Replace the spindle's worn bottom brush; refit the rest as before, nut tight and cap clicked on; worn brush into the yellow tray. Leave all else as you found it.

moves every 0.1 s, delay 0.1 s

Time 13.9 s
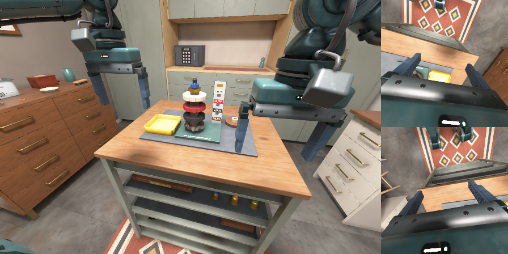C531 R538545299501600500402501519110e604503268 L458534336501600501402500519110e402494287 E511531

hold
R500498500 L500498500
R500492500e500492500 L500492500e500492500
R500485500e500484500 L500485500e500484500
R500478500e500478500 L500478500e500478500
R500473500e499477500 L500473500e501477500
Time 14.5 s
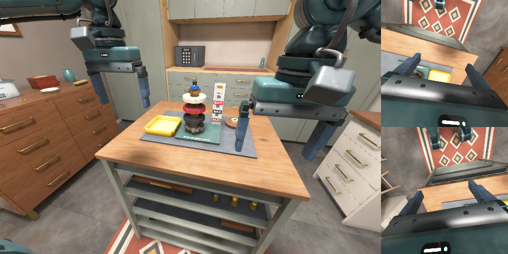C531 R538544299501600500402501519110e604501268 L458533336501600501402500519110e402493287 E511531

R500473500e499477500 L500473500e501477500
R500477500e500478500 L500477500e500478500
R500479500e500478500 L500479500e500478500
R500478500e500478500 L500478500e500478500
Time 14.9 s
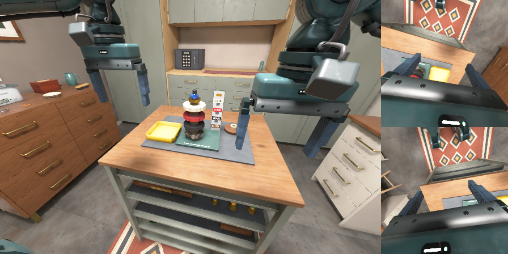C531 R538543299501600500402501519110e604502268 L458532336501600501402500519110e402494287 E511531

R500479500e500478500 L500479500e500478500
R500479500e500479500 L500479500e500479500
R500480500e500479500 L500479500e500479500
R500481500e501480500 L500481500e499479500
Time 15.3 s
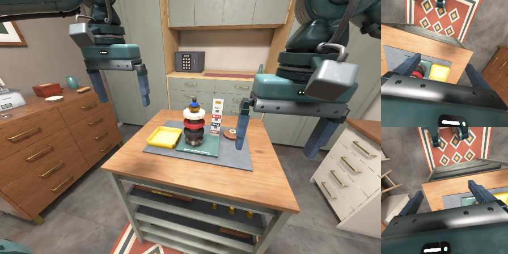C531 R538543299501600500402501519110e604501268 L457532336501600501402500519110e402492287 E511531

R500486500e501481501 L500486500e498481500
R500493500e501489500 Le498489500
hold
L500500500
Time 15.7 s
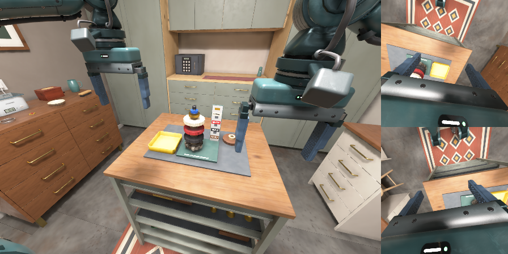C531 R538545299501600500402501519110e604503268 L458534336501600501402500519110e402494287 E511531

hold
hold
hold
B502503501
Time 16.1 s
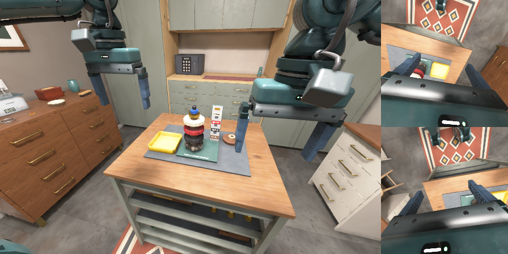C531 R538545299501600500402501519110e604502268 L458534336501600501402500519110e402494287 E511531

B504508503
B508514505
B511520506
B515526508
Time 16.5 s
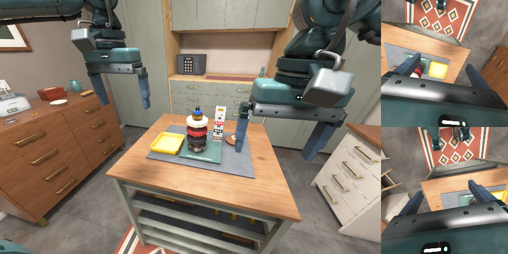C531 R538544299501600500402500519110e605502267 L458534336500600501402500519110e403494287 E511531

B517531510
B519534511
B520536512
B520537512
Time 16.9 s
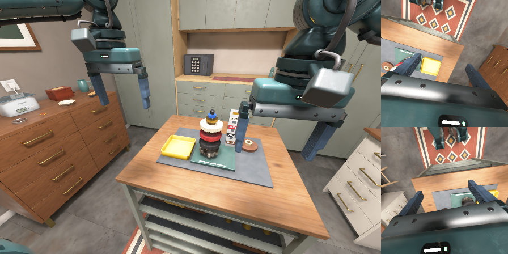C531 R538544299501600500402501519110e604502268 L458534336501600501402500519110e402494287 E511531

B520537512
B520536512
R500500500 B519534512
B517531510
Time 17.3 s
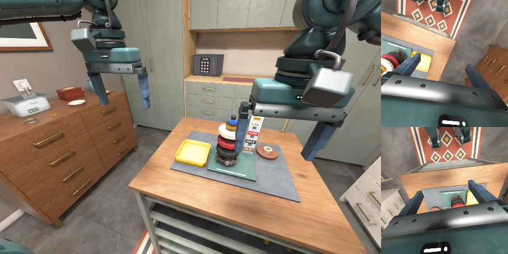C531 R538544299501600500402501519110e606502266 L458534336501600501402500519110e404494286 E511531

B515527509
B513522507
B509516505
B506510503
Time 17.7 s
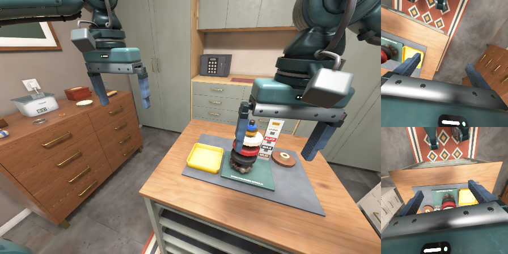C531 R538545299501600500402501519110e605502268 L458534336501600501402501519110e402494287 E511531

hold
hold
hold
hold
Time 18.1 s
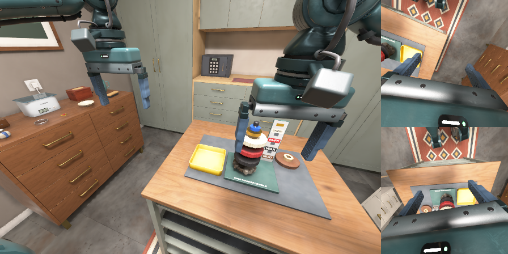C531 R538545299501600500402501519110e604502268 L458534336501600501402500519110e402494287 E511531

hold
E497501
E479504
E451509
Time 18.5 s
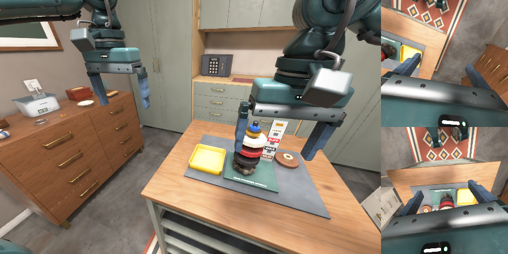C531 R537544300501600500401501517110e604502270 L456533335501600501402500517110e401494285 E510531

E424514
E413516
E425514
hold
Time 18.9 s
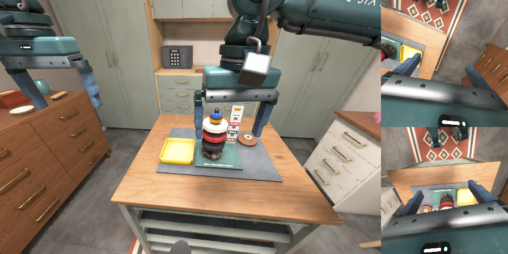C534 R513543309501600500401501486110e586501301 L425532316500600501401500486110e388493252 E492535

hold
hold
hold
hold
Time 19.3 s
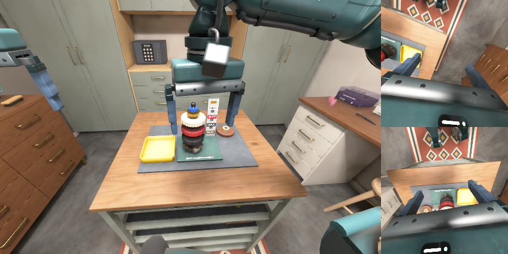C535 R507543310501600500402501478110e580501307 L418532311500600501402500478110e387492244 E487535

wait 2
R500500501500501500500
R503499510500507501500
R509497527500520502500
R520497547500536503500
R533498564500550503500
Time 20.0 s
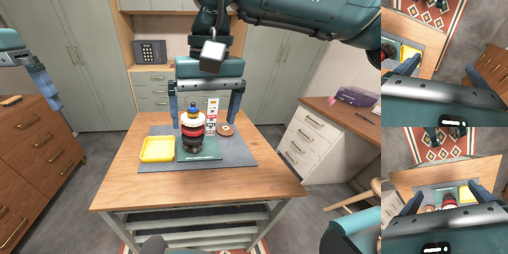C535 R509542317499600500400499497110e584503307 L418532311500600501402500478110e387492244 E487535

R549502574500560502500
R565506574499565501500
R576511568498565500500
R577515554498559498500
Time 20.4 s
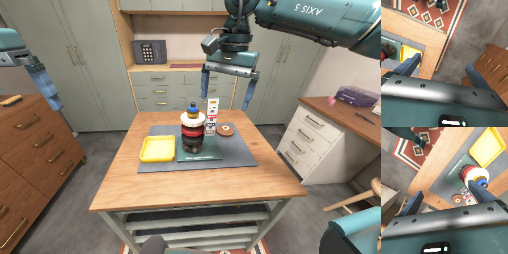C535 R531543346497600501433497574110e594509305 L418532311500600501402500478110e387492243 E487535

R568515538498548497500
R550511523499534497500
R525506510500517498500
R508502503501506499500
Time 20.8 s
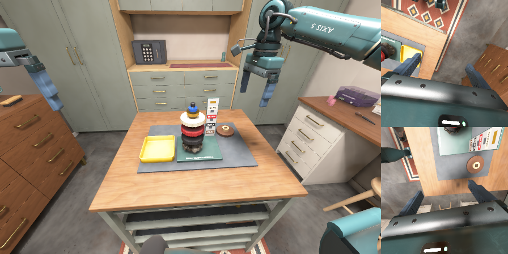C535 R555549360500600499488501599110e599513303 L418532311500600501402500478110e387492243 E487535

hold
hold
hold
L501500500
L504500502501500499500
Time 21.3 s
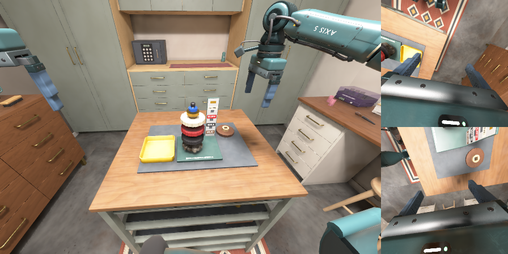C535 R556549360500600500490500599110e600513303 L418532311500600501402500478110e387492243 E487535

L509501505502501497500
L517501508503502494500
L524501512504503491500e503500507
L532501515504503489500e504499509
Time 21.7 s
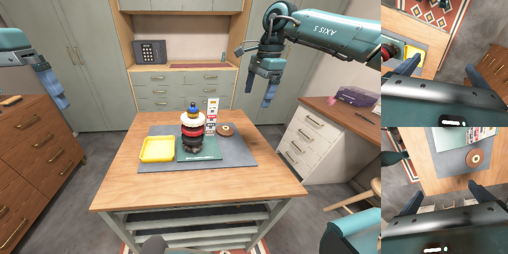C535 R556549360500600500490500599110e600513303 L422532312504600503402505480110e387493245 E487535

L539500517505504487500e505500511
L547498518506504484500e504502513
L554495519507503481500e505503514
L559491519507503478500e505504516
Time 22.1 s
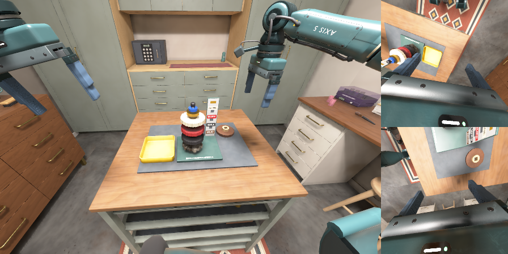C535 R556549360500600500490500599110e600513303 L438532319523597509404524486110e389493249 E487535

L565487519507502475500e506505518
L569482519506501472500e507506520
L572476518505500470500e508507521
L572469517504499468500e508509523
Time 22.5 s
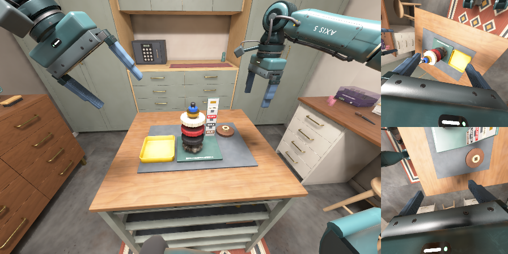C535 R556549360500600500490500599110e600513303 L464527327554582516418556492110e392494257 E487535

L569463516502497466500e509511523
L565457516499494463500e509513523
L557454518496492463500e510514524
L548452520494490463500e510516524
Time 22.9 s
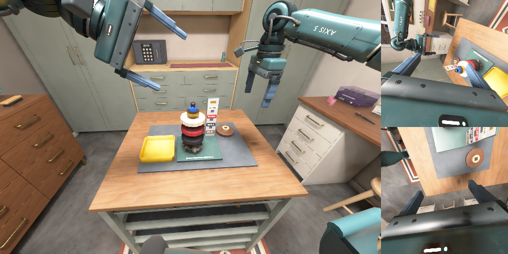C535 R556549360500600500490500599110e600513303 L496510334588543522459590490110e397499269 E487535

L539452524491487462500e511518525
L529455528488485463500e512519524
L518461532485484465500e512520523
L508469536482483467500
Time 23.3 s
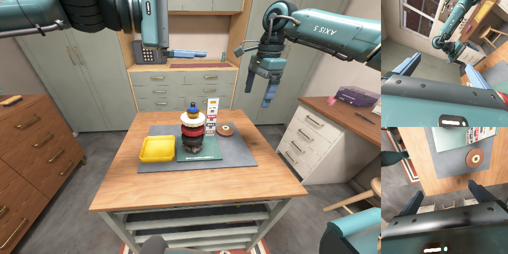C535 R556549360500600500490500599110e600513303 L511491344593499536512596473110e403506279 E487535

L499480539479481470500
L493492540477480473500e513522519
L490504539476480476500e514523518
L487517537474480481500e515522517
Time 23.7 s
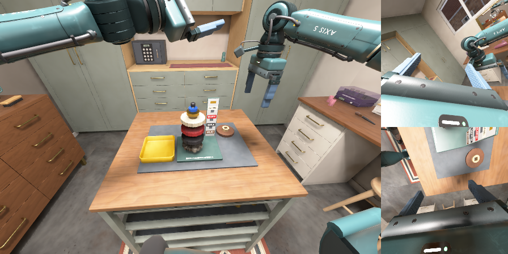C535 R556549360500600500490500599110e600513303 L511484358578479559553574458110e407513285 E487535

L486526533473481484500e514521515
L486534527472482488500e514518513
L487541521472483491500e513518511
L489545513473485494500e513517510
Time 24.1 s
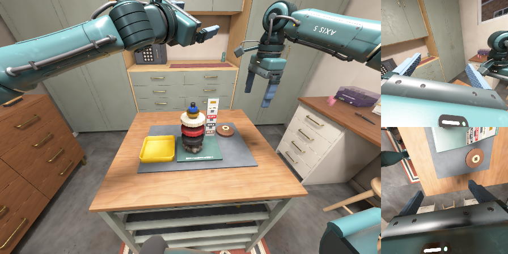C535 R556549360500600500490500599110e600513303 L505496373552495585581537453110e414523292 E487535

L491547507473487496500e511517508
L493547500474490497500e510516507
L495546495475491499500e510515506
L496543491476493500500e511513506
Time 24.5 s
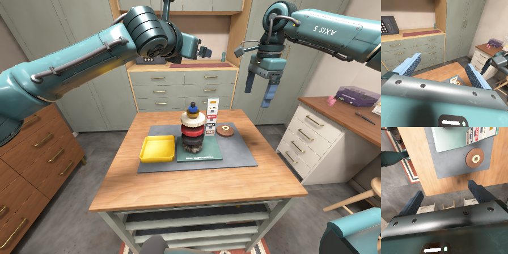C535 R556549360500600500490500599110e600513303 L501513375539523589589517458110e418528295 E487535

L498538488478495501500e510512505
L498534486480496502500e509510504
L499530485483497503500e508507503
L499524486486498502500e505508502
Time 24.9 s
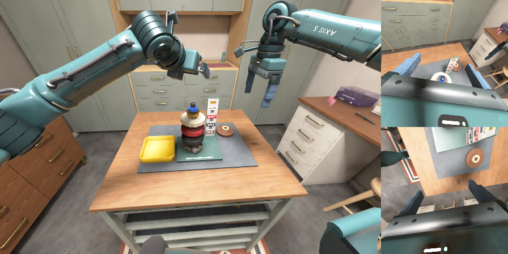C535 R556549360500600500490500599110e600513303 L500532370530553579592504462110e422534297 E487535

L499519488488499502500e505507502
L500514490491499501500e505505502
L500509493494499501500e503501501
L500505496497500501500e503501501
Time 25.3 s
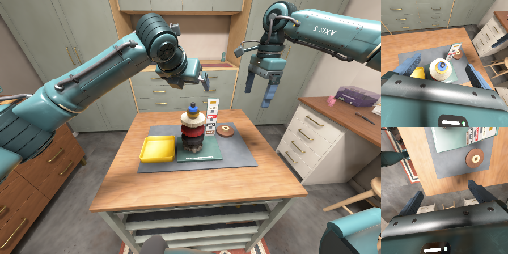C535 R556549360500600500490500599110e600513303 L500539365528565571593501463110e424537297 E487535

hold
hold
hold
hold
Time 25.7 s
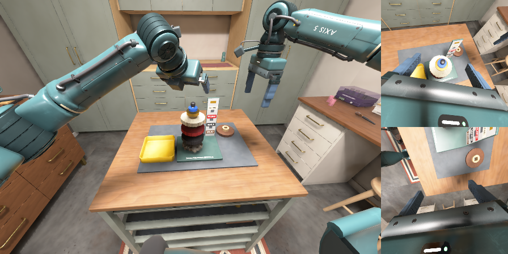C535 R556549360500600500490500599110e600513303 L500540364527567569593500463110e424537298 E487535

R500500500500523500500 L502509505500500500460
R500500500500545500500 L504520511500500500460
R500500500499557500500 L506531515500500500460
R500500500499557500500 L507534516500500500460
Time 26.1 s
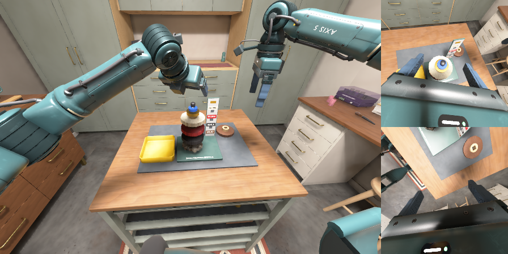C535 R556549360500600500539500592110e599512302 L501547368527567569593500463089e425540298 E487535

R500500500500557500500 L505530511500500500460
R500500500501557500500e500494497 L502522506500500500460
R501500500500558500500 L501512501500500499460
R500499500500557500500 L500504500500500500460
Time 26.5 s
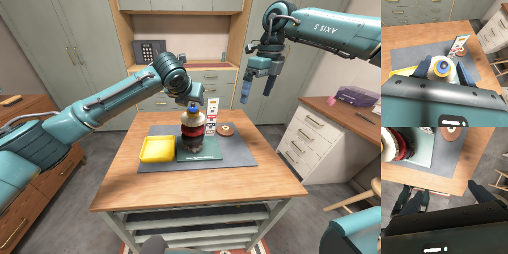C535 R556549360500600500590500544110e599511302 L503556371527567569593500463057e426545298 E487535

R500500500500558500500 L500500500500500500460
R500500500500554500500e499493497 L500499500500500500464
R500500500500534500500
R500500500500513500500
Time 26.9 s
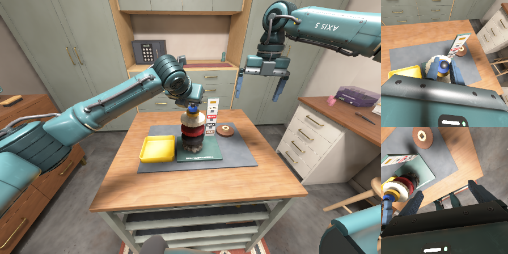C535 R556549360500600500594500466110e599508301 L503556371527567569593500463018e426545298 E487535

hold
R500500500500500500500
hold
R500500500500503500500 L499499500
R500500500500519500500 L500492500
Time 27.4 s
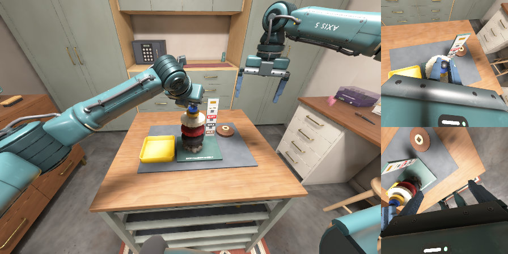C535 R556549360500600500593500463110e599508301 L503556371527567569593500463017e426545298 E487535

R500500500500536500500 L499482499
R500499500500544500500 L496466497
R500498499500547500500 L491459490
R500500500500547501500e498493497 L481480479
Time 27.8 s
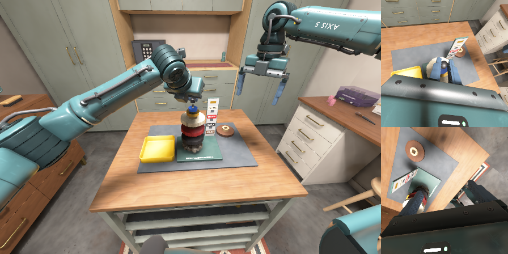C535 R556549360500600500570500429110e599508300 L502550371527567569593500463017e427542298 E487535

R500501501500547501500 L470500468
R499499500500546500500 L463512461
R499499499500547500500 L462516459
R500500500500547500500 L465522461
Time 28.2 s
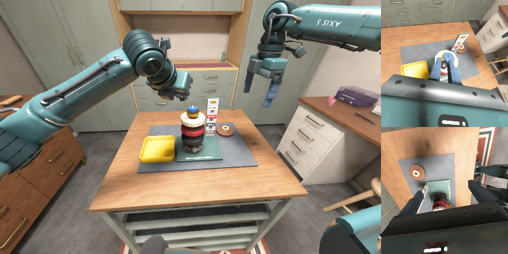C535 R556549360500600500511500401110e598505299 L491546359527566570593500463017e414542295 E487535

R499501501500544500460 L467528463
R488501502500528500460e490492502 L471536468
R476502504500511500460 L475543472
R462503506500502500463 L480549478
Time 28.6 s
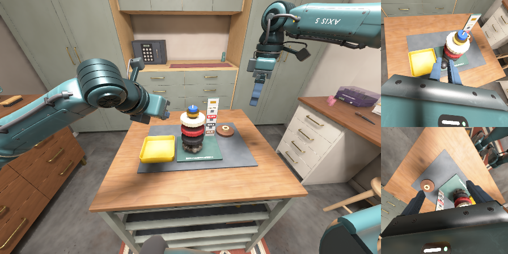C535 R554549361500600500455500411097e596503299 L477556344527566570593500463017e397551285 E487535

R452505508 L485552483
R447505509 L488554486
R445505509 L489554487
R444505509 L489554488
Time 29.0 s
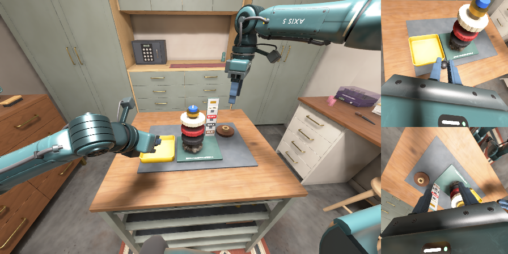C535 R536551364500600500453500412061e583501306 L471577337527567569593500463017e388562274 E487535

R445505509 L489554488
R447504509 L490554488
R452504508 L490553489
R462503506 L493548492
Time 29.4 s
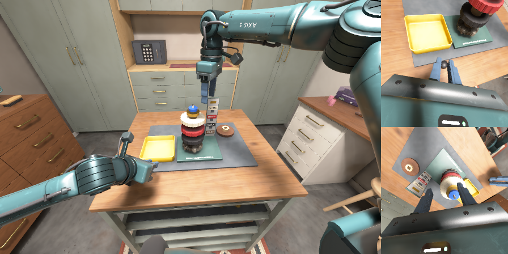C535 R511553368501600500453500412060e559503314 L466602331527567569593500463017e383574260 E487535

R475503504 L496540495
R488501502 L498528498
L499518499
L500508500
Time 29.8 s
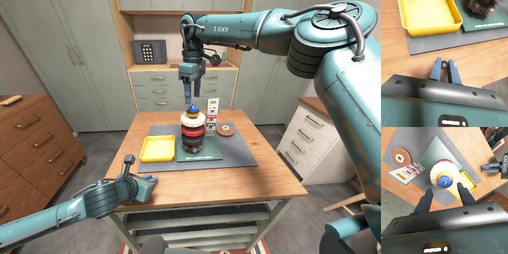C535 R502554370501600500453500412060e552504315 L464617330527567569593500463017e383579256 E487535

R500500500
L501502500499500500500
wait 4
R501500501
hold
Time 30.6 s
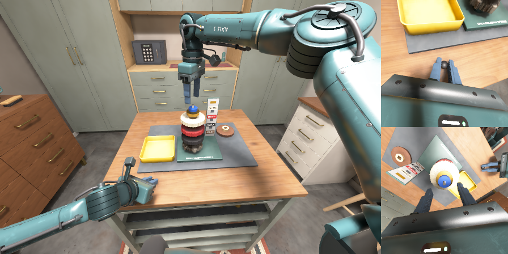C535 R502554370500600500453500412060e552504315 L464618330527566570593500463017e383580256 E487535

hold
hold
R502512500500499500488 L500501500
R503523499 L500501500499500500534
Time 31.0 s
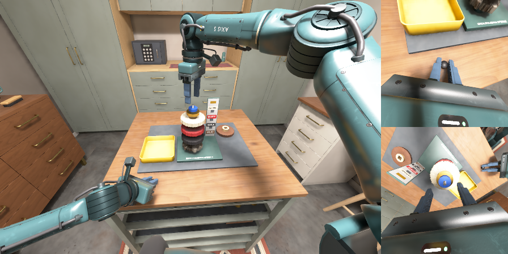C535 R502555370500600500454500411059e553505315 L464618330527566570593500463017e383580256 E487535

R503527499
R501522499500500500472
R500512499500499500500
R500504500500495500500
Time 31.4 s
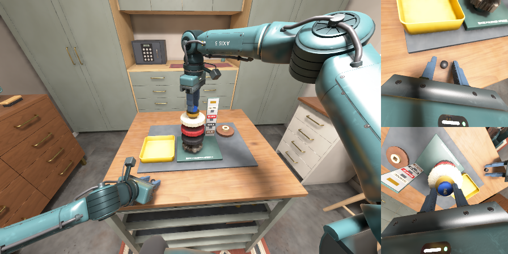C535 R503563369500600500454500411035e556507316 L464618330527567569593500463043e383579256 E487535

R501503502500476500500e500501500
R502503501500456500500 L500498500
R502502501500445499500 L499489498
R502502501500442499500 L501479499500500500540
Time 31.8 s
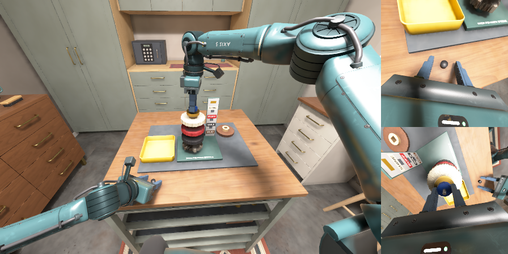C535 R503563369499600500504500400032e557508317 L464616329527567569593500463051e383579256 E487535

R502502501501441499500 L510472507500500500540e506495514
R502503502501442499500 L521470516500500500540
R502503502501442499500 L530474525500500500540
R502503502501442499500 L535479530502500500536
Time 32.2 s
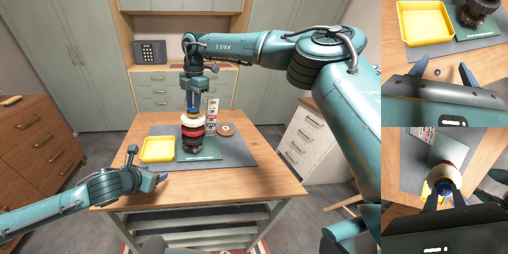C535 R503564369500600499576500435032e557511318 L471605335527567569593500463083e388577266 E487535

R502503502501442500500 L538483534505500498500
R502503502501442500500 L538486534509500496500
R502503502501442500500 L534491532513500495500
R502503502501442500500 L531495529516500494500
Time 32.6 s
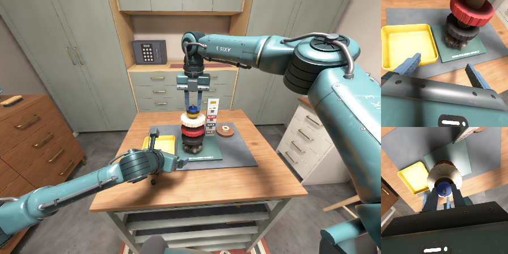C535 R503563369500600499599500511032e558514319 L486599348530557576593500464110e401579277 E487535

R502503502501442500500 L528497526517500494500
R501503502501442500500 L524497522515500494500
R501503502501442500500e501503501 L519498517512500495500
R501503501501442500500 L512499512508500497500
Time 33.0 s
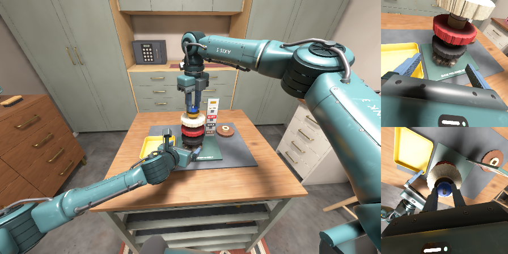C535 R503563369500600500560500580032e558516320 L496598358534538586593500464110e410586278 E487535

R501503501501442500500 L506500506504500498500
R501503501500442500500
R501504501500442500500
R501504501501442500500
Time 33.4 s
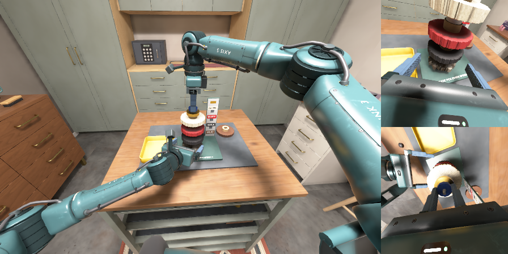C535 R503563369500600500482500598032e559518321 L498597359534534588593500464110e412587278 E487535

R501504501501442500500
R501504500500441500500
R501504500500442500500
R501504500501442500500e501501501
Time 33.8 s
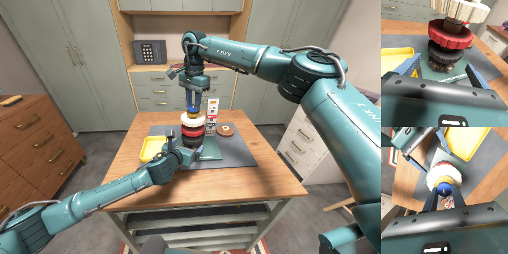C535 R503563369500600500422500562032e559520321 L498597359534534588593500464110e412587278 E487535

R501504500501442500500
R501504500500441500500
R502504500500442500500
R502504500500446500500
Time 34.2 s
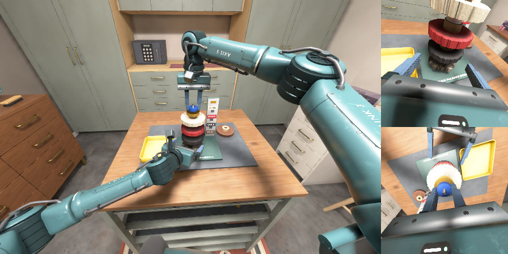C535 R503563369500600500401500486032e559520321 L498597359534534587593500464110e412587278 E487535

R502504500500464499500
hold
R502504500500497500500
hold
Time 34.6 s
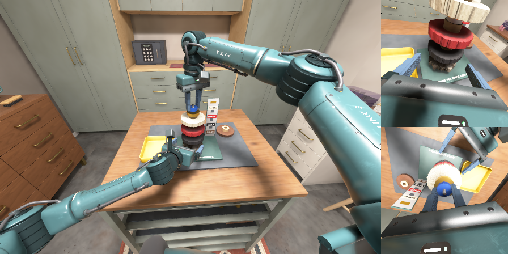C535 R503563369499600500415500447032e559521322 L498597359534534587593500464110e412587278 E487535

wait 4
L501500501
hold
hold
hold
R500500500
hold
hold
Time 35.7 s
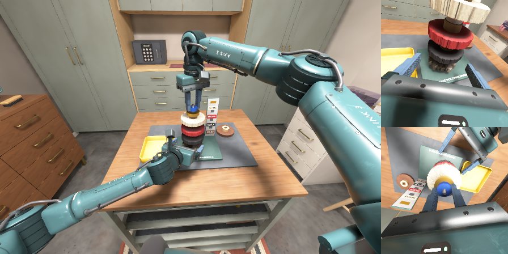C535 R503563369500600500415500447032e559521322 L498597359534534587593500464110e412587278 E487535

hold
R502502500500522500514
R503504500499545500500
R502503500499556500500
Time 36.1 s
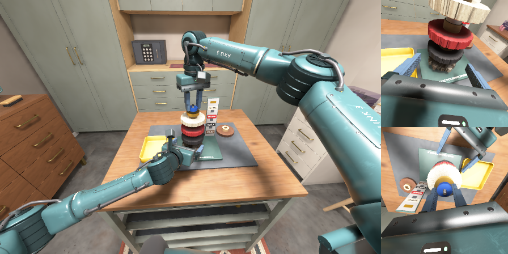C535 R503563369500600500403500474044e560521322 L498597359534534587593500464110e412587278 E487535

R500501500500557499500
R499499500500557499500
R499500500500557500500
R500500500500557501500
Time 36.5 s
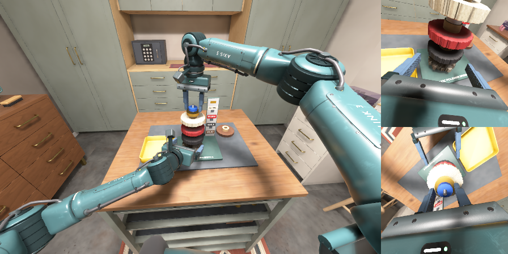C535 R503564369500600500410500543046e559521321 L498597359534534587593500464110e412587278 E487535

R501500500500557500500e500493498
R500499500500557500500
R499499500500557500500
R500500500500557500500
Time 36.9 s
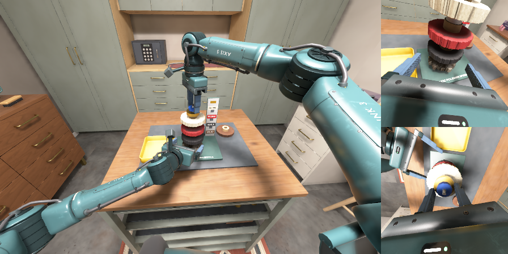C535 R503564369500600500479500598046e559518321 L498597359534534587593500464110e412587278 E487535

R501500500500557500500
R500500500500556500500
R500500500500556500500
R500500500500557500500
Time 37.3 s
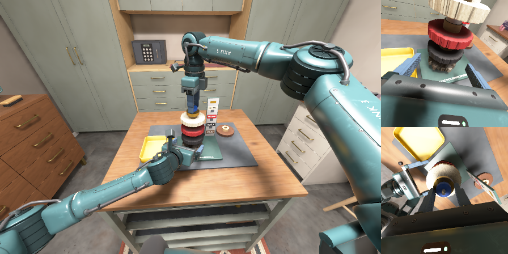C535 R503564369500600500556500583046e559517320 L498597359534534587593500464110e412587278 E487535

R500500500500557501500e501492497
R500500500500556500500
R500500500500557500500
R500500500500556500500
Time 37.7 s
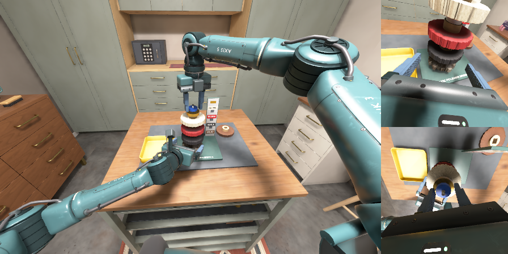C535 R503564369500600500599500516046e559514319 L498597359534534587593500464110e412587278 E487535

R500499500500556500500
R500500500500557500500
R499500500500557500500
R500500500500557500500
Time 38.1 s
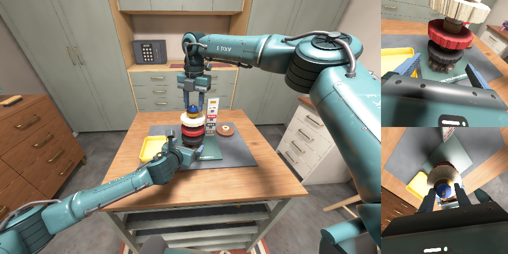C535 R503564369500600500586500448046e558513319 L498597359534534587593500464110e412587278 E487535

R500499501500557501500e497491496
R500500500500557501500
R500499500500556500500
R500500500500556500500 L500500500
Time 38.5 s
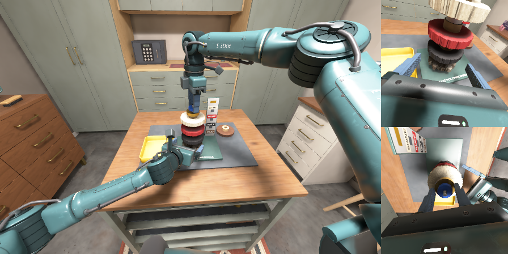C535 R503563369500600500511500401046e557509317 L498597359534534587593500464110e412587278 E487535

R500500500500552500476
R500500500500533501500
R500500500500508500500
R501500502500478500500
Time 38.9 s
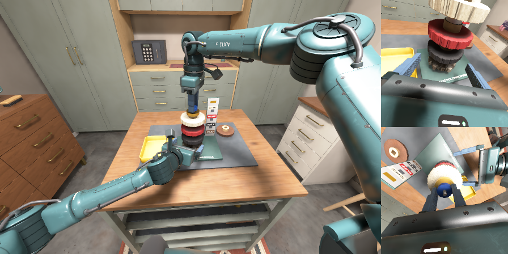C535 R503564369500600500465500406033e556507316 L498597359534534588593500464110e412587278 E487535

R501500502500456500500
R501500501500444500500
R501500501500441500500
R501500501501441500500
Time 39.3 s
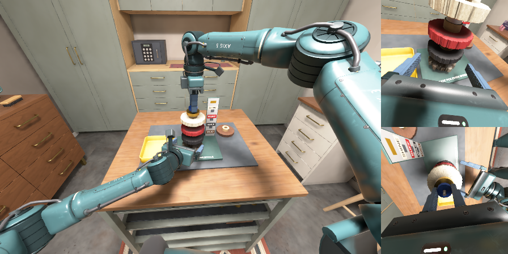C535 R503563369500600500534500406032e557510318 L498597359534534587593500464110e412587278 E487535

R501500501501442499500
R501500501500442499500
R501501500501442500500
R501501500501443500500e503502501
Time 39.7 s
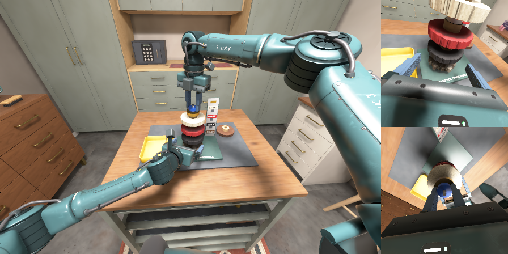C535 R503563369500600500593500462032e558513319 L498597359534534587593500464110e412587278 E487535

R502501500500443499500
R502501500501441500500
R502501500501441500500
R502501500500442499500
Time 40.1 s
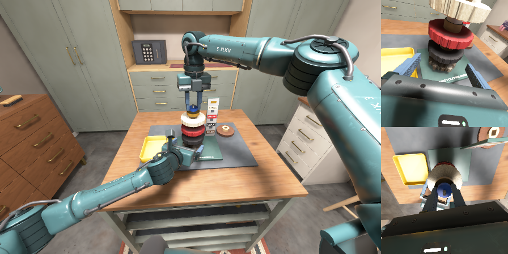C535 R503563369500600500594500533032e559514319 L498597359534534587593500464110e412587278 E487535

R502501500500443499500
R503501500501443500500
R503501500501442500500
R503501500501442499500
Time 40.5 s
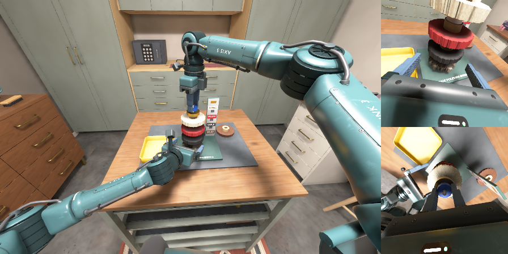C535 R503563369499600500540500592032e559517320 L498597359534534587593500464110e412587278 E487535

R503501500500442499500
R503501501501442499500e502502500
R503501501501442499500
R503501501501442500500
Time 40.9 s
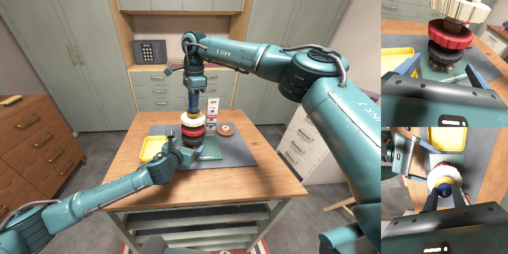C535 R503563369500600499450500587032e559519321 L498597359534534587593500464110e412587278 E487535

R503501501501442500500
R503501501501442500500
R503502501501442500500
R502502501501442500500
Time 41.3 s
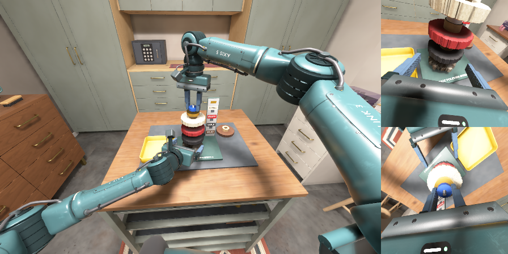C535 R503563369500600499402500521032e559521322 L498597359534534587593500464110e412587278 E487535

R502502501501442500500
R502502501501442501500e504501500
R502502501501446501500
R502502501500465500500
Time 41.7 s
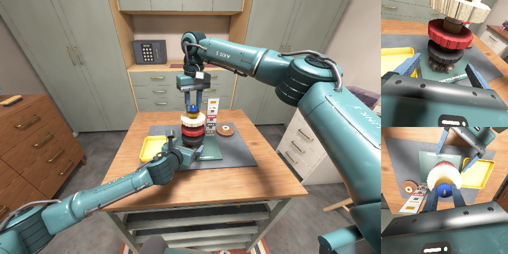C535 R503563369500600500417500444032e559522322 L498597359534534587593500464110e412587278 E487535

R502502501500486500500
hold
hold
R500500500500500500500
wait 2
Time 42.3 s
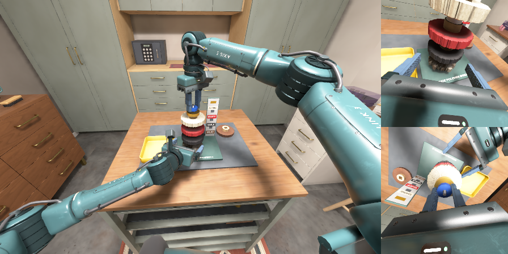C535 R503563369500600500425500434032e559522322 L498597359534534587593500464110e412587278 E487535

hold
R501501501500524500514
R501502501500547500500
R501502501500557500500
R500500500500558500500
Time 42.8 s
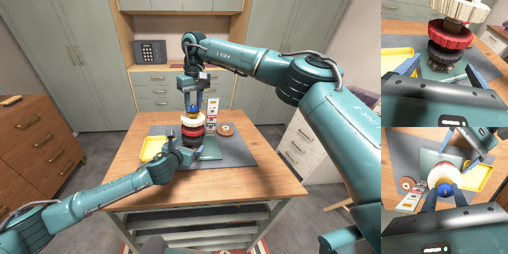C535 R503563369500600500408500461042e559522322 L498597359534534587593500464110e412587278 E487535

R500499500500558500500
R500500500500558500500
R500500500500558500500
R500500500500558500500e500494498
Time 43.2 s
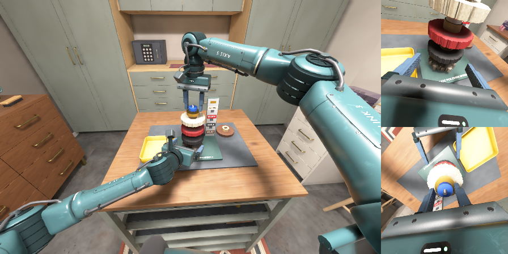C535 R503563369500600500409500542046e559521321 L498597359534534587593500464110e412587278 E487535

R500500500500558500500
R500500500500558501500
R500500500500557501500
R500499500500558500500
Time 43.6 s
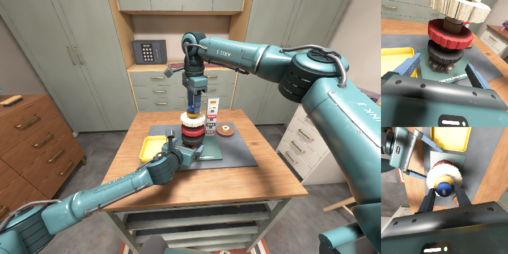C535 R503564369500600500469500595046e559519321 L498597359534534587593500464110e412587278 E487535

R500499500500558500500
R499500500500559500500
R500500500500558500500e499493498
R500500500500558500500
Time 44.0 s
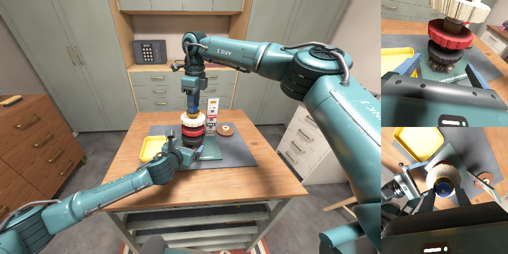C535 R503563369500600500550500587046e559517320 L498597359534534587593500464110e412587278 E487535

R500500500500558500500
R500500500500558500500
R500500500500559500500
R500500500500559501500e499492497
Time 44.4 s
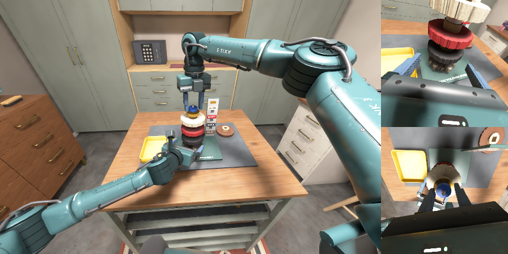C535 R503564369500600500597500522046e559515320 L498598359534534587593500464110e412587278 E487535

R500500500500558501500
R500499500500558500500
R500499500499557500500
R500499501500558500500
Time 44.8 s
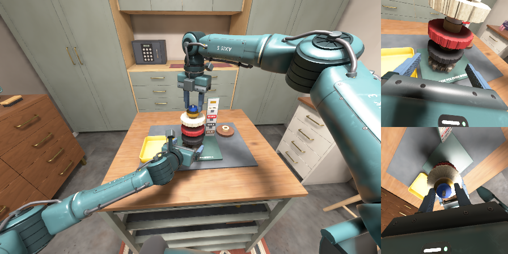C535 R503564369500600500576500435046e558512318 L498597359534534587593500464110e412587278 E487535

R500500500500559500500
R500500500500559500500
R500500500500558501500
R500500500500554501476
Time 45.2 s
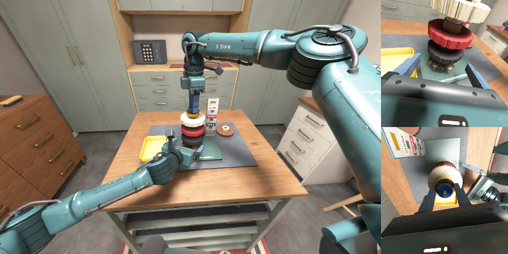C535 R503563369500600500513500401046e557510318 L498597359534534587593500464110e412587278 E487535

R500500500500534500500
R500500500500508500500
R501500502500478500500e500500500
R501500501500455500500
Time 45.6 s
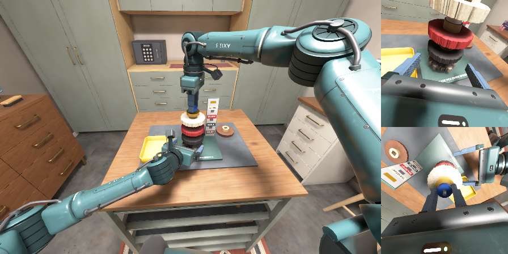C535 R503564369500600500468500405033e557509317 L498597359534534587593500464110e412587278 E487535

R501500501501444499500
R501500501500441499500
R501500501500442500500
R501500501501441500500
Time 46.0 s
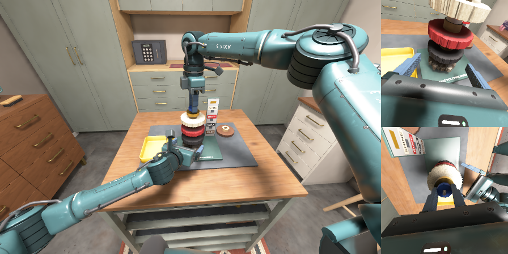C535 R503564369500600500534500406032e557511318 L498598359534534587593500464110e412587278 E487535

R501500501501442499500
R501500501501443500500
R502500501501442500500
R502500501501442500500
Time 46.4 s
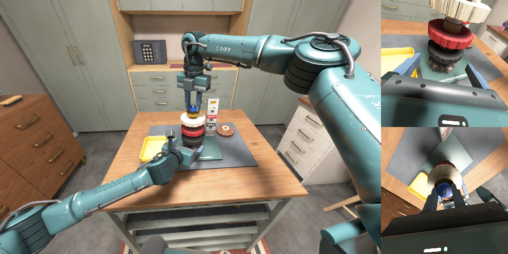C535 R503563369500600500592500462032e558514319 L498598359534534587593500464110e412587278 E487535

R502500500501442500500
R502501500501442500500e502502501
R502501500501442500500
R502501500501442500500
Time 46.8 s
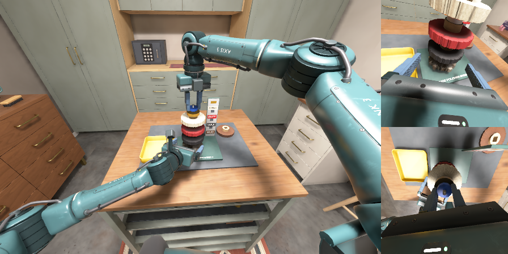C535 R503563369500600500586500552032e559516320 L498598359534534587593500464110e412587278 E487535

R502501500501442500500
R502501500500442500500
R502501500500442500500
R502501501501442500500
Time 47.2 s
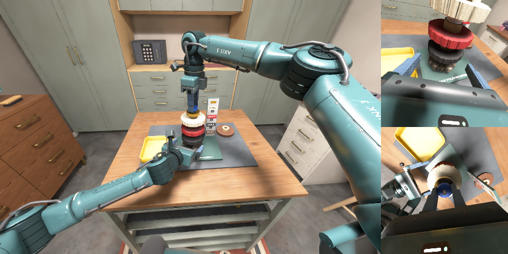C535 R503563369500600500520500598032e559518321 L498597359534534587593500464110e412587278 E487535

R502501501501442500500
R503501501501443500500
R502501501501442500500
R502501501501442500500e502501500
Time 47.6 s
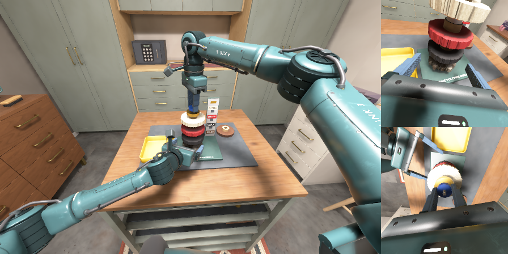C535 R503563369500600500450500587032e559520321 L498597359534534587593500464110e412587278 E487535

R502501501501441500500
R502501501501442500500
R502501501501443501500
R502501501500442501500
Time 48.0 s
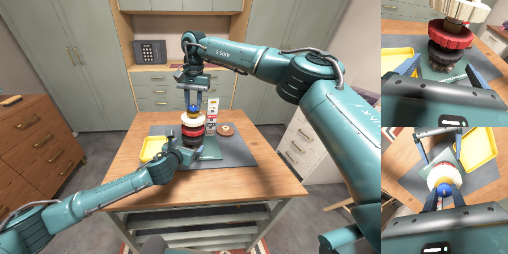C535 R503563369500600500402500521032e559521321 L498597359534534587593500464110e412587278 E487535

R502501501500441501500
R502501501500446501500
R502501501500465501500
R502501501500486501500
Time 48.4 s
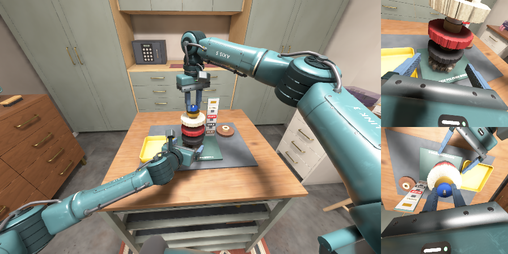C535 R503563369500600500421500438032e559522322 L498597359534534587593500464110e412587278 E487535

hold
hold
R501500500500500500500
hold
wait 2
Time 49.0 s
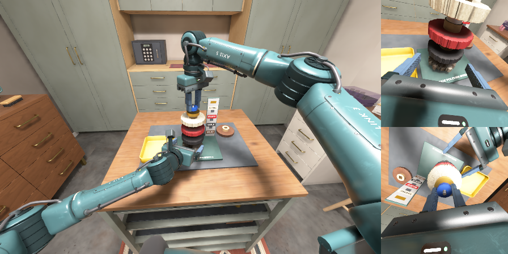C535 R503563369500600500425500433032e559522322 L498597359534534587593500464110e412587278 E487535

R500500500500500500500
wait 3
R500500500500505500514
R501501500500524500500
R501501501500545500500
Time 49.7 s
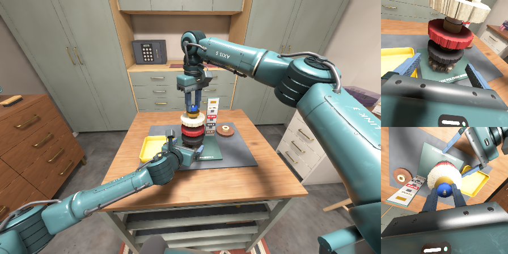C535 R503563369500600500422500438038e559522322 L498597359534534587593500464110e412587278 E487535

R501501500500556500500
R500500500500558500500
R500500500500558500500
R500500500500558500500
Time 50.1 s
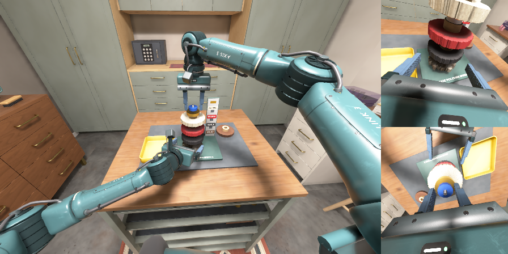C535 R503563369500600500402500522046e559522322 L498597359534534587593500464110e412587278 E487535

R500500500500558500500
R500500500500559501500
R500500500500558501500e502494498
R500500500500559500500
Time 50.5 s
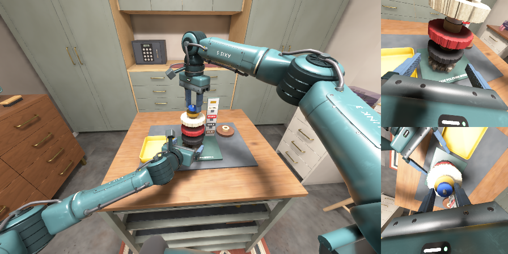C535 R503563369500600500450500587046e560520321 L498597359534534587593500464110e412587278 E487535

R500499500500558500500
R499500500500558500500
R500500500500558500500
R500500500500558500500
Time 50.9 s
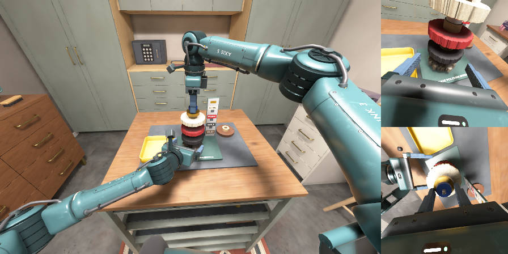C535 R503563369500600500520500598046e559519321 L498597359534534587593500464110e412587278 E487535

R500500500500558500500
R500500500500558500500
R500500500500559500500e499493498
R500500500500559500500
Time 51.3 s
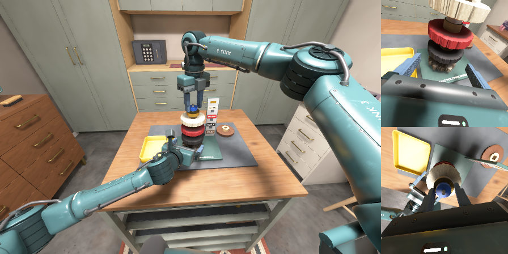C535 R503563369500600500591500542046e559517320 L498597359534534587593500464110e412587278 E487535

R500500500500558500500
R500499501500558501500
R500499501500558501500
R500500500500558500500
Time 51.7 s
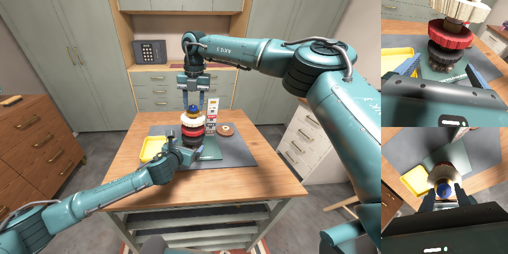C535 R503563369500600500596500471046e559515320 L498598359534534587593500464110e412587278 E487535

R500500500499559500500e497492497
R500500500500558500500
R500499500500558500500
R500500500500558500500
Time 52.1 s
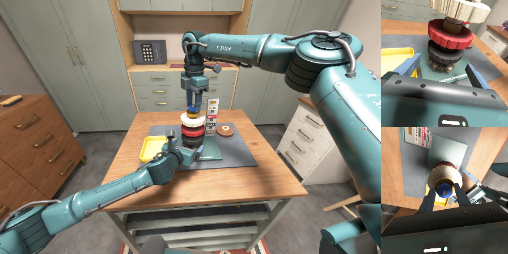C535 R503563369500600500543500410046e558513319 L498598359534534587593500464110e412587278 E487535

R500500500500559501500
R500500500500554501476
R500499500500534500500
R500500500500508500500
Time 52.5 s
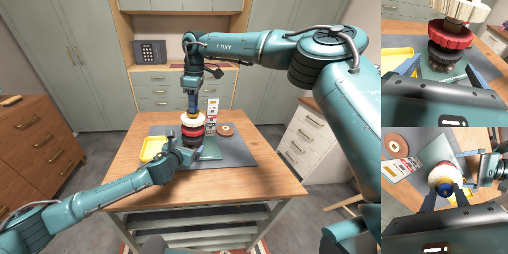C535 R503563369500600500464500407035e557510318 L498598359534534587593500464110e412587278 E487535

R501500502500478500500
R501500501500455500500
R501500501500444500500
R501500501500441500500
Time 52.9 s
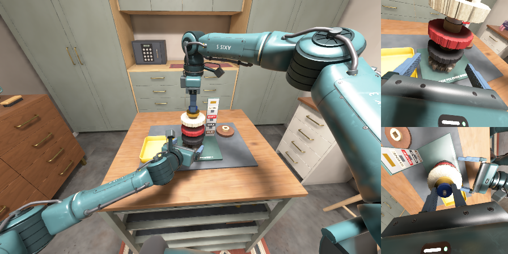C535 R503563369500600500514500401034e558512318 L498598359534534587593500464110e412587278 E487535

R501500501501442500500
R501500501501442500500
R501500500500442500500
R501500500501442500500e500503502
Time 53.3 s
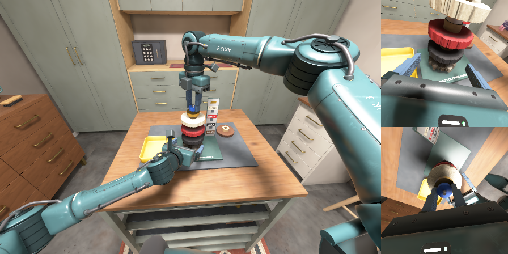C535 R503563369500600500576500435034e559514319 L498598359534534587593500464110e412587278 E487535

R501500500501441500500
R501501500501442500500
R502501500500442500500
R502501500500442500500
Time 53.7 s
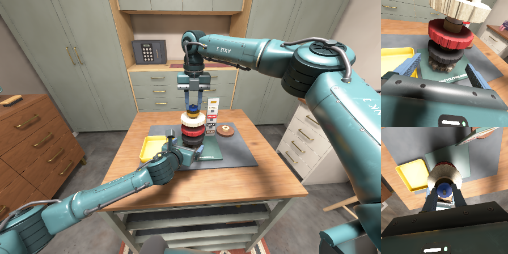C535 R503563369500600500597500522034e559516320 L498597359534534587593500464110e412587278 E487535

R502501500500442500500
R502501500500442500500
R502501500500442500500
R503501500500442500500
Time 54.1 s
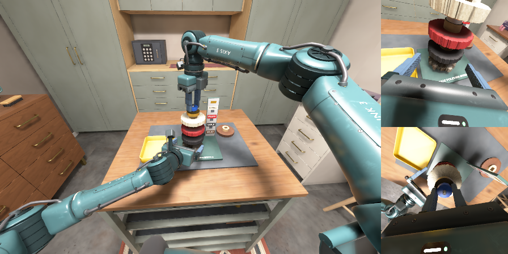C535 R503563369500600500558500581034e559518321 L498597359534534587593500464110e412587278 E487535

R503501500500442500500e502501500
R503501500500442500500
R503501500501442499500
R503501501501442499500
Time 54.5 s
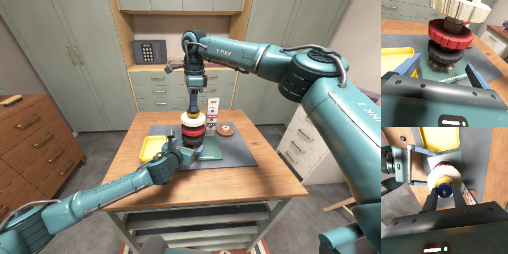C535 R503563369500600500469500595034e559519321 L498597359534534587593500464110e412587278 E487535

R503501501500442500500
R503501501500443500500
R503501501501443500500
R502501501501442500500
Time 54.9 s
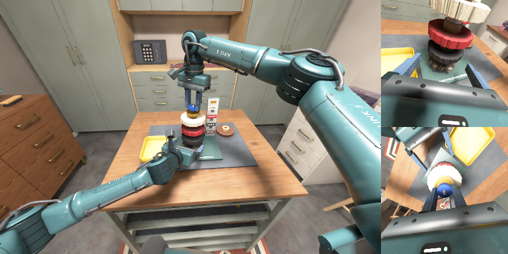C535 R503562369499600499414500551034e559521321 L498597359534534587593500464110e412587278 E487535

R502501501501441500500
R502501501501442500500
R502501501501443500500
R502501501500446500500
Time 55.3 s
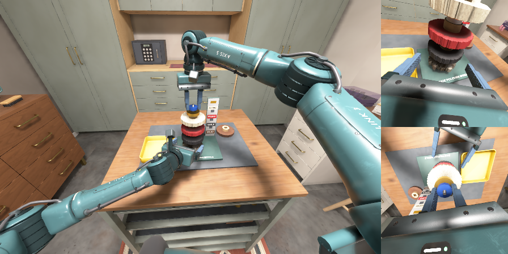C535 R503562369500600500405500470034e559522322 L498597359534534587593500464110e412587278 E487535

R502501501500465500500
hold
R501501501500498500500
hold
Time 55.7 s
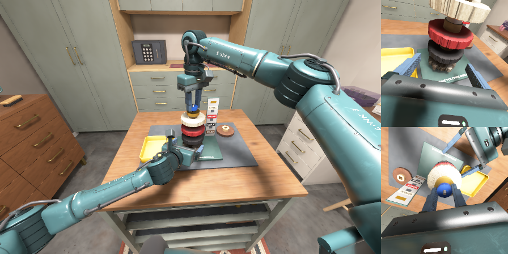C535 R503562369500600500425500434034e559523322 L498597359534534587593500464110e412587278 E487535

R501501501500504500512
R501501501500523500500e501496499
R501501500500545500500
R500500499500556500500
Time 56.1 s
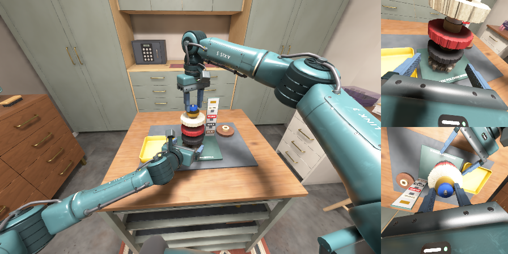C535 R503563369500600500413500451046e559523322 L498597359534534587593500464110e412587278 E487535

R500500499500558500500
R500500500500558500500
R500500501500558500500
R499500500500558500500
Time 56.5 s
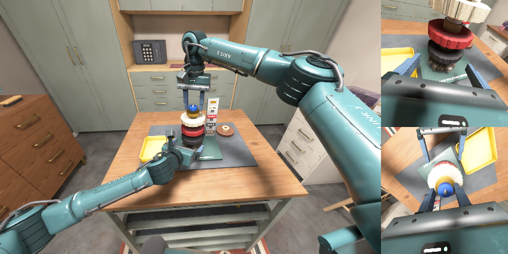C535 R503563369500600500405500532046e559522322 L498597359534534587593500464110e412587278 E487535

R499500500500558500500
R500500500500558500500e500494498
R500500500500558500500
R500499500500558500500
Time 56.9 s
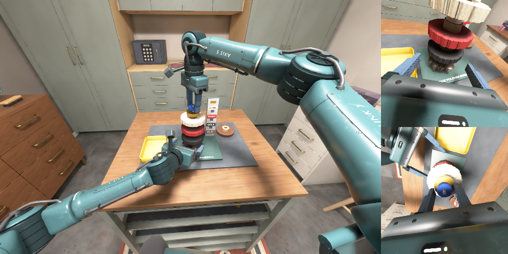C535 R503563369500600500459500591046e559520321 L498597359534534587593500464110e412587278 E487535

R500500500500558501500
R500500500500558501500
R500500500500559500500
R500499500500558500500
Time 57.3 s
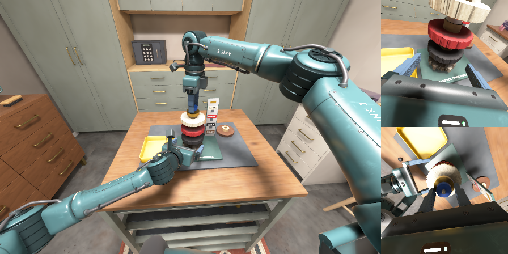C535 R503563369500600500549500587046e559518321 L498597359534534587593500464110e412587278 E487535

R500499500500558500500e499493498
R501500500500558500500
R500500500500558500500
R500500500500558500500
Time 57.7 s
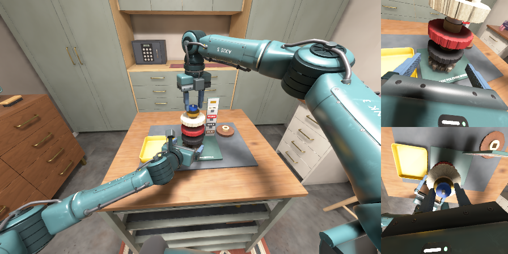C535 R503563369500600500597500522046e559516320 L498597359534534587593500464110e412587278 E487535

R500500500500558500500
R500500500500558500500
R499500500500559501500
R500500501500559501500e499492497
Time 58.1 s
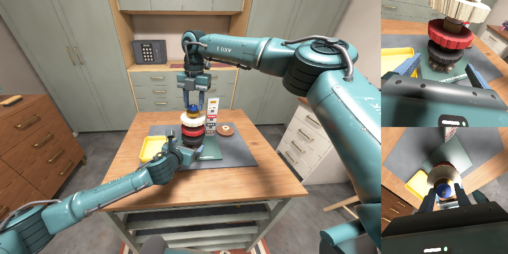C535 R503563369500600500582500443046e559514319 L498597359534534587593500464110e412587278 E487535

R500499501500558500500
R500499500499557500500
R499500499499558501500
R500500500500559500500
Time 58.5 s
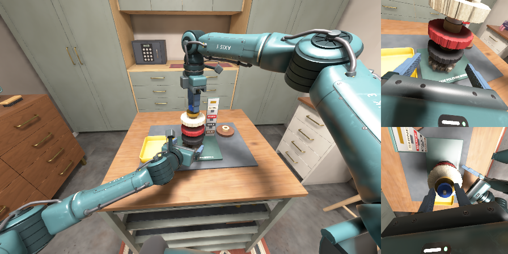C535 R503563369500600500514500401046e558512318 L498597359534534587593500464110e412587278 E487535

R500500500500555500476
R500500500500534500500
R500500500500509500500
R501500501500480500500
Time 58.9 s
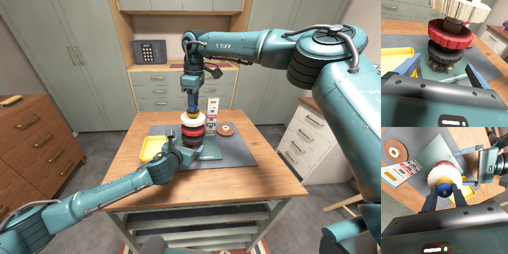C535 R503563369500600500465500406035e557510318 L498597359534534587593500464110e412587278 E487535

R501500501500459500500
R501500501501449500500
R501500501501447500500 L501500501
R501500501500447500500 L504500509
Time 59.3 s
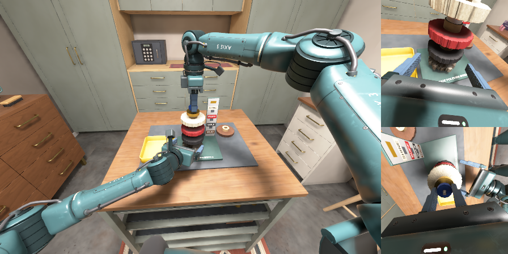C535 R503563369500600500528500404034e558513319 L498597359534534587593500464110e412587278 E487535

R501500501501447500500 L507500518
R501500501501448500500e501502501 L509500523
R501500500501448500500 L509500524
R501500500501448500500 L508500522
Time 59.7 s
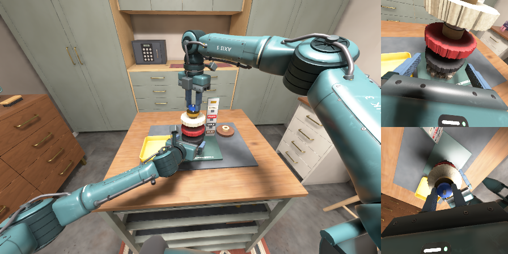C535 R503563369500600500586500449034e558514319 L501597367534534587593500464110e418585282 E487535

R501500500500448500500 L507500519500500500476
R501500500500448500500 L504499510
R502500500500448500500
R502500500500447500500
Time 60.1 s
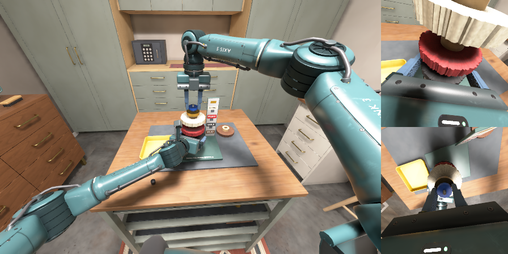C535 R503563369500600500599500511034e558516320 L503597372534534587593500464100e421584284 E487535

R502499500501448500500
R502498500501448500500
R502497500500448500500
R502497500500448500500
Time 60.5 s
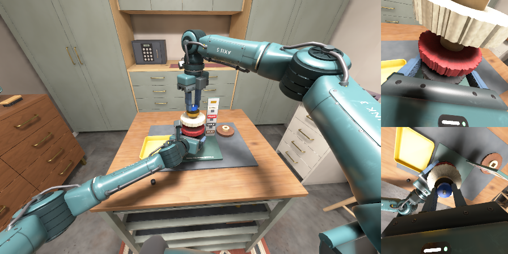C535 R503562369499600500558500582034e559518321 L503597372534534587593500464099e421584284 E487535

R502498500500451499500e500499499
R502498500500469499500
R502499500500488500500
R502499500500498500500
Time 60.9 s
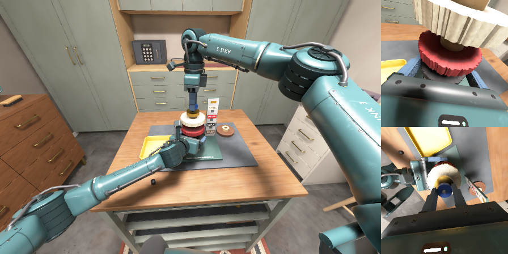C535 R503561369500600500514500599034e559518321 L503597372534534587593500464099e421584284 E487535

hold
hold
hold
R502490500
R503479499
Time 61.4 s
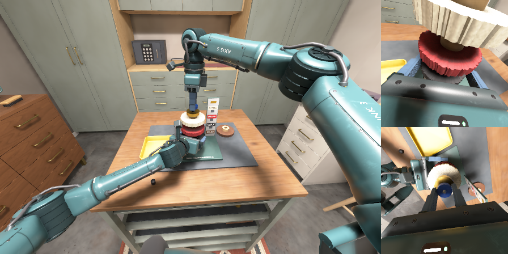C535 R503561369500600500514500599034e559518321 L503597372534534587593500464099e421584284 E487535

R511474493
R521478485
R531489476
R538503469
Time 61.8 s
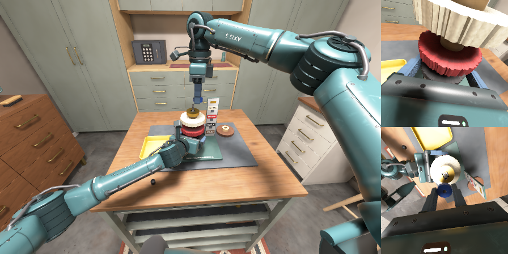C535 R510552364500600501514499599034e568514318 L503597372534534587593500464099e421584284 E487535

R543512467499501500500
R544516466499503500500 L501498500
R540522468499507500500 L501492500
R536530471499510500500 L501483500
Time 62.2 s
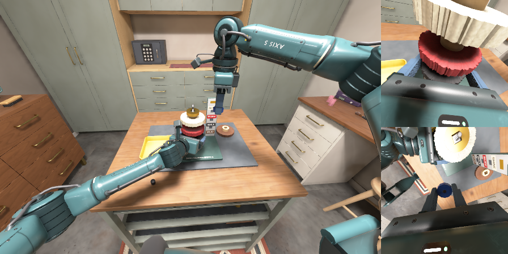C535 R526557352500600501517499599034e585516313 L503597372534535587593500464099e421584284 E487535

R531539476499514500500 L500470500
R525544481499517499500e530517484 L499461500
R519546485499519499500e521515488 L500452500
R515545488500520500500 L500447500
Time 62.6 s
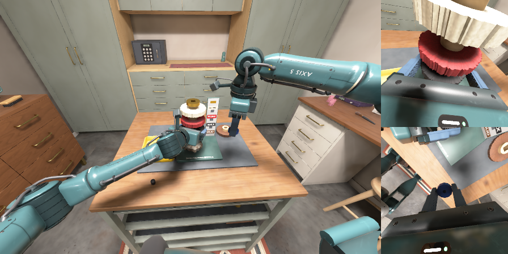C535 R538576341500600500541500591034e603525305 L503582372534535587593500464099e419575288 E487535

R514545490500520500500 L500444500
R514545490500520500500 L500443500
R513544490500519500500 L500443500501500500500e503470511
R513544490500519500500 L497445499e501472508
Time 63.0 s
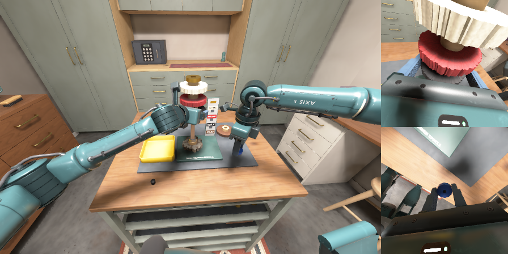C535 R543592337500600500562500578034e608531302 L503562372534535587593500464099e419566292 E487535

R514545490501519500500 L485453498501499500500e492476503
R513544490501518499500 L470462496501497500500
R509543492500514499500 L455477494500496500500
R505538496500508500500 L448491493500496500500
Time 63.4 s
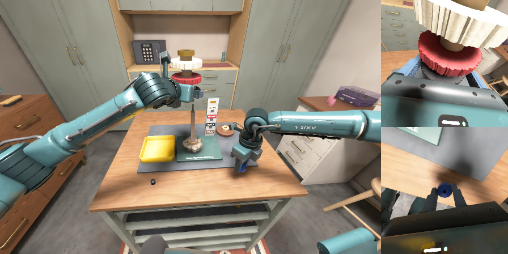C535 R548611333500600500580500559034e612538299 L495544371532534588594500466099e416555294 E487535

R503528499 L443499493500495500500
R501517499500501500500 L444500493500495500500
R500507500 L444499492500495500500
R500505499500500500500 L445500493500495500500e467505473
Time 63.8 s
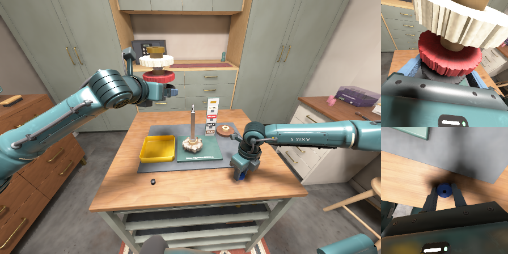C535 R549620333500600500583500555034e612542299 L472543368526534590596500472099e400555286 E487535

L444501493500495500500
L445500493500495500500
L444499493500495500500
L446499494500496500500
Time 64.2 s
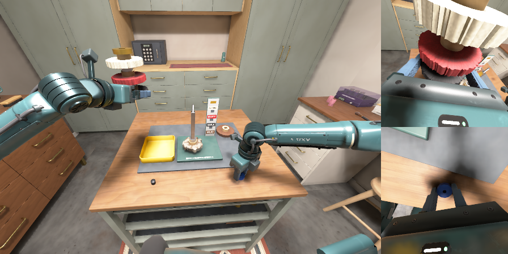C535 R550620333500600500583500555034e612542299 L446543364519534592598500480099e383556270 E487535

L453500494500496500500
L459500495500496500500
L471500496500497500500
L480499498
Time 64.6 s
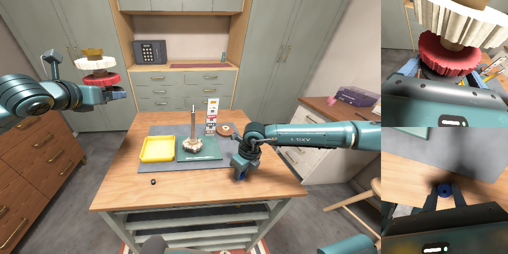C535 R550620333500600500583500555034e612542299 L429543362515534593599500484099e375555260 E487535

L490500500500499500500
hold
hold
hold
R500503500 L501499500
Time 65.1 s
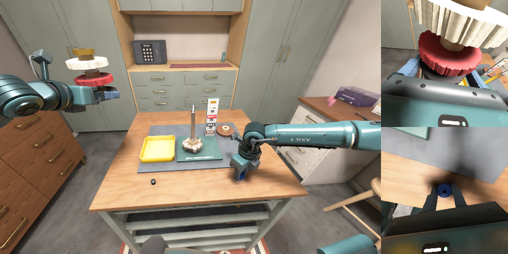C535 R550620333500600500583500555034e612542299 L426543362514534593599500485099e374555258 E487535

R501501500500500500518
R501500501
hold
R500499500
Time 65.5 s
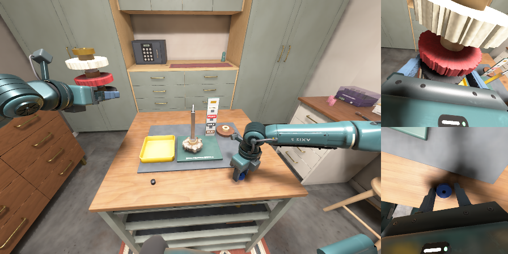C535 R550620333500600500584500555050e612542299 L426543362514534593599500485099e374555258 E487535

R500497499
R500488500
R498478501501500501540e502490497
R488475507505500504540
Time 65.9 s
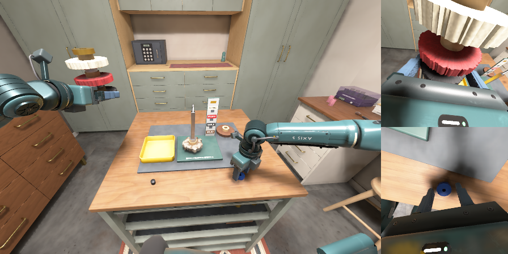C535 R549616333499600501583500555052e613540298 L426543362514534593599500485099e374555258 E487535

R479478514510500507540
R472486519514500509540
R469493521515500510536
R468497521516500510500
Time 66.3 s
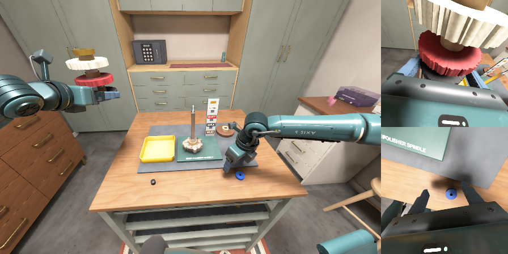C535 R539610340488598518584500555088e611539299 L426543362514534593599500485099e374555258 E487535

R468497521516500511500
R468496521516499511500
R468497521516500511500
R468496521516500510500
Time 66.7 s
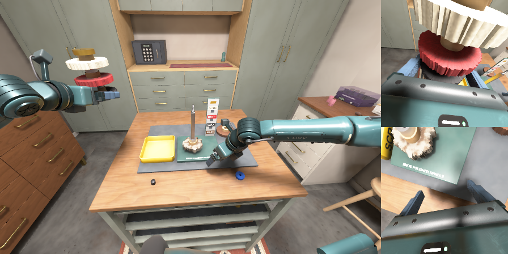C535 R526608349474588539583500555106e608542303 L426543362514534593599500485099e374555258 E487535

R469496520516500510500e489507510
R471496520516500510500
R473496518515500509500
R479496514511500507500
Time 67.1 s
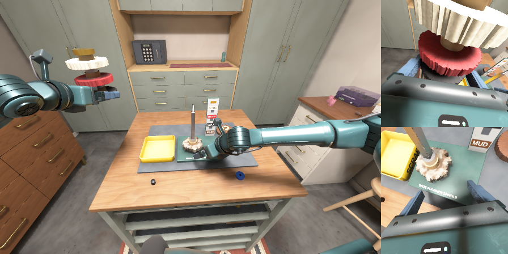C535 R515607356464575555584500555106e604544306 L426543362514534593599500485099e374555258 E487535

R485497509507500505500
R493499504504500503500
R498500501
hold
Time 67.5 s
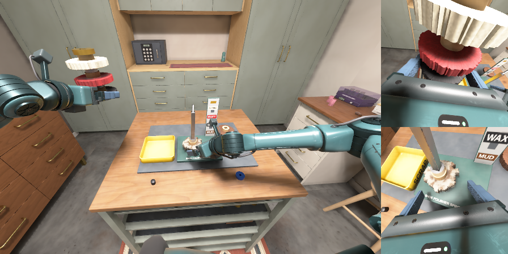C535 R509606360459567562583500555106e602549308 L426543362514534593599500485099e374555258 E487535

hold
hold
R495502506
R489504513
R485505518
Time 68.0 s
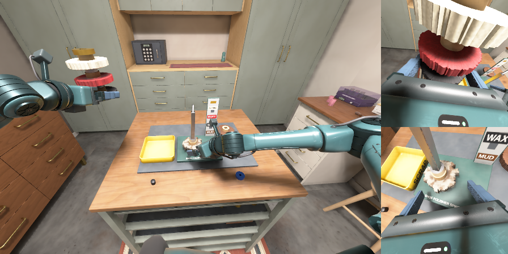C535 R508606361459567562584500555106e599549310 L426543362514534593599500485099e374555258 E487535

R484505519e482501512
R486504516e482500511
R489503513e486501508
R494502507e493501504
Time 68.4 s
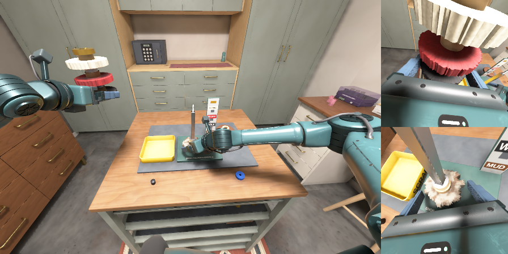C535 R502608369459567562583500555106e592549314 L426543362514534593599500485099e374555258 E487535

Re499499501
hold
R500499500501500500466
hold
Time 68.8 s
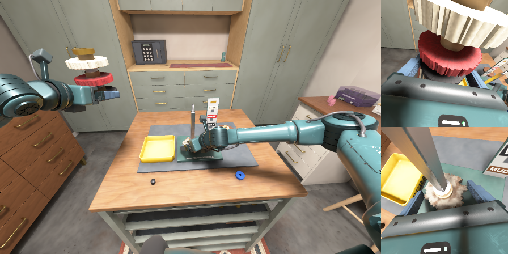C535 R501609370459567562583500555106e592549314 L426543362514534593599500485099e374555258 E487535

R500500500500500500500
hold
hold
hold
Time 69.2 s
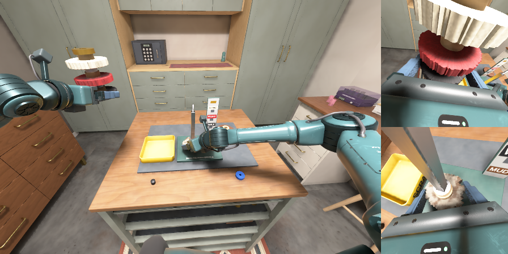C535 R501609370459567562583500555087e592549314 L426543362514534593599500485099e374555258 E487535

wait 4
R500500499
hold
hold
hold
R500490500
R500478500
R500463500
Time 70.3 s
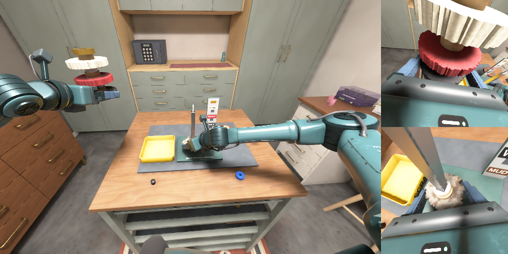C535 R501605370459567562583500555087e592547314 L426543362514534593599500485099e374555258 E487535

R500453500e505475498 Le500499500
R500446500e505469497
R500443500
R500442500
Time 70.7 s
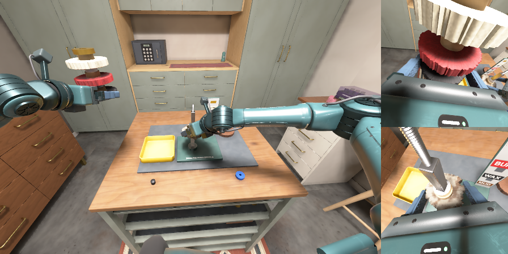C535 R501587370459567562583500555087e594539314 L426543362514534593599500485099e374554258 E487535

R500442500500500501500
R500442500e501474495
R500442500e497473496
R495443500500499500500e493474498
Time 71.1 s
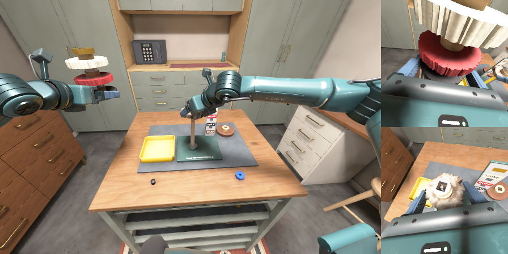C535 R501560370459567562583500555087e594526311 L426543362514534593599500485099e374555258 E487535

R488448500500498500500e487477501
R470466501500496500500
R452486502500493500500
R442501502500492500500
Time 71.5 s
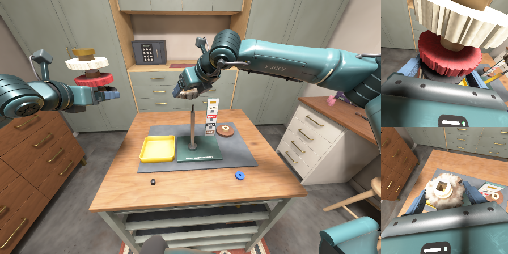C535 R490546371456567559580500560087e584519315 L426543362514534593599500485099e374555258 E487535

R442506502500492500500
R444511501501492501500e455502513
R447519501501492501500
R457532501501494501500
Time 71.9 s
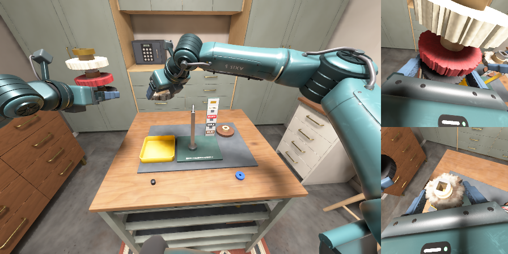C535 R467550371449567554572500569087e566520320 L426543362514534593599500485099e374555258 E487535

R469544501500495500500
R483553501
R493557501
R498558500e498526504
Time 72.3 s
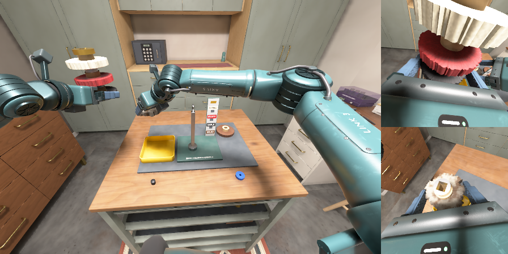C535 R458571372447567551569500572087e559530323 L426543362514534593599500485099e374555258 E487535

R500556500e498526503
R501554499501500500500e499527502
R501551500e497528502
R500541500
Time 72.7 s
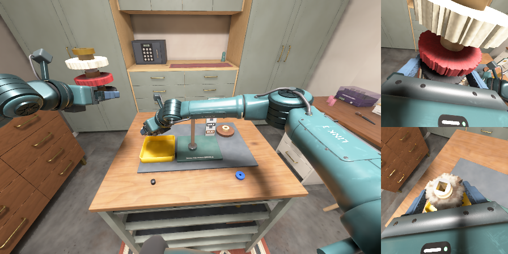C535 R457591372446567552569500572087e558538324 L426543362514534593599500485099e374555258 E487535

R500529499
R501515499
hold
hold
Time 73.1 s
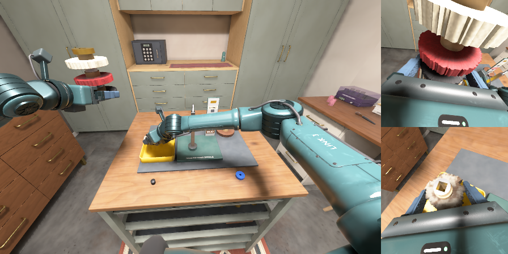C535 R457601372446567552569500572087e557546324 L426543362514534593599500485099e374555258 E487535

hold
R500499500
R500501500
R500511500
R500522499
R500530499
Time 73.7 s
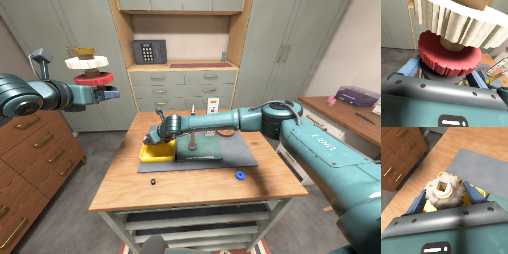C535 R457604372446567552569500572087e556549324 L426543362514534593599500485099e374555258 E487535

R500531500
R501525500e497512498
R501516500
hold
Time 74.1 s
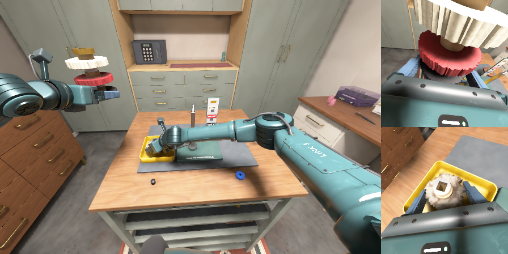C535 R458615372446567552569500572087e555555323 L426543362514534593599500485099e374555258 E487535

R500503499
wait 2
R500501499
R500500500500500500510
R500500500500500500509
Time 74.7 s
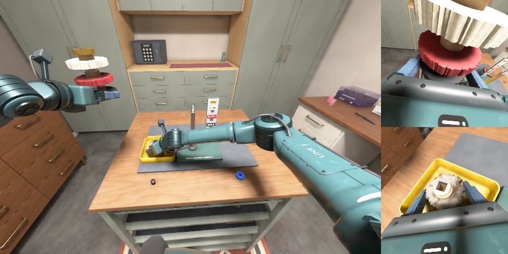C535 R457616372446566552569500572086e555555323 L426543362514534593599500485099e374555258 E487535

hold
hold
R501498500
R501491500
R500482500
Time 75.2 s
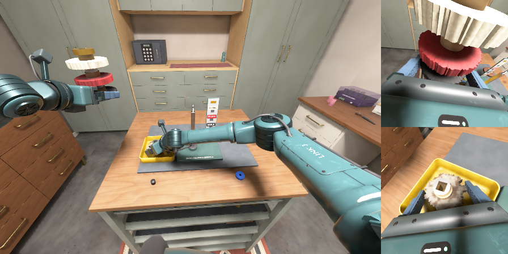C535 R457616372446567552569500572095e555555323 L426543362514534593599500485099e374555258 E487535

R500479499
R500482499
R501490500
R500496500
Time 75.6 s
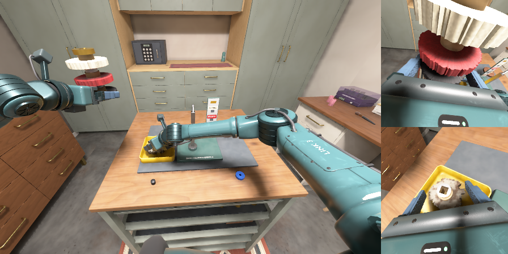C535 R458609372446567552569500572095e556551324 L426543362514534593599500485099e374555258 E487535

R500499500
R500500500500500500460
R500500500500500500460
R500500500500500500460
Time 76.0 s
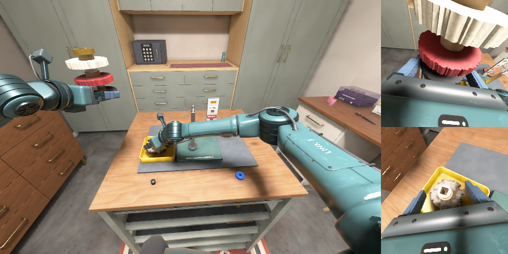C535 R458608372446567552569500572094e557551324 L426543362514534593599500485099e374555258 E487535

R500500500500499500460
R500500500500500500460
R500500500500500500460
R500500499500500500460
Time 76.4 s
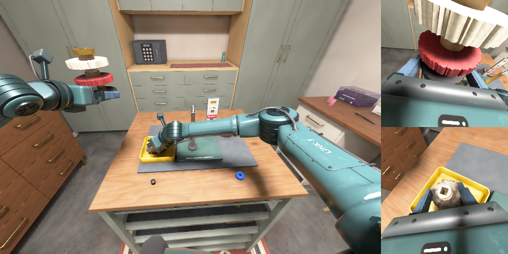C535 R458608372446567552569500572058e557551324 L426543362514534593599500485099e374555258 E487535

hold
hold
hold
hold
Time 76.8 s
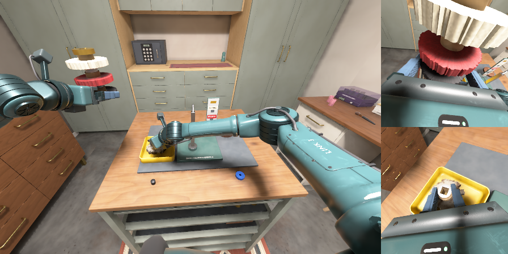C535 R458608372446567552569500572030e557551324 L426543362514534593599500485099e374555258 E487535

hold
R501488499
R505478495e508485501
R517478484500502500500e520484500
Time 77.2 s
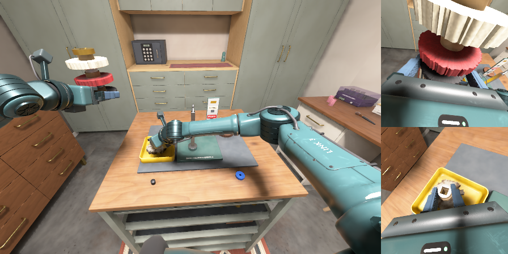C535 R458605371446566552569500572030e557550324 L426543362514534593599500485099e374555258 E487535

R531488473499503500500
R540495467499504500500
R545498467500504500500
R549500473500504500500e548500487
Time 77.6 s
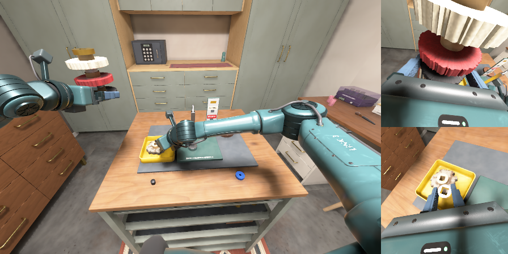C535 R473600358449567554573500569030e574547322 L426543362514534593599500485099e374555258 E487535

R553500482500504500500e549498483
R556501491e551496478
R558501498500503499500e550496474 Le501502501
R558501502e549495470
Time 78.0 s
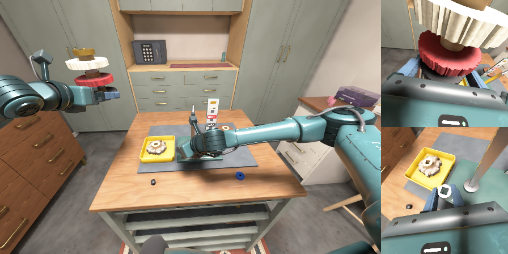C535 R493601353451566556575500566030e589547316 L426544362514534593599500485099e374555258 E487535

R557501504499503500500e546495467
R556500508499503500500e542495465
R556501514500503500500e535495466
R552502523500503500500
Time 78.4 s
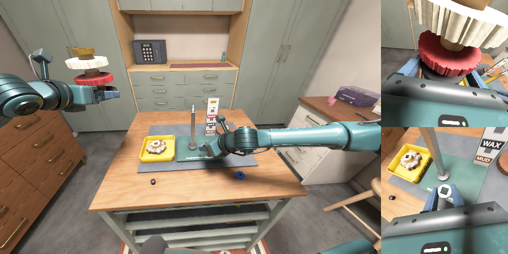C535 R519600357454567558578500562030e612543299 L426543362514534593599500485099e375555258 E487535

R548502530
R543502538500502499500
R538502541501503499500
R536503544501503500500e497494504 Le500501500
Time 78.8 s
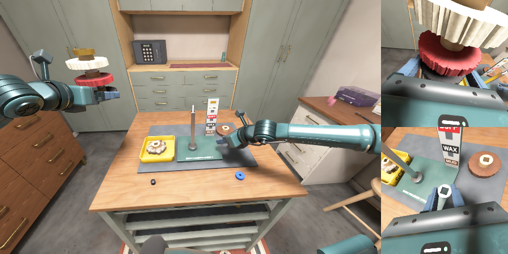C535 R535601369455567559580500560030e616542293 L426543362514534593599500485099e375555258 E487535

R535503544500503500500
R533502543
R531502539500502500500
R524502530
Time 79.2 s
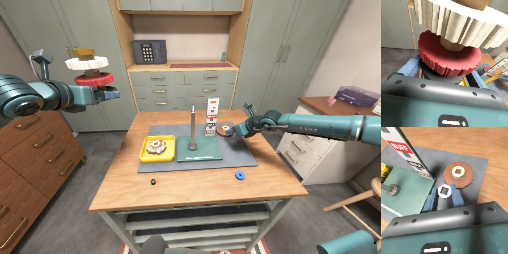C535 R551603389458567561582500557030e613540297 L426543362514534593599500485099e375555258 E487535

R516501520501501500500
R507501510
R503500504
hold
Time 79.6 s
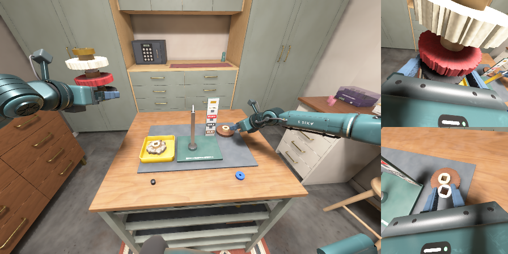C535 R555603395458567562583500556030e612542299 L426543362514534593599500485099e375555258 E487535

hold
R500500499
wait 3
R493501509500498500500
R486503519500496500500
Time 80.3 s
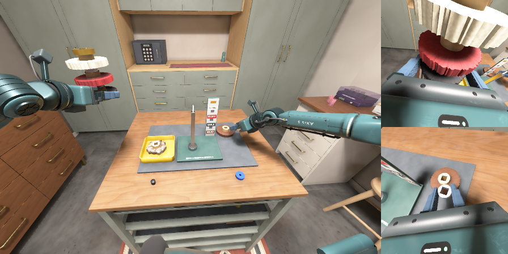C535 R555603395458567562583500556030e611542300 L426543362514534593599500485099e375555258 E487535

R481508525500494500500
R482511524500494500500
R489513516500496500500
R496512506
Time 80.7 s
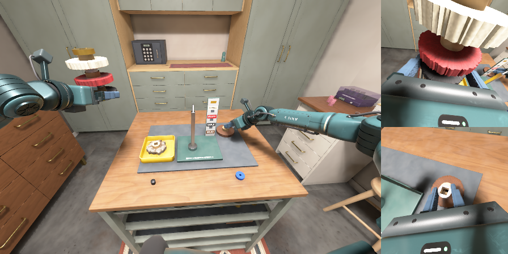C535 R548607404453567558578500563030e602548308 L426543362514534593599500485099e375555258 E487535

R500508500
hold
hold
hold
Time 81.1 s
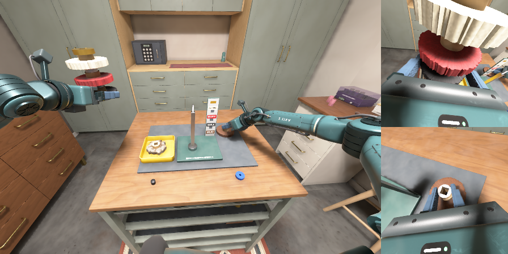C535 R548609405453567558578500563030e601549308 L426543362514534593599500485099e375555258 E487535

hold
R501501500
R502500500500500500540
R502499500500500500540
R501499500500500500540
R500499500500500500540
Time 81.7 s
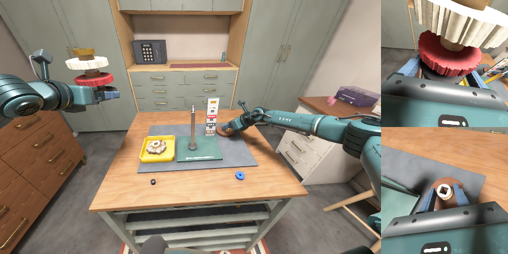C535 R548609405453567558578500563052e602549308 L426543362514534593599500485099e375555258 E487535

R500500500500500500540
R500500500500500500540
R500500500500500500540
hold
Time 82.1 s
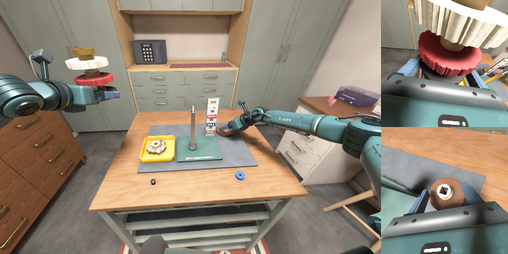C535 R548609405453567558578500563088e602549308 L426543362514534593599500485099e375555258 E487535

hold
hold
hold
hold
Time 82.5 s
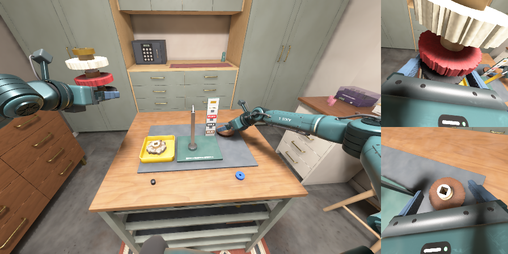C535 R548609405453567558578500563110e602549308 L426543362514534593599500485099e375555258 E487535

R500501499
R500508499
R500516500
R500519500
R500516500
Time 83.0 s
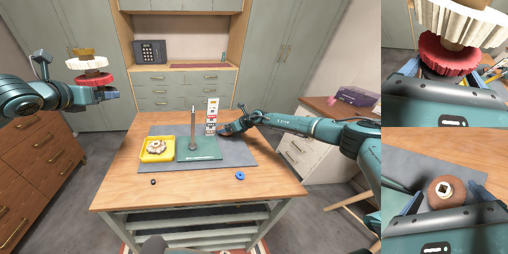C535 R548613405453567558577500563110e601551308 L426543362514534593599500485099e375555258 E487535

R500510500
hold
hold
R500499500500500500476
hold
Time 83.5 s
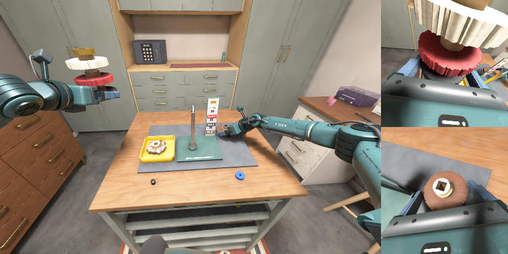C535 R548617405453567558578500563110e600554309 L426543362514534593599500485099e375555258 E487535

hold
hold
hold
hold
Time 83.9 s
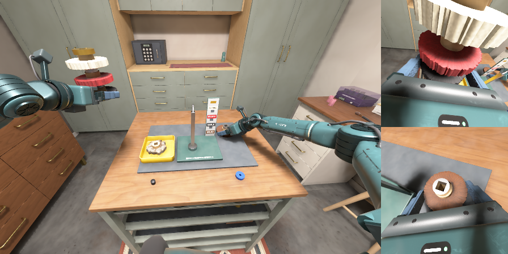C535 R548616405453567558578500563098e600554309 L426543362514534593599500485099e375555258 E487535

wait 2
R500490500
R500479498
R501466493500501500500e511473495
R501460485e517469489
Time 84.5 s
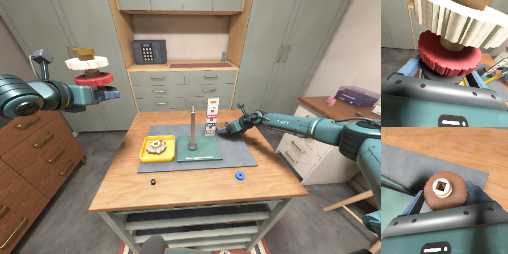C535 R548609404453567558578500563098e602548308 L426543362514534593599500485099e375555258 E487535

R502454479500502500500
R502453474500503500500
R502452473500503500500
R501452473500502500500
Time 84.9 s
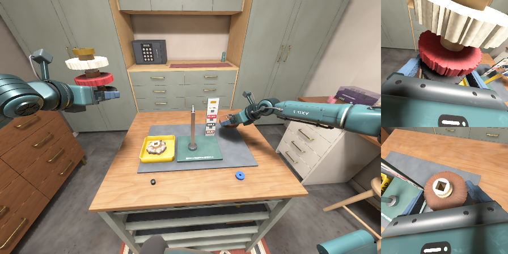C535 R549593396455567560580500560098e609539302 L426543362514534593599500485099e375555258 E487535

R501452473499502500500
R500452473499502500500
R496452473500503500500
R490453473
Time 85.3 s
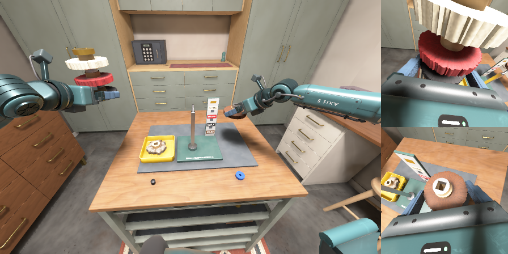C535 R549573385458567561582500557098e616533292 L426543362514534593599500485099e375555258 E487535

R479456475500502501500
R469461478e494482503
R459469482500501500500
R453476486
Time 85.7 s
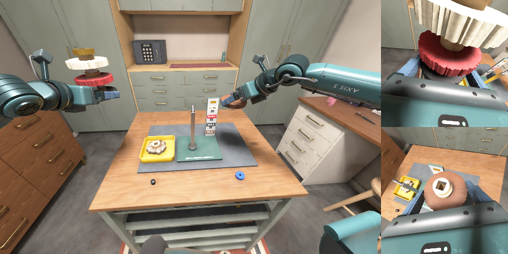C535 R539556375459567562583500555098e617528290 L426543362514534593599500485099e375555258 E487535

R448483490
R447488493
R445491494e465478525
R448494495e463479522
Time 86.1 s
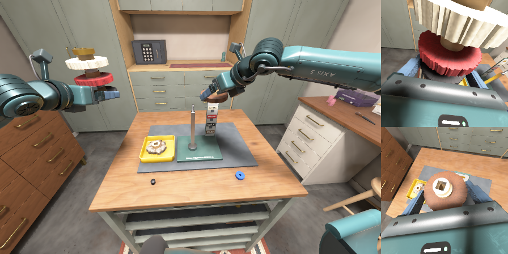C535 R515549371460567562584500555098e603517301 L426543362514534593599500485099e375555258 E487535

R457504495
R471518496
R485526498
R495526500
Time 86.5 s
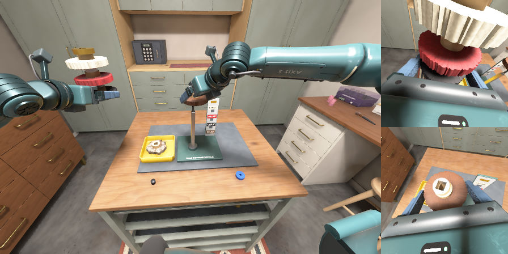C535 R502553369460567562584500555098e595514307 L426543362514534593599500485099e375555258 E487535

R500523500
R501518500
R501511499
hold
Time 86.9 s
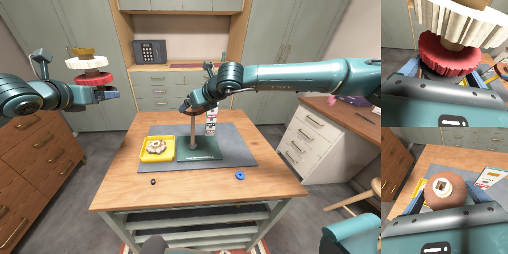C535 R502562370459567562584500555098e594518309 L426543362514534593599500485099e375555258 E487535

hold
R500499500
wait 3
R500505500
R500511500
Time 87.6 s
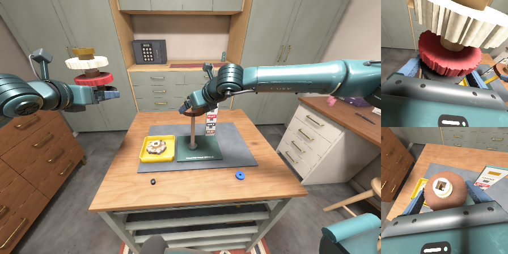C535 R502562369459567562584500555098e594518309 L426543362514534593599500485099e375555258 E487535

R500519500e500504502
R501525500
R500533500
R500541500
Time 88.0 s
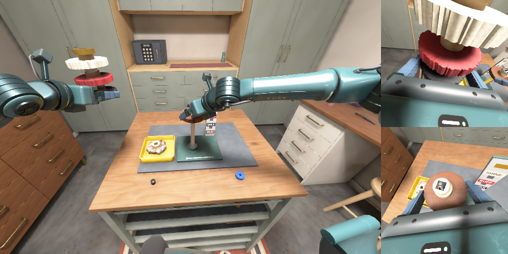C535 R502571370459567562583500555098e594520310 L426543362514534593599500485099e375555258 E487535

R500544500
R500545500e494522508
R500544500e494520507
R500543500
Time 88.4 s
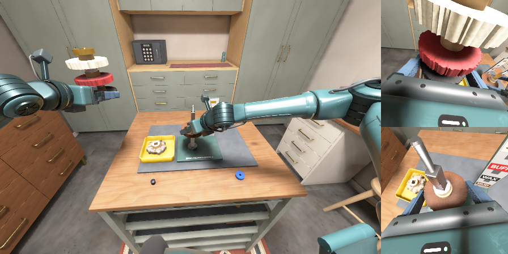C535 R501589370459567562584500555098e592530313 L426543362514534593599500485099e375556258 E487535

R500542500
R499539500500500499500
R499529500
R499517500e496509502
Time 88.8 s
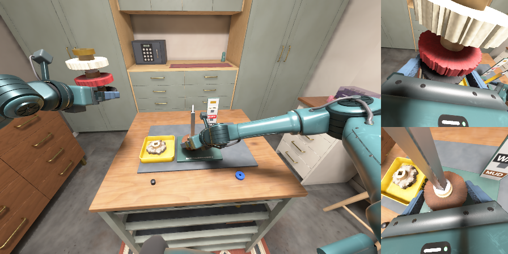C535 R501606370460567562584500555098e590540316 L426543362514534593599500485099e375556258 E487535

R499508500e498502501
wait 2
R500502500
R500501500500500500512
R500500500
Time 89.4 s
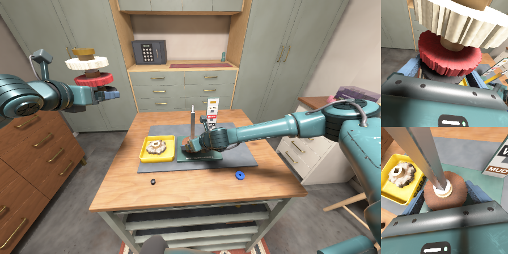C535 R501608370459567562584500555098e590542316 L426543362514534593599500485099e375555258 E487535

hold
hold
R502499498 L502499500
R507497490 L510500501500501500500
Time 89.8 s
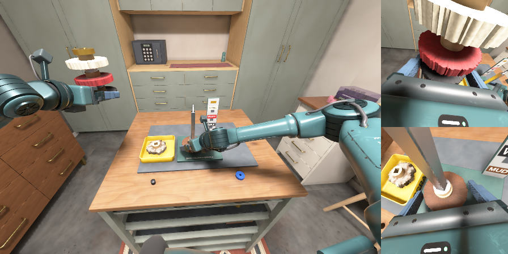C535 R501608370459567562584500555110e590542316 L426543362514534593599500485099e375555258 E487535

R514495481499500499460 L520500502500502500500
R521494472498497497460e523490486 L532500504500503500500
R525495469497493494460e526485483 L541501505500503500500
R524498475496489492461e522481484 L548503507500504500500
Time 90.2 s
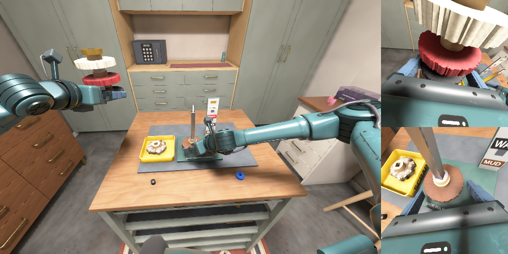C535 R508606361459569560582498557095e599539310 L436543363517534592598500482099e380556266 E487535

R521501483495486490500e515486487 L552502507501505500500
R519503487495485489500e512489489 L554502507501505500500
R519503487495485489500e512493489 L555501507501505500500
R520503487495485489500e510495490 L554501507500504500500
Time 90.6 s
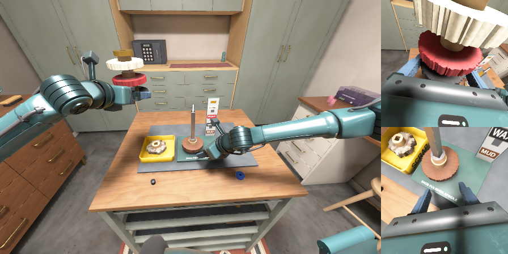C535 R516607353459578547569492572060e605534305 L457544366523534591597500476099e391558278 E487535

R520503487494485488500e511499490 L554502507500504500500
R520503487494485488500e510501491 L554502507500505500500
R519503487495484488500 L555502507501505500500
R520503487495484489500 L554501507501505500500
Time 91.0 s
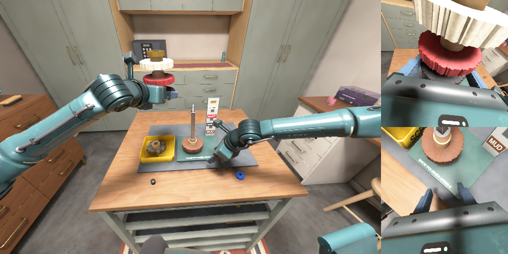C535 R525608348464587533550488586060e609533301 L480545369528535589595500470099e406557289 E487535

R520502487495485489500 L552503506500505500500
R521502487495485488500 L544510505500504500500
R520502487495485488500 L534518504500503500500
R520503487494485488500 L518523502
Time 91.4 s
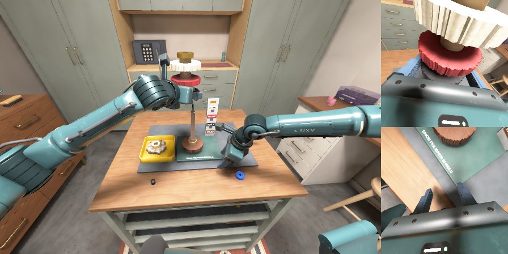C535 R533609342473594520528488595060e610532299 L500549372533535588593500464099e419558295 E487535

R520502487494485489500 L507524500
R521502487495485489500e502504498 L500525499
R521502488495485489500e503505498 L499523500
R521502488495486489500e501501499 L499519500
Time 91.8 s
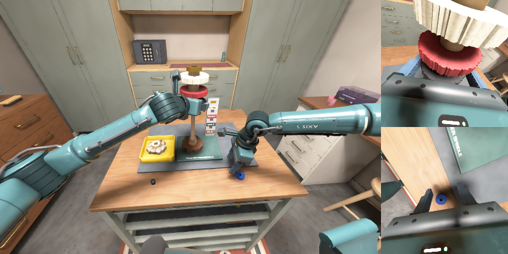C535 R542610337486599508505493600060e612533298 L503559372534534587593500463099e420564293 E487535

R519501490496487490500 L499515500
R514501492497490492500 L500512499
R510500494497489494500 L500508499
R505500497499474496500
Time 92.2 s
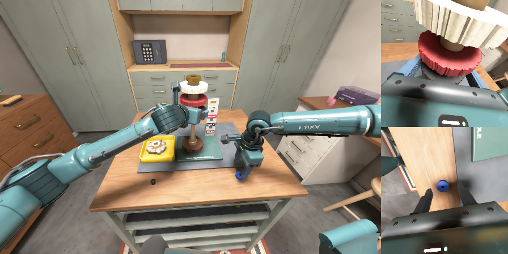C535 R549611333498600501487499599060e612532298 L503565372534535587593500463099e419567292 E487535

R501500499500456499500
R500500500500447500500e498498501 L500499500
R500500500500448500500
R500500500500466500500
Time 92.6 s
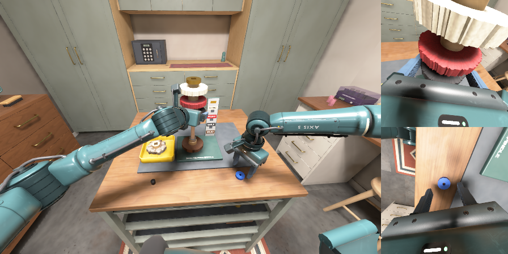C535 R550611333500600500432500574060e611531298 L503566372534535587593500463099e419567292 E487535

R500500499500486500500
hold
hold
hold
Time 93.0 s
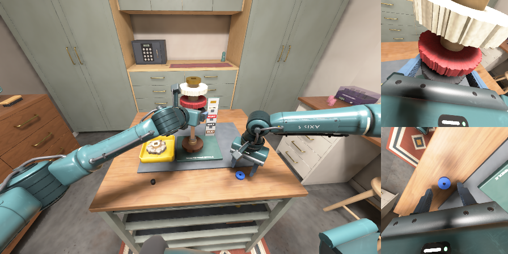C535 R550610333500600500418500558060e612532298 L503566372534535587593500463099e419567292 E487535

hold
hold
L500499499
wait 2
L499499500
hold
R500502500500500500490 L500500500
R500511499 L500510499
R500520498 L500522499
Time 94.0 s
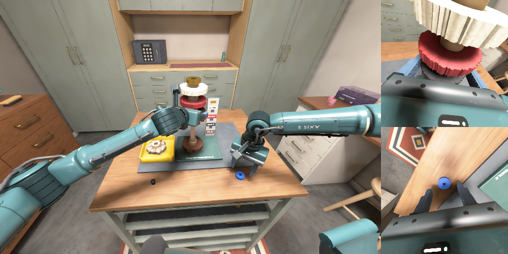C535 R549612333500600500419500558060e611532298 L503567372534535587593500463099e419568292 E487535

R500523499 L500532500
R500519500500500500464e499513503 L500535500
R500512500 L500537500
L500536499
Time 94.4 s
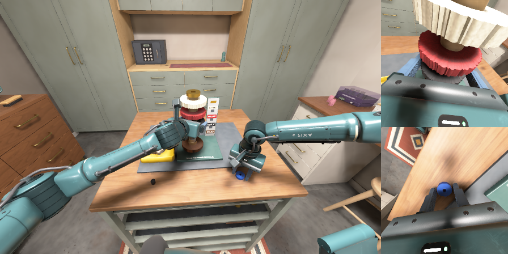C535 R549620332500600500419500558034e611536300 L503582372534534587593500463099e419575289 E487535

L499536499
L499534500
L500526500
L500517499e503512493
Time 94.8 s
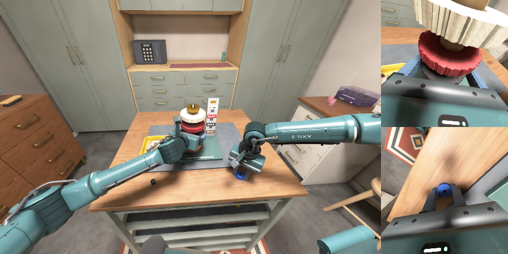C535 R549620332500600500419500558033e611536300 L503595372534535587593500463099e420582285 E487535

L500507499
hold
L500501500
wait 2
L500502500
L500503500500500500500
L500504500
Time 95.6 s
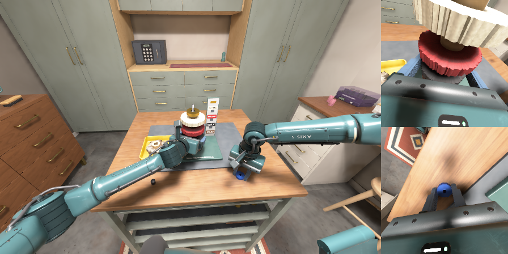C535 R549620332500600500419500558033e611536300 L503597372534534588593500463099e421584284 E487535

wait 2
L500502500
L500501500500500500511
hold
L500500500
hold
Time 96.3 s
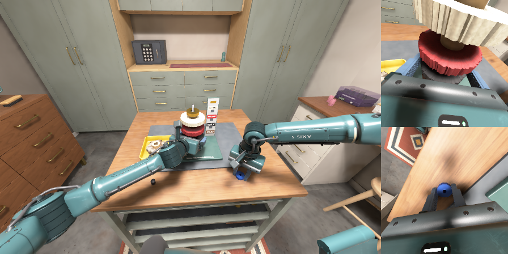C535 R549620332500600500419500558033e611536300 L503598372534534588593500463108e421584284 E487535

R500498500 L500499498
R499488501500499500500 L496499490
R496475503500497500500 L492499480
R490462507500491500500 L484500468499500501500
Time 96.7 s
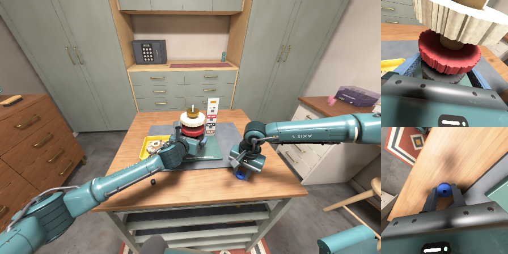C535 R549618332500600500418500558033e611536299 L503597371534534588593500463110e420584283 E487535

R485453511500485500500 L479502461497500501460
R481449514500482500500 L471507460493500502460
R480448514499481500500 L466511462491500503460
R480448515499480500500e482478511 L462512463489500504465
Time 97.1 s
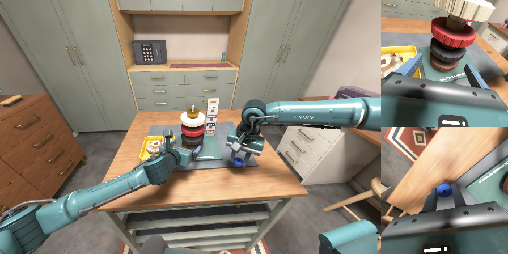C535 R543598337500600500408500539033e607528302 L492599354534540585593500463095e404585275 E487535

R480449514500481500500e481477510 L462513464488500505500
R480448514500481500500e480477509 L461514464488500505500
R480448514500480500500e478479509 L461514464489500505500
R480450515500480500500e476479509 L463513465489500504500
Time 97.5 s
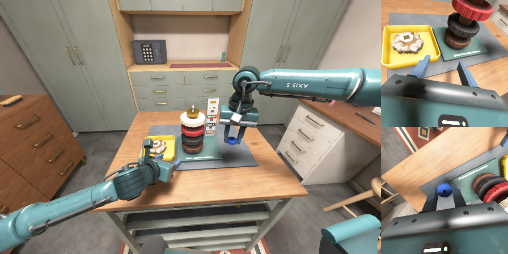C535 R535576344500600500401500511033e598519306 L476604339530555578593500463064e389580265 E487535

R479453516500481500500 L467511469490500504500
R477458518500481500500 L474509476492500503500
R474465520501480500500 L482506484494500502500
R471474522501480500500 L491503492
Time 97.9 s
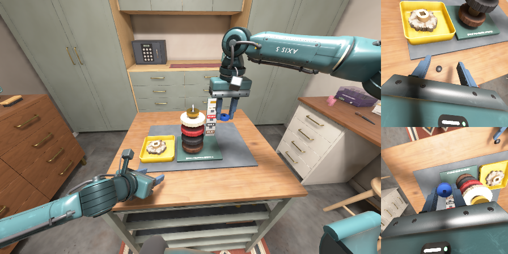C535 R527559350500600499401500487033e590513310 L465608328528565571593500463064e382576257 E487535

R468481525500481500500
R466488527500481500500 L500501500
R464493528501481500500
R466500526501482500500
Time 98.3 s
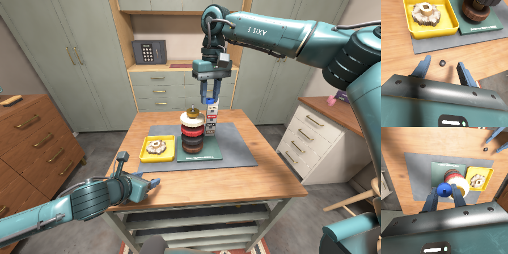C535 R513550361500600499410500456033e567511317 L463609326527567569593500463064e380574255 E487535

R471507522501485500500
R483513514501491500500
R494516506
R500512501
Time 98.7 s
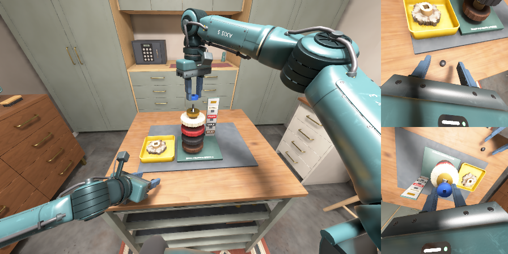C535 R503553369501600500419500441033e556514319 L463609326527567569593500463064e380574255 E487535

hold
hold
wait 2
R501501501
R501503501
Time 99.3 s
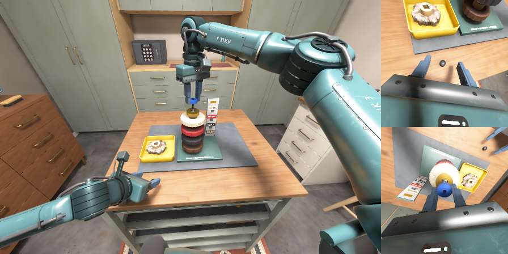C535 R503555369500600500419500441033e557514319 L463609326527567569593500463064e380574255 E487535

R501505501
R500506500
hold
hold
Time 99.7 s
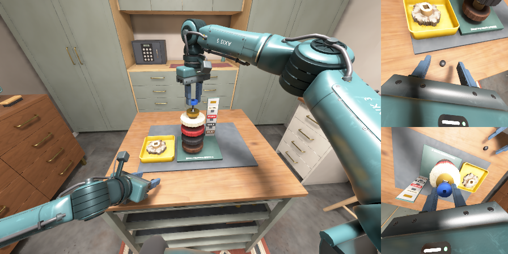C535 R503557369500600500419500441033e557515320 L463609326527567569593500463064e380574255 E487535

hold
R500506500
R500512500
R501514500
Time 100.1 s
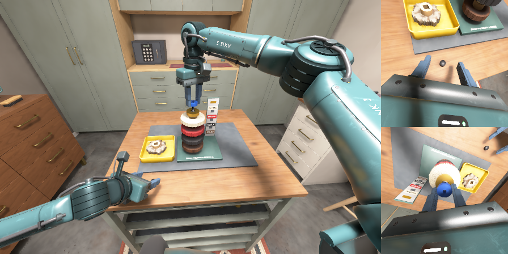C535 R503559369500600500419500441033e558516320 L463609326527567569593500463064e380574256 E487535

R500511500500503500500e503501500
R500506500500522500500e501497499
R500502501500544500500e499495498
R501501501500556500500
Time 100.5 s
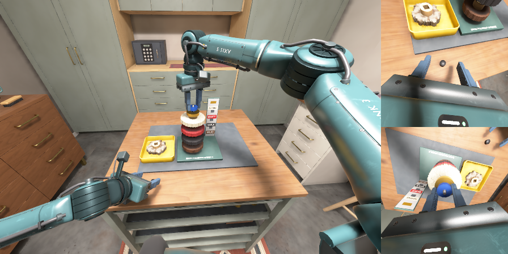C535 R503563369500600500405500468033e558516320 L463609326527567569593500463064e380574256 E487535

R501501501500558500500
R501501501500558500500
R501500501500558500500
R501500501500558500500
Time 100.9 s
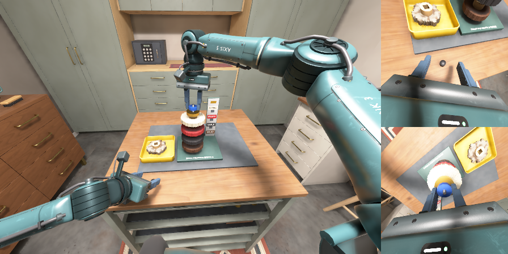C535 R503562369500600500408500538033e558515319 L463609326527567569593500463064e380574256 E487535

R501500501500558500500e498492497
R501500501500558500500
R501500501500558500500
R501499501500557501500
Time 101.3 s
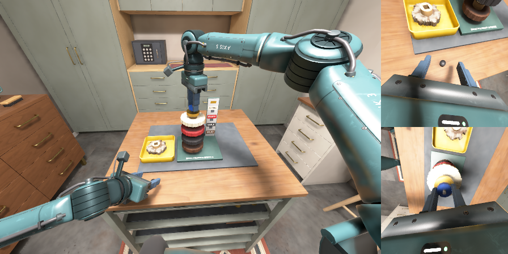C535 R503563369500600500466500594032e558512319 L463609326527567569593500463064e380574256 E487535

R501499501500558501500
R501499501500558501500
R501499501500558500500e497491496
R500499501500558500500
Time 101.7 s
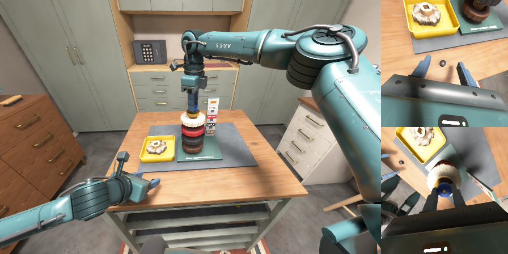C535 R503563369500600500545500589032e557510318 L463609326527567569593500463064e380574256 E487535

R500499501500558501500
R500498501500557501500
R501498501500557501500
R500498501501558501500e496490495
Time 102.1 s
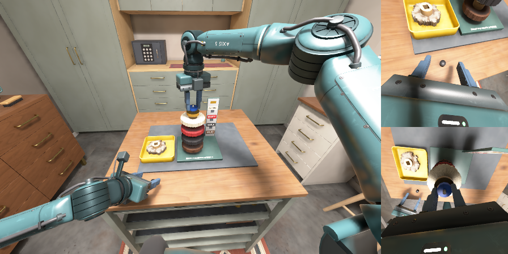C535 R503563369500600500596500528032e556507316 L463609326527567569593500463064e380574255 E487535

R500498501500559501500
R500498501500558501500e499497498
R500498501501558501500
R500498501501558501500e502501501
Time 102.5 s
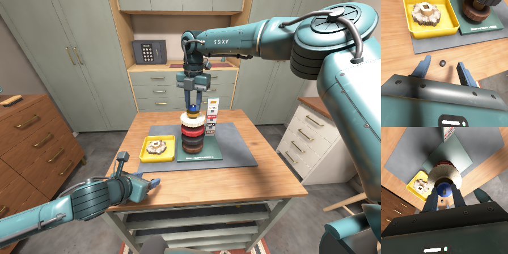C535 R503563369501600499586499448032e554505315 L463609326527567569593500463064e380574255 E487535

R500498501501558501500
R500498501501558501500e502500500
R500498501501558501500
R500497501501558501500
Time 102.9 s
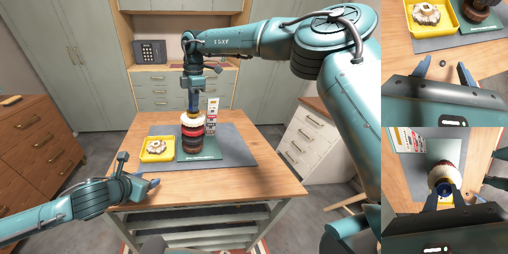C535 R503563369500600499520499402032e554505315 L463609326527567569593500463064e380574255 E487535

R500497501501554501500
R500497501501535501500
R500497501501514500500
hold
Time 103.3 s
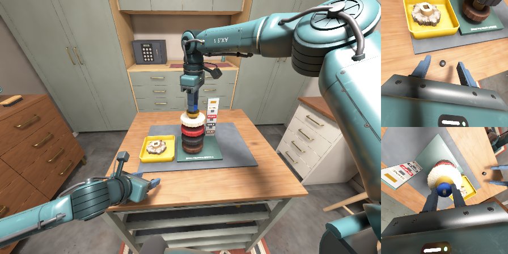C535 R503563369500600499459499409032e553503314 L463609326527567569593500463064e380574255 E487535

hold
R500500500500500500500
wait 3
R500499501501477500514
R500498501501454500500
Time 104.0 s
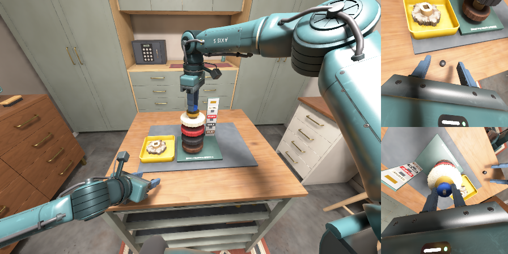C535 R503563369500600499469499405032e553504314 L463609326527567569593500463064e380574255 E487535

R501497501501444500500
R501498501501443500500
R501498501501443500500
R500500500500443500500
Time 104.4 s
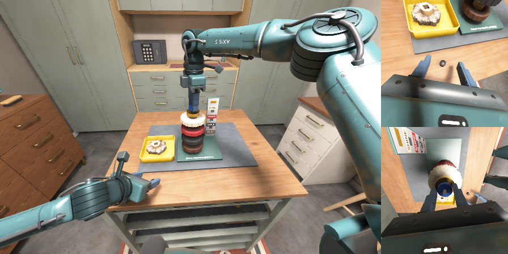C535 R503562369500600500547500412046e556507316 L463609326527567569593500463064e380574256 E487535

R500501500500443500500
R500501500500443500500
R500500500501444500500
R500500500501443499500e501503501
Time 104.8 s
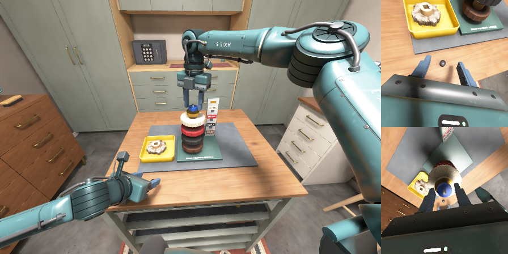C535 R503562369500600500596500473046e557510318 L463609326527567569593500463064e380574255 E487535

R500501499500443499500
R500500499500443500500
R500500500500443500500
R500500500500443500500
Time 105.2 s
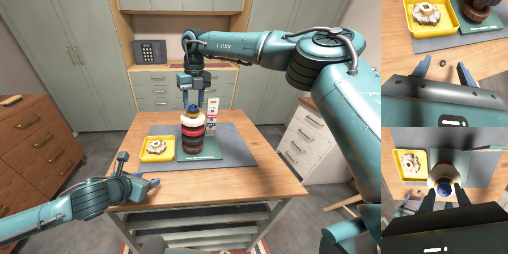C535 R503562369500600500585500552046e558512318 L463609326527567569593500463064e380574255 E487535

R499501500500443500500
R500500500500443500500
R501500500500444500500
R500500500500443500500e500502501
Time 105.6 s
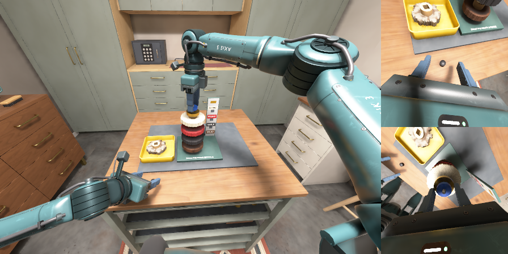C535 R503562369500600500531500595046e558514319 L463609326527567569593500463064e380574255 E487535

R500500500501443500500
R500500500501444500500
R500501500500443500500
R500501500500443499500
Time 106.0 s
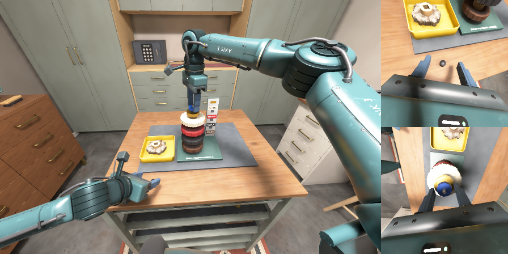C535 R503562369500600500452499588046e559516320 L463609326527567569593500463064e380574256 E487535

R500500500500443500500
R500500500500443500500
R500500500500444500500
R500500500500443500500
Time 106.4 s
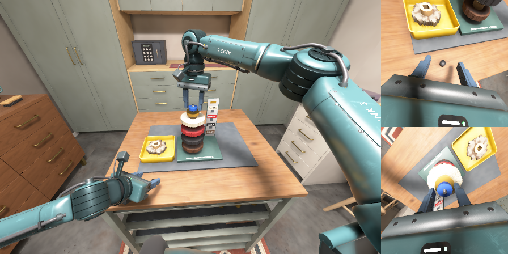C535 R503562369500600500401500516046e559519321 L463609326527567569593500463064e380574255 E487535

R500500499500443500500e500501500
R500500500500447500476
R500500500501467500500
R500500500500492500500
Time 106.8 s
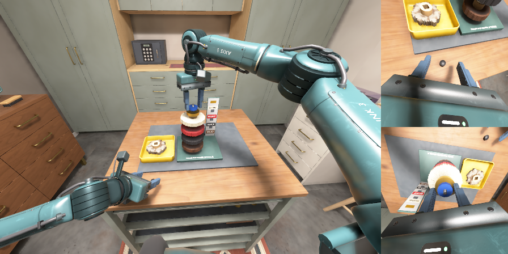C535 R503562369500600500414500449036e559519321 L463609326527567569593500463064e380574256 E487535

R501501500500522499500
R501501500500545499500
R501501500500556500500
R501500500500558500500
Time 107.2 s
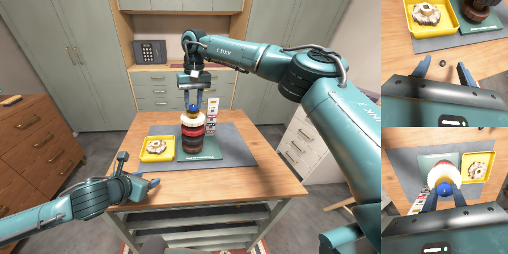C535 R503562369500600500400500498035e559519321 L463609326527567569593500463064e380574256 E487535

R501500500500558500500e499494499
R501500500499559500500
R501500500499559500500
R501500500500558500500
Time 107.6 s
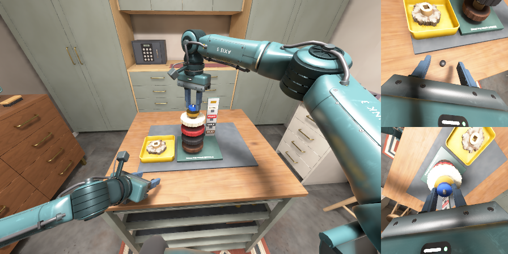C535 R503562369500600500431500572035e559517320 L463609326527567569593500463064e380574256 E487535

R501500500500558500500
R501500500500558500500e499492498
R501500501500558500500
R501500501500558500500
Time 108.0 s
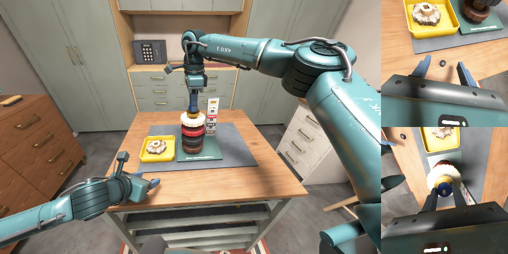C535 R503563369500600500506500600035e559515320 L463609326527567569593500463064e380574255 E487535

R501500501500559500500
R501500501500558500500
R501500501500558500500
R501500501500558501500e499491496
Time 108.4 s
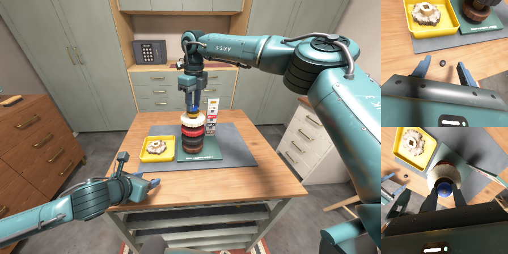C535 R503563369500600500571500570035e558514319 L463609326527567569593500463064e380575256 E487535

R501499501500559501500
R501499501500558501500
R501499501500558501500
R501499501500558501500
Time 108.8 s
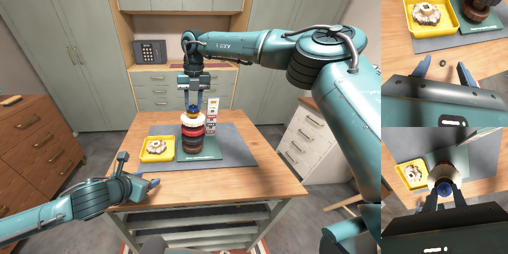C535 R503563369501600500600499495035e557510318 L463609326527567569593500463064e380574255 E487535

R501499501500558501500
R500499501500559501500
R500499501500559501500
R500499501501559501500e497490495
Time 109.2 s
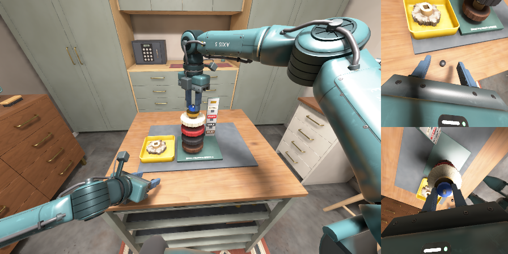C535 R503563369501600499564499423035e556508317 L463609326527567569593500463064e380574256 E487535

R500499501501558501500
R500499501501558501500
R500498501501558501500
R500498501501554501500
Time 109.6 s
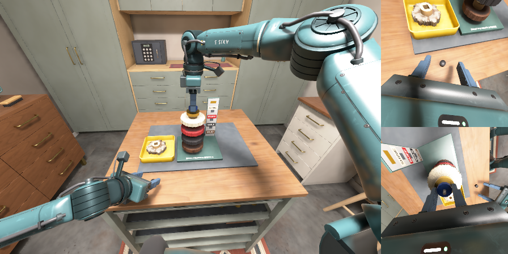C535 R503563369500600499476499403035e554505315 L463609326527567569593500463064e380574255 E487535

R500498501501535500500
R500498501501514500500
hold
hold
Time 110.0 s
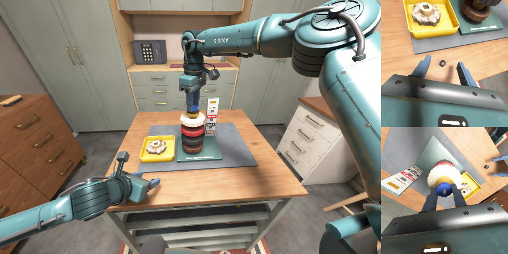C535 R503563369500600499447499415035e554503314 L463609326527567569593500463064e380574255 E487535

R500498501501477500511
R500498501501454500500
R500501500500442499500
R500501500500441499500e502505502
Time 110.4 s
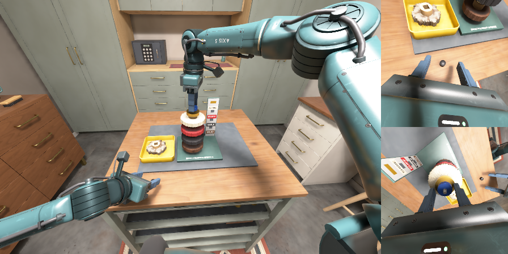C535 R503563369500600500496500400046e555505315 L463609326527567569593500463064e380574255 E487535

R500501500500441499500
R500500500501442500500
R500501500500443500500
R501500500500442500500
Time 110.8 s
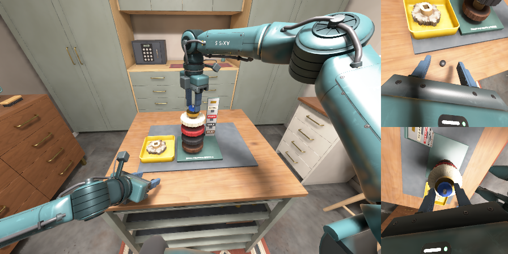C535 R503563369500600500564500423046e556507316 L463609326527567569593500463064e380574255 E487535

R500501500500442499500
R500500500500441500500
R500501499500442500500
R501500500501442500500
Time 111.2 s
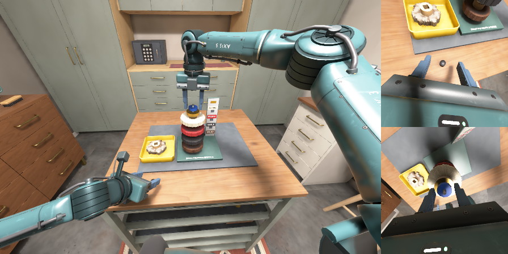C535 R503563369500600500600500506046e558511318 L463609326527567569593500463064e380574255 E487535

R500500500501442500500
R500500500500442500500e501503501
R500500500500442499500
R500500500500441499500
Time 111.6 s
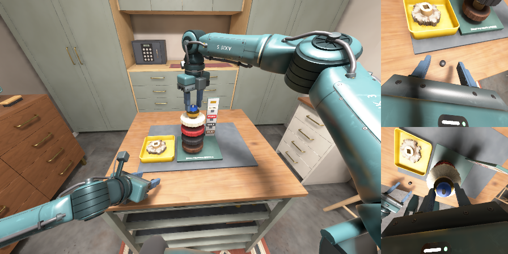C535 R503563369500600500563500578046e558513319 L463609326527567569593500463064e380574255 E487535

R499501499500442500500
R500501500500443500500
R500500500500441500500
R500500500500442500500
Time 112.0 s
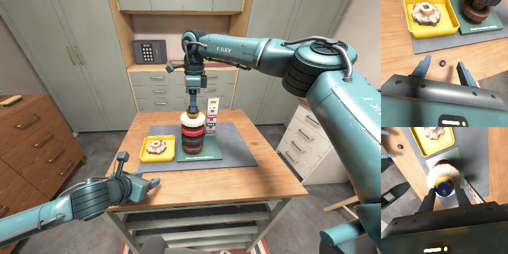C535 R503563369500600500485500599046e559516320 L463609326527567569593500463064e380574255 E487535

R500500500500442500500
R500500500500442500500e500502501
R500500500500442500500
R500500500500442500500
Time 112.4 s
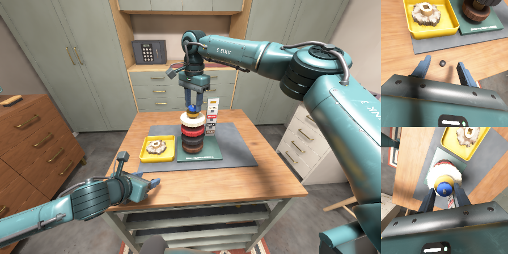C535 R503563369500600500423500564046e559517320 L463609326527567569593500463064e380574255 E487535

R500501500500441500500
R501501500500442500500
R500500500500442500500
R500500500501445500476
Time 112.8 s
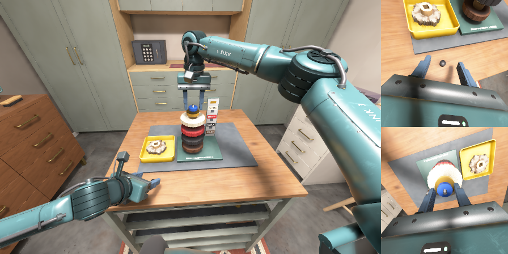C535 R503563369500600500403500475046e559520321 L463609326527567569593500463064e380574255 E487535

R500500500500466500500
R500500500500492500500
R501500500500523499500
R501500500500545500500e500493498
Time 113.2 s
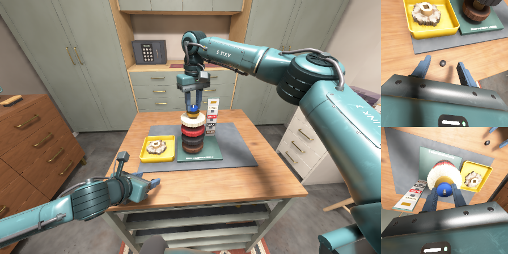C535 R503563369500600500409500459034e559521321 L463609326527567569593500463064e380574255 E487535

R501500500500556500500
R501500500500559500500
R501500500500559500500
R501499500500558500500
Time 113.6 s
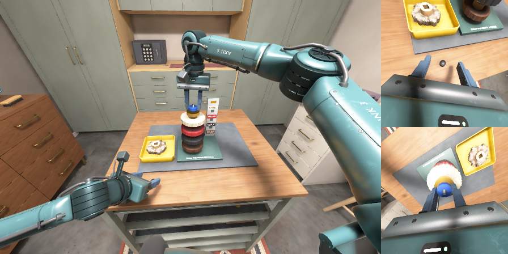C535 R503563369500600500407500538033e559518320 L463609326527567569593500463064e380574255 E487535

R501499500500558500500
R501499500499558500500
R501499500499558500500
R501499500500558500500e499491497
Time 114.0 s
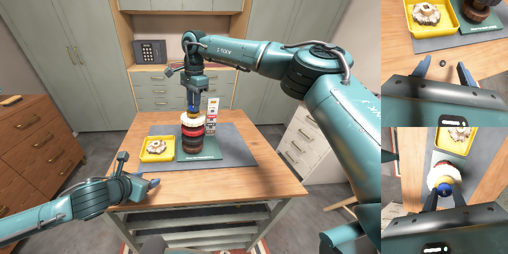C535 R503563369500600500465500594033e559517320 L463609326527567569593500463064e380574255 E487535

R501499500500558500500
R501499500500559500500
R501499501500558500500
R501499501500558500500
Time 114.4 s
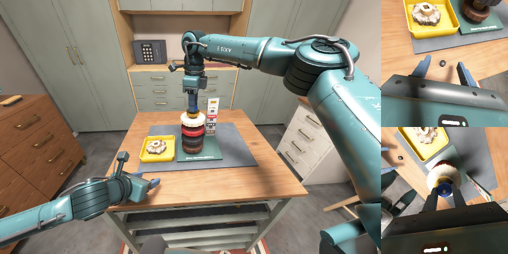C535 R503563369500600500546500589033e559514319 L463609326527567569593500463064e380574255 E487535

R501499501500558500500
R501499501500558500500
R501499501500559501500e497492498
R501499501500559501500
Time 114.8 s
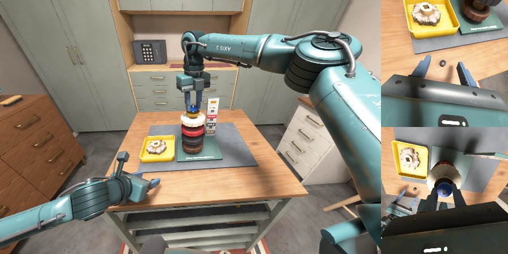C535 R503563369500600500596500527033e558512318 L463609326527567569593500463064e380574255 E487535

R501498501500558500500
R501498501500558500500
R500498500500558500500
R500498500500558500500e496491496
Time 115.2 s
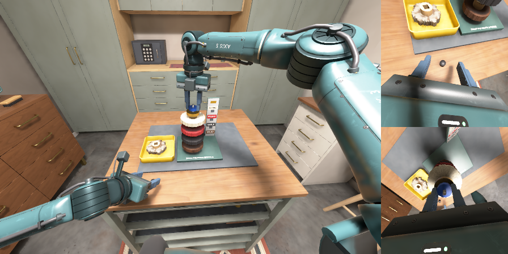C535 R503563369500600500590500456032e557510318 L463609326527567569593500463064e380574255 E487535

R500498501500558501500
R500498501500559501500
R500498501500559501500
R500498501500558501500
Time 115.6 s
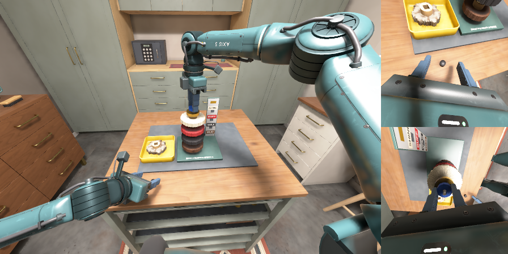C535 R503564369500600500518500402032e555506316 L463609326527567569593500463064e380574255 E487535

R500498501500558501500e495490494
R500498501501554501500
R500498501501535501500
hold
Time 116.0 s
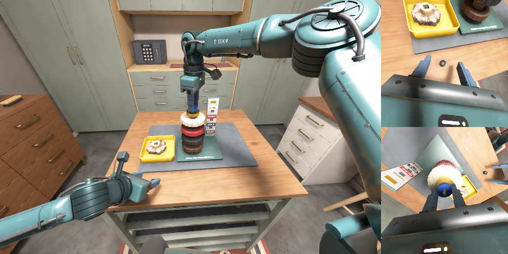C535 R503564369501600499450500413032e554503314 L463609326527567569593500463064e380574255 E487535

hold
hold
R500498502501477501514
R500498501501454500500
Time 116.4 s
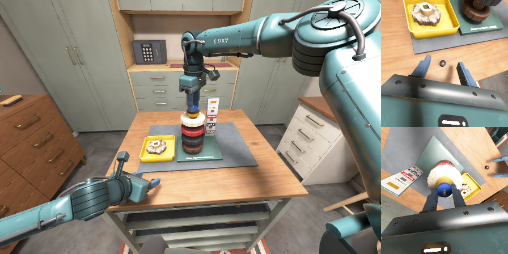C535 R503564369501600500450500414032e553503314 L463609326527567569593500463064e380574255 E487535

R500499501500442500500
R500501500500442499500
R500501500500442500500
R500500499500442500500
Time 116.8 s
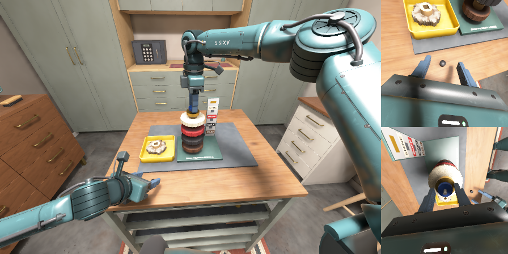C535 R503563369500600500538500407046e556507316 L463609326527567569593500463064e380574255 E487535

R500500500500442500500
R500501500500442499500
R500501500501442500500
R500500500500442500500e501504502
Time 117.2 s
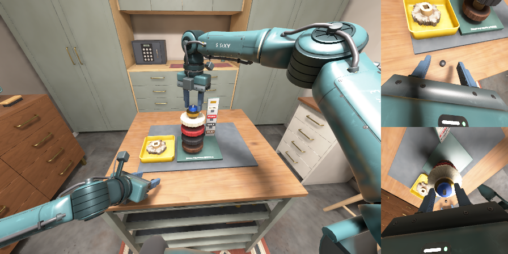C535 R503563369500600500590500456046e557510317 L463609326527567569593500463064e380574255 E487535

R500500500500442500500
R499500499500442500500
R500500500501442500500
R501500500501442500500
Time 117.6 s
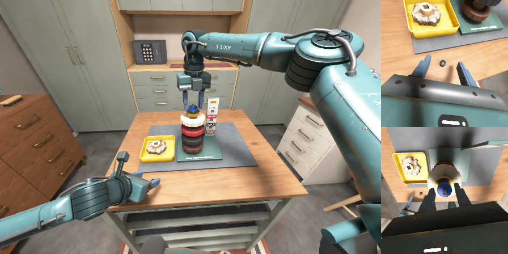C535 R503563369500600500589500546046e558513319 L463609326527567569593500463064e380574255 E487535

R500500500500442499500
R500501500500442499500
R500501500500442500500
R500500500500442500500e501503501
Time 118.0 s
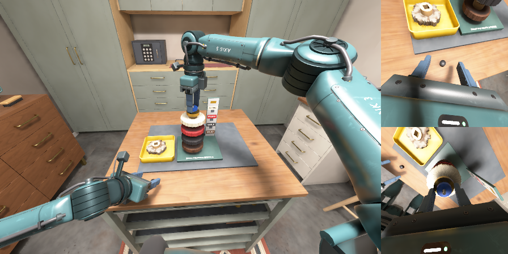C535 R503563369500600500536500593046e558515319 L463609326527567569593500463064e380574255 E487535

R500500500500441500500
R500500500500441500500
R500501500500443500500
R500500500500442500500
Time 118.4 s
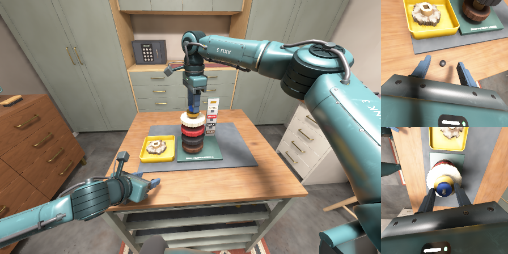C535 R503563369500600500446500584046e559517320 L463609326527567569593500463064e380574255 E487535

R500500500500442500500
R500500500500442500500
R500500500500442500500e500501500
R500500499500442500500
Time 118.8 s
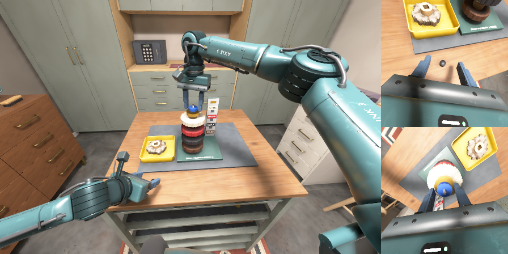C535 R503563369500600500404500527046e559519321 L463609326527567569593500463064e380574255 E487535

R500500499501442500500
R500501500500446500476
R500500501500466500500
R500500500500491500500
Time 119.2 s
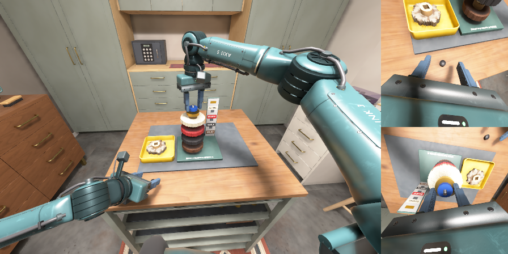C535 R503563369500600500414499449035e559520321 L463609326527567569593500463064e380574255 E487535

R501500500500523500500
R501500500500545500500
R501499500500557499500
R501499500500559500500e500493498
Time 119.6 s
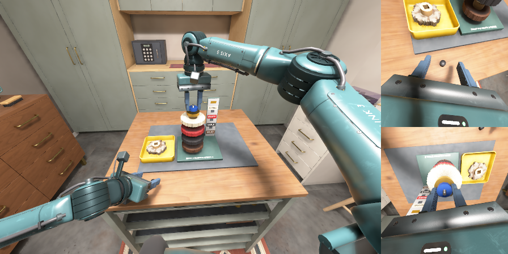C535 R503563369500600500400500497034e559520321 L463609326527567569593500463064e380574255 E487535

R501499500500559500500
R501499500500558500500
R501499500500558500500
R501499500499558500500
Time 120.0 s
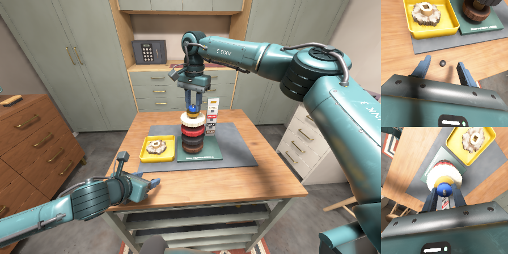C535 R503563369500600500431500572034e559518320 L463609326527567569593500463064e380574255 E487535

R501499500499558500500
R501499500500559500500e498492498
R501499500500558500500
R501499500500559500500
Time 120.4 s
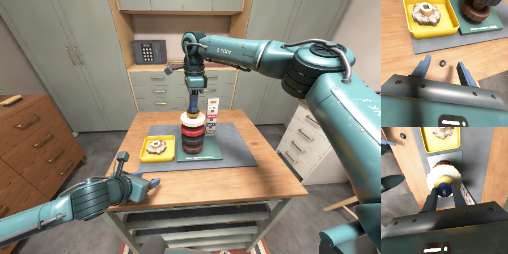C535 R503563369500600500496500600034e559516320 L463609326527567569593500463064e380574255 E487535

R501499500500558500500
R501499501499558500500
R501499501499558500500
R501499501500558500500e497492497
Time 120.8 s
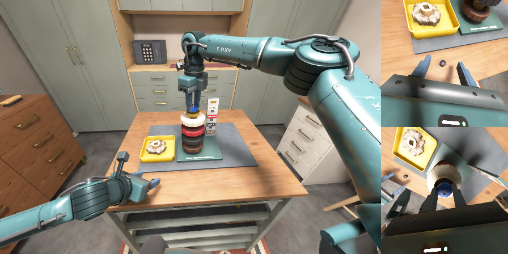C535 R503563369500600500578500563034e558514319 L463609326527567569593500463064e380574256 E487535

R501499501500558500500
R501498501500558500500
R501498501500559501500
R501498501500559501500
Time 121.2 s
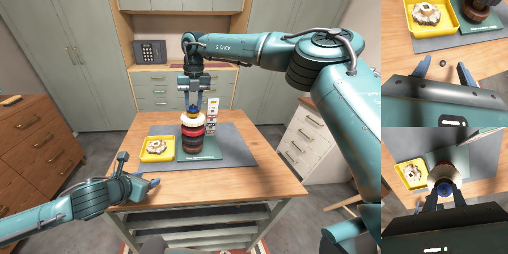C535 R503563369500600500599500486034e558511318 L463609326527567569593500463064e380574255 E487535

R501498501500559501500
R501498501500558500500e496491496
R500498501500558500500
R500498501500559500500
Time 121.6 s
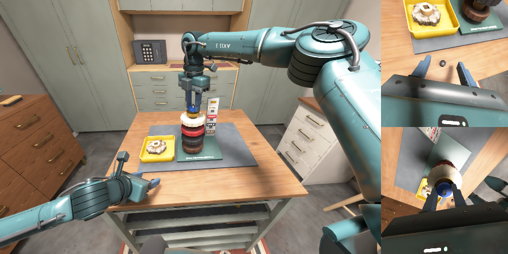C535 R503564369500600500564499423034e557509317 L463609326527567569593500463064e380574255 E487535

R500498501500558500500
R500498501501558501500
R500498501501558501500e495488494
R500498501500554500500
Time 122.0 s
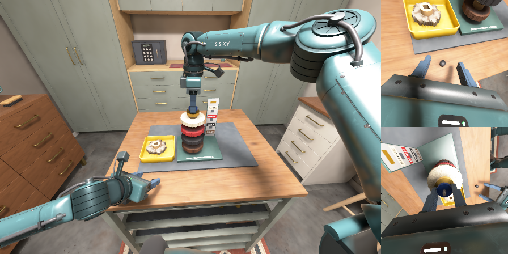C535 R503564369500600500477500403034e555505315 L463609326527567569593500463064e380574255 E487535

R500497501500536500500
hold
hold
R500497501501500500500
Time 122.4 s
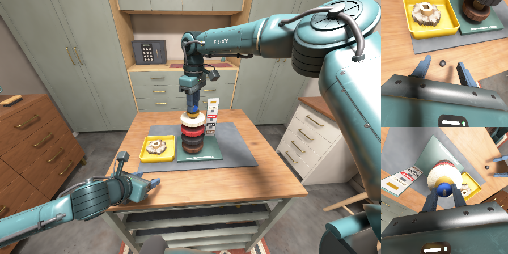C535 R503564369500600500448500415034e554503314 L463609326527567569593500463064e380574255 E487535

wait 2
R500498501501477500512 L502510506500500500472
R500498501501454500500 L504519511
R501500500500443500500 L504523509
R500501500500442499500 L502519504500500500460
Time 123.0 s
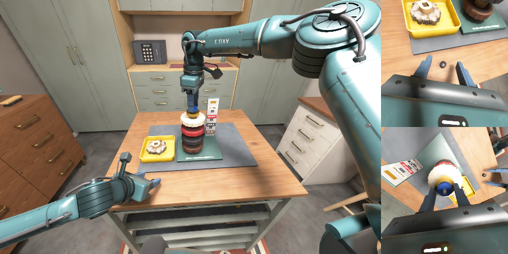C535 R503563369500600500476500403046e555504315 L463613329527567569593500463055e381576257 E487535

R500500500500442499500 L501511500500500500463
R500500500500442499500 L500504500
R500501500500443500500
R500501499500443500500
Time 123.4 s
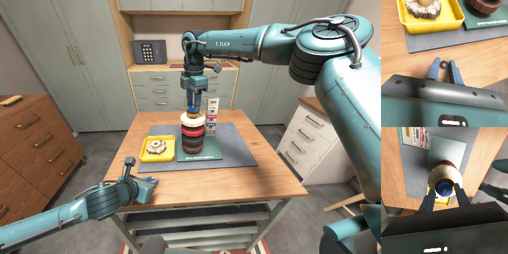C535 R503563369500600500563500423046e557509317 L464618330527567569593500463018e383579256 E487535

R500500500500442500500
R500500500500442499500
R500501500501442499500e501504502
R500501500500443500500
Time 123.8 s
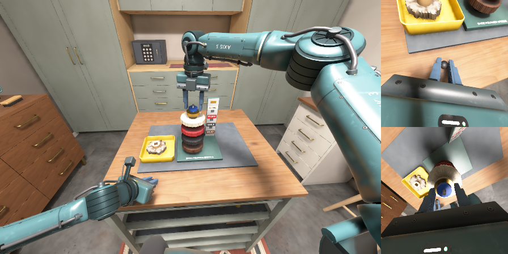C535 R503563369500600500599500484046e557511318 L464618330527567569593500463017e383579256 E487535

R500500500500442500500
R500500500500442500500
R500500500500442500500
R500501500500442500500
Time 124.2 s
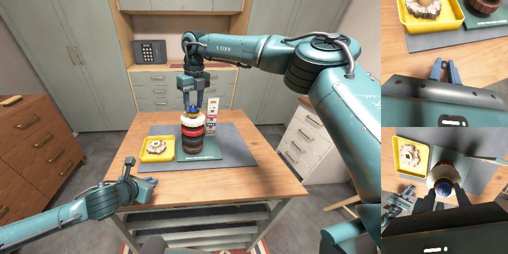C535 R503563369500600500579500561046e558514319 L464618329527567569593500463017e383579256 E487535

R500500500500442500500e501503501
R500500500500442500500
R500500499500442500500
R500501500500443500500
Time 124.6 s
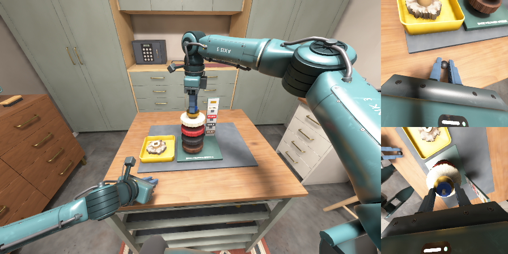C535 R503563369500600500497500600046e559516320 L464618330527567569593500463017e383579256 E487535

R500500500500443500500
R500500500500446500476
R500500500500466500500
R500500500500492500500
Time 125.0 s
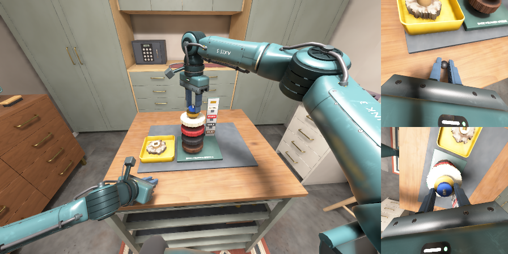C535 R503563369500600500428500570035e559518321 L464618330527567569593500463017e383579256 E487535

R500500500500522500500
R500500500500545500500e499493498
R500500500500556500500
R500500500500558500500
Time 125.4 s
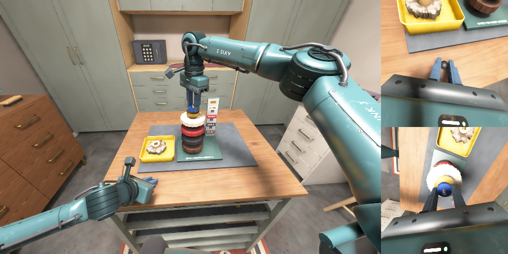C535 R503563369500600500450500587032e559517320 L464618330527567569593500463017e383579256 E487535

R500500500500558500500
R500500500500558500500
R500499501500558500500
R500499501500559500500
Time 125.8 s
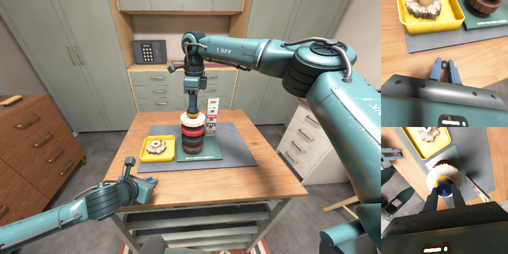C535 R503563369500600500530500596032e559515320 L464618330527567569593500463017e383579256 E487535

R500499501500558500500e498492497
R500499501500558500500
R500499501500558500500
R500499501500555501500
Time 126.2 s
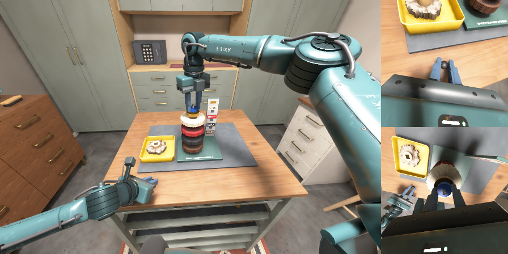C535 R503564369500600500595500533032e558512319 L464618330527567569593500463017e383579256 E487535

R500499501500535501500
R501499501500515500500
hold
hold
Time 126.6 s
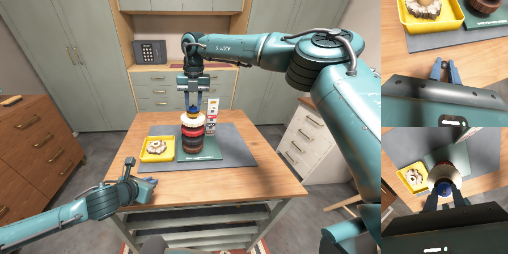C535 R503564369501600500600499493032e558512318 L464618330527567569593500463017e383579256 E487535

R501499502500524501500
R501499502500547501500e497493497
R501499501500560500500
R500499500500557500500
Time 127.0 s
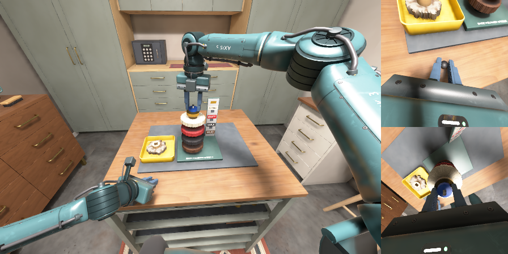C535 R503564369500600500589500455036e557509317 L464618330527567569593500463017e383579256 E487535

R500499500500538500500
hold
R499499499500504500500
hold
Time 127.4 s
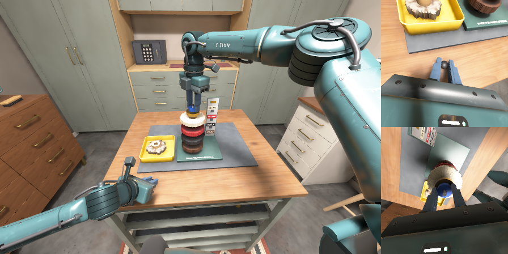C535 R503564369500600500562500422032e556508317 L464618329527567569593500463017e383579256 E487535

hold
R499499500500502500524
hold
hold
hold
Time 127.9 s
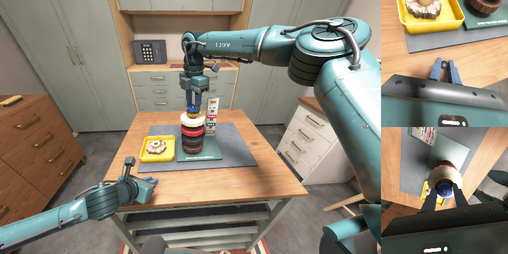C535 R503563369500600500562500421043e556508317 L464618330527567569593500463017e383579256 E487535

hold
hold
R500499500 L500498500
R500490499 L501488501
R502480499 L502475503
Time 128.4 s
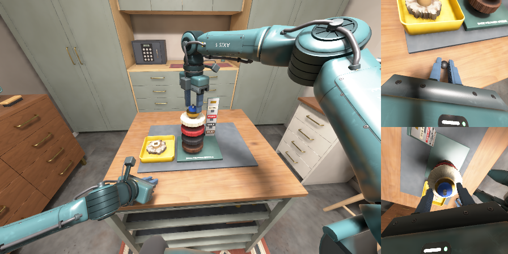C535 R503563369501600500561500421056e556508316 L464617329527567569593500463017e382578257 E487535

R511472496 L506461507
R523471493 L511452512
R537477490 L515447516
R545487488 L516447517
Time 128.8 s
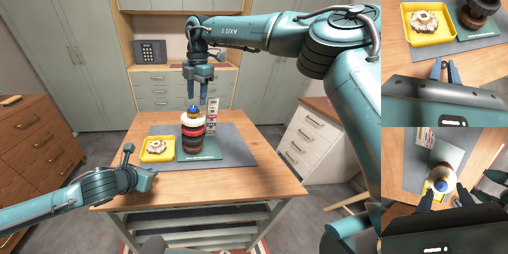C535 R509552367500600500561500421056e564503313 L467600333527567569593500463017e385570266 E487535

R549493486 L515447517
R550493485 L515447517
R550493485e544497480 L515447517
R549493486 L516447517
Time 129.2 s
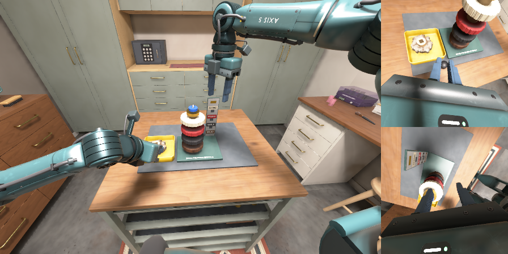C535 R529548361500600501561500421056e583501306 L473578340527567569593500463017e391560278 E487535

R546494487499500500500 L518449519
R542494488 L520451522
R532495490 L525458528
R522497493 L530465533501500500500
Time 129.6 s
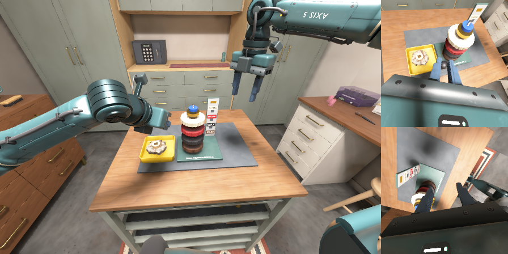C535 R547546356500600500561500421056e596503299 L481558348527567569593500463017e402547289 E487535

R511499497 L535476538
L537485540
L535494539
L530500534
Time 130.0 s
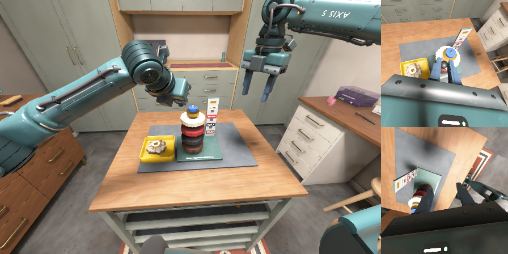C535 R552545354500600500561500421056e598504298 L494549362527567569593500463017e416541295 E487535

L519509522
L508516509
L500514503
hold
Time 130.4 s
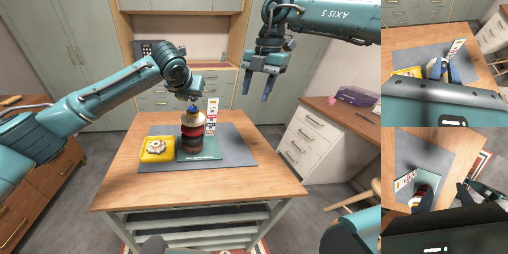C535 R552545354500600500561500421056e598504298 L503552371527567569593500463017e426542298 E487535

hold
hold
L500502500
L500503500
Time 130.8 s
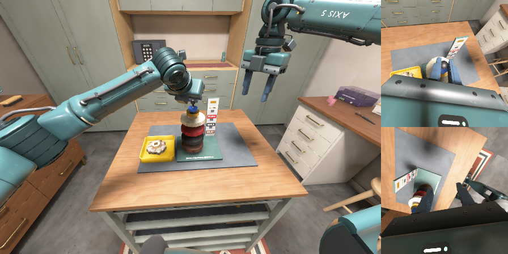C535 R552545354500600500561500421056e598504298 L503553371527567569593500463017e426542298 E487535

L500505500
L500507500
hold
hold
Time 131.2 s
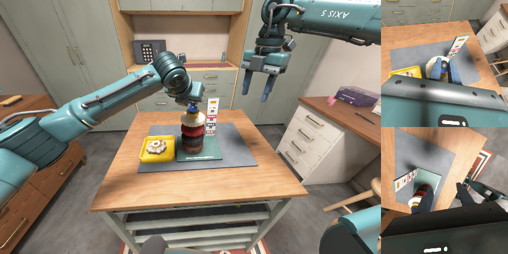C535 R552545354500600500561500421056e598504298 L503555371527567569593500463017e426543298 E487535

hold
L500506499
L500512499
L500515500
L500520500
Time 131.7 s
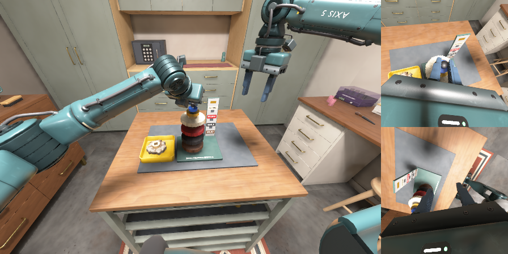C535 R552545354500600500561500421056e598504298 L503556371528565571593500463017e425545298 E487535

L500521500
hold
hold
hold
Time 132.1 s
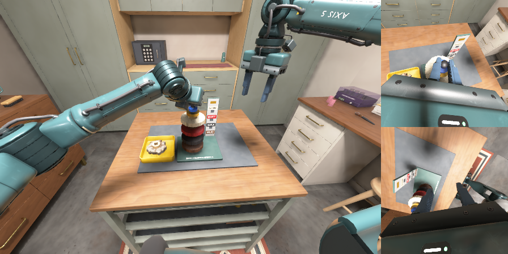C535 R552545355500600500561500421056e598504298 L503557372528564572593500463017e425546298 E487535

L500512500
L500507500
L500502500
L500499500
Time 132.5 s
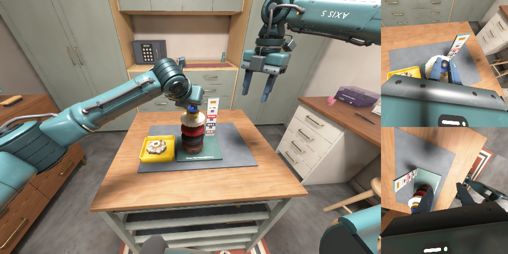C535 R552545354500600500561500421056e598504298 L503557371528565570593500463017e425545298 E487535

L500498500
hold
hold
L500499500
L500500500500500500524
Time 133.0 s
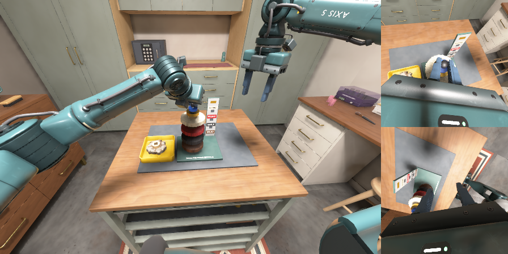C535 R552545354500600500561500421056e598503298 L503557371527567569593500463017e426544298 E487535

L500501500
hold
hold
L499499498
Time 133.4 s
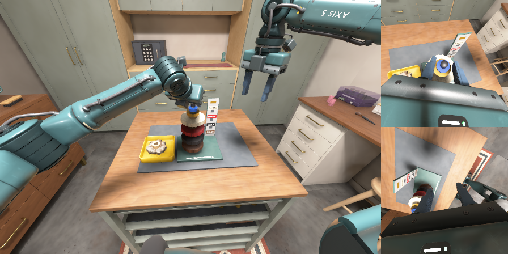C535 R552545354500600500561500421056e598504298 L503557371528567569593500463041e426544298 E487535

L496492491
L491484483500500500529
L481479473
L470477466
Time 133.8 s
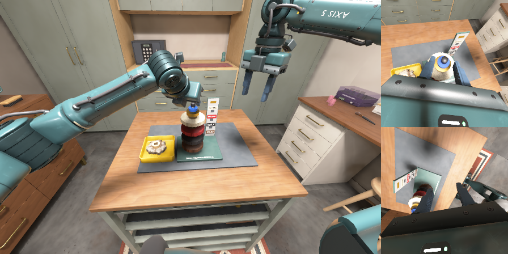C535 R552545354500600500561500421056e598504298 L499551365528567569593500463053e420542297 E487535

L464479463
L464481464
L470485470e473500487
L478489478e481501490
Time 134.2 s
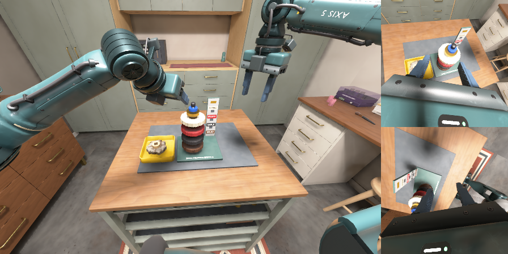C535 R552545354500600500561500421056e598504298 L485543350528566570593500463070e406541291 E487535

L488495488e489500494
hold
hold
L500501500
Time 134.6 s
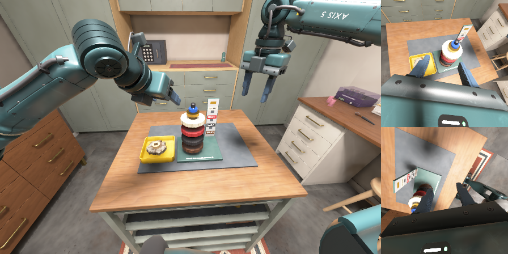C535 R552546354500600500561500421056e598504298 L482543347528567569593500463070e403541289 E487535

hold
hold
hold
hold
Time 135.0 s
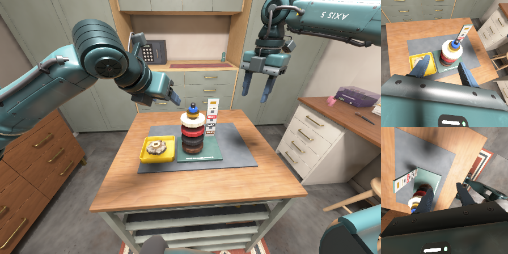C535 R552546354500600500561500421056e598504298 L482543347528567569593500463070e403541289 E487535

hold
hold
hold
hold
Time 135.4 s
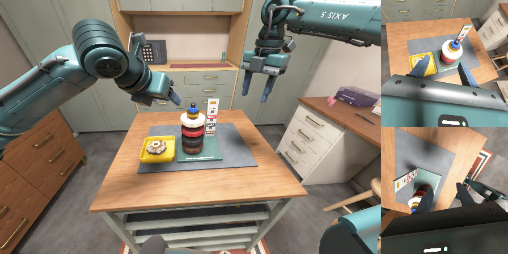C535 R552546354500600500561500421056e598504298 L482543347527567569593500463070e403541289 E487535

done
